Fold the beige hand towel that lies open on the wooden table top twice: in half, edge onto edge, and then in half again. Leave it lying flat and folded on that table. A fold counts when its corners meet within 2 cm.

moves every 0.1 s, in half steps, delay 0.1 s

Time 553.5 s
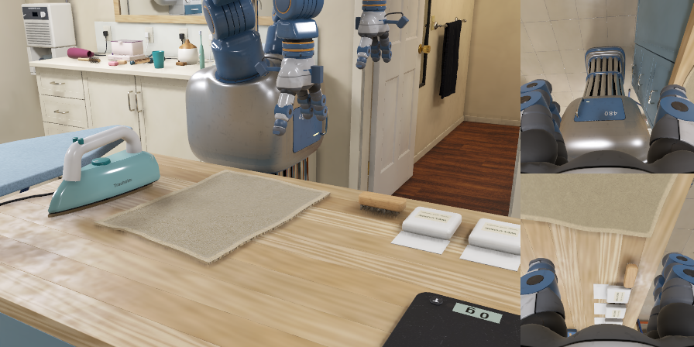C519 R516562511500600500553500585114t500428616i515570617m485570617e482463565 L570547610500600500447500415115t500572616i515429617m485429617e550445669

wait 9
R500500500500502500500
R501504503500510500500t500505500i500494500m500494500
R503508508499522502500t500511500i500488500m500488500
R507518514499530502500t500511500i500489500m500489500
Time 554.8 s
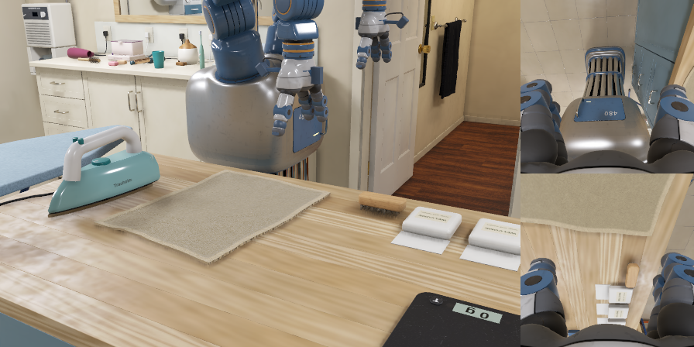C519 R517563513499600500562501578104t500435617i515562618m485562618e483463565 L570547610500600500447500415115t500572616i515429617m485429617e550445669

R511526515499534502500t500510499i500490499m500490499
R510528517499536502500t500510499i500490499m500490499
R510528517499536502500t500511500i500489500m500489500
R512528520499536502500t500511499i500488498m500488498
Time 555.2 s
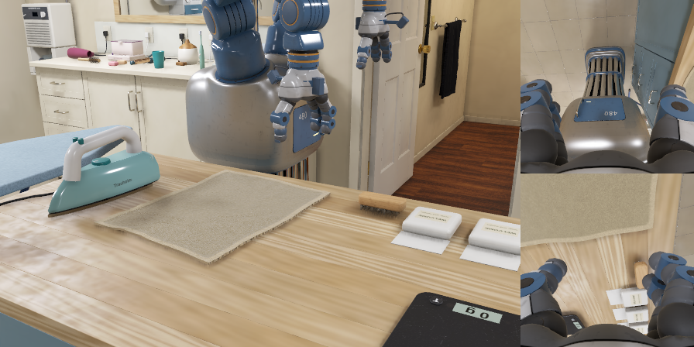C519 R519569516498600500579502561083t500446616i515552617m485552617e487464564 L570547610500600500447500415115t500572616i515429617m485429617e550445668

R512530520499536502500t500512496i500488495m500488495
R510528517499536502500t500512494i500488493m500488493
R510528517501536503500t500513493i500488494m500488494
R510530519499536502500t500512495i500488496m500488496
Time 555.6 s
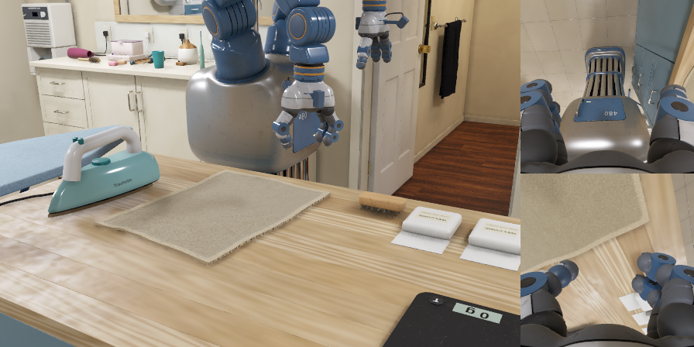C519 R522576520496600501593503536055t500460611i515538611m485538611e493466563 L570547610500600500447500415115t500572616i515429617m485429617e550445669

R510530519499536502500t500511497i500489498m500489498
R512528518499536502500t500500499i500500499m500500499
R512528518499536502500t500509496i500492497m500492497
R510528519499536502500t500502499i500498499m500498499
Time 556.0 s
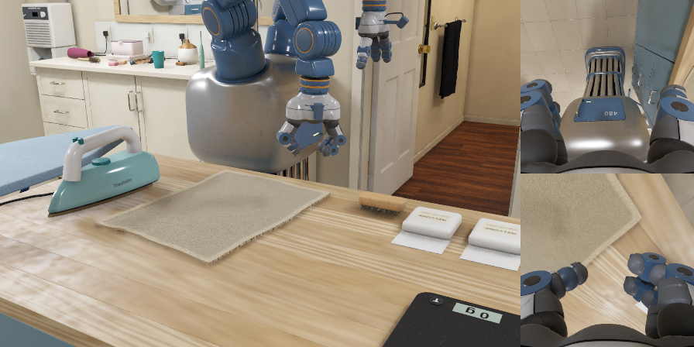C519 R524582524495600501599505509039t500468608i515530609m485530609e498468563 L570547610500600500447500415115t500572616i515429617m485429617e550445669

R510528519499536502500t500508497i500493498m500493498
R512528518499536502500t500501501i500499501m500499501
R510528517499536502500t500503500i500498500m500498500
R512530518499536502500t500499501i500501501m500501501
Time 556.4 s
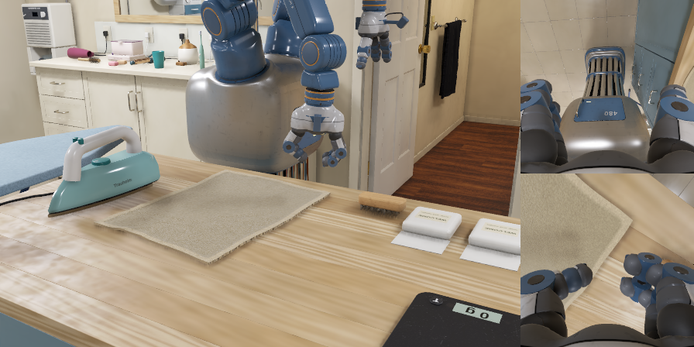C519 R527589528494600502598507481030t500473607i515526609m485526609e505471563 L570547610500600500447500415115t500572616i515429617m485429617e550445669

R510530519501536503500t500499501
R510528519499536502500
R510528517499536502500
R510524517499534502500
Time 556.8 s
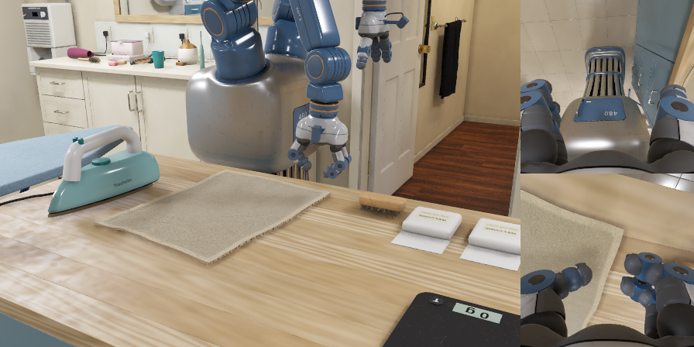C519 R529595532493600504589508454031t500472608i515526609m485526609e511475563 L570547610500600500447500415115t500572616i515429617m485429617e550445669

R509522514499532502500
R506516511500522500500
R502508505500508500500
hold
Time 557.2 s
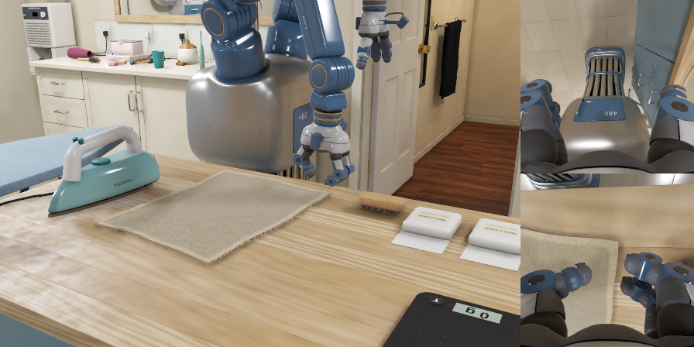C519 R531599534493600505580509441031t500472608i515527609m485527609e514478563 L570547610500600500447500415115t500572616i515429617m485429617e550445669

hold
R500500500
R500504500
R502510501
R502510501500498500500
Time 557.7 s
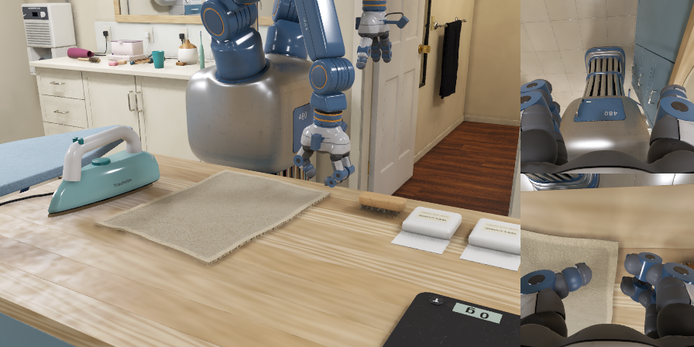C519 R531600534493600505580509441031t500472608i515527609m485527609e515478563 L570547610500600500447500415115t500572616i515429617m485429617e550445669

R500510500
R500510500
R499510502500498500500
R499510502
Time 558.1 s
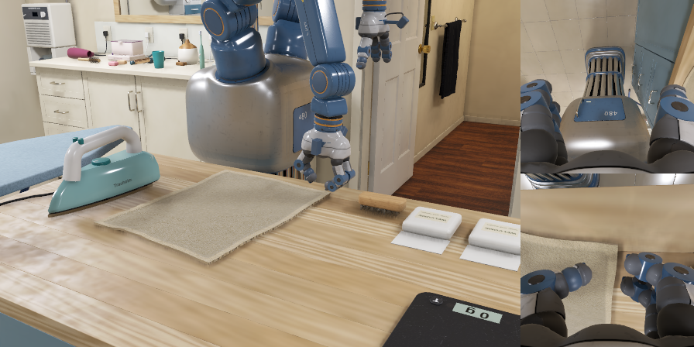C519 R531603534493600505581509442031t500472608i515527609m485527609e515480562 L570547610500600500447500415115t500572616i515429617m485429617e550445669

R500510500
R500508500
R500508500
R500510500
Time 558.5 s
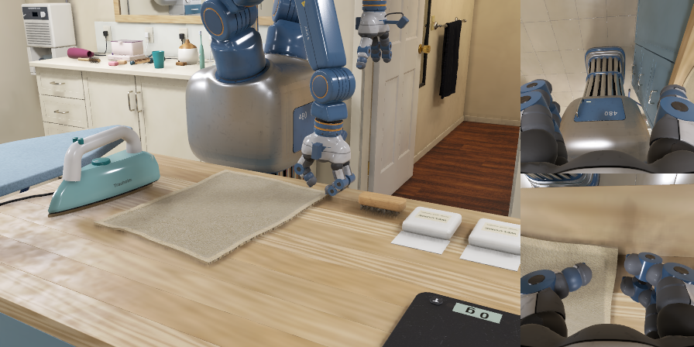C519 R531605534493600505581509442031t500472608i515527609m485527609e516482562 L570547610500600500447500415115t500572616i515429617m485429617e550445669

R500510500
R500510500
R500508500
R499508502
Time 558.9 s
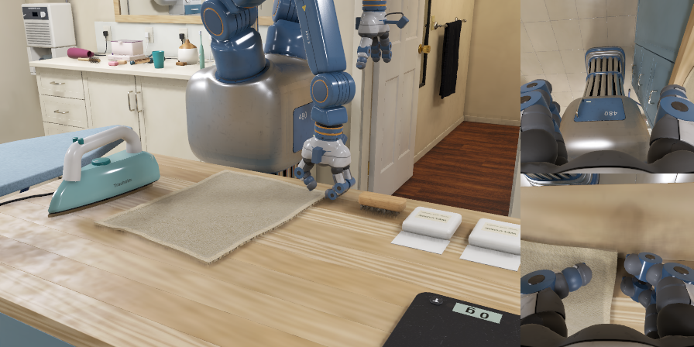C519 R531607534493600505581509442031t500472608i515527609m485527609e517484561 L570547610500600500447500415115t500572616i515429617m485429617e550445669

R499510502
R498510499
R498510499
R500500500
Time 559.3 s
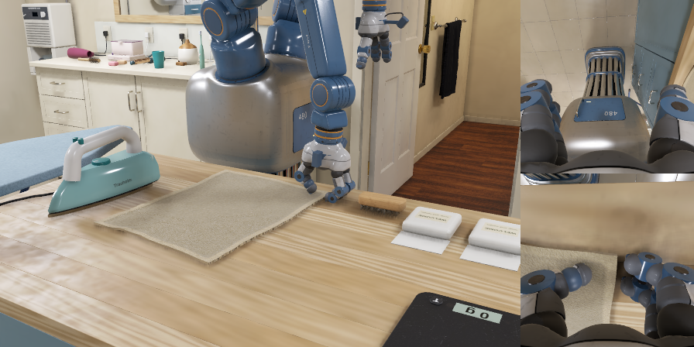C519 R531609534493600505581509442031t500472608i516526609m485526609e517485560 L570547610500600500447500415115t500572616i515429617m485429617e550445668

hold
hold
hold
hold
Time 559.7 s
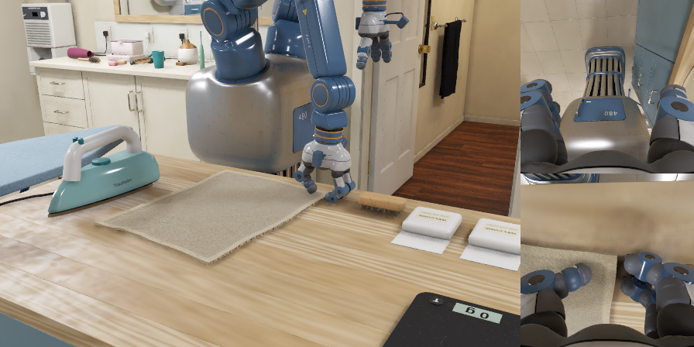C519 R531608534493600505581509442032t500472608i515526609m485526609e517485561 L570547610500600500447500415115t500572616i515429617m485429617e550445668

hold
R497500503
Rt500502499i500498500m500498500
R495500502t500505497i500496498m500496498
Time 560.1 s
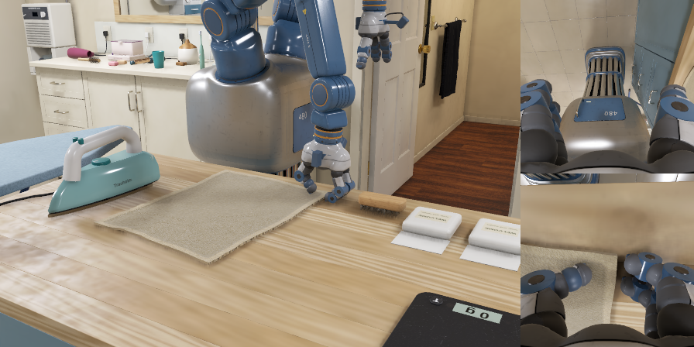C519 R531608534493600505581509442030t500473607i515526609m485526609e517485561 L570547610500600500447500415115t500572616i515429617m485429617e550445669

R495500502t500506497i500495498m500495498
R495500502t500507496i500494497m500494497
R497500503t500507497i500494498m500494498
R497498503t500506498i500495498m500495498
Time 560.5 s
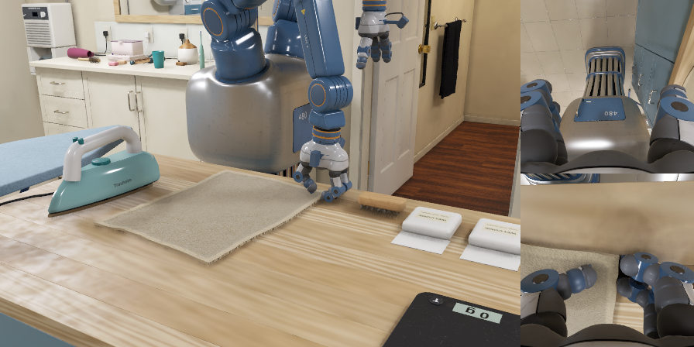C519 R530609535493600505581509442018t500480604i515521607m485521607e516485561 L570547610500600500447500415115t500572616i515429617m485429617e550445669

R497498503i500496499m500496499
R497498503t500503499i500496499m500496499
R495500502t500502500i500498500m500497500
R495500502t500499505i500500504m500500504
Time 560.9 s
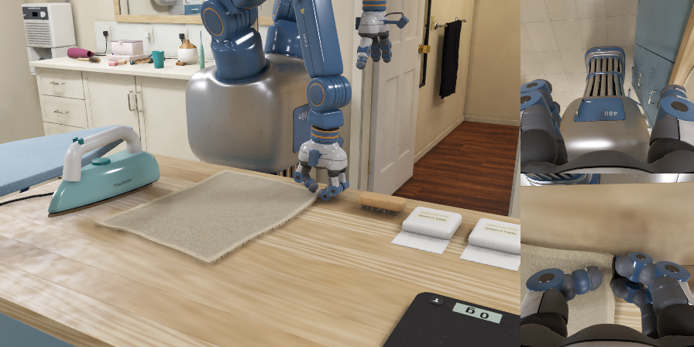C519 R529608535493600505581509442010t500484603i515516606m485516606e516484561 L570547610500600500447500415115t500572616i515429617m485429617e550445669

R497500503i500500504m500500504
Rt500500504i500499503m500498503
Rt500503502i500496501m500496501
Rt500504501i500494501m500494502
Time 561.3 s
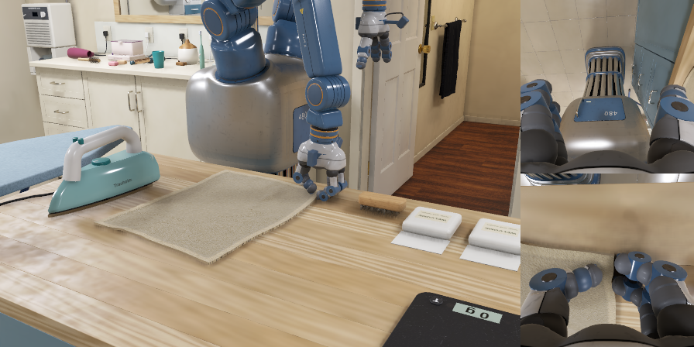C519 R529608536493600505581509442009t500484607i515516610m485515610e516484561 L570547610500600500447500415115t500572616i515429617m485429617e550445669

Rt500504501i500493503m500493502
Rt500505500i500493501m500493500
Rt500505500i500494499m500494499
R497502501t500505500i500495499m500495499
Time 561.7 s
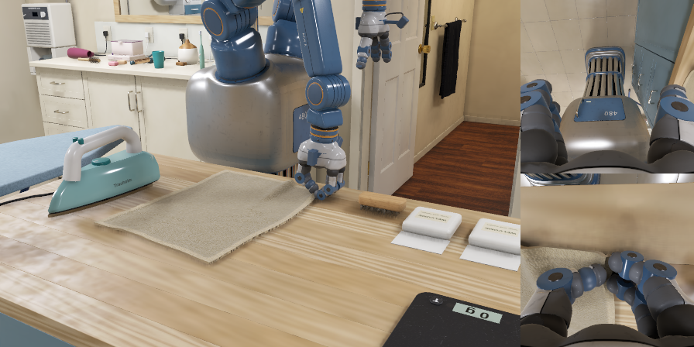C519 R529608535493600505581509442000t500489608i515509611m485509611e516484561 L570547610500600500447500415115t500572616i515429617m485429617e550445668

Rt500505500
Rt500499500i500497499m500496498
Ri500495498m500498499
Rt500499499i500495497m500499499
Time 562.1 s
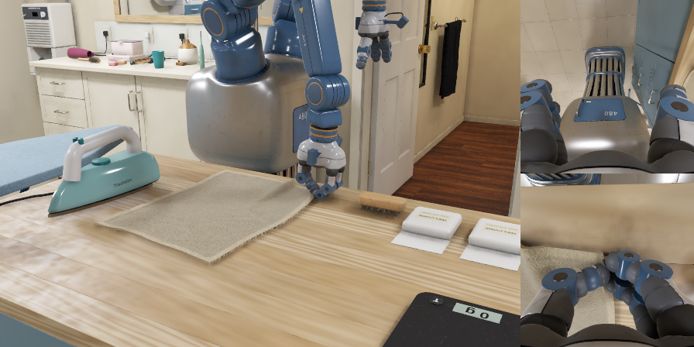C519 R529608536493600505581509442000t500490608i515507612m485508612e516484561 L570547610500600500447500415115t500572616i515429617m485429617e550445668

Rt500505497i500497497m500497497
Rt500508495i500495495m500494495
R497500501501500498500t500509494i500494495m500493495
R497494501i500494495
R494482504500500496500t500507495
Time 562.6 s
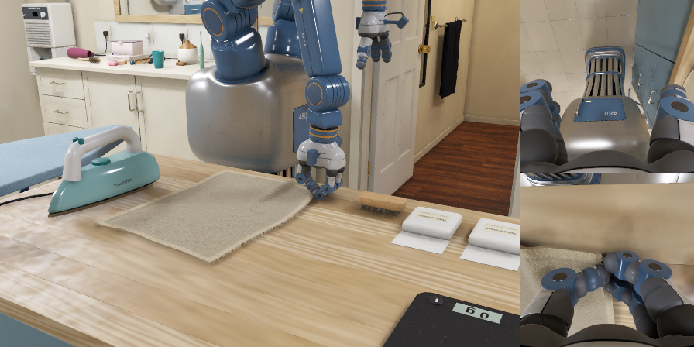C519 R528608536493600505581508442000t500492607i516506611m484507611e515483560 L570547610500600500447500415115t500572616i515429617m485429617e550445669

R490468509498500495500
R484454513498500495500
R475440520500500496500
R462434526500502494500i499495496
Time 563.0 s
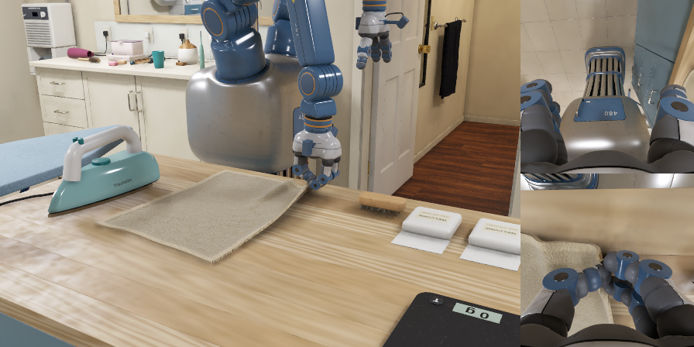C519 R526600538497600504581505442000t500492607i516506611m484506611e509473563 L570547610500600500447500415115t500572616i515429617m485429617e550445668

R447436535
R435446545500500496500
R430460552500500494500
R425474554m501495496
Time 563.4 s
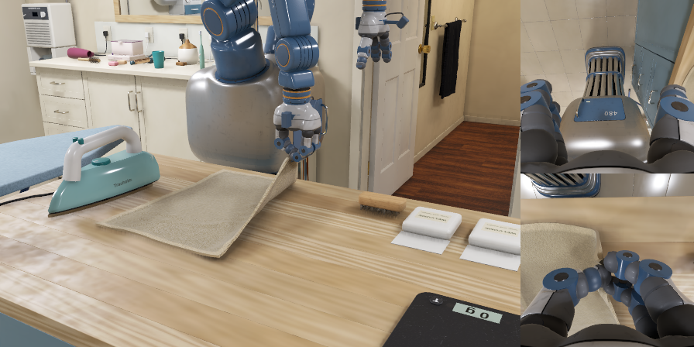C519 R513587546501600504581501442000t500493607i516506611m484506611e495460569 L570547610500600500447500415115t500572616i515429617m485429617e550445668

R422492555500502496500
R425510552500502496500
R434526547500500496500
R446532539500500496500
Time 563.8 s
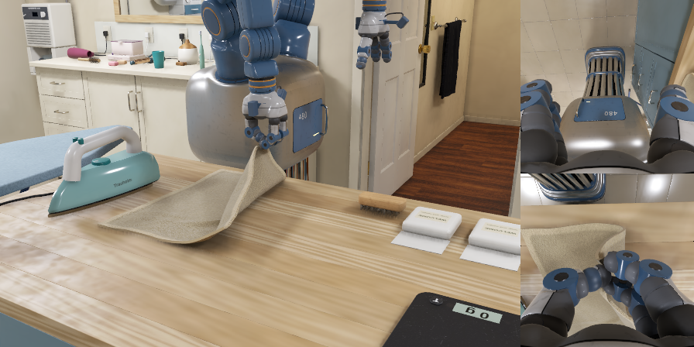C519 R497587558505600503581498441000t500493607i516506611m484506611e484457570 L570547610500600500447500415115t500572616i515429617m485429617e550445668

R464526526501500496500
R481516514501502496500
R493506506
R497500501500500500500
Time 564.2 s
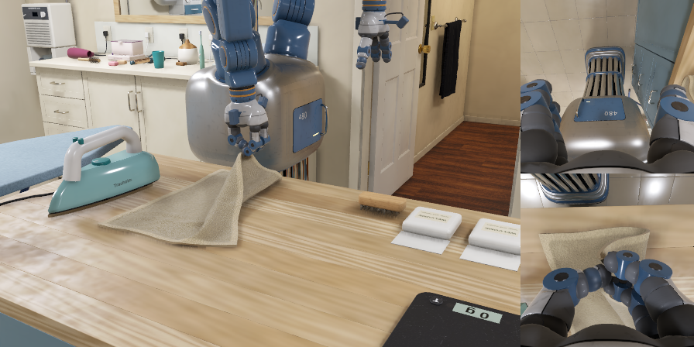C519 R490592563508600503580495440000t500493607i516506611m484506611e479461566 L570547610500600500447500415115t500572616i515429617m485429617e550445669

R500500500
hold
hold
R489504506501500496500
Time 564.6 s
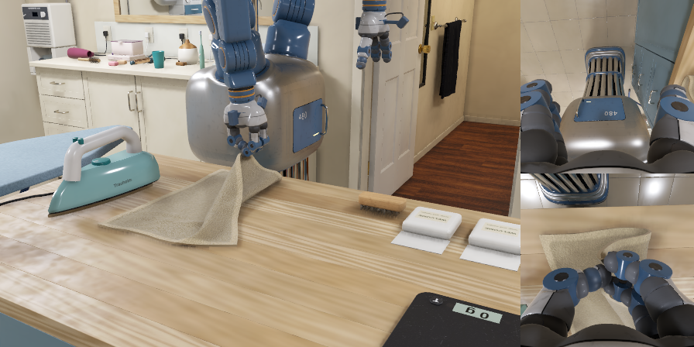C519 R490592563508600503580496440000t500493607i516506611m484506611e479461566 L570547610500600500447500415115t500572616i515429617m485429617e550445669

R476510516502500494500
R462520526503502493500
R452530535504502491500
R452536533506500490500
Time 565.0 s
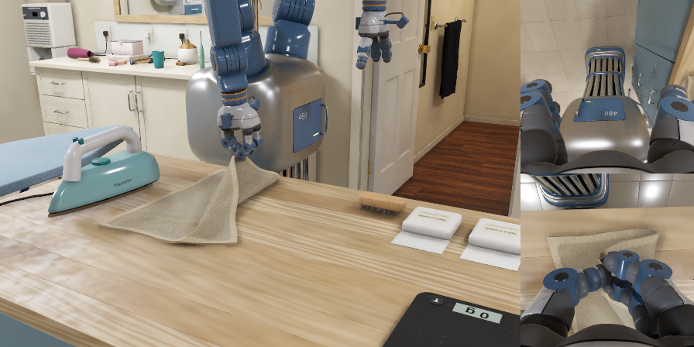C519 R484595567513599505579493440000t500493607i516506611m484506611e467466563 L570547610500600500447500415115t500572616i515429617m485429617e550445669

R461538528506500490500
R473530519504502491500
R483518510503502493500
R491508505
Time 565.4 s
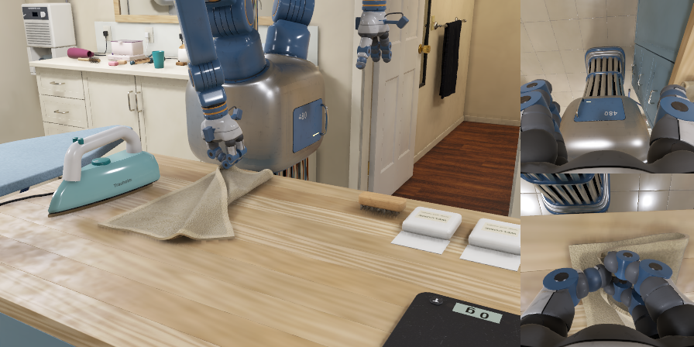C519 R476602572520598509578489439000t500493607i516506611m484506611e454474561 L570547610500600500447500415115t500572616i515429617m485429617e550445669

hold
hold
hold
R494500504
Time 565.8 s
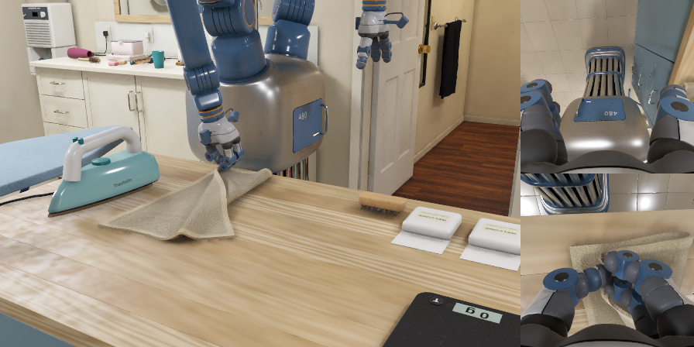C519 R476603573521597509578489439000t500493607i516506611m484506611e453474561 L570547610500600500447500415115t500572616i515429617m485429617e550445669

R488500508
R487500510
R487498510
hold
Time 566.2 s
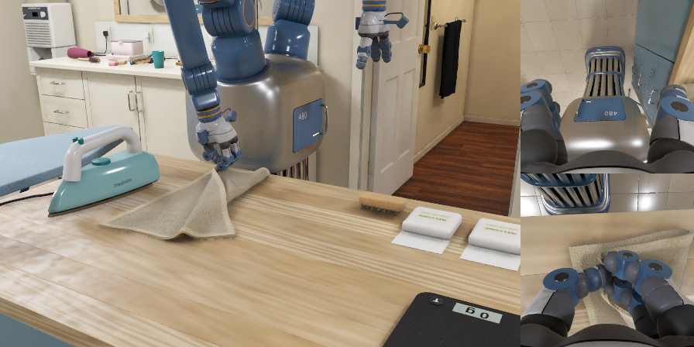C519 R474603574521597509578489439000t500493607i516506611m484506611e451474561 L570547610500600500447500415115t500572616i515429617m485429617e550445669

Rt500505496
Rt500499498i499501498m501502498
R500498500t500487501i499513500m501513500
R500496500t500480501i499521499m501519500
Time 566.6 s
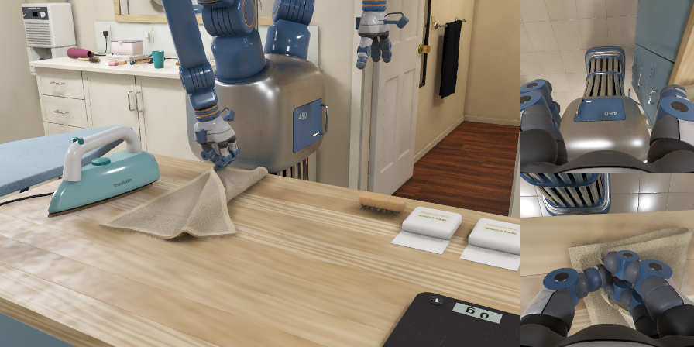C519 R473603575521597509578489439000t500492606i516507610m484507610e451474562 L570547610500600500447500415115t500572616i515429617m485429617e550445668

R499496502t500489502i499508501m501508501
R497490503t500497501i500504500m501504500
R495480502500498500500t500496500i500505499m500505499
R496462500499494502500t500493500i500508499m500508499
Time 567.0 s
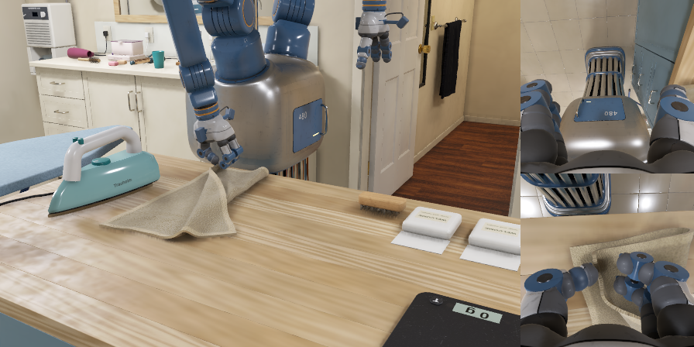C519 R473601575521597509578489439016t500479608i515519610m485518610e450471564 L570547610500600500447500415115t500572616i515429617m485429617e550445668

R495446496499488504500
R501430475496484505500
R506422453495480507500
R507428434497478507500
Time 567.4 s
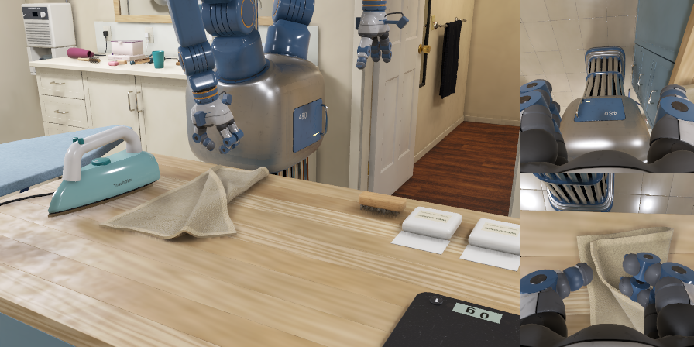C519 R473588571517598509584491447030t500473608i515526609m485525609e451457577 L570547610500600500447500415115t500572616i515429617m485429617e550445668

R510442420497478507500
R513458408496476505500
R515472403496476505500
R514486400495478507500
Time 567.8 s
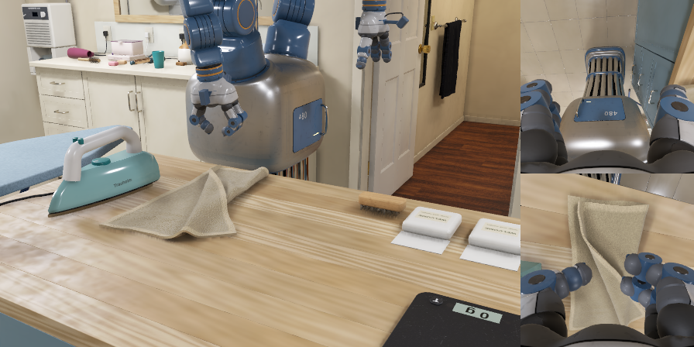C519 R475576553510599508593494463031t500472608i515526609m485526609e454454579 L570547610500600500447500415115t500572616i515429617m485429617e550445669

R512496399495478507500
R512506399495478507500
R512512399495478507500
R513518402495478507500
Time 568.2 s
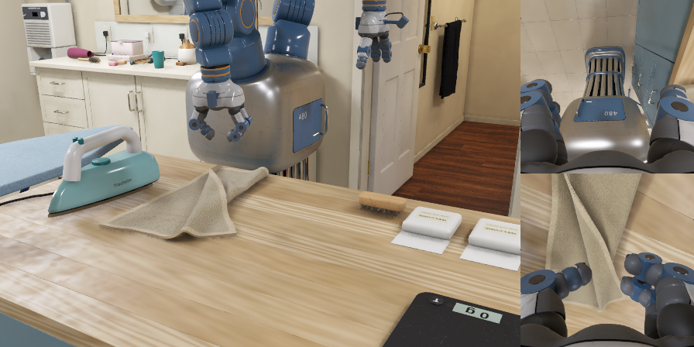C519 R478576531503600507598498480031t500472608i515527609m485526609e454463569 L570547610500600500447500415115t500572616i515429617m485429617e550445669

R513522402495478507500
R513524404494478509500
R511526403494478509500
R511528403493478506500
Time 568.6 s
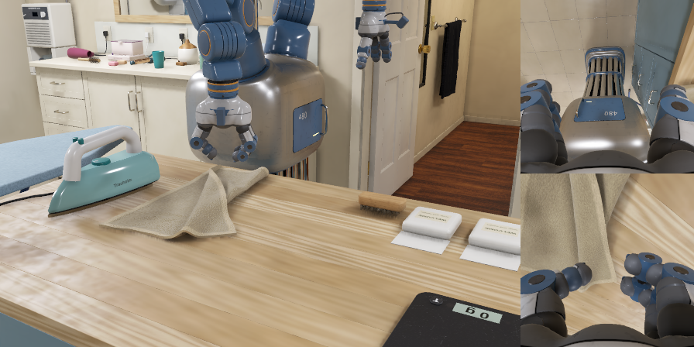C519 R481581509497600504600503497031t500472608i515527609m485526609e457477557 L570547610500600500447500415115t500572616i515429617m485429617e550445669

R511528408493478506500
R508520432495480507500
R506512459496484505500
R503504482497490503500
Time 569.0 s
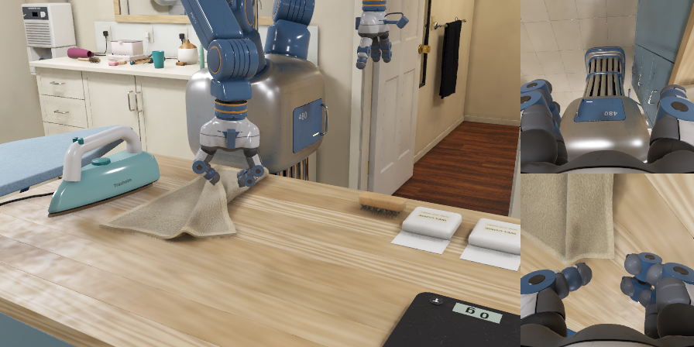C519 R483586491492600500599508512031t500472608i515527609m485526609e462489550 L570547610500600500447500415115t500572616i515429617m485429617e550445669

hold
hold
hold
R500514500
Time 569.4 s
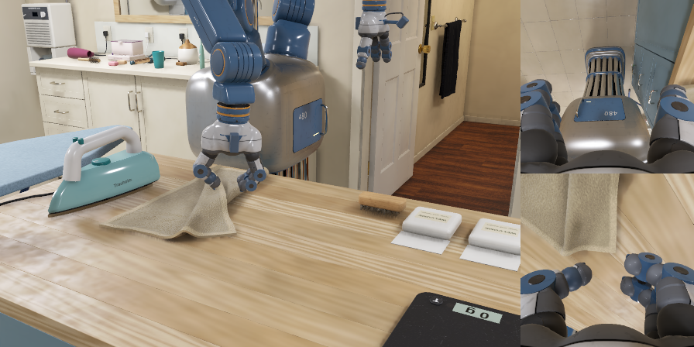C519 R483587490491600499598509515031t500472608i515527609m485526609e462490550 L570547610500600500447500415115t500572616i515429617m485429617e550445669

R497532501500498500500
R497558501499496497500
R497576501499494497500
R497574501e501550487
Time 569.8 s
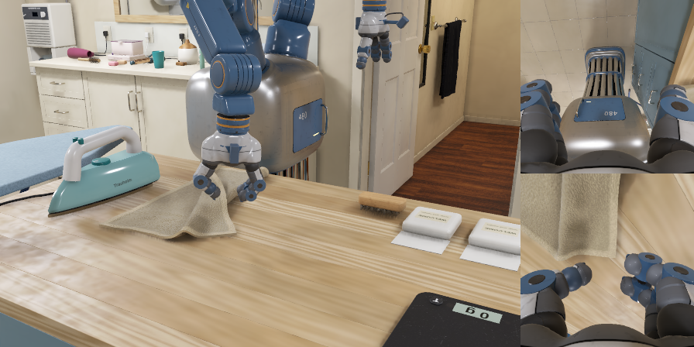C519 R483596490492600498598508517031t500472608i515527609m485526609e463497548 L570547610500600500447500415115t500572616i515429617m485429617e550445669

R499558502500496500500e499544491
R499538502e502528494
R499522502t500502500i500497500m500498500e501518496
R498508499t500503498i500498499m500498499
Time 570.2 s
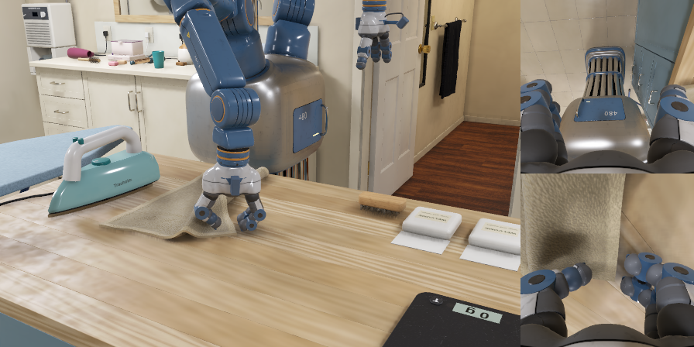C519 R482608491492600499598508520031t500472608i515527609m485526609e463505546 L570547610500600500447500415115t500572616i515429617m485429617e550445669

R496504500t500503500i500498500m500498500
R494502498t500501500i500499500m500499500
Rt500502499i500498499m500498499
R496500500t500505497i500495498m500495498
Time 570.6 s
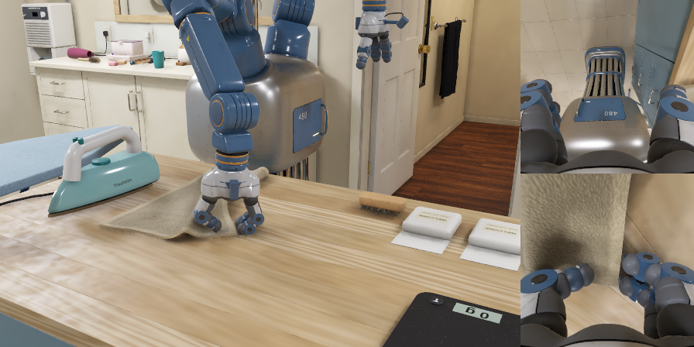C519 R482608490492600498598508520026t500475607i515524609m485524609e462505546 L570547610500600500447500415115t500572616i515429617m485429617e550445669

R494502500t500509495i500492496m500492496
R494502500
R496500500i500495498m500495498
R496498500t500504499i500496499m500496499
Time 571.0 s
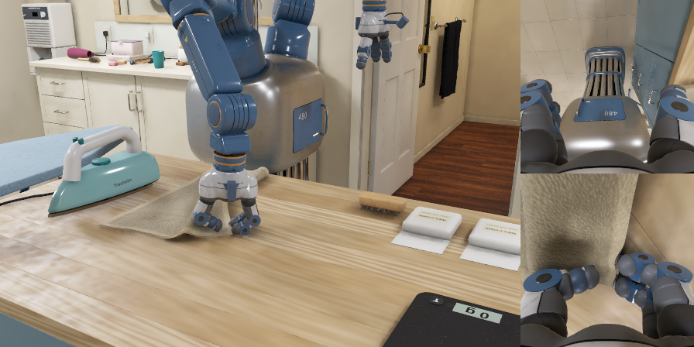C519 R481609490492600498598508520012t500483603i515518606m485518606e462505546 L570547610500600500447500415115t500572616i515429617m485429617e550445669

R496500499
R496500499i500497500m500497500
R496500500t500502500i500497500m500497500
Rt500502500
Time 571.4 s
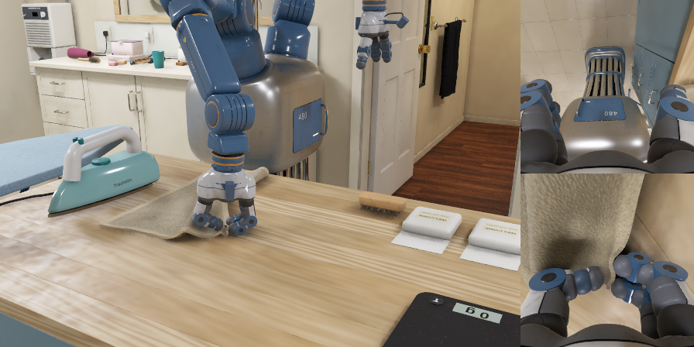C519 R480609490492600498598508520006t500485603i515515606m485515606e461505546 L570547610500600500447500415115t500572616i515429617m485429617e550445669

Rt500503500i500497500m500497500
hold
Rt500503500i500497500m500497500
Ri500497499m500497499
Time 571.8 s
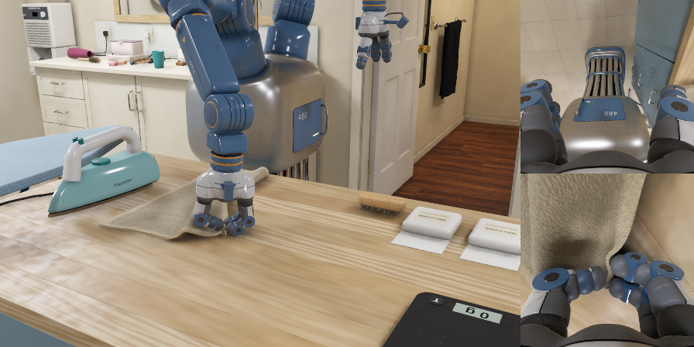C519 R480609490492600498598508520000t500489603i515511606m485511606e461505546 L570547610500600500447500415115t500572616i515429617m485429617e550445669

hold
Rt500502500i500498500m500498500
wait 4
R500500500500502500500
R497494501499510497500t500501500
R496484500498520495500
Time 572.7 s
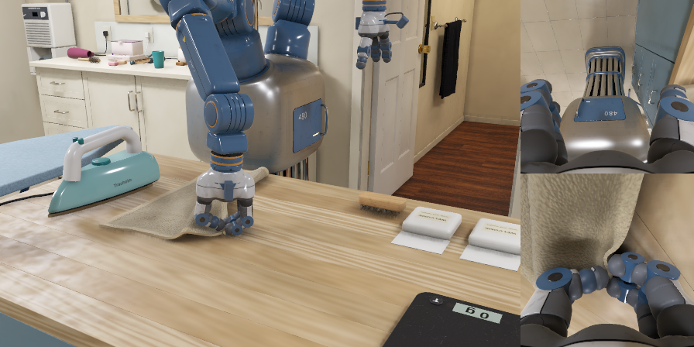C519 R479608490493600498599507514000t500490604i515510606m485510606e461505546 L570547610500600500447500415115t500572616i515429617m485429617e550445669

R491468501499526493500
R484452502499530493500
R471438503499534491500t500502500m500499500
R459428505499534491500
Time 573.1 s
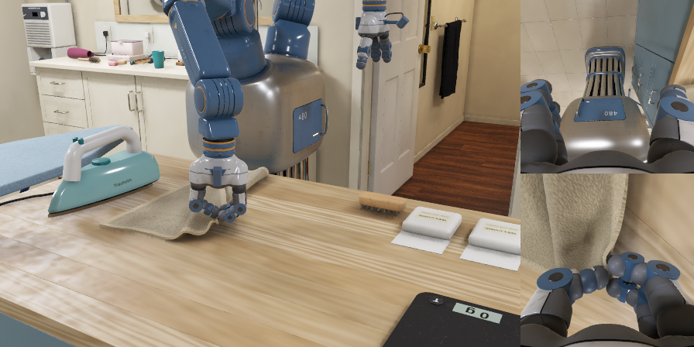C519 R476599490498600498600502494000t500490604i515510606m485510606e457497549 L570547610500600500447500415115t500572616i515429617m485429617e550445669

R439430508499534491500i500498500m500498500
R421438509497534490500
R407458512497534492500
R402482513499532493500t500502499i500497500m500497500
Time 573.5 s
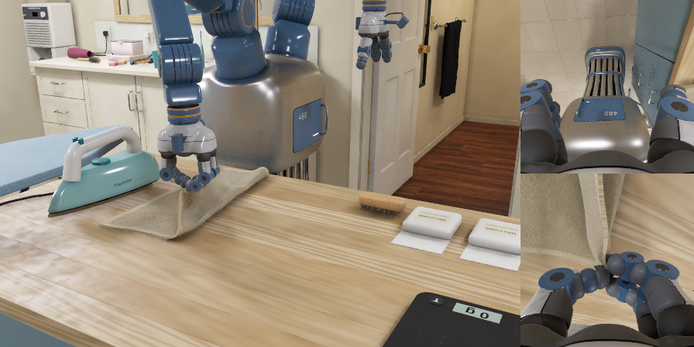C519 R459585492503600496595495468000t500491605i516509607m485509607e447486556 L570547610500600500447500415115t500572616i515429617m485429617e550445669

R409512511499532491500e447514520
R424532508499532491500
R446534506499530493500
R469522503498524495500i499497500m500498500
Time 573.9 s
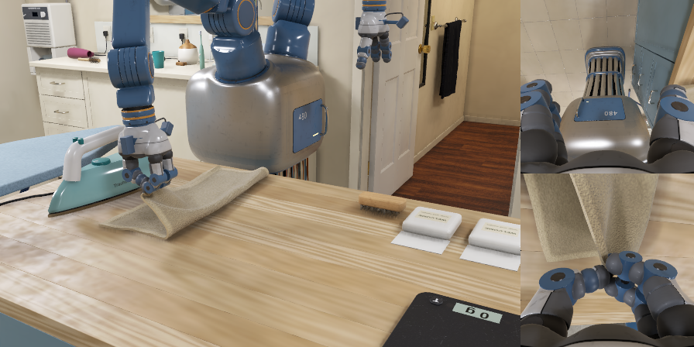C519 R443590494509599494584489446000t500491605i516508608m485508608e438490560 L570547610500600500447500415115t500572616i515429617m485429617e550446669

R487510501499512497500
hold
R500500500500500500500t500502498m500498499
hold
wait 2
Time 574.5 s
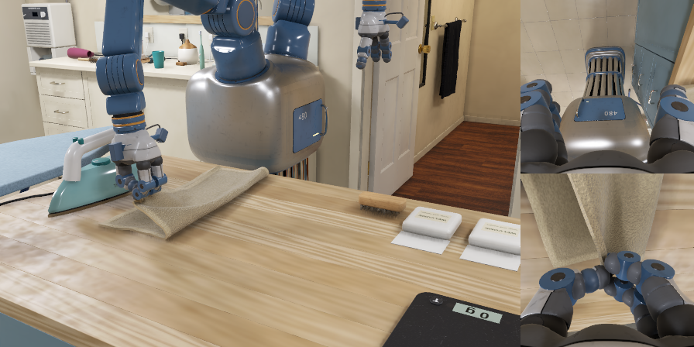C519 R441592494509599493580488442000t500491605i516507609m485507608e437491560 L570547610500600500447500415115t500572616i515429617m485429617e550446669

R490504504
R477510510500498500500
R461522517501496498500
R448532522499496497500
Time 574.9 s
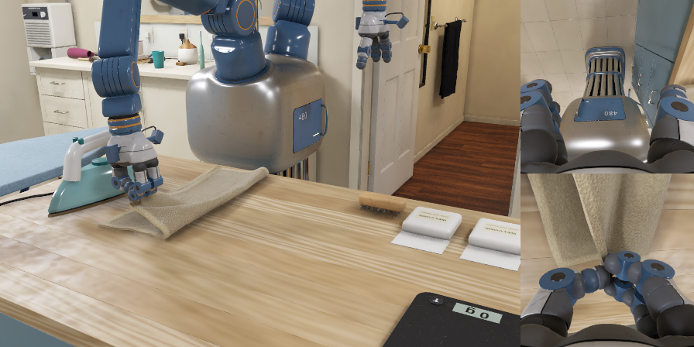C519 R436594496510599493581488443000t500491605i516507609m485507608e434493561 L570547610500600500447500415115t500572616i515429617m485429617e550446669

R449538520499496497500
R459538516498494499500
R474528511
R484518507500496500500
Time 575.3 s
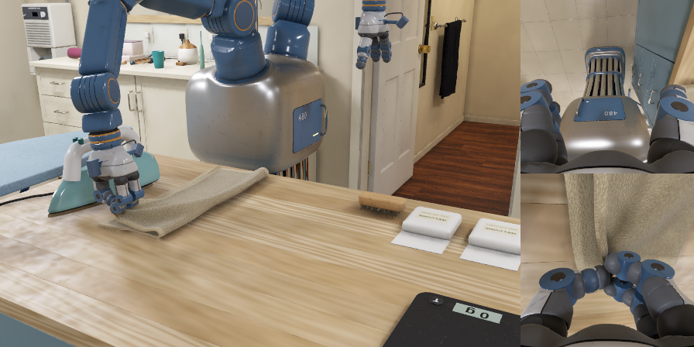C519 R427602500511599492583486446000t500491605i516507609m485506608e428498563 L570547610500600500447500415115t500572616i515429617m485429617e550446669

R492508503
hold
hold
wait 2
R497500501
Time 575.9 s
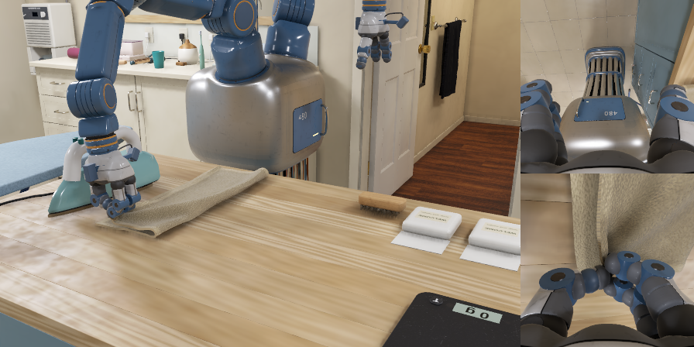C519 R426603501511599493584486447000t500491605i516507609m485506608e428499563 L570547610500600500447500415115t500572616i515429617m485429617e550446669

R494500504
hold
Rt500502499m500499500
R500498500t500497501i500504500m500504501
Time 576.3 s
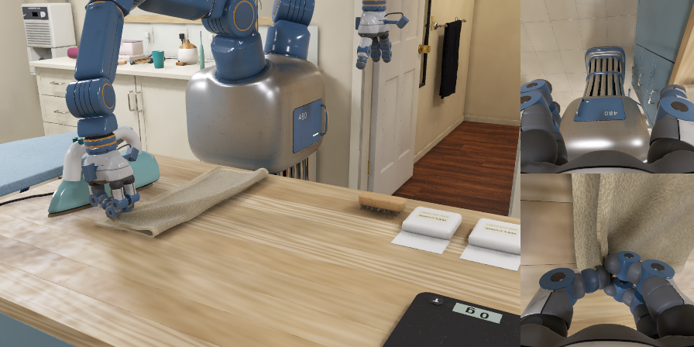C519 R426603501512599493584486447000t500491605i516507609m485506608e427499563 L570547610500600500447500415115t500572616i515429617m485429617e550446669

R500496500t500486503i500514502m500515502
R500496500t500482503i499519502m500519502
R499496502t500491502i499507501m500508501
R497490501t500497501i500504500m500504500
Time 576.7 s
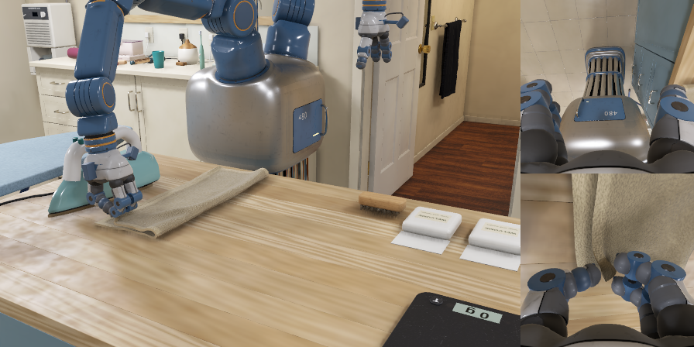C519 R425602501511599493584486447019t500478608i515520610m485520610e427499564 L570547610500600500447500415115t500572616i515429617m485429617e550446669

R495482502t500495500i500506499m500506499
R496468505501494498500t500493500i500508499m500508499
R498452510503486499500m500507500
R507438520504476500500
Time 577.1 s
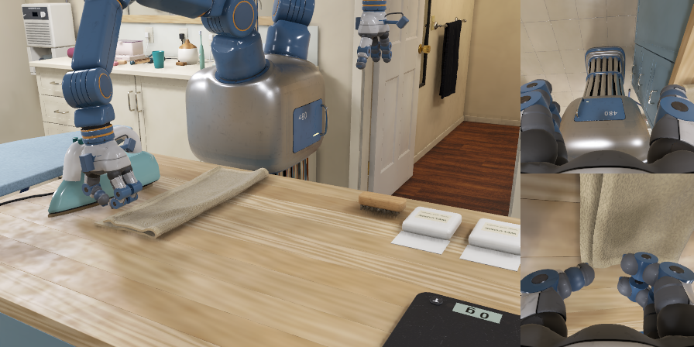C519 R425596502512599494586486451029t500473608i515525609m485525609e427494566 L570547610500600500447500415115t500572616i515429617m485429617e550446669

R520428532505468498500
R530430542507464499500
R535438548507462499500
R541450555508462497500e505448530
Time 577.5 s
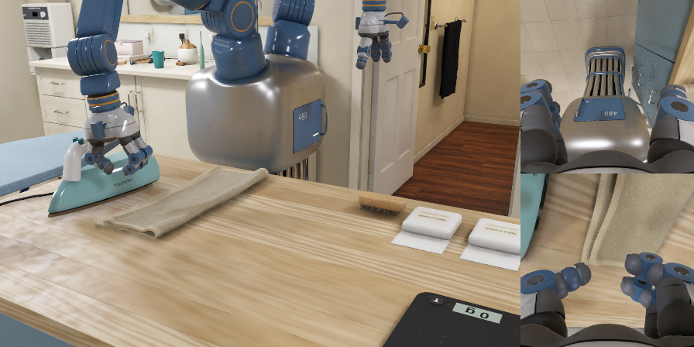C519 R432579512514599503597487479033t500471608i515527609m485527609e429480571 L570547610500600500447500415115t500572616i515429617m485429617e550446669

R544460563508462497500e507448531
R546470568507462499500e515450527
R550480569507464499500e518456524
R551490572507464499500e520462521
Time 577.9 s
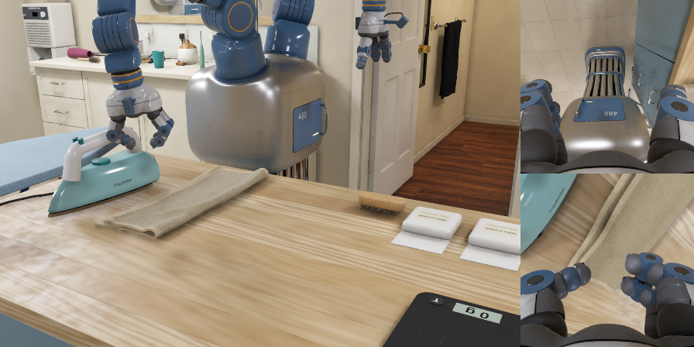C519 R441574525513599511599487503033t500471608i515527609m485527609e432469578 L570547610500600500447500415115t500572616i515429617m485429617e550445668

R549496571507464499500e530462512
R549500571508464497500e531466508
R550504569508462497500
R549510571507462499500
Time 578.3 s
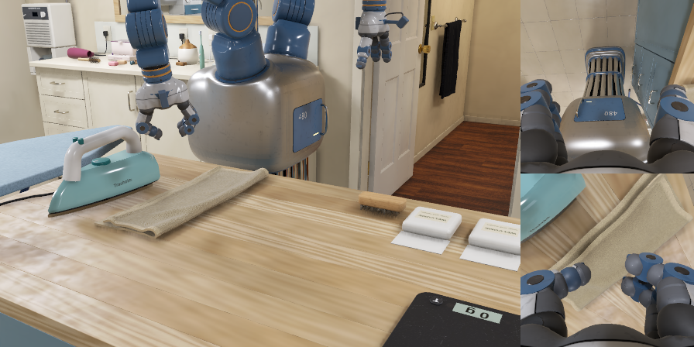C519 R452574541510598519594484530033t500471608i515527609m485527609e438462580 L570547610500600500447500415115t500572616i515429617m485429617e550445668

R549512571507464499500
R549514571507464499500
R549516571505462498500
R549518571505464498500
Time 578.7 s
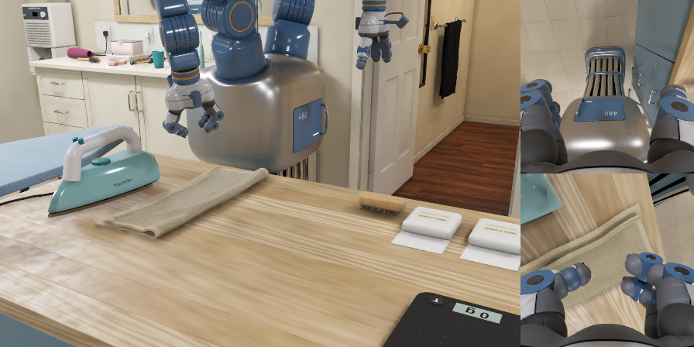C519 R463577557505597526582482555033t500471608i515527609m485527609e442459580 L570547610500600500447500415115t500572616i515429617m485429617e550445668

R550520569507464499500
R548520569507464499500
R547518566508464497500e508518475
R534514550507468499500
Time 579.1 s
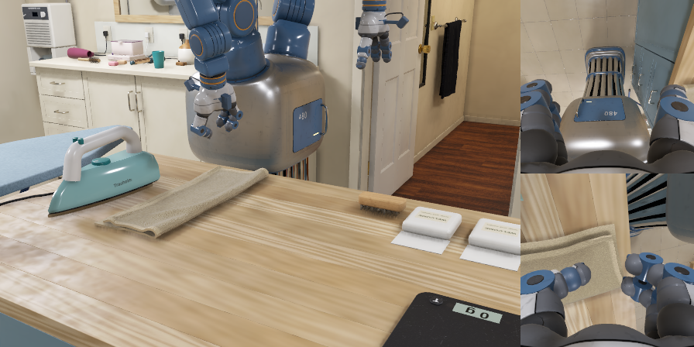C519 R474582572498595531563477574033t500471608i515527609m485527609e446461575 L570547610500600500447500415115t500572616i515429617m485429617e550445668

R520510532504474500500
R509504514503486499500
hold
hold
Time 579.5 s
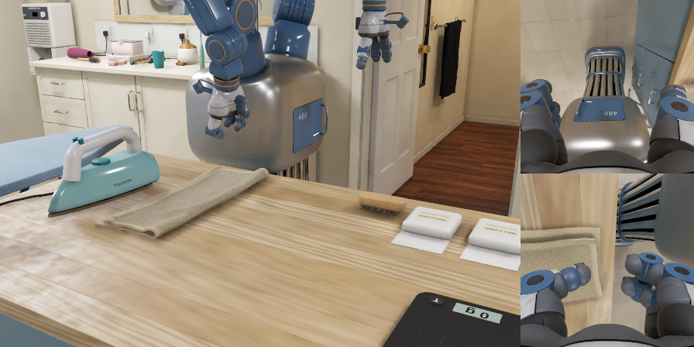C519 R477583577494594533553475581033t500471608i515527609m485527609e447463573 L570547610500600500447500415115t500572616i515429617m485429617e550445668

hold
R498502499499510502500t500501500m500499500
R496506499497522501500t500503498i500498499m500498499
R493510497497530503500t500501500i500499500m500499500
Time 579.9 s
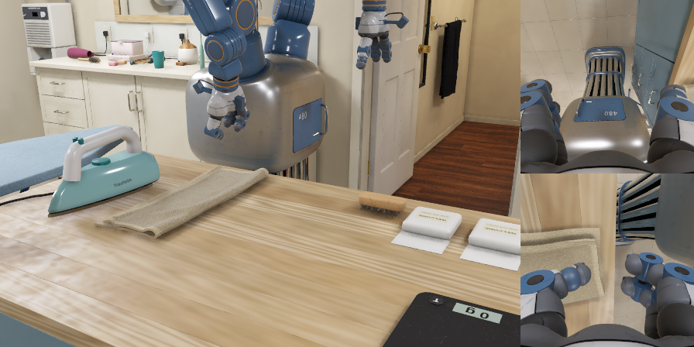C519 R476584576497595532562477575031t500473607i515527609m485526609e446463573 L570547610500600500447500415115t500572616i515429617m485429617e550445668

R491512496497534503500t500503498i500497499m500498499
R489514496495536502500t500505498i500496499m500496499
R489514496495536502500t500500501i500500501m500499500
R491516496496536505500m500501501
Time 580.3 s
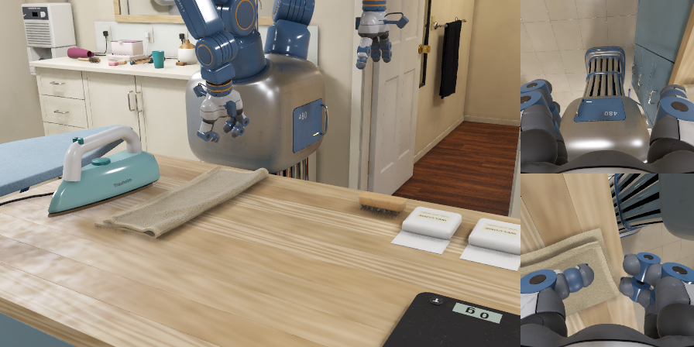C519 R474587575503596529579480558026t500475606i515524609m485524608e445464573 L570547610500600500447500415115t500572616i515429617m485429617e550445668

R491516496496536505500i500501501
R491516496495536502500
R491516496495536502500
R493516497497534503500
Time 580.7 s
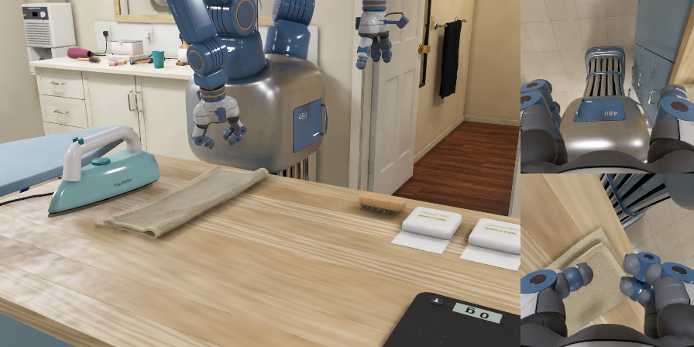C519 R472590575508597525592484535029t500473608i515525609m485526609e445465572 L570547610500600500447500415115t500572616i515429617m485429617e550445668

R493516497497534503500
R493516497496536505500
R494518498496536505500
R498518499495536502500
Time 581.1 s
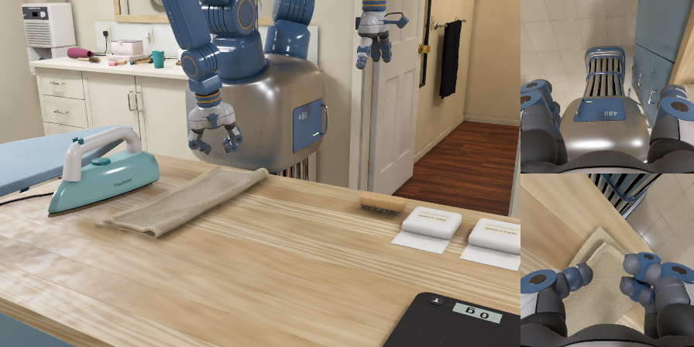C519 R471594574511597520599487509029t500473608i515525609m485526609e447466569 L570547610500600500447500415115t500572616i515429617m485429617e550445668

R498518499495534502500
R497516501497530503500
R499514502497528503500
R502512501497528503500e579508469
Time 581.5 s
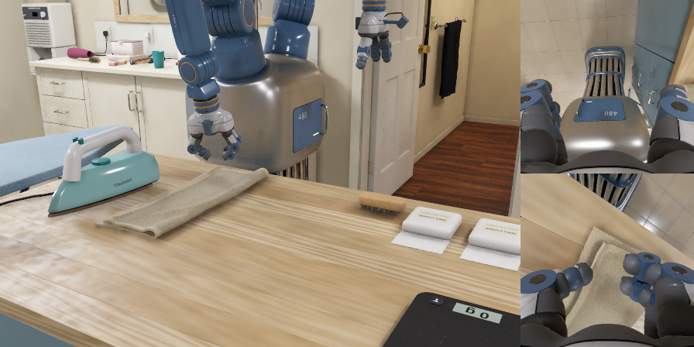C519 R471598574513598514598489485029t500473608i515525609m485526609e457468564 L570547610500600500447500415115t500572616i515429617m485429617e550445668

R500514500497530503500e568514471
R498518499496534505500e549522474
R496520500496536505500e537524478
R497518501496534505500e527524481
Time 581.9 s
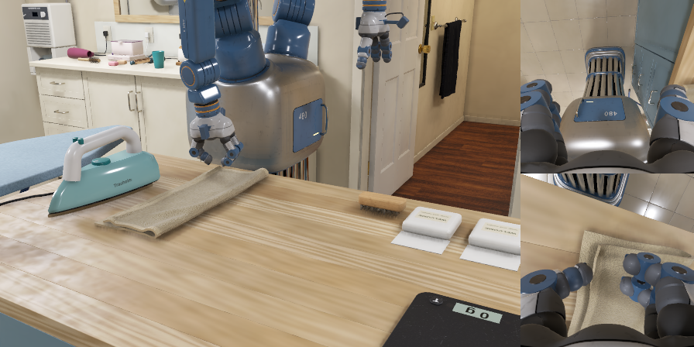C519 R471602574513599507591490461029t500473608i515525609m485526609e469472558 L570547610500600500447500415115t500572616i515429617m485429617e550445669

R499518502497528503500e520524482
R500516500497520501500e515524484
R500514500497510501500e509518488
R500510500e506512491
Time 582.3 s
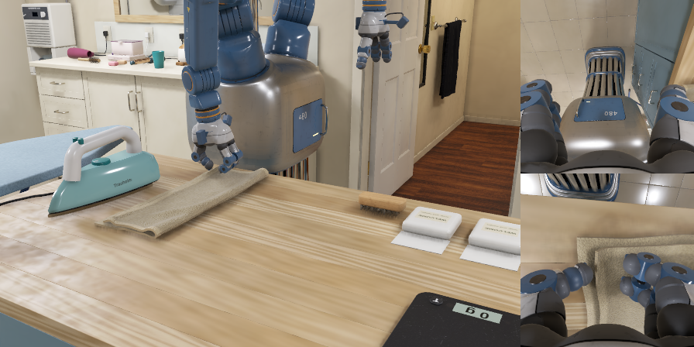C519 R471606574512599503584491447029t500473608i515525609m485526609e472477554 L570547610500600500447500415115t500572616i515429617m485429617e550445669

R500506500500500500500
R500504500t500501500m500499500
R502502501t500503499i500498499m500498499
R503500499t500505497i500496498m500496498
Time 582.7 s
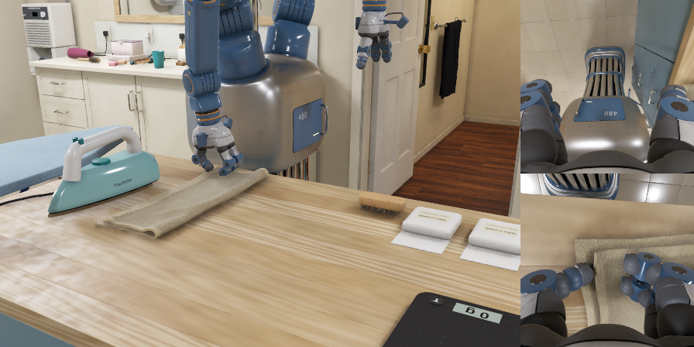C519 R471607574512599503584491447028t500474608i515525609m485525609e473478554 L570547610500600500447500415115t500572616i515429617m485429617e550445669

R503500497t500507496i500494497m500494497
R503500499i500495498m500495498
R504500500
Rt500502500i500497500m500497500
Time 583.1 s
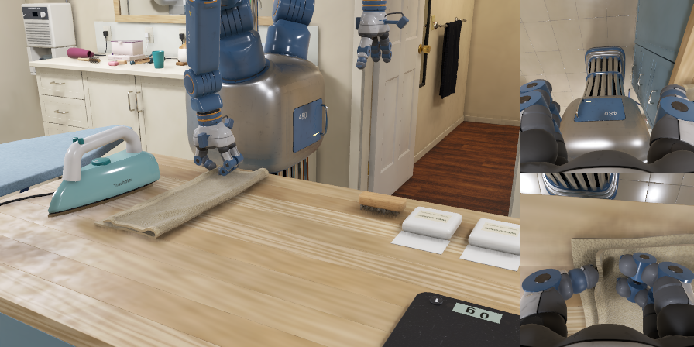C519 R472607574512599503584491447017t500480604i515520607m485520607e473478554 L570547610500600500447500415115t500572616i515429617m485429617e550445668

R503500499t500502500
R503500497i500498500m500498500
R503500497t500502500i500498500m500498500
R503500499t500502500i500498500m500498500
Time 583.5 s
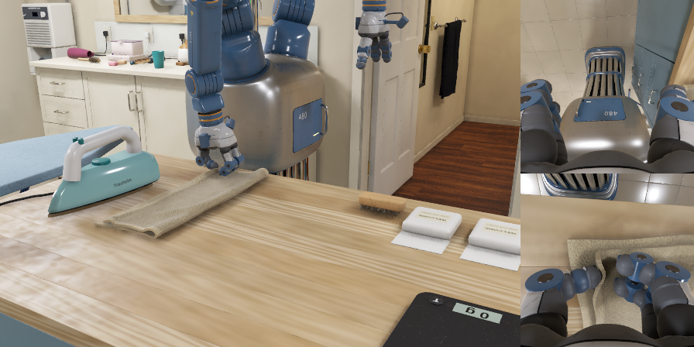C519 R473607573512599503584491447013t500482604i515518607m485518607e474478554 L570547610500600500447500415115t500572616i515429617m485429617e550445668

R503500499t500502500i500498500
R503500499t500502500i500498500m500498500
Rt500502500i500498500
Rt500502500m500498500
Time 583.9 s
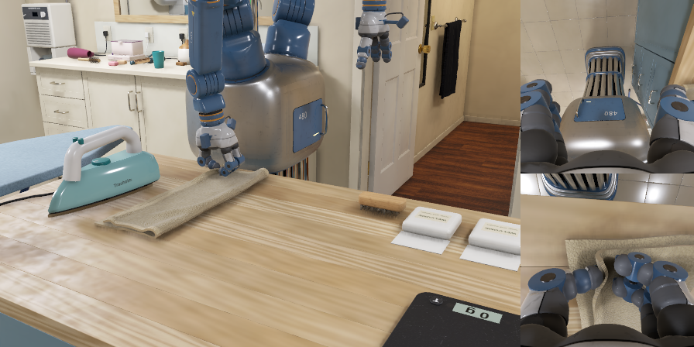C519 R473607573512599503584491447008t500485604i515516607m485516607e474478554 L570547610500600500447500415115t500572616i515429617m485429617e550445668

Rt500502500i500498499m500498499
Ri500498499m500498499
R500500500t500502500i500498499m500498499
Ri500498500m500498500
hold
Rt500501500i500498500m500498500
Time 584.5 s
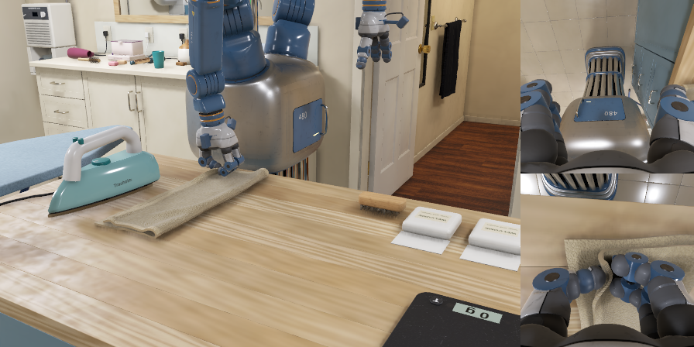C519 R473607573512599503584491447001t500488604i515512607m485512607e474478554 L570547610500600500447500415115t500572616i515429617m485429617e550445668

Rt500501500
Ri500498500m500498500
Rt500502500
Ri500498500m500498500
hold
R500496500501500498500t500502499i500498499m500498499
R497490501502500494500
R497482501505500493500
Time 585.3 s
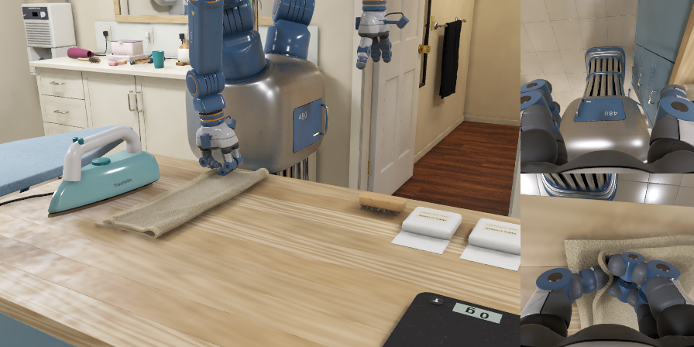C519 R473606573514599504584490447000t500490604i515510607m485510607e471477555 L570547610500600500447500415115t500572616i515429617m485429617e550445668

R495476502504500495500
R491470505502500494500t500501500
R487472510503500493500i500498500m500499500
R480482512503500493500
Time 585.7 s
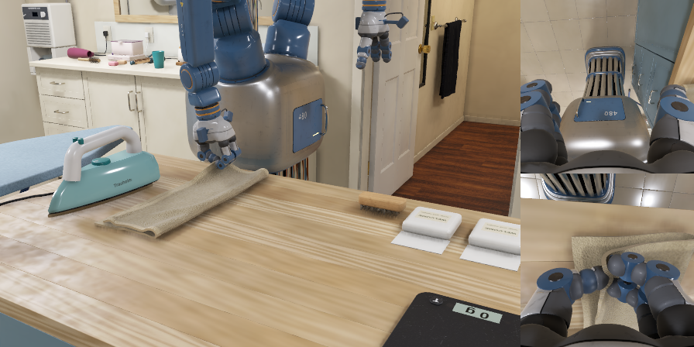C519 R472601573518598506584488447000t500490604i515510607m485510606e461470561 L570547610500600500447500415115t500572616i515429617m485429617e550445668

R476496512502500494500m500498500
R480512512t500502499i500498499
R490520509m500498499
R496518505
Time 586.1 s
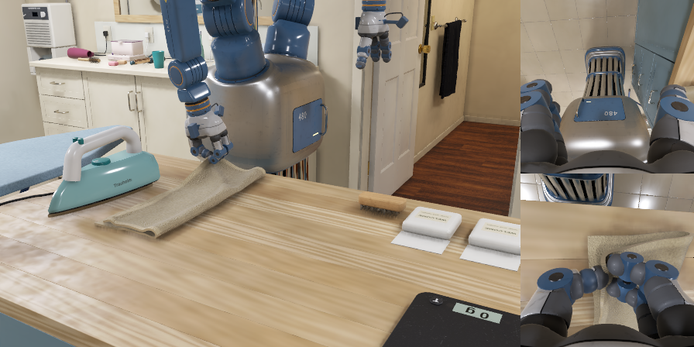C519 R467602576521597507583486447000t500490605i515509607m485509607e456472561 L570547610500600500447500415115t500572616i515429617m485429617e550445668

R497510501i500498499
R498504499
hold
Rm500498499
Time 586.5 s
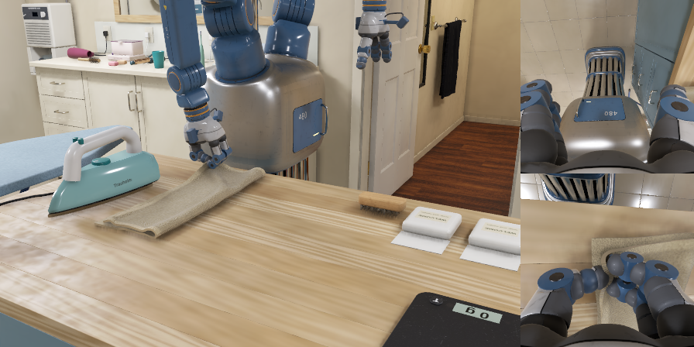C519 R467603576521597507583486447000t500490605i515509607m485509607e456474559 L570547610500600500447500415115t500572616i515429617m485429617e550445669

hold
Rt500501499m500499499
R499498502t500495501i500505501m500505501
R499496502t500485503i500514502m500514502
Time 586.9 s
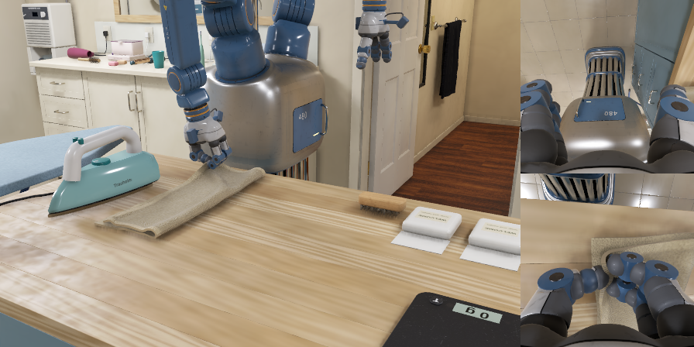C519 R467603576521597507583486447000t500489605i515510607m485510607e456474559 L570547610500600500447500415115t500572616i515429617m485429617e550445669

Rt500483503i500515501m500518502
R500496500t500495502i500504501m500504501
R497488501t500496501i500505501m500504501
R495476502t500496501i500505501m500504501
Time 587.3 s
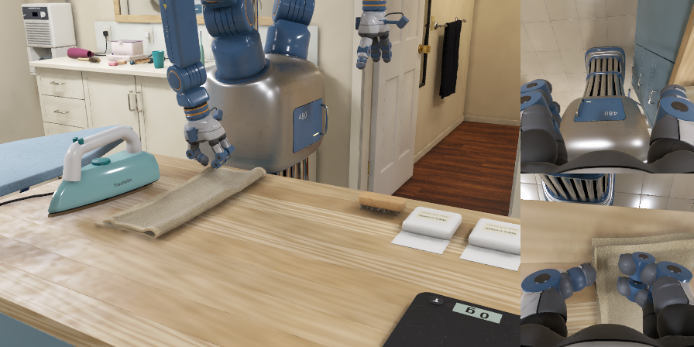C519 R467602576521597507583486447020t500478608i515520609m485521609e456472561 L570547610500600500447500415115t500572616i515429617m485429617e550445668

R493460501t500495500m500505500
R493450497499500502500
R490456487e495452545
R491466479499500502500
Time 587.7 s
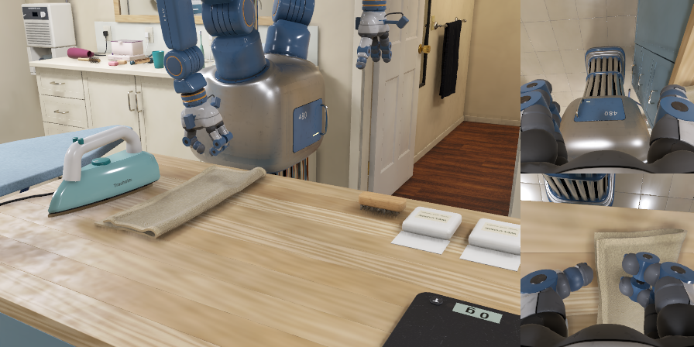C519 R465592575520598507584487447029t500473608i515525610m485525609e452462571 L570547611500600500447500415115t500572616i515429617m485429617e550445668

R493470475499500502500
R493468475499500502500
R488468470497500501500
R481470445497500503500
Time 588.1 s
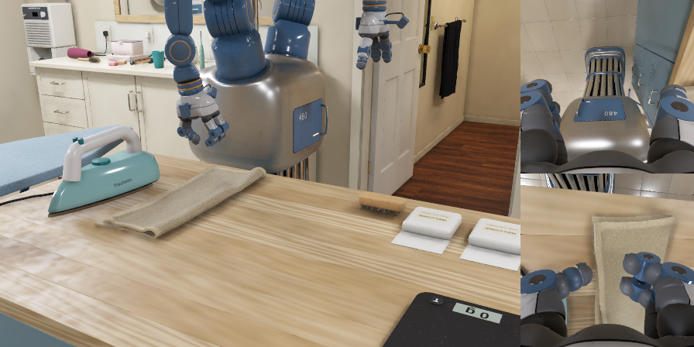C519 R463586569519598505584487447030t500473608i515525610m485526609e460456574 L570547610500600500447500415115t500572616i515429617m485429617e550445669

R474476419499500504500
R471488406499500504500
R467500405496502505500
R464506406496502505500e508530464
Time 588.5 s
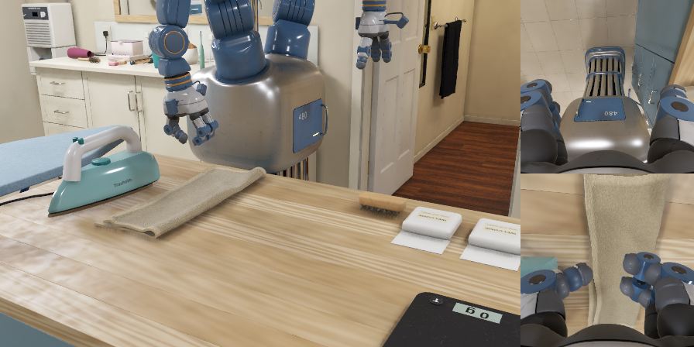C519 R457583550516599503584488447030t500473608i515525610m485526609e467457571 L570547610500600500447500415115t500572616i515429617m485429617e550445669

R461510409497500503500
R456514409497500503500
R453516412496500505500
R448514415494500504500
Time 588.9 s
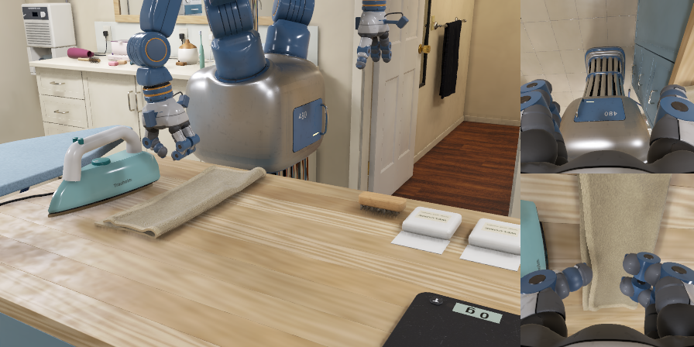C519 R446586527512599501584490447030t500473608i515525610m485526609e468467562 L570547610500600500447500415115t500572616i515429617m485429617e550445668

R445512418494500504500
R439512422496500505500e482556469
R437512425496500505500e475558471
R439512431e477556476
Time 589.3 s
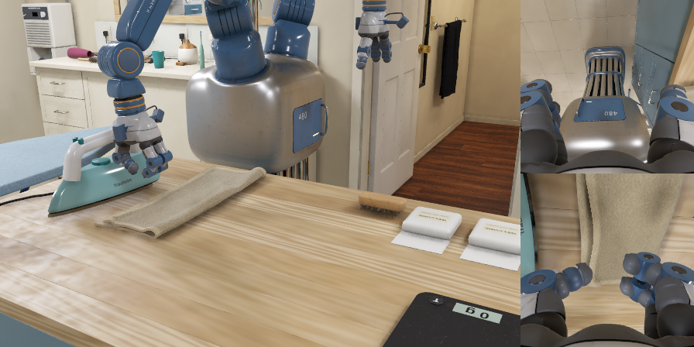C519 R432589510510600498585491448030t500473608i515525610m485526609e465480554 L570547610500600500447500415115t500572616i515429617m485429617e550445669

R448510441495500502500e480552479
R464506460494500504500e486534488
R479502477e491518494
R491500490e496508499
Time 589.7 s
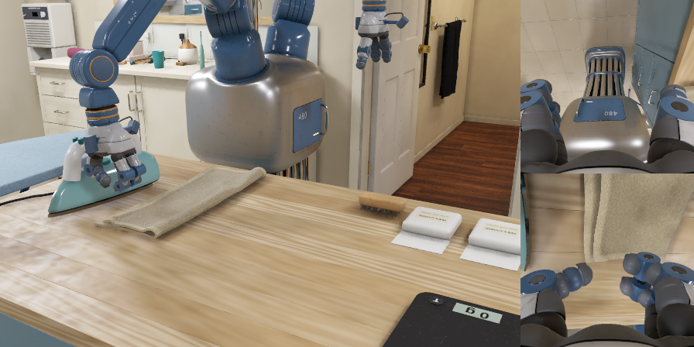C519 R426590502508600496585491448030t500473608i515525610m485526609e461488551 L570547610500600500447500415115t500572616i515429617m485429617e550445668

hold
hold
R501520503
R500542504499502502500
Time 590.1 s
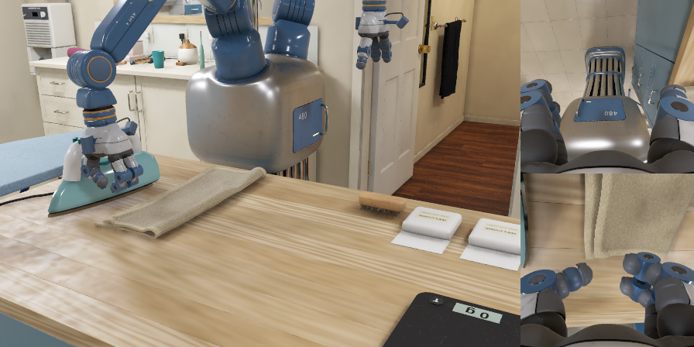C519 R426592502508600496585491448030t500473608i515525610m485526609e461489550 L570547610500600500447500415115t500572616i515429617m485429617e550445669

R499560504
R499568504
R499556504
R502534501t500503500i500498500m500497500
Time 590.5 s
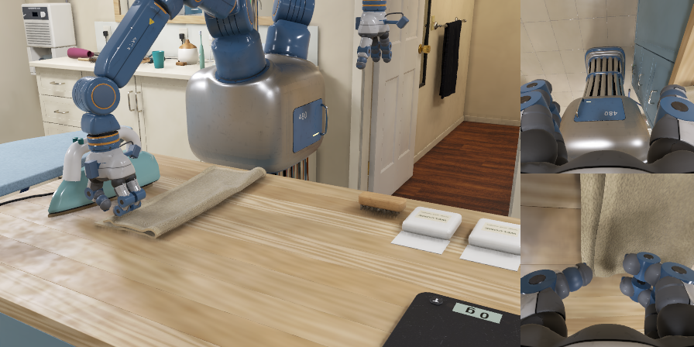C519 R425605503507600496584492447030t500473608i515525610m485526609e460499548 L570547610500600500447500415115t500572616i515429617m485429617e550445669

R503514499t500501500m500499500
R503504499t500503499i500497499m500498499
R503500499t500504500i500496500m500496500
R503500499t500502499i500498499m500498499
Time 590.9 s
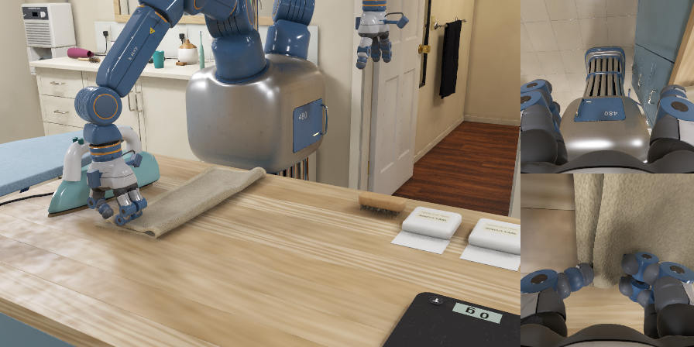C519 R426607502507600496584492447025t500476607i515523609m485524609e460500547 L570547610500600500447500415115t500572616i515429617m485429617e550445669

R503500499t500504498i500497498m500497499
R503500497t500506497i500495498m500495498
R503500497i500495498
R503500499
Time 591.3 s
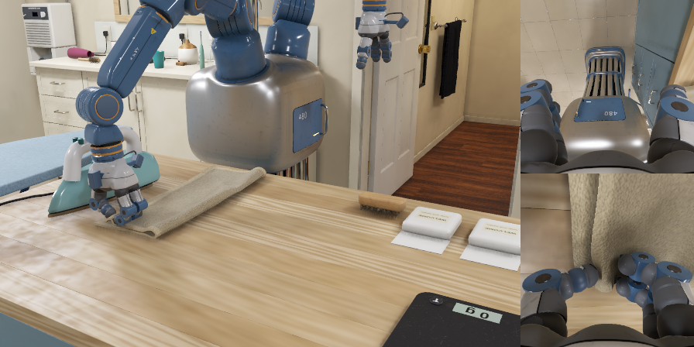C519 R427607502507600496584492447015t500481605i515518608m485519608e460500547 L570547610500600500447500415115t500572616i515429617m485429617e550445668

R503498499t500503499i500497499m500497499
R503498497
R505500498i500498500m500498500
Rt500502500i500498500m500498500
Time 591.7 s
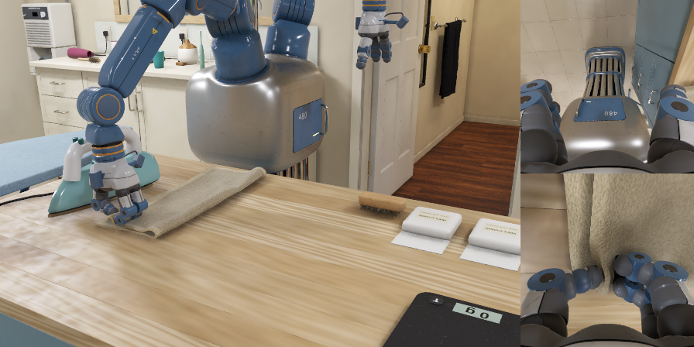C519 R428607501507600496584492447010t500483604i515516607m485517607e461501547 L570547610500600500447500415115t500572616i515429617m485429617e550445668

hold
Ri500498500m500498500
R500500500t500502500m500498500
Ri500498500
Rt500502500m500498500
Ri500498499m500498499
Ri500498499m500498499
Rt500502499i500498499m500498499
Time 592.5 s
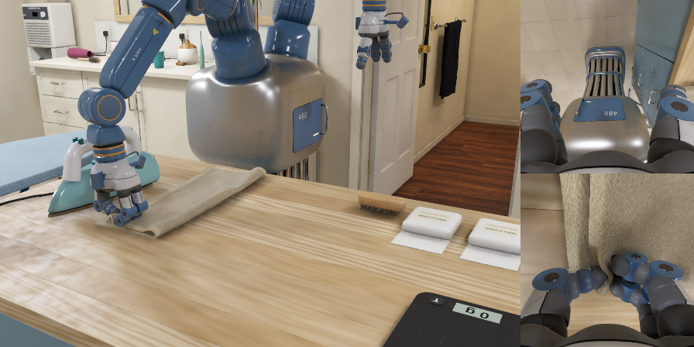C519 R428607501507600496584492447002t500488604i515512606m485513606e461501547 L570547610500600500447500415115t500572616i515429617m485429617e550445669

hold
Ri500498500m500498500
Rt500501500
hold
Rt500501500
Rt500502500i500498500m500498500
R500496500498500499500i500498499m500498499
R500490500
R497484501499500497500t500502499i500498499m500498499e489484506
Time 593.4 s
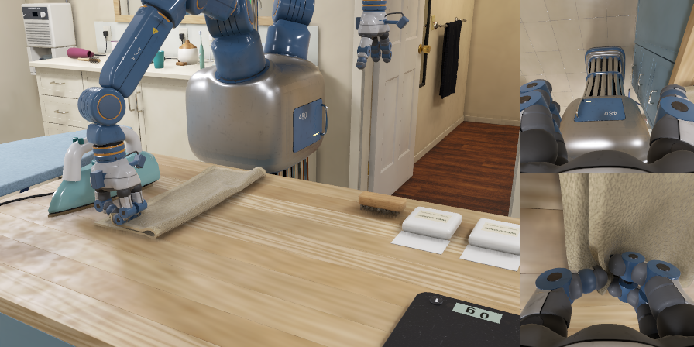C519 R428606501507600495584491447000t500489605i515511607m485511607e461500547 L570547610500600500447500415115t500572616i515429617m485429617e550445668

R497478503i500497499
R491470505499500497500
R489470506m500498499
R481480510499500497500t500502499
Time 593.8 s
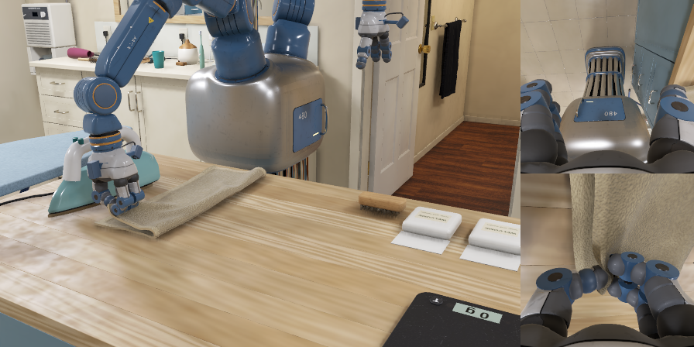C519 R426601502509599494584489447000t500489605i515510607m485511607e459495549 L570547610500600500447500415115t500572616i515429617m485429617e550445668

R477492510499500497500
R481508510499500497500
R486518507m500497499
R492518503
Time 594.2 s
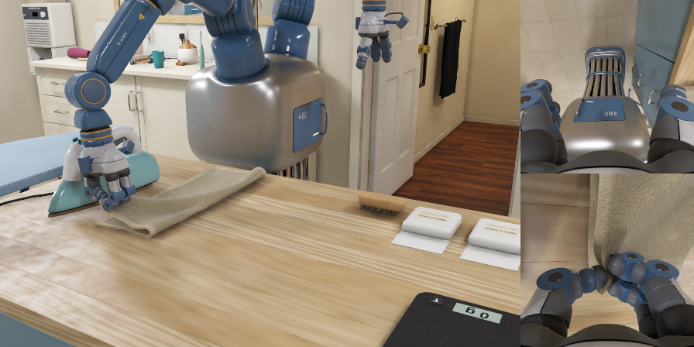C519 R422602504511599493584487447000t500489605i515510608m485511607e456496550 L570547610500600500447500415115t500572616i515429617m485429617e550445668

R496512500i500497499
Rt500503499
R500502500
Ri500497499
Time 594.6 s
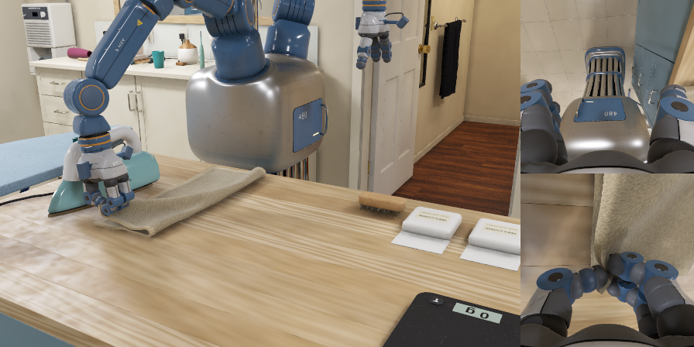C519 R422603504510599493584488447000t500490606i515510608m485510608e455497549 L570547610500600500447500415115t500572616i515429617m485429617e550445668

Rt500503498i500496499
Rm500497498
hold
R499498502t500498500i500502500m500502500
R499496502t500488502i500512501m500511501
R500496500t500483502i500519501m500515501
R500496500t500491502i500505500m500506501
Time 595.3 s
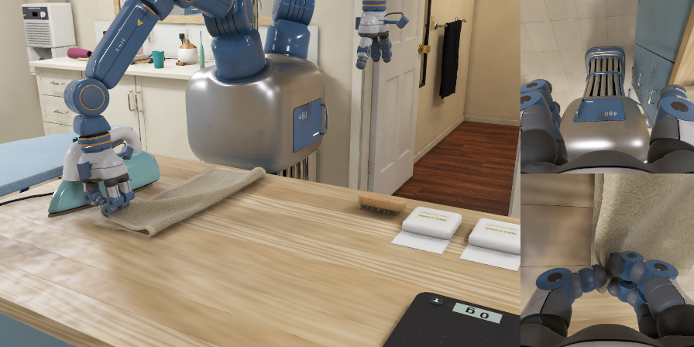C519 R422603504510599493584488447007t500484607i516514609m484515608e455497549 L570547610500600500447500415115t500572616i515429617m485429617e550445668

R497490501i500504500m500504501
R495482502500498500500t500495500i500506500m500506501
R496468505501492498500t500494500i500508500m500507500
R498454510503486499500
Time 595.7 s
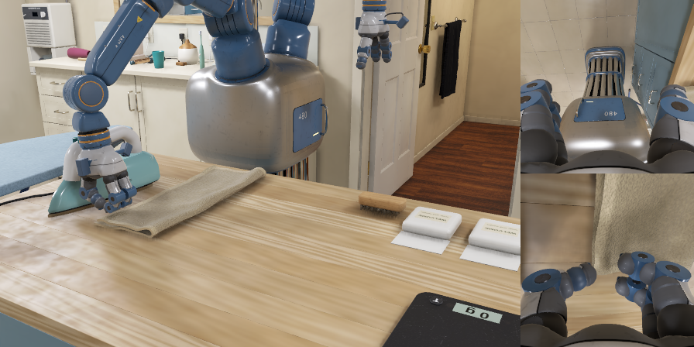C519 R421600504511599493585487449024t500475608i516522609m484523609e455494550 L570547610500600500447500415115t500572616i515429617m485429617e550445668

R510440519504476500500
R525432529505468498500
R541440542508464497500
R551456550508462497500
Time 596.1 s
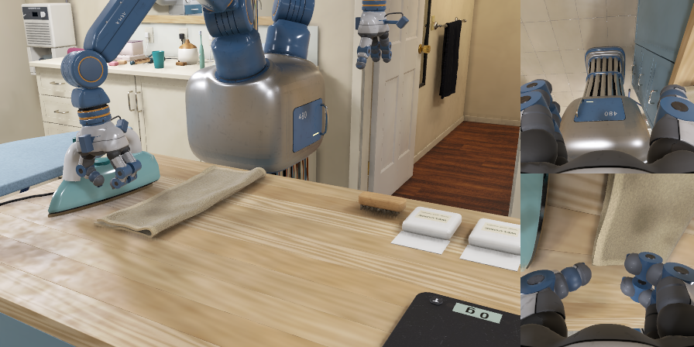C519 R425587510513599499593488466033t500471608i516527610m484527609e459481554 L570547610500600500447500415115t500572616i515429617m485429617e550445668

R558474555506462496500
R561488559506462496500e541460516
R561498563508462497500e545470511
R559502562507464499500e540474512
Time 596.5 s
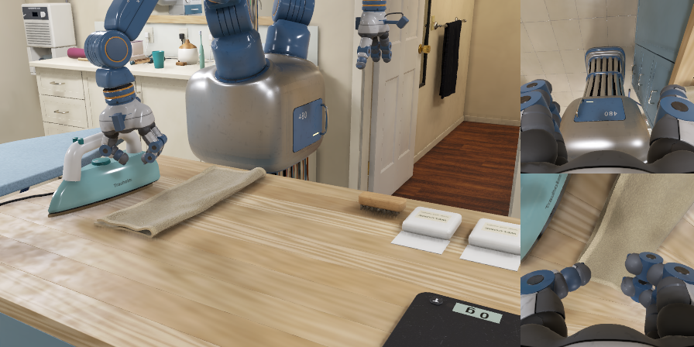C519 R438582522514599507599486494033t500471608i516527610m484527609e467472558 L570547610500600500447500415115t500572616i515429617m485429617e550445668

R557506563507464499500e541478510
R556508565508462497500e539480509
R553506566508462497500e539482511
R552506570508464497500e538482513
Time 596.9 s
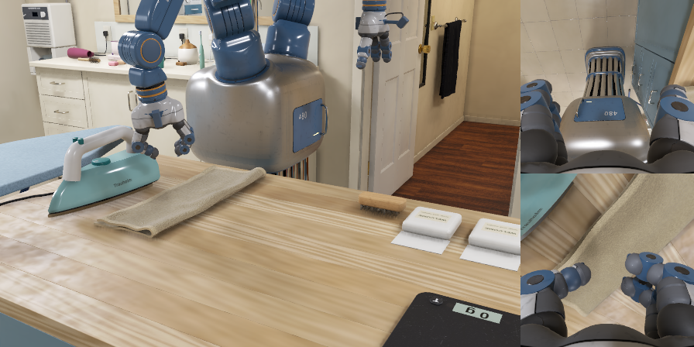C519 R451583537513598516596484521033t500471608i516527610m484527609e476467561 L570547610500600500447500415115t500572616i515429617m485429617e550445668

R549504571506464496500e540484514
R547502572505462498500e543484515
R544500573507462499500e541484516
R541498576508464497500e540484518
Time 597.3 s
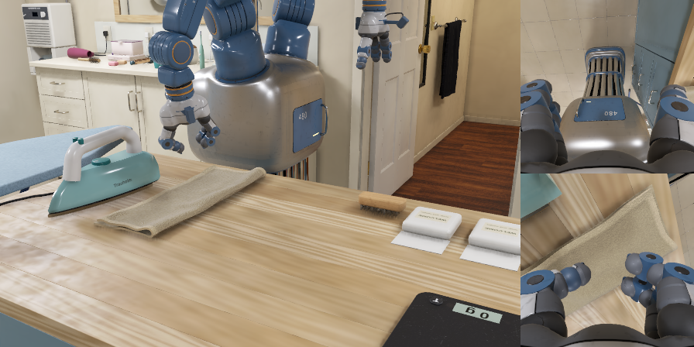C519 R461584553509597524586481547033t500471608i516527610m484527609e484463565 L570547610500600500447500415115t500572616i515429617m485429617e550445668

R540498578506464496500e535484520
R538496578505464498500e537484521
R533494573507462499500e537486521
R528496565508462497500e538492517
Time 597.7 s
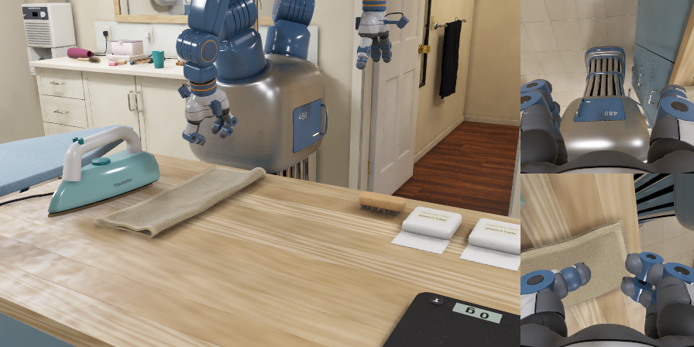C519 R470583570503595530569476568033t500471608i516527610m484527609e492459570 L570547610500600500447500415115t500572616i515429617m485429617e550445668

R520498547508468497500
R513498527505474498500
R504498512503486499500e517500505
hold
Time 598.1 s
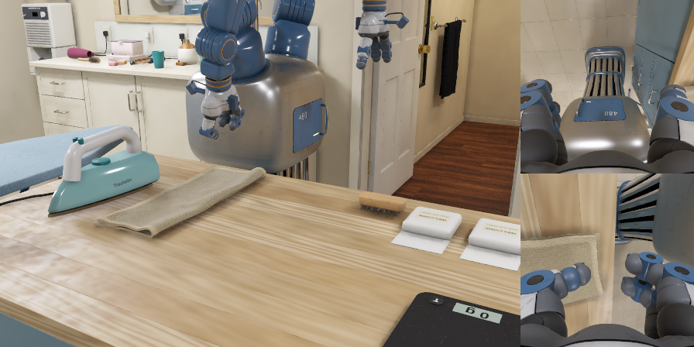C519 R474583578498594534551472581033t500471608i516527610m484527609e498458572 L570547610500600500447500415115t500572616i515429617m485429617e550445668

hold
hold
R505510498492500503500
R513524494483500506500
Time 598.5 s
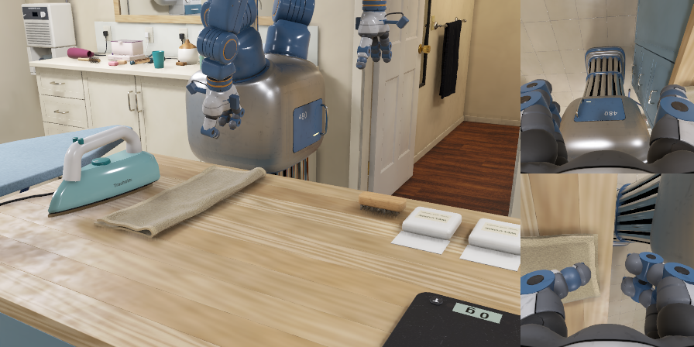C519 R474583578497594533551473581033t500471608i516527610m484527609e498459572 L570547610500600500447500415115t500572616i515429617m485429617e550445668

R518544492477500508500
R523558490477500510500
R519558490478500511500
R511548494482500508500
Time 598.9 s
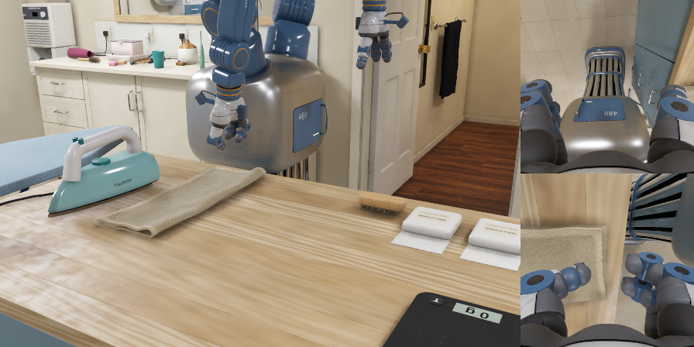C519 R479594577490598518552490585033t500471608i516527610m484527609e491465564 L570547610500600500447500415115t500572616i515429617m485429617e550445669

R509542495483498506500
R509544495483498506500e447558455
R508546497481500505500
R505536498486500503500
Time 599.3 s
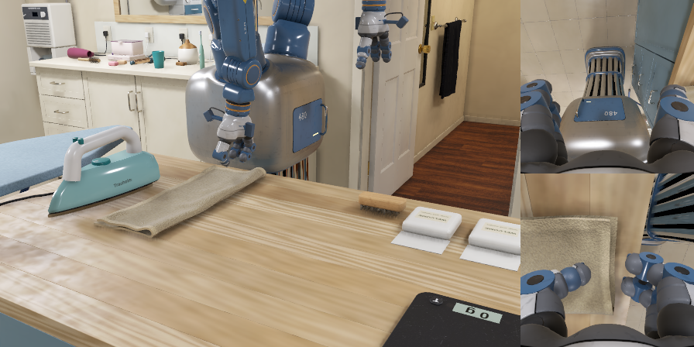C519 R480604576484599505552504585033t500471608i516527610m484527609e479478554 L570547610500600500447500415115t500572616i515429617m485429617e550445669

R504520501493500501500t500501500i500499500m500499500
R500510500t500502499i500499499
R498504499t500505498i500496498m500497499
R497504497t500507496i500494497m500495498
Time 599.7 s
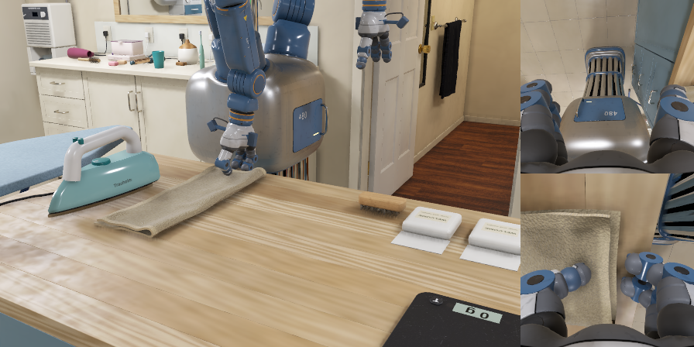C519 R481608576483599500552509585032t500472608i516527609m484526609e479482552 L570547611500600500447500415115t500572616i515429617m485429617e550445668

R496504494t500508495i500493497m500494497
R496504494t500507497i500494498m500493498
R495504496500500500500t500505498i500495498
R495504496t500504499i500496499m500495499
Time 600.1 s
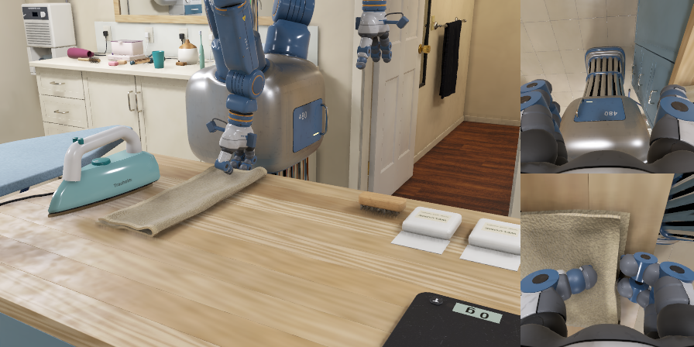C519 R480608575484599500552509585018t500480604i516520606m485521606e478482552 L570547610500600500447500415115t500572616i515429617m485429617e550445668

R496504494m500496499
R496504494t500503500i500497500m500496500
R496504494
R494504493t500503500i500497500m500497500
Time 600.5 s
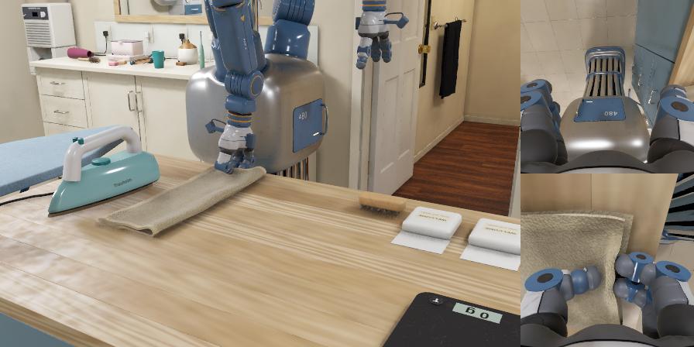C519 R480609574484599500552508585011t500483603i516516606m485518606e478482552 L570547610500600500447500415115t500572616i515429617m485429617e550445668

R494504493t500503500i500497500m499496500
hold
R496504494t500503499i500497499m499496499
Ri500497499m499496499
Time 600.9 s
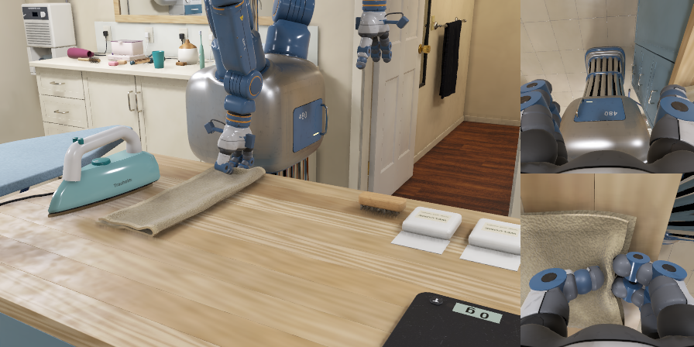C519 R479609574484599500552508585006t500486603i516514606m485515606e477481552 L570547610500600500447500415115t500572616i515429617m485429617e550445668

hold
Rt500502500i500498500
Rt500502500i500498500m500498500
hold
Rt500501500i500499500
Rt500501501m499498501
R498504499
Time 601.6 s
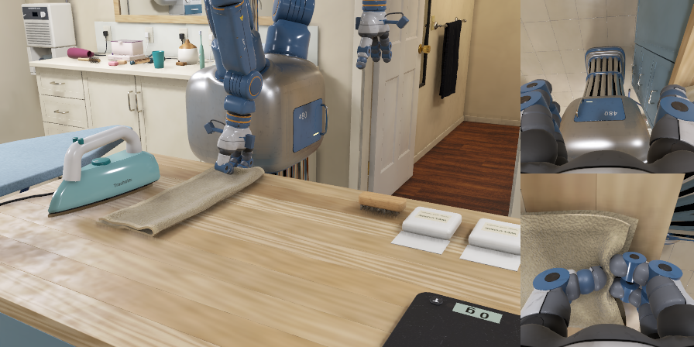C519 R479609574484599500552509585001t500488604i515511606m485512606e477481552 L570547610500600500447500415115t500572616i515429617m485429617e550445668

hold
Ri500499500
R497502497
R496496494500500500500
R493482491t500501500i500499500
R488466487
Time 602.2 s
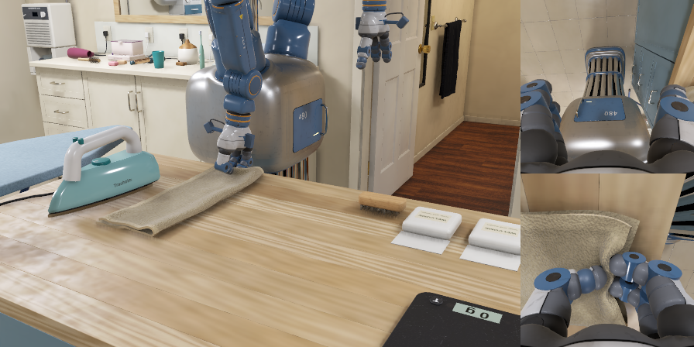C519 R479607572484599500552509585001t500488604i515511606m485512607e477479553 L570547610500600500447500415115t500572616i515429617m485429617e550445668

R485450479501500498500t500500501i500500501m500499500
R478438468t500499502i500501502m500501501
R475438464m500500501
R480454470m500499500
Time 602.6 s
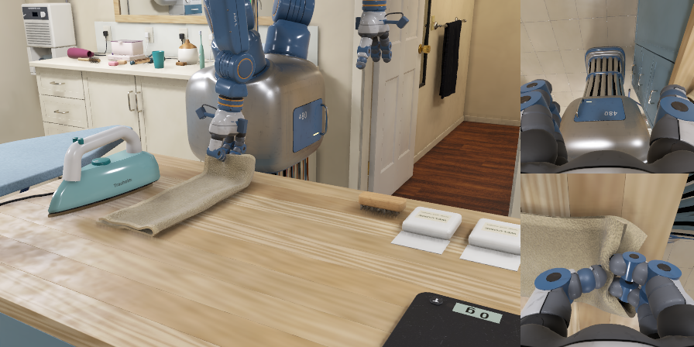C519 R474593565485599500552508585002t500487606i515512608m485513608e479463564 L570547610500600500447500415115t500572616i515429617m485429617e550445668

R484468474t500501499i500499499m500498499
R485474477501500498500t500501499i500499499m500498499
R485474477t500501500i500499500m500499500
R479468466e606500525
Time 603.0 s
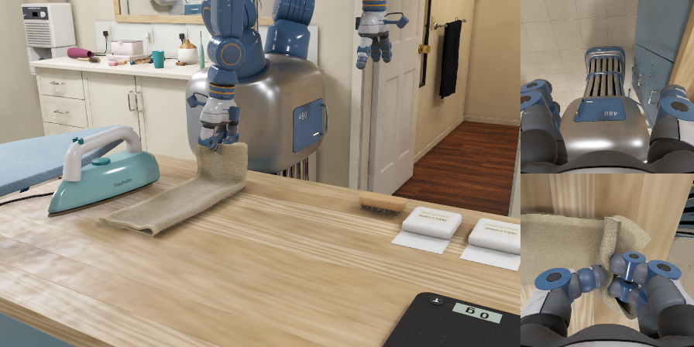C519 R471588561487599501552506585001t500488606i515511608m485512608e490458570 L570547610500600500447500415115t500572616i515429617m485429617e550445668

R467456442498500499500e593506522
R452452427e561514509
R444462419e528524490
R441478416i500499500
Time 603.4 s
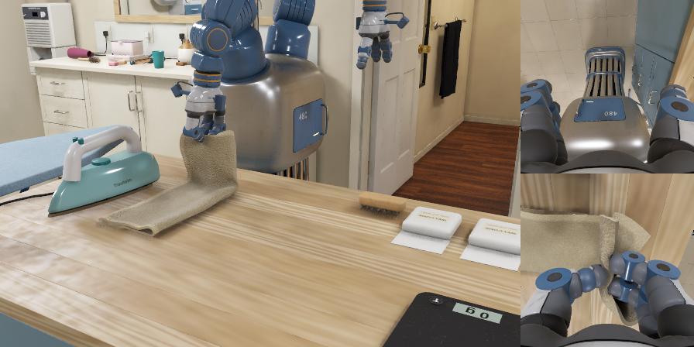C519 R462579546487599500552507585001t500488606i515511608m485512609e504461572 L570547610500600500447500415115t500572616i515429617m485429617e550445668

R442496412501502498500
R447510416
R451522424498500499500t500501499m500498499
R459524436t500502499i500499499
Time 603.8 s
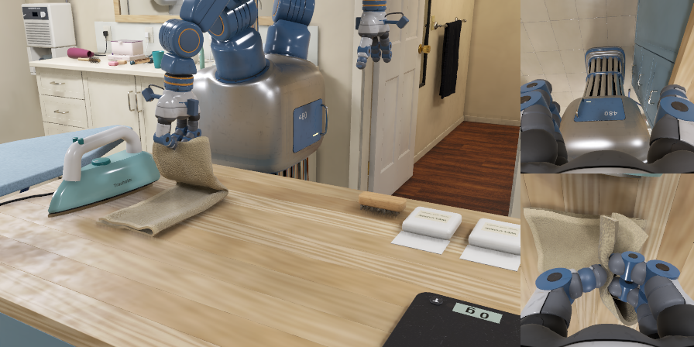C519 R450581527488599501553506585001t500488606i515510608m485512608e501472561 L570547610500600500447500415115t500572616i515429617m485429617e550445669

R472518457499500497500i500498499m500497499
R485510477t500503498m500497498
R495504491
Rt500501500i500500501m500499499
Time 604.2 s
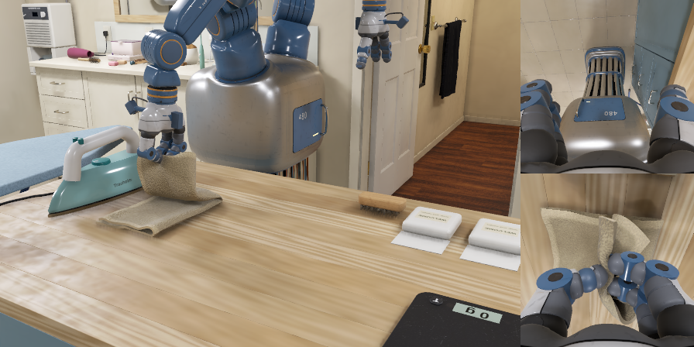C519 R446583521489599501553505585000t500489606i515510608m485511608e498478556 L570547610500600500447500415115t500572616i515429617m485429617e550445669

hold
Rm500499500
Ri500499500
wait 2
R491504490501498498500
R483510478504498495500
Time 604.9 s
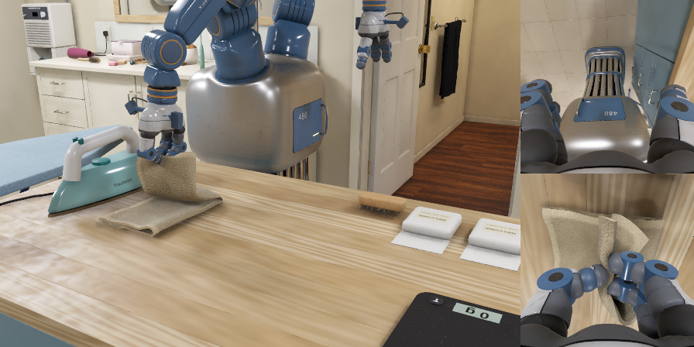C519 R446583521489599500553505585000t500489607i515510609m484511609e497479556 L570547610500600500447500415115t500572616i515429617m485429617e550445669

R472522463505498493500
R464530449506496491500
R461536446506496491500
R464542451506496491500i500499500m500498500
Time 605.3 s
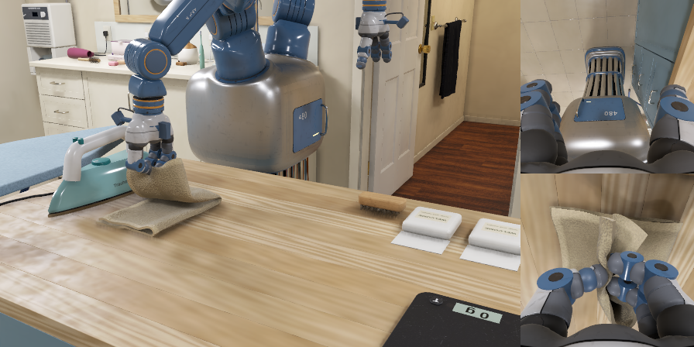C519 R440589511495600504551499586000t500489607i515510609m484511609e489491549 L570547610500600500447500415115t500572616i515429617m485429617e550445669

R469546460506496491500i500498499m500498499
R475544466505498493500t500502498m501497499
R482532476503498493500t500502499
R491518486502498494500t500501499i500499500m500498499
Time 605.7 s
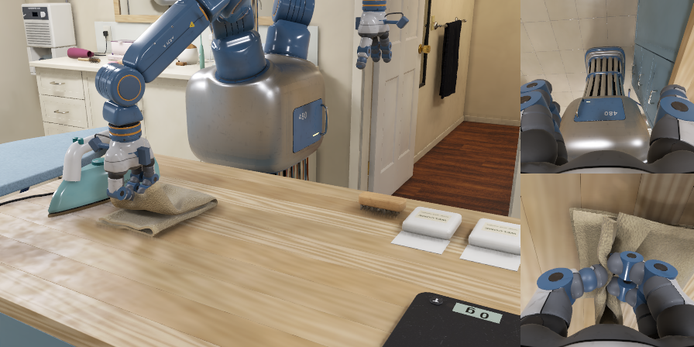C519 R433599503500600509548492587000t500489606i515509609m484510609e479505544 L570547610500600500447500415115t500572616i515429617m485429617e550445669

R496508494501498496500m500499499
hold
hold
hold
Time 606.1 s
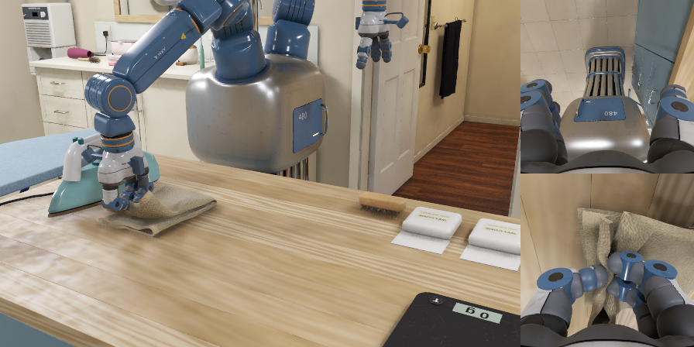C519 R432600502503599510547490588000t500489606i515509609m484510609e477507544 L570547610500600500447500415115t500572616i515429617m485429617e550445669

hold
R500498500t500501500
R500496500t500496501i500504501m500504501
Rt500488502i500513501m500512501
R497496501t500492501i500506500m501505500
R498490499t500493501i500508500m501507500
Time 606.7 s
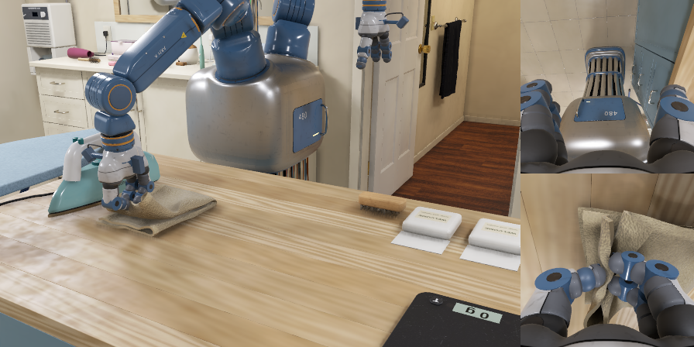C519 R432600501503599510547490588009t500483608i515515610m484516610e477507544 L570547610500600500447500415115t500572616i515429617m485429617e550445669

R497480497497502501500t500492500i500510500m500509500
R495464496495504502500t500493500
R493448501492506503500m500506500
R490432520490506503500i500503500
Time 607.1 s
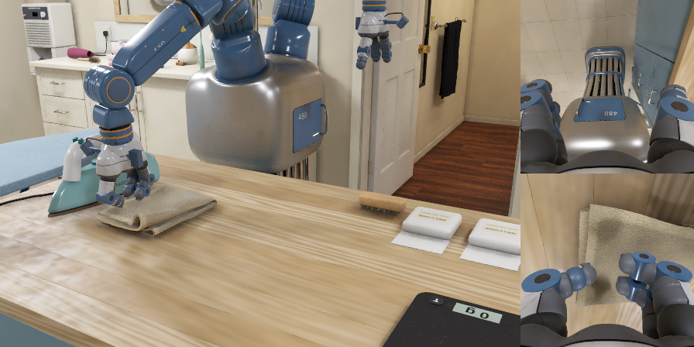C519 R432594501502600507549493587026t500475608i515523610m485523610e478500545 L570547610500600500447500415115t500572616i515429617m485429617e550445669

R488424536490504503500
R491440533493504501500
R496464522495504502500
R496484509
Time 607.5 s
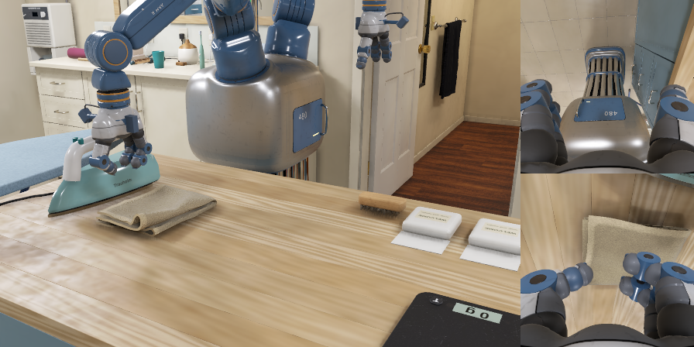C519 R430580507500600500553499585029t500473608i515525610m485525610e481486550 L570547611500600500447500415115t500572616i515429617m485429617e550445668

hold
hold
R499500502
R500500500t500498500i500502500m500502500
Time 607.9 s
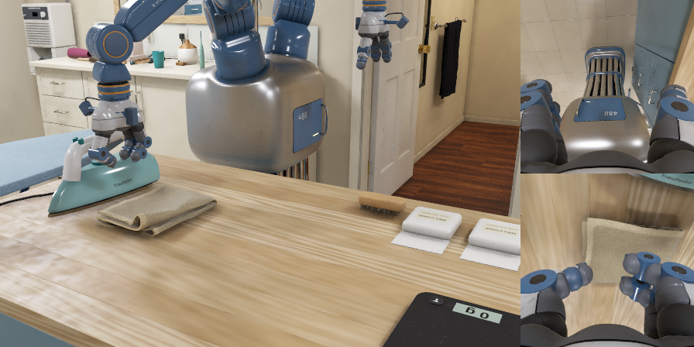C519 R429579508500600500553500585029t500473608i515525610m485525610e481485550 L570547610500600500447500415115t500572616i515429617m485429617e550445669

R504504491503500497500
R508512480507500494500
R516524461509500493500
R521536446511500494500
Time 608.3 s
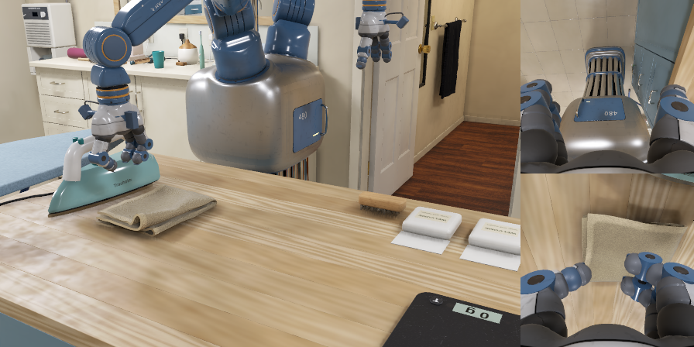C519 R432583501504600506553493585033t500471608i515527610m485527610e479492548 L570547610500600500447500415115t500572616i515429617m485429617e550445669

R524546445512500492500
R526552452512500492500
R521560463512500492500
R516564476509500493500
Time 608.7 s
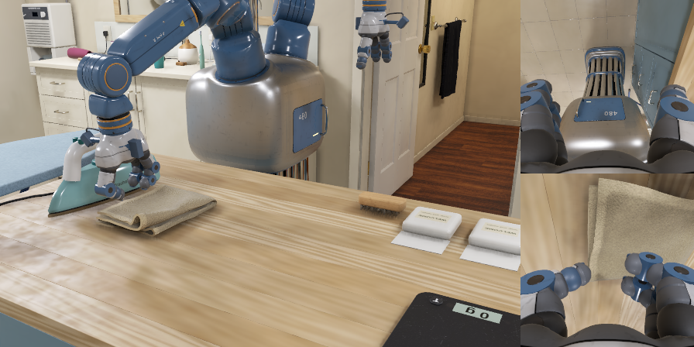C519 R437593492509599515552483584033t500471608i515527610m485527610e472511544 L570547610500600500447500415115t500572616i515429617m485429617e550445669

R509558488507500494500
R504546495504500495500
R500530500503500497500
R500518500t500502500i500498500m500498500
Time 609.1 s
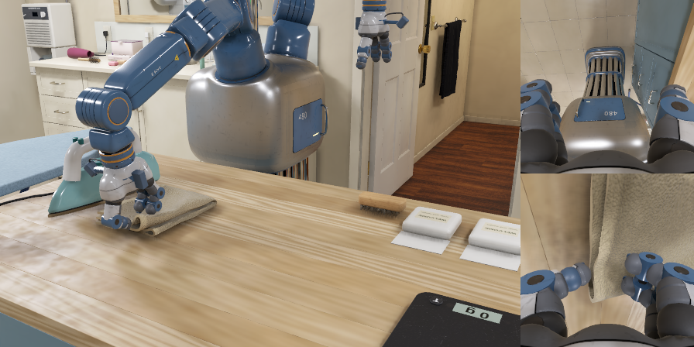C519 R438604491512597520551477583033t500471608i515527610m485527610e465524545 L570547610500600500447500415115t500572616i515429617m485429617e550445669

R500508500t500502499i500498499m500498499
R501502503t500505497i500496498m500496498
Rt500507496i500494497m500494497
R501496503m500495498
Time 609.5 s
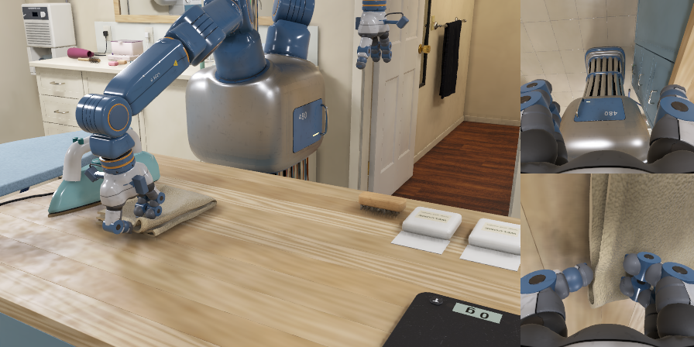C519 R438605491512597519551477583025t500476606i515524608m485524608e465525545 L570547610500600500447500415115t500572616i515429617m485429617e550445669

R501494503
R501494503t500503500i500497500m500497500
R501494503
R501492503i500498500m500498500
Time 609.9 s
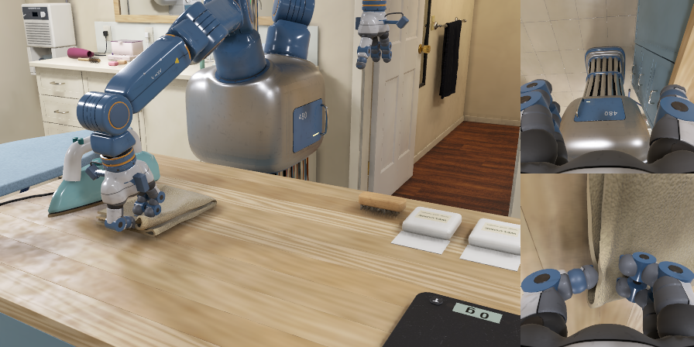C519 R439604492512597519551477583017t500480605i515520607m485520607e467523544 L570547610500600500447500415115t500572616i515429617m485429617e550445669

R501492503t500502500i500497500m500497500
R501494503t500502500
R501498503t500502500
R501498503t500498503i500501502m500501502
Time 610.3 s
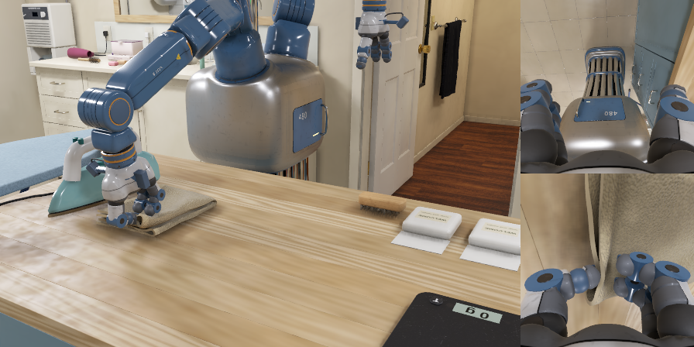C519 R439603492512597519551477583013t500482605i515517607m485518607e468521544 L570547610500600500447500415115t500572616i515429617m485429617e550445669

Rt500501503i500498502m500498502
Ri500497502m500497502
Rt500504501i500496501m500496501
Rt500504500i500494501m500494501
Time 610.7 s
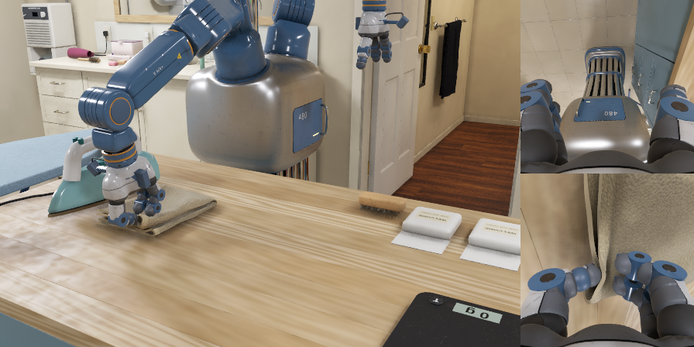C519 R439603492512597519551477583009t500483608i515515610m485515610e468521544 L570547610500600500447500415115t500572616i515429617m485429617e550445669

Rt500505500i500493502m500493502
Rt500505500i500493501m500493501
Rt500505500i500494500m500493500
Rt500505500i500495499
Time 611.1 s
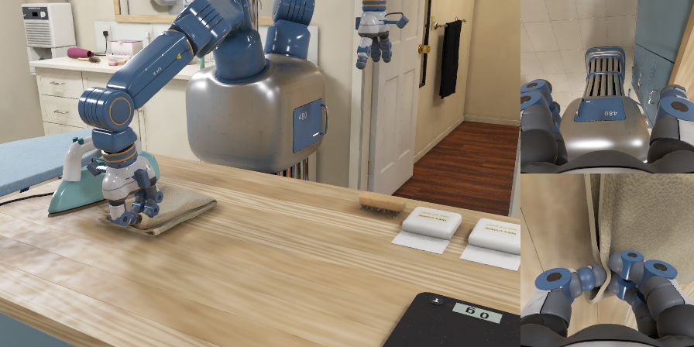C519 R439603492512597519551477583000t500488608i515509612m485509612e468521544 L570547610500600500447500415115t500572616i515429617m485429617e550445669

Rt500505500i500496499m500496499
Rt500505500i500496498m500495498
Rt500500499i500495497m500495497
Rm500498498
Rt500504497i500497498m500497497
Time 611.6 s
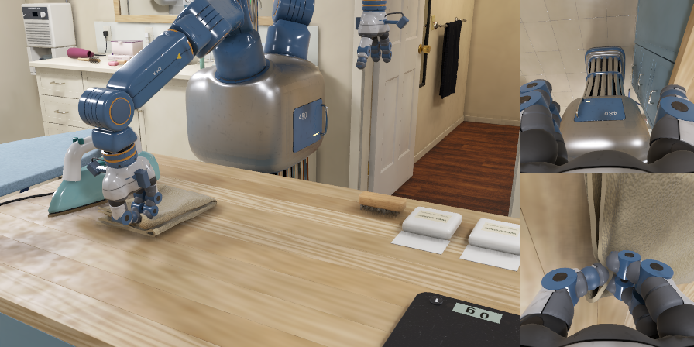C519 R439603492512597519551477583000t500489609i516508612m485508613e468521544 L570547610500600500447500415115t500572616i515429617m485429617e550445669

R501498503t500508496i500496497m500495496
R501496503497500501500t500510494i500494495m500493495
R503492503
R507490505497500501500
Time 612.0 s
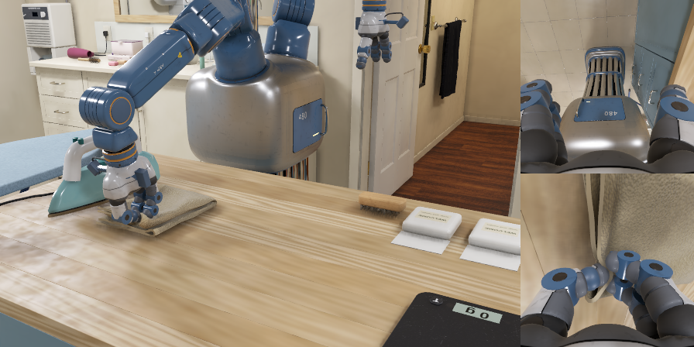C519 R439602493512598518552478583000t500491609i516507612m484508612e470519544 L570547610500600500447500415115t500572616i515429617m485429617e550445669

R509494506
R510496506497500501500
R508500507497500503500
R510504508
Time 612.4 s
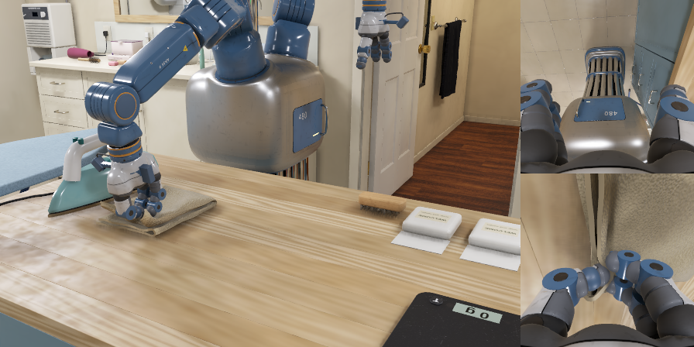C519 R441601494511598516552480583000t500491609i516508612m484507612e475515544 L570547610500600500447500415115t500572616i515429617m485429617e550445669

R506506507499500502500
R503504503497500501500
hold
hold
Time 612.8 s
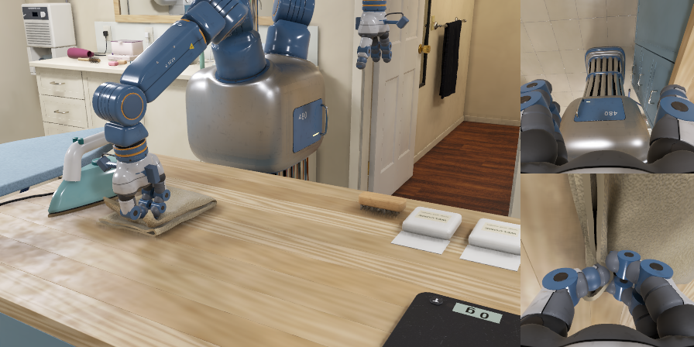C519 R442602495509598515552482584000t500491609i516508612m484507612e477514544 L570547610500600500447500415115t500572616i515429617m485429617e550445669

hold
R503500499
R505498498t500507494i499494495
Rt500500497i499500497m501500497
R501496498t500488499i499512499m501513500
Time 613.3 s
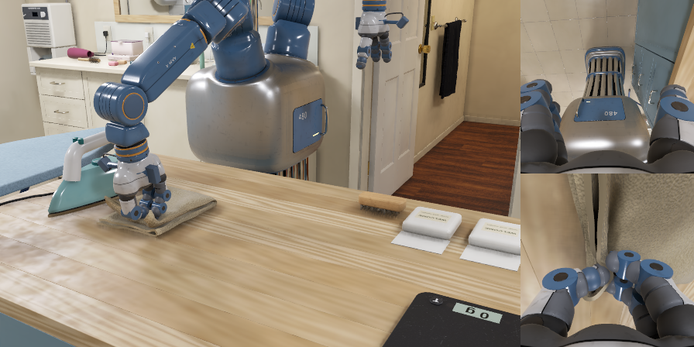C519 R443602495509598515552482584000t500491608i516508611m484508611e477514544 L570547610500600500447500415115t500572616i515429617m485429617e550445669

R500496500t500481500i499516498m501519498
R500496500t500483500i499519500m501519500
R498492499t500487501i500514500m500514499
R499484497497500501500t500493500i500509500m500508499
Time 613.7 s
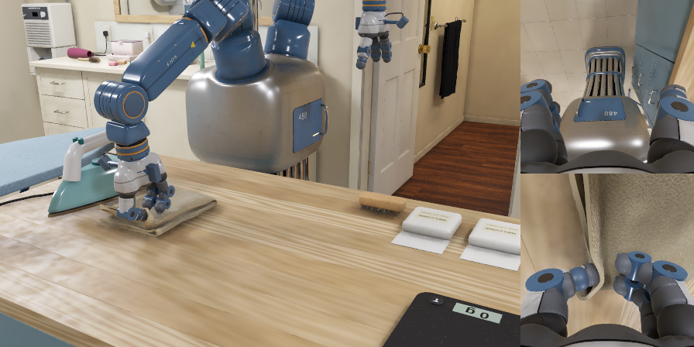C519 R443601494510598515552482584024t500475608i515522610m485523610e477513544 L570547610500600500447500415115t500572616i515429617m485429617e550445669

R497470497494500504500t500496500
R494456498491500505500
R490440504491500507500
R483430515491500507500
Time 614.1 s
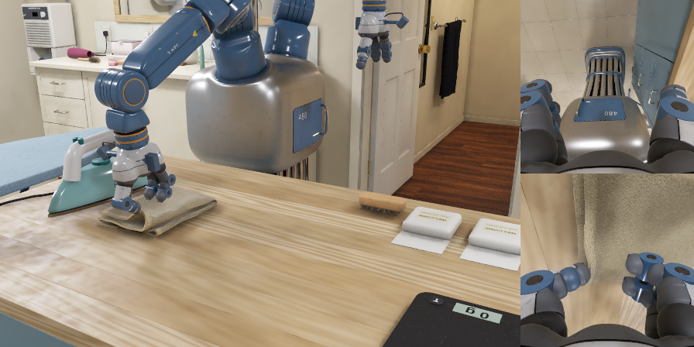C519 R442593494507599510552488584035t500470608i515528610m485528609e481504545 L570547610500600500447500415115t500572616i515429617m485429617e550445669

R476430527491500507500
R473440536491500507500
R478458532491500505500
R486476520494500504500
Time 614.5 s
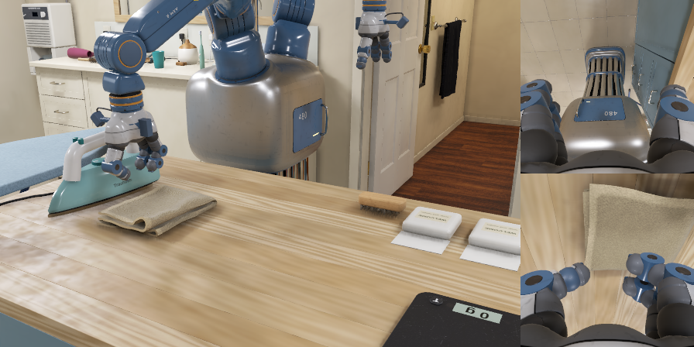C519 R437579500501600502553497585036t500470608i515529610m485529609e484489549 L570547610500600500447500415115t500572616i515429617m485429617e550445668

R492490510
hold
hold
hold
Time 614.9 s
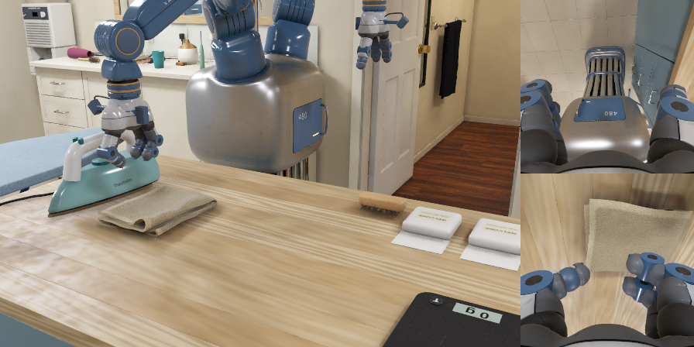C519 R436577502500600501553500585036t500470608i515529610m485529609e485487550 L570547610500600500447500415115t500572616i515429617m485429617e550445669

R504500501500510500500t500503500i500497500m500498500
R510502502499522502500t500501500i500499500m500499500
R519506501499532502500t500503499i500497499m500498500
R527510502499536502500t500501500i500499500m500500501
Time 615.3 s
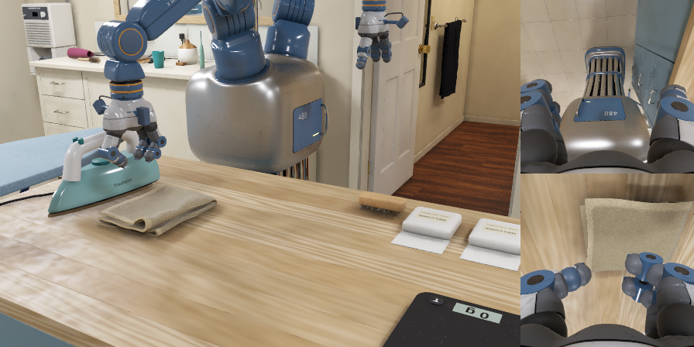C519 R438578502499600500565500576033t500472608i515527609m485528609e487487550 L570547610500600500447500415115t500572616i515429617m485429617e550445669

R528512505499538504500t500503499i500497499m500498500
R530512506499538504500t500501500i500499500m500498500
R529512503499536502500t500502499i500499499m500498499
R529514503499536502500t500499500i500500501m500499500
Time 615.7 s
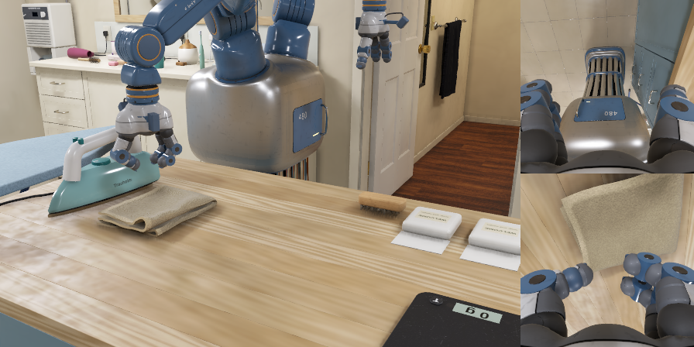C519 R445581503497600500584503555029t500474607i515525609m485526609e494489550 L570547610500600500447500415115t500572616i515429617m485429617e550445669

R526514504499538502500
R528514505499538502500t500499501
R526518504501538503500
R525518503499536502500
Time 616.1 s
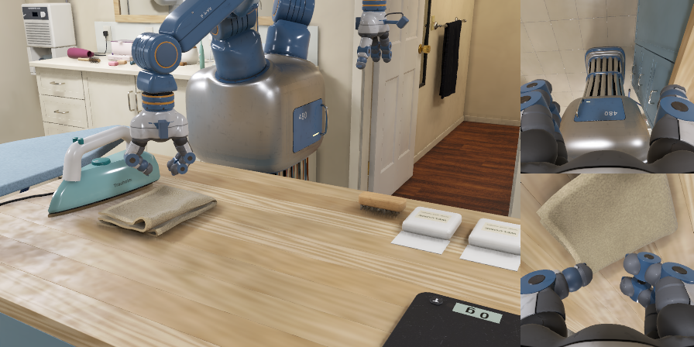C519 R451584504495600501596504528030t500473608i515526610m485526609e501492551 L570547610500600500447500415115t500572616i515429617m485429617e550445669

R525520503499536502500i500500499
R522522504499538502500
R518526503499538504500
R516528502499536504500
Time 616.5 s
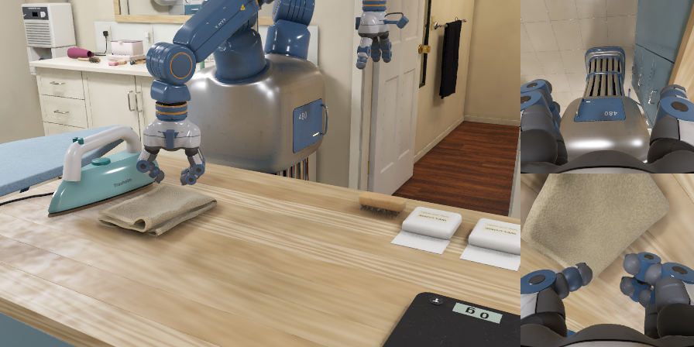C519 R456589505493600502600507499030t500473608i515525609m485526609e506496551 L570547610500600500447500415115t500572616i515429617m485429617e550445669

R513528501499536502500
R508528501499538502500
R506530502499538502500
R504532501499536502500
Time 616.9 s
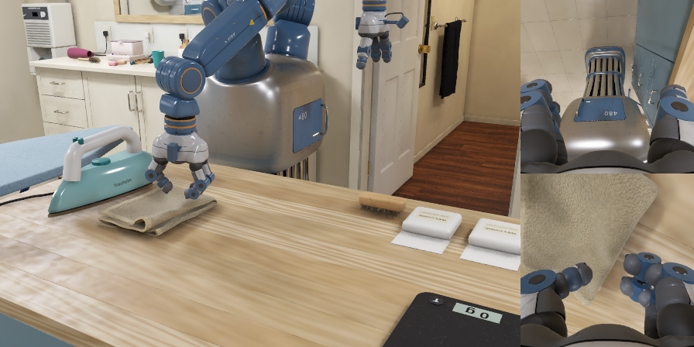C519 R458596505492600503595508471030t500473608i515526609m485526609e509503551 L570547610500600500447500415115t500572616i515429617m485429617e550445669

R502532501499536502500
R502528501499534502500
R502524501499524502500
R499520502499512502500
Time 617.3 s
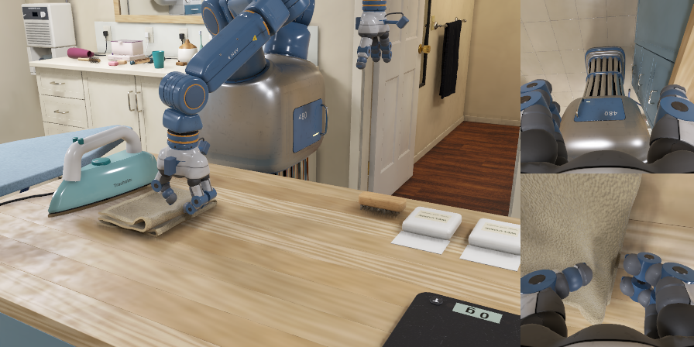C519 R459603505492600505585510449030t500473608i515526609m485526609e509509550 L570547610500600500447500415115t500572616i515429617m485429617e550445669

R498512499
R498506499t500503500i500498500m500497500
R499502502t500501499i500499500m500499500
R497500503t500503498i500498499m500498499
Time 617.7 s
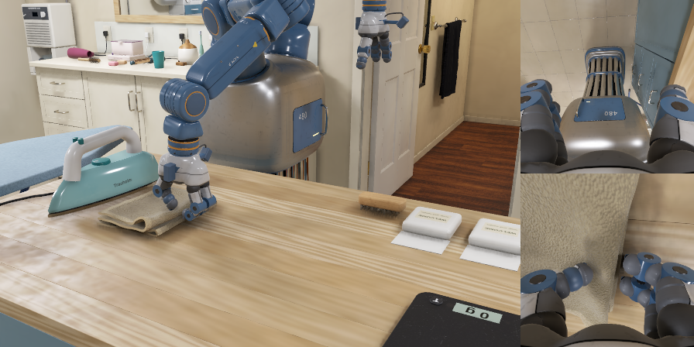C519 R458605505491599505584510447028t500474608i515525609m485525609e509510550 L570547610500600500447500415115t500572616i515429617m485429617e550445669

R497500503t500504500i500496500m500496500
R497500503t500501500i500499500m500499500
R497500503t500500501i500499501m500499501
R497500503t500504500i500496500m500495500
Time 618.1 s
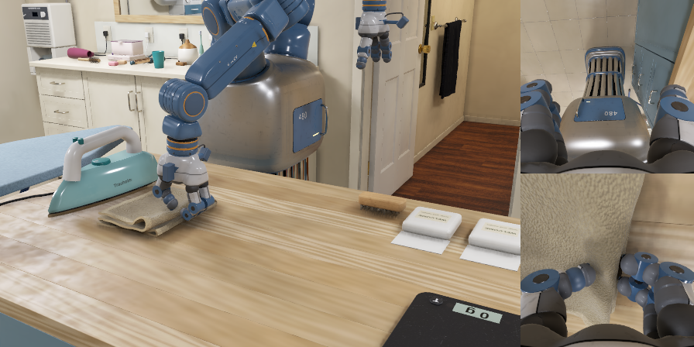C519 R458605505491600505585510447024t500476607i515523609m485523609e509510550 L570547610500600500447500415115t500572616i515429617m485429617e550445669

R497498503
R495498502t500504500i500495500m500495500
Rt500504500i500495500m500495500
R497500503t500504500i500495500m500495500
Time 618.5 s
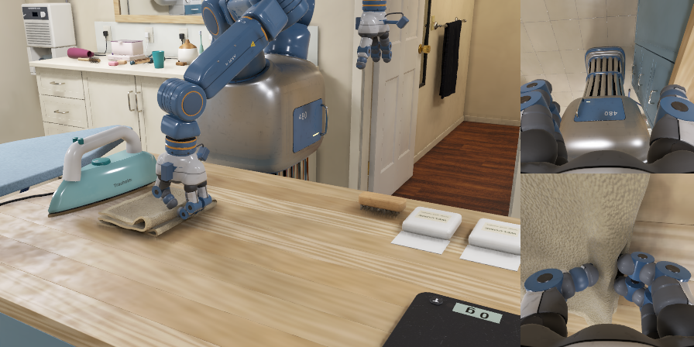C519 R457604506491600505585510447015t500480608i515518609m485518610e509510550 L570547610500600500447500415115t500572616i515429617m485429617e550445669

R497498503t500504500i500495500m500494500
R497498503t500505500i500495501m500493502
Ri500494503m500493502
Rt500505500i500493502m500493500
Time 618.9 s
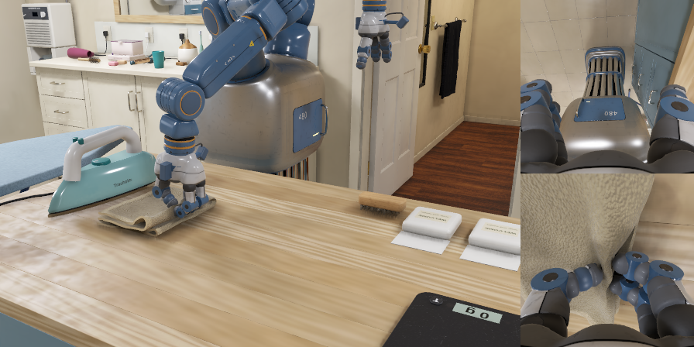C519 R456604506491600505585510448005t500485608i515513611m485512612e508509550 L570547610500600500447500415115t500572616i515429617m485429617e550445669

Rt500505500i500493500m500494499
Rt500505500
Rt500501499i500495498m500496498
Rm500497499
Ri500495497m500499499
Ri500495497
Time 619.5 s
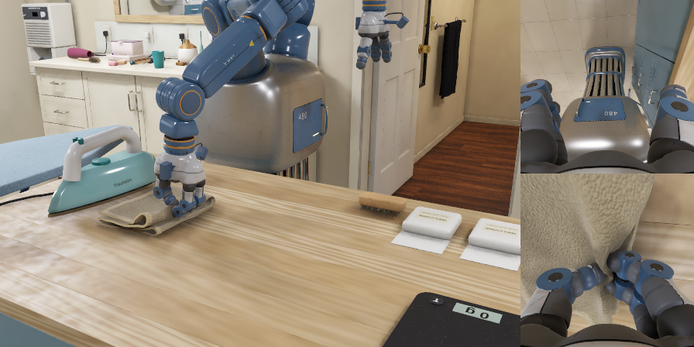C519 R456604506491600505585510448000t500486609i515507612m485509612e508509550 L570547610500600500447500415115t500572616i515429617m485429617e550445669

hold
Rt500503498i500498498m500497498
Rt500505497i500496497m500495497
Rt500508494i500494495m500493495
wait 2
R500498500t500507495
R500496500
R504492501
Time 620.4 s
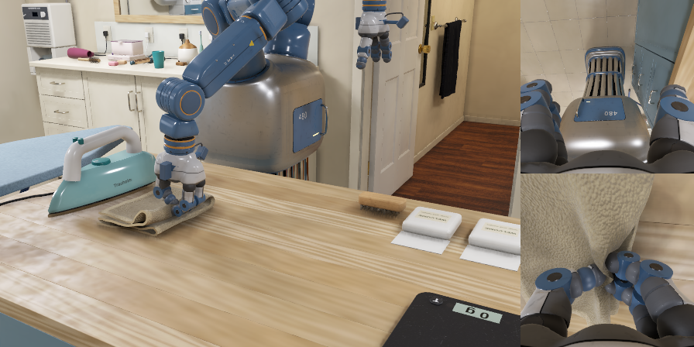C519 R456604506491600505585510448000t500487608i515507611m485507611e508509550 L570547610500600500447500415115t500572616i515429617m485429617e550445669

R507490503
R509492506
R509494506
R510498506
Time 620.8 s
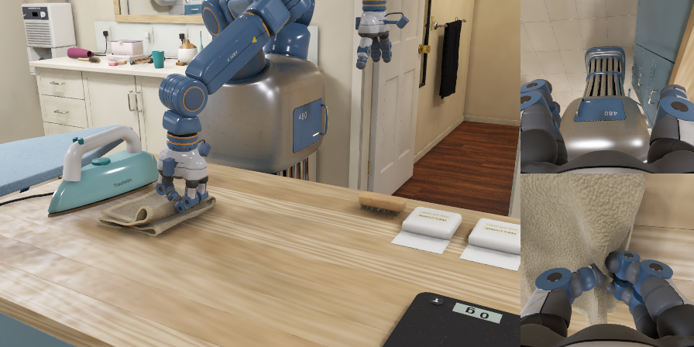C519 R458602507491600505585510448000t500487608i515507611m485507611e510507551 L570547610500600500447500415115t500572616i515429617m485429617e550445669

R510500506
R507500505
R505500504
hold
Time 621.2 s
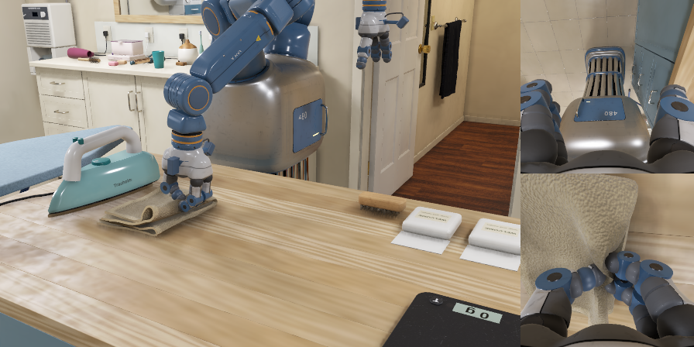C519 R460602508491600505585510448000t500487608i515507611m485507611e512507551 L570547610500600500447500415115t500572616i515429617m485429617e550445669

hold
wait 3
R493500497
R487502495
R486506497
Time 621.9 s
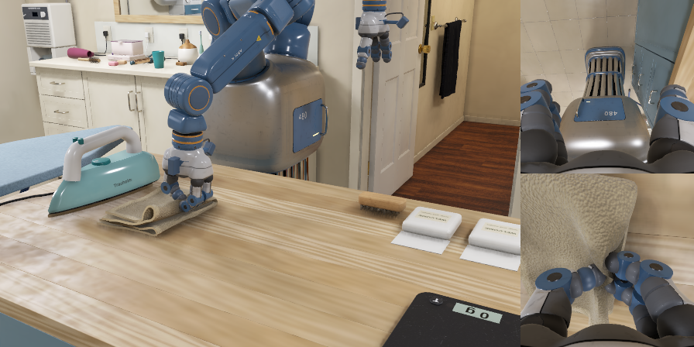C519 R459603508491600505585510448000t500487608i515507611m485507611e511507551 L570547610500600500447500415115t500572616i515429617m485429617e550445669

R488508497
R494506500
R497502501
hold
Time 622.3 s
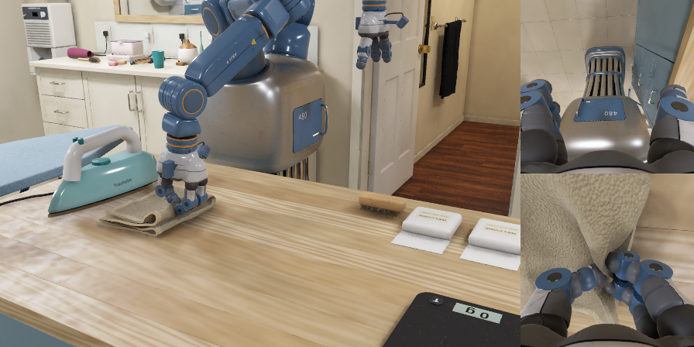C519 R457604507491600505585510448000t500487608i515507611m485507611e509509550 L570547610500600500447500415115t500572616i515429617m485429617e550445669

hold
R498498499t500505496i500496496m500496496
R500496500t500497498i500506498m500506498
Rt500487500i500516499m500516499
R500498500t500493501i500508499m500509499
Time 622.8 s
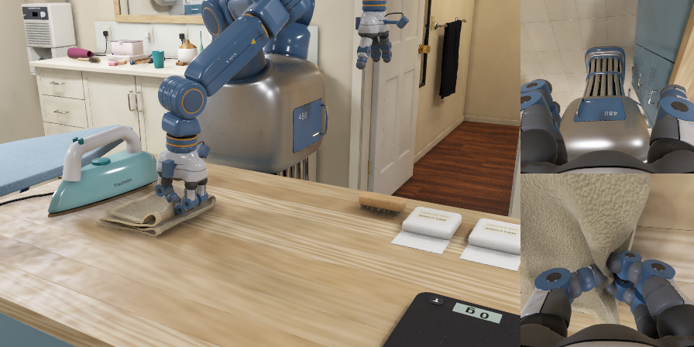C519 R457604507491600505585510448005t500484607i516512610m484512610e510508550 L570547610500600500447500415115t500572616i515429617m485429617e550445669

R500496500t500495501i500508499m500508499
R500492500t500494501i500509500m500509500
R503486499501494498500t500494500
R505478498501486498500
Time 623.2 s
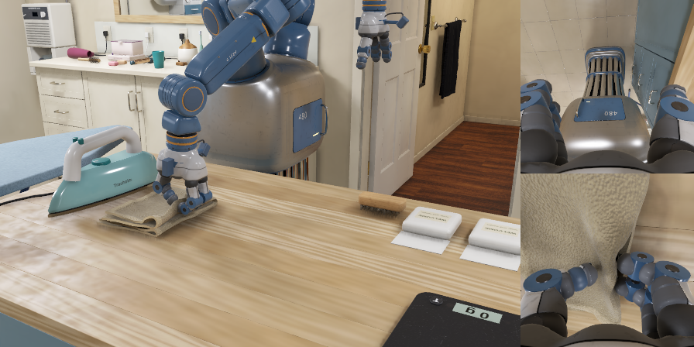C519 R458602507492600505585509449023t500476608i516522609m485522609e510507550 L570547610500600500447500415115t500572616i515429617m485429617e550445669

R503472497501476498500
R501466496501468496500
R500464496501464496500
R495464496501462496500
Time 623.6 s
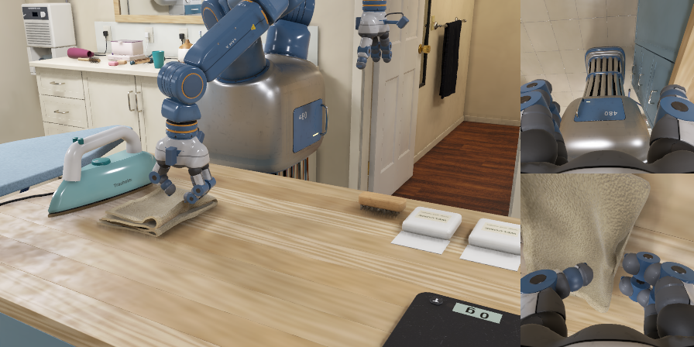C519 R458594506493600504596508473029t500473608i516525610m485525610e509501551 L570547610500600500447500415115t500572616i515429617m485429617e550445669

R490464498501464496500
R486466499501464496500
R482470497501464496500
R475474497501464496500
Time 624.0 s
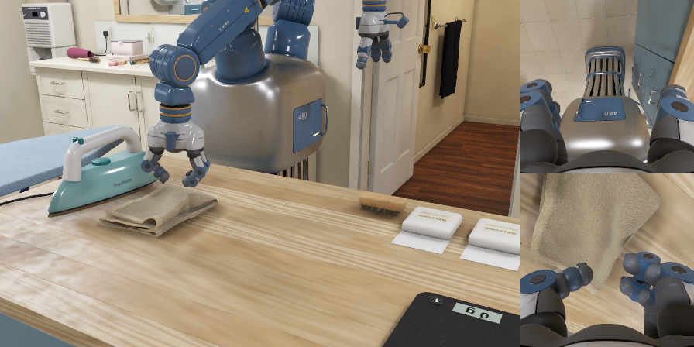C519 R455587506495600503600505498029t500473608i516525610m485525610e505495552 L570547610500600500447500415115t500572616i515429617m485429617e550445669

R472478495501464496500
R469482496501464496500
R465486497501464496500
R465490497500464496500
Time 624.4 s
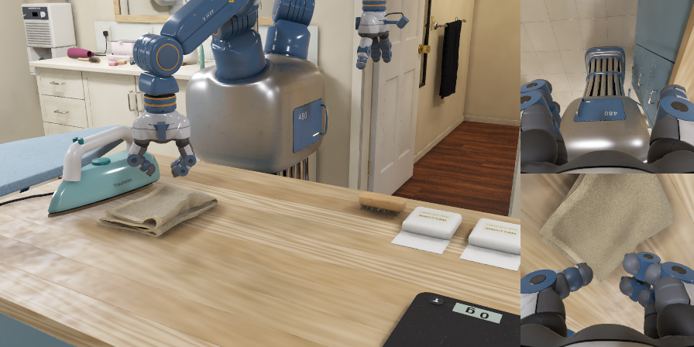C519 R448583505497600503597502525029t500473608i516525610m485525610e498491550 L570547610500600500447500415115t500572616i515429617m485429617e550445669

R464492499500464496500
R464494499501464496500
R464496499501464496500
R463498496501464496500
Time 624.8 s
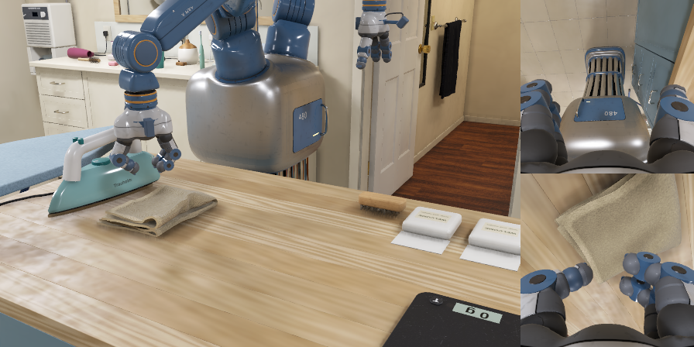C519 R439582504500600503584498554029t500473608i516525610m485525610e490491549 L570547610500600500447500415115t500572616i515429617m485429617e550445669

R462500498501464496500
R462500498500464496500
R464500499500464496500
R466500499501464498500
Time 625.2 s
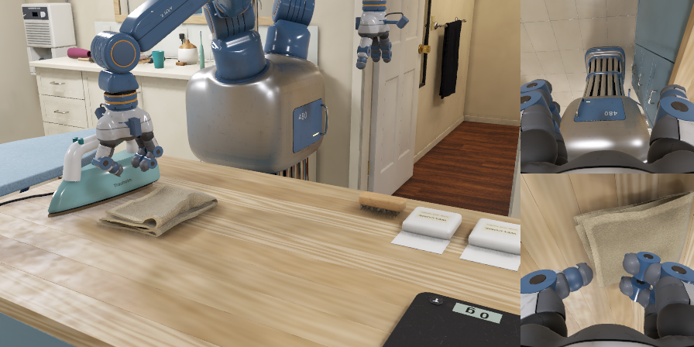C519 R432582504502600504568496573029t500473608i516525610m485525610e482492548 L570547610500600500447500415115t500572616i515429617m485429617e550445669

R475500499501468498500
R486500499501474498500
R491500501501486498500
hold
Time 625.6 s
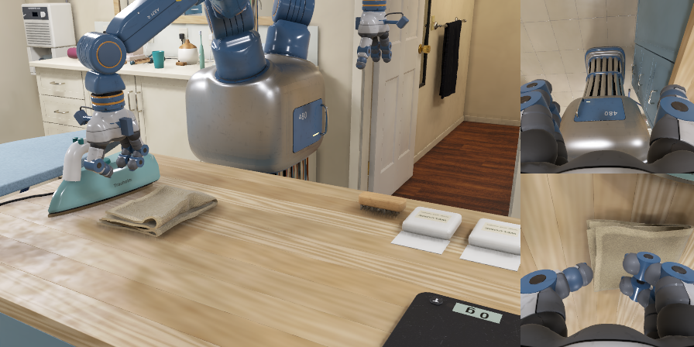C519 R428582503502600505553495585029t500473608i516525610m485525610e478493547 L570547610500600500447500415115t500572616i515429617m485429617e550445669

R500500500
hold
R500502500
R497512501
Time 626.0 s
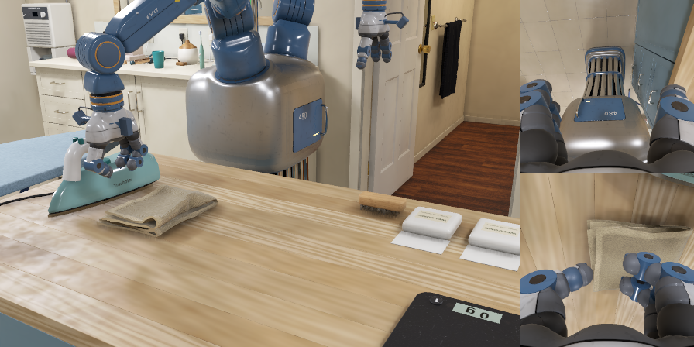C519 R428583503502600505553495585029t500473608i516525610m485525610e478493547 L570547610500600500447500415115t500572616i515429617m485429617e550445669

R495528502501500498500
R492556503
R492578503503500499500
R495576502503500497500
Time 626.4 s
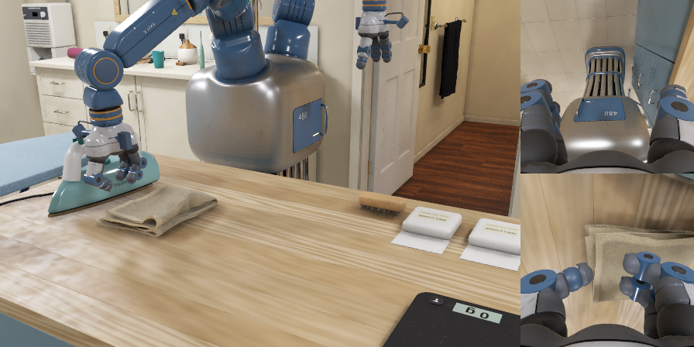C519 R427594504503600506553493585029t500473608i516525610m485525610e475501545 L570547610500600500447500415115t500572616i515429617m485429617e550445669

R496558500
R497538501
R499522502t500502500i500498500m500498500
R501510503t500502499i500498499m500498499
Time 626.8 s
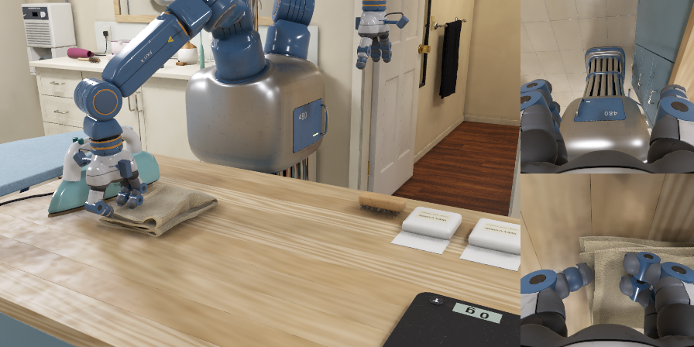C519 R426604504504600507553492585028t500474608i516525610m485525610e473508544 L570547610500600500447500415115t500572616i515429617m485429617e550445669

R503502503t500502500i500498500m500497500
R503500503m500499499
R503498503t500503499i500497499m500497499
R502500505t500506497i500495498m500495498
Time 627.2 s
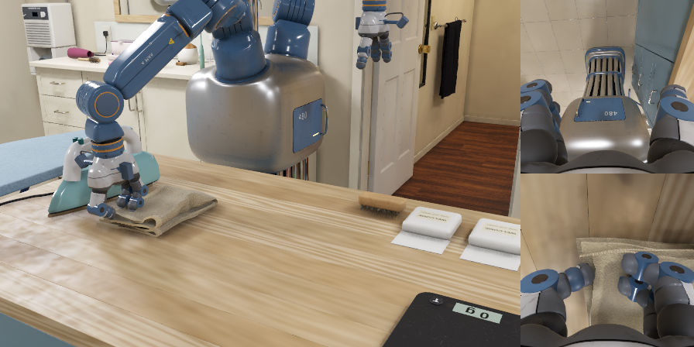C519 R427604505504600507553492585024t500476608i516523609m485523609e473508544 L570547610500600500447500415115t500572616i515429617m485429617e550445669

Rt500506497i500495498m500495498
R501500503i500495498m500495498
R503498503t500503499
R503498503t500503499i500497499m500497499
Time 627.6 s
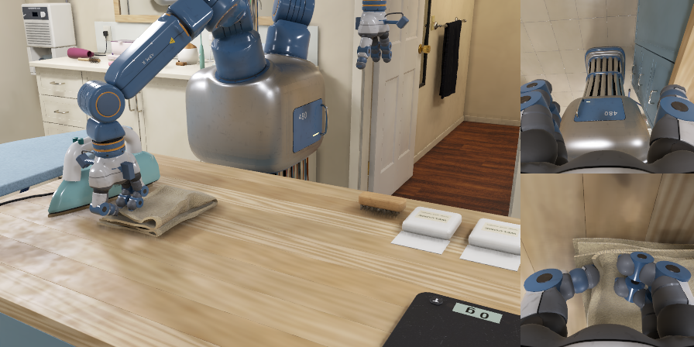C519 R427604505504600507553492585013t500481605i516518607m485518607e474507544 L570547610500600500447500415115t500572616i515429617m485429617e550445669

R502500505
Rt500502500i500498500m500498500
R501500503
Rt500502500i500498500m500498500
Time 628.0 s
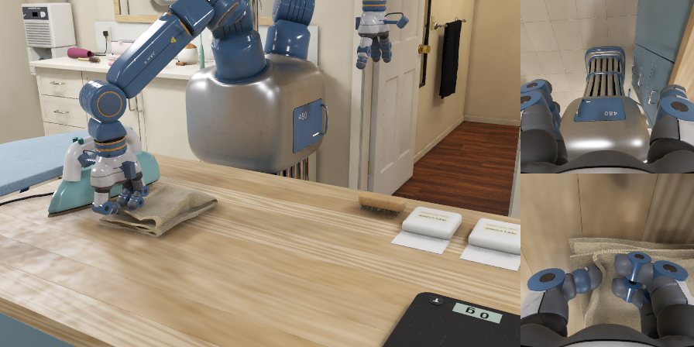C519 R428604506504600507553492585008t500484604i516515607m485515607e474507544 L570547610500600500447500415115t500572616i515429617m485429617e550445669

Rm500498500
Rt500502500i500498500
Rm500498500
Rt500502500i500498500
Rm500498500
Ri500498499
Rt500502499i500498499m500498499
hold
Ri500498500
Rt500501500m500499500
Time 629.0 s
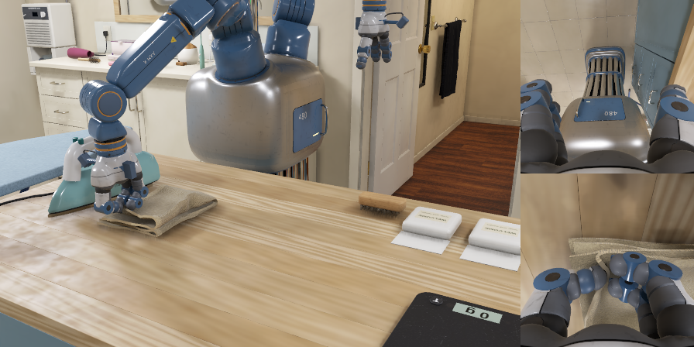C519 R428604506504600507553492585000t500488604i516510607m485511606e474507544 L570547610500600500447500415115t500572616i515429617m485429617e550445669

Rm500499500
hold
R500496500t500501500i500499500m500498500
R500492500
R495488496t500501500
R490484492t500501500i500499500
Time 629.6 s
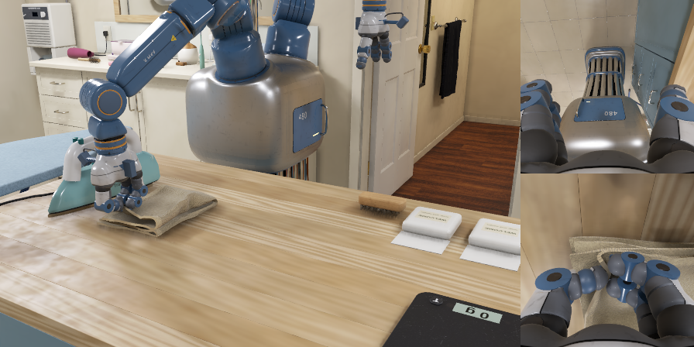C519 R428603506504600507553492585000t500489604i516510607m485510606e474506544 L570547610500600500447500415115t500572616i515429617m485429617e550445669

R487490489m500499500
R486498488t500501500i500498500
R488504491m500499500
R493504495t500502500
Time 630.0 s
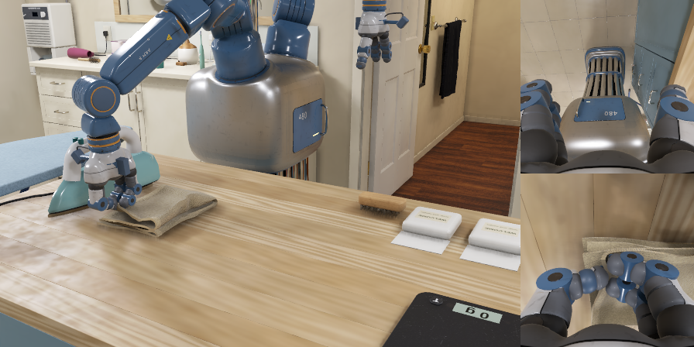C519 R425602503504600507553492585000t500490604i516509607m485509607e472508544 L570547610500600500447500415115t500572616i515429617m485429617e550445669

R499504497i500499499m500499499
Ri500499499m500498499
Ri500498500m500498500
hold
R498498499m500498500
R493498495t500502499i500498500
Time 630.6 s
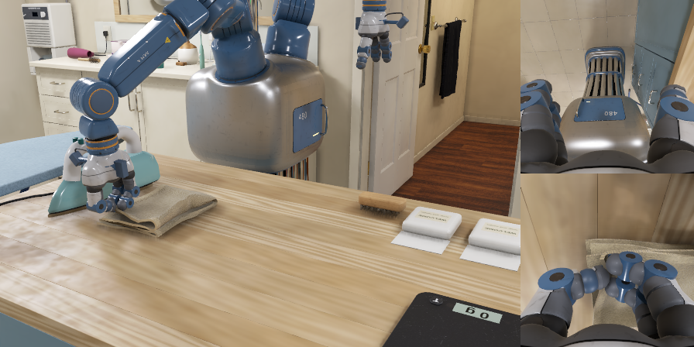C519 R425602503504600507553492585000t500491605i516508608m484508607e471509544 L570547610500600500447500415115t500572616i515429617m485429617e550445669

R490500492m500498500
R491500494
hold
Rt500496501i500504501m500504501
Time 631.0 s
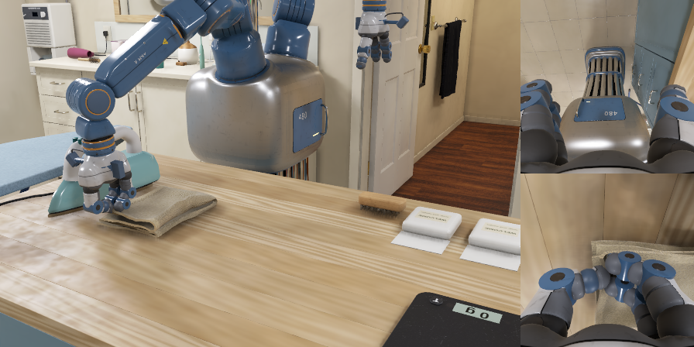C519 R423602502504600507553492585000t500491605i516507608m484507608e470510544 L570547610500600500447500415115t500572616i515429617m485429617e550445669

R500496500t500486503i500514502m500514502
Rt500482503i500517502m500517502
R500496500t500491503i500506501m500506501
R498490499t500496501i500505500m500505500
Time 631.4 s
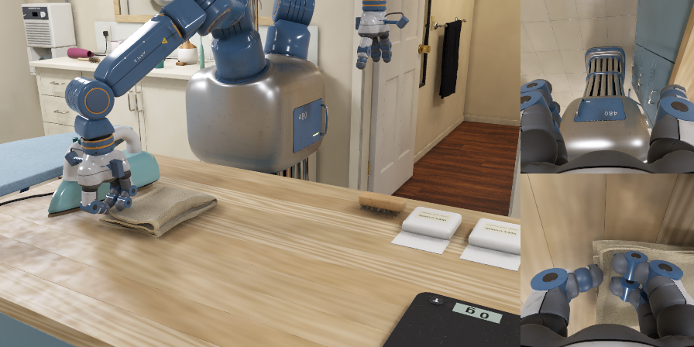C519 R423602502504600507553492585017t500479607i516518610m484518609e470510544 L570547610500600500447500415115t500572616i515429617m485429617e550445669

R497482497t500494500i500507499m500507499
R498468495497500501500t500489500i500513500m500513500
R500452496495500502500t500484502i500517502m500517502
R504432501495500502500t500485504i500516504m500516504
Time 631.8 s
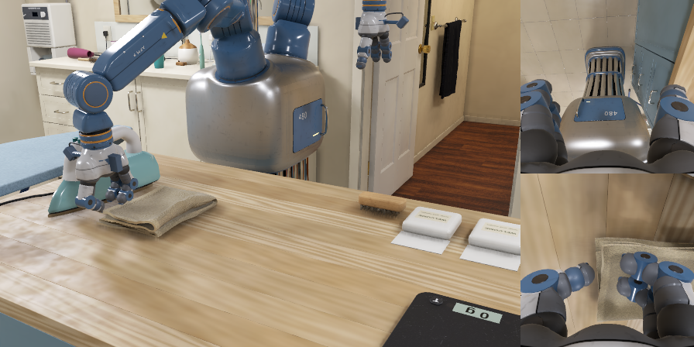C519 R423595501503600505553494585037t500469609i516529610m484529610e471505545 L570547610500600500447500415115t500572616i515429617m485429617e550445669

R511418511497500503500
R520416521497500503500
R526424526497500503500
R522446522497500503500
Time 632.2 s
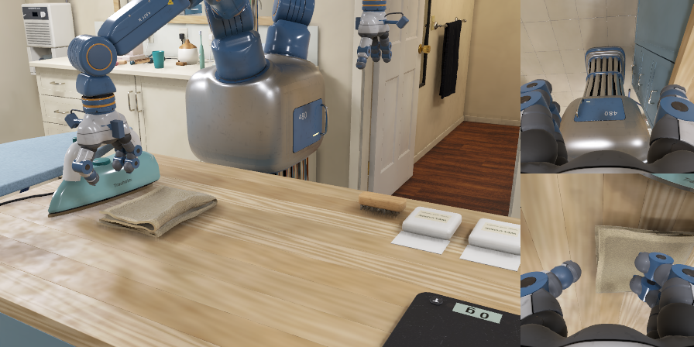C519 R426579504502600502553498585057t500459612i516539613m484539613e478488549 L570547610500600500447500415115t500572616i515429617m485429617e550445668

R514468514497500501500
R506484507
R502496501500500500500
hold
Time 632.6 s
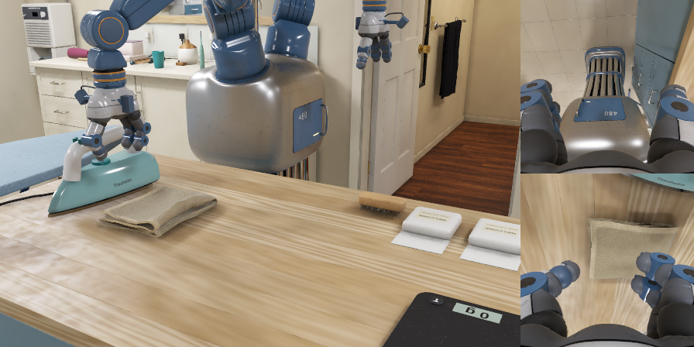C519 R429573506500600500553500585058t500458612i516540613m484540613e481483551 L570547610500600500447500415115t500572616i515429617m485429617e550445669

hold
hold
hold
hold
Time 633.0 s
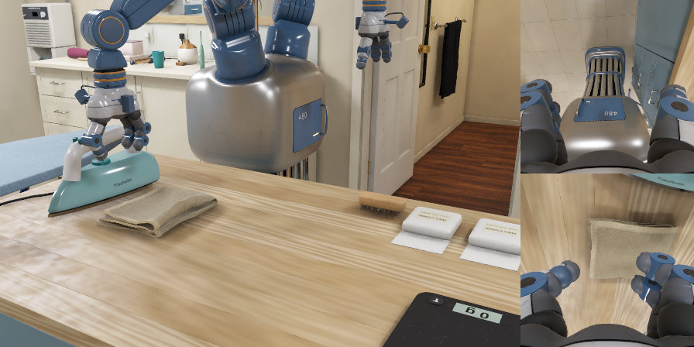C519 R429573506500600500553500585058t500458612i516540613m484540613e481483551 L570547610500600500447500415115t500572616i515429617m485429617e550445669

hold
hold
hold
hold
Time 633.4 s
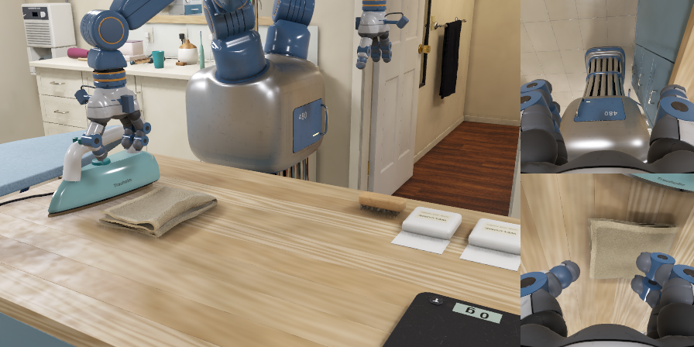C519 R429573506500600500553500585058t500458612i516540613m484540613e481483551 L570547610500600500447500415115t500572616i515429617m485429617e550445669

done
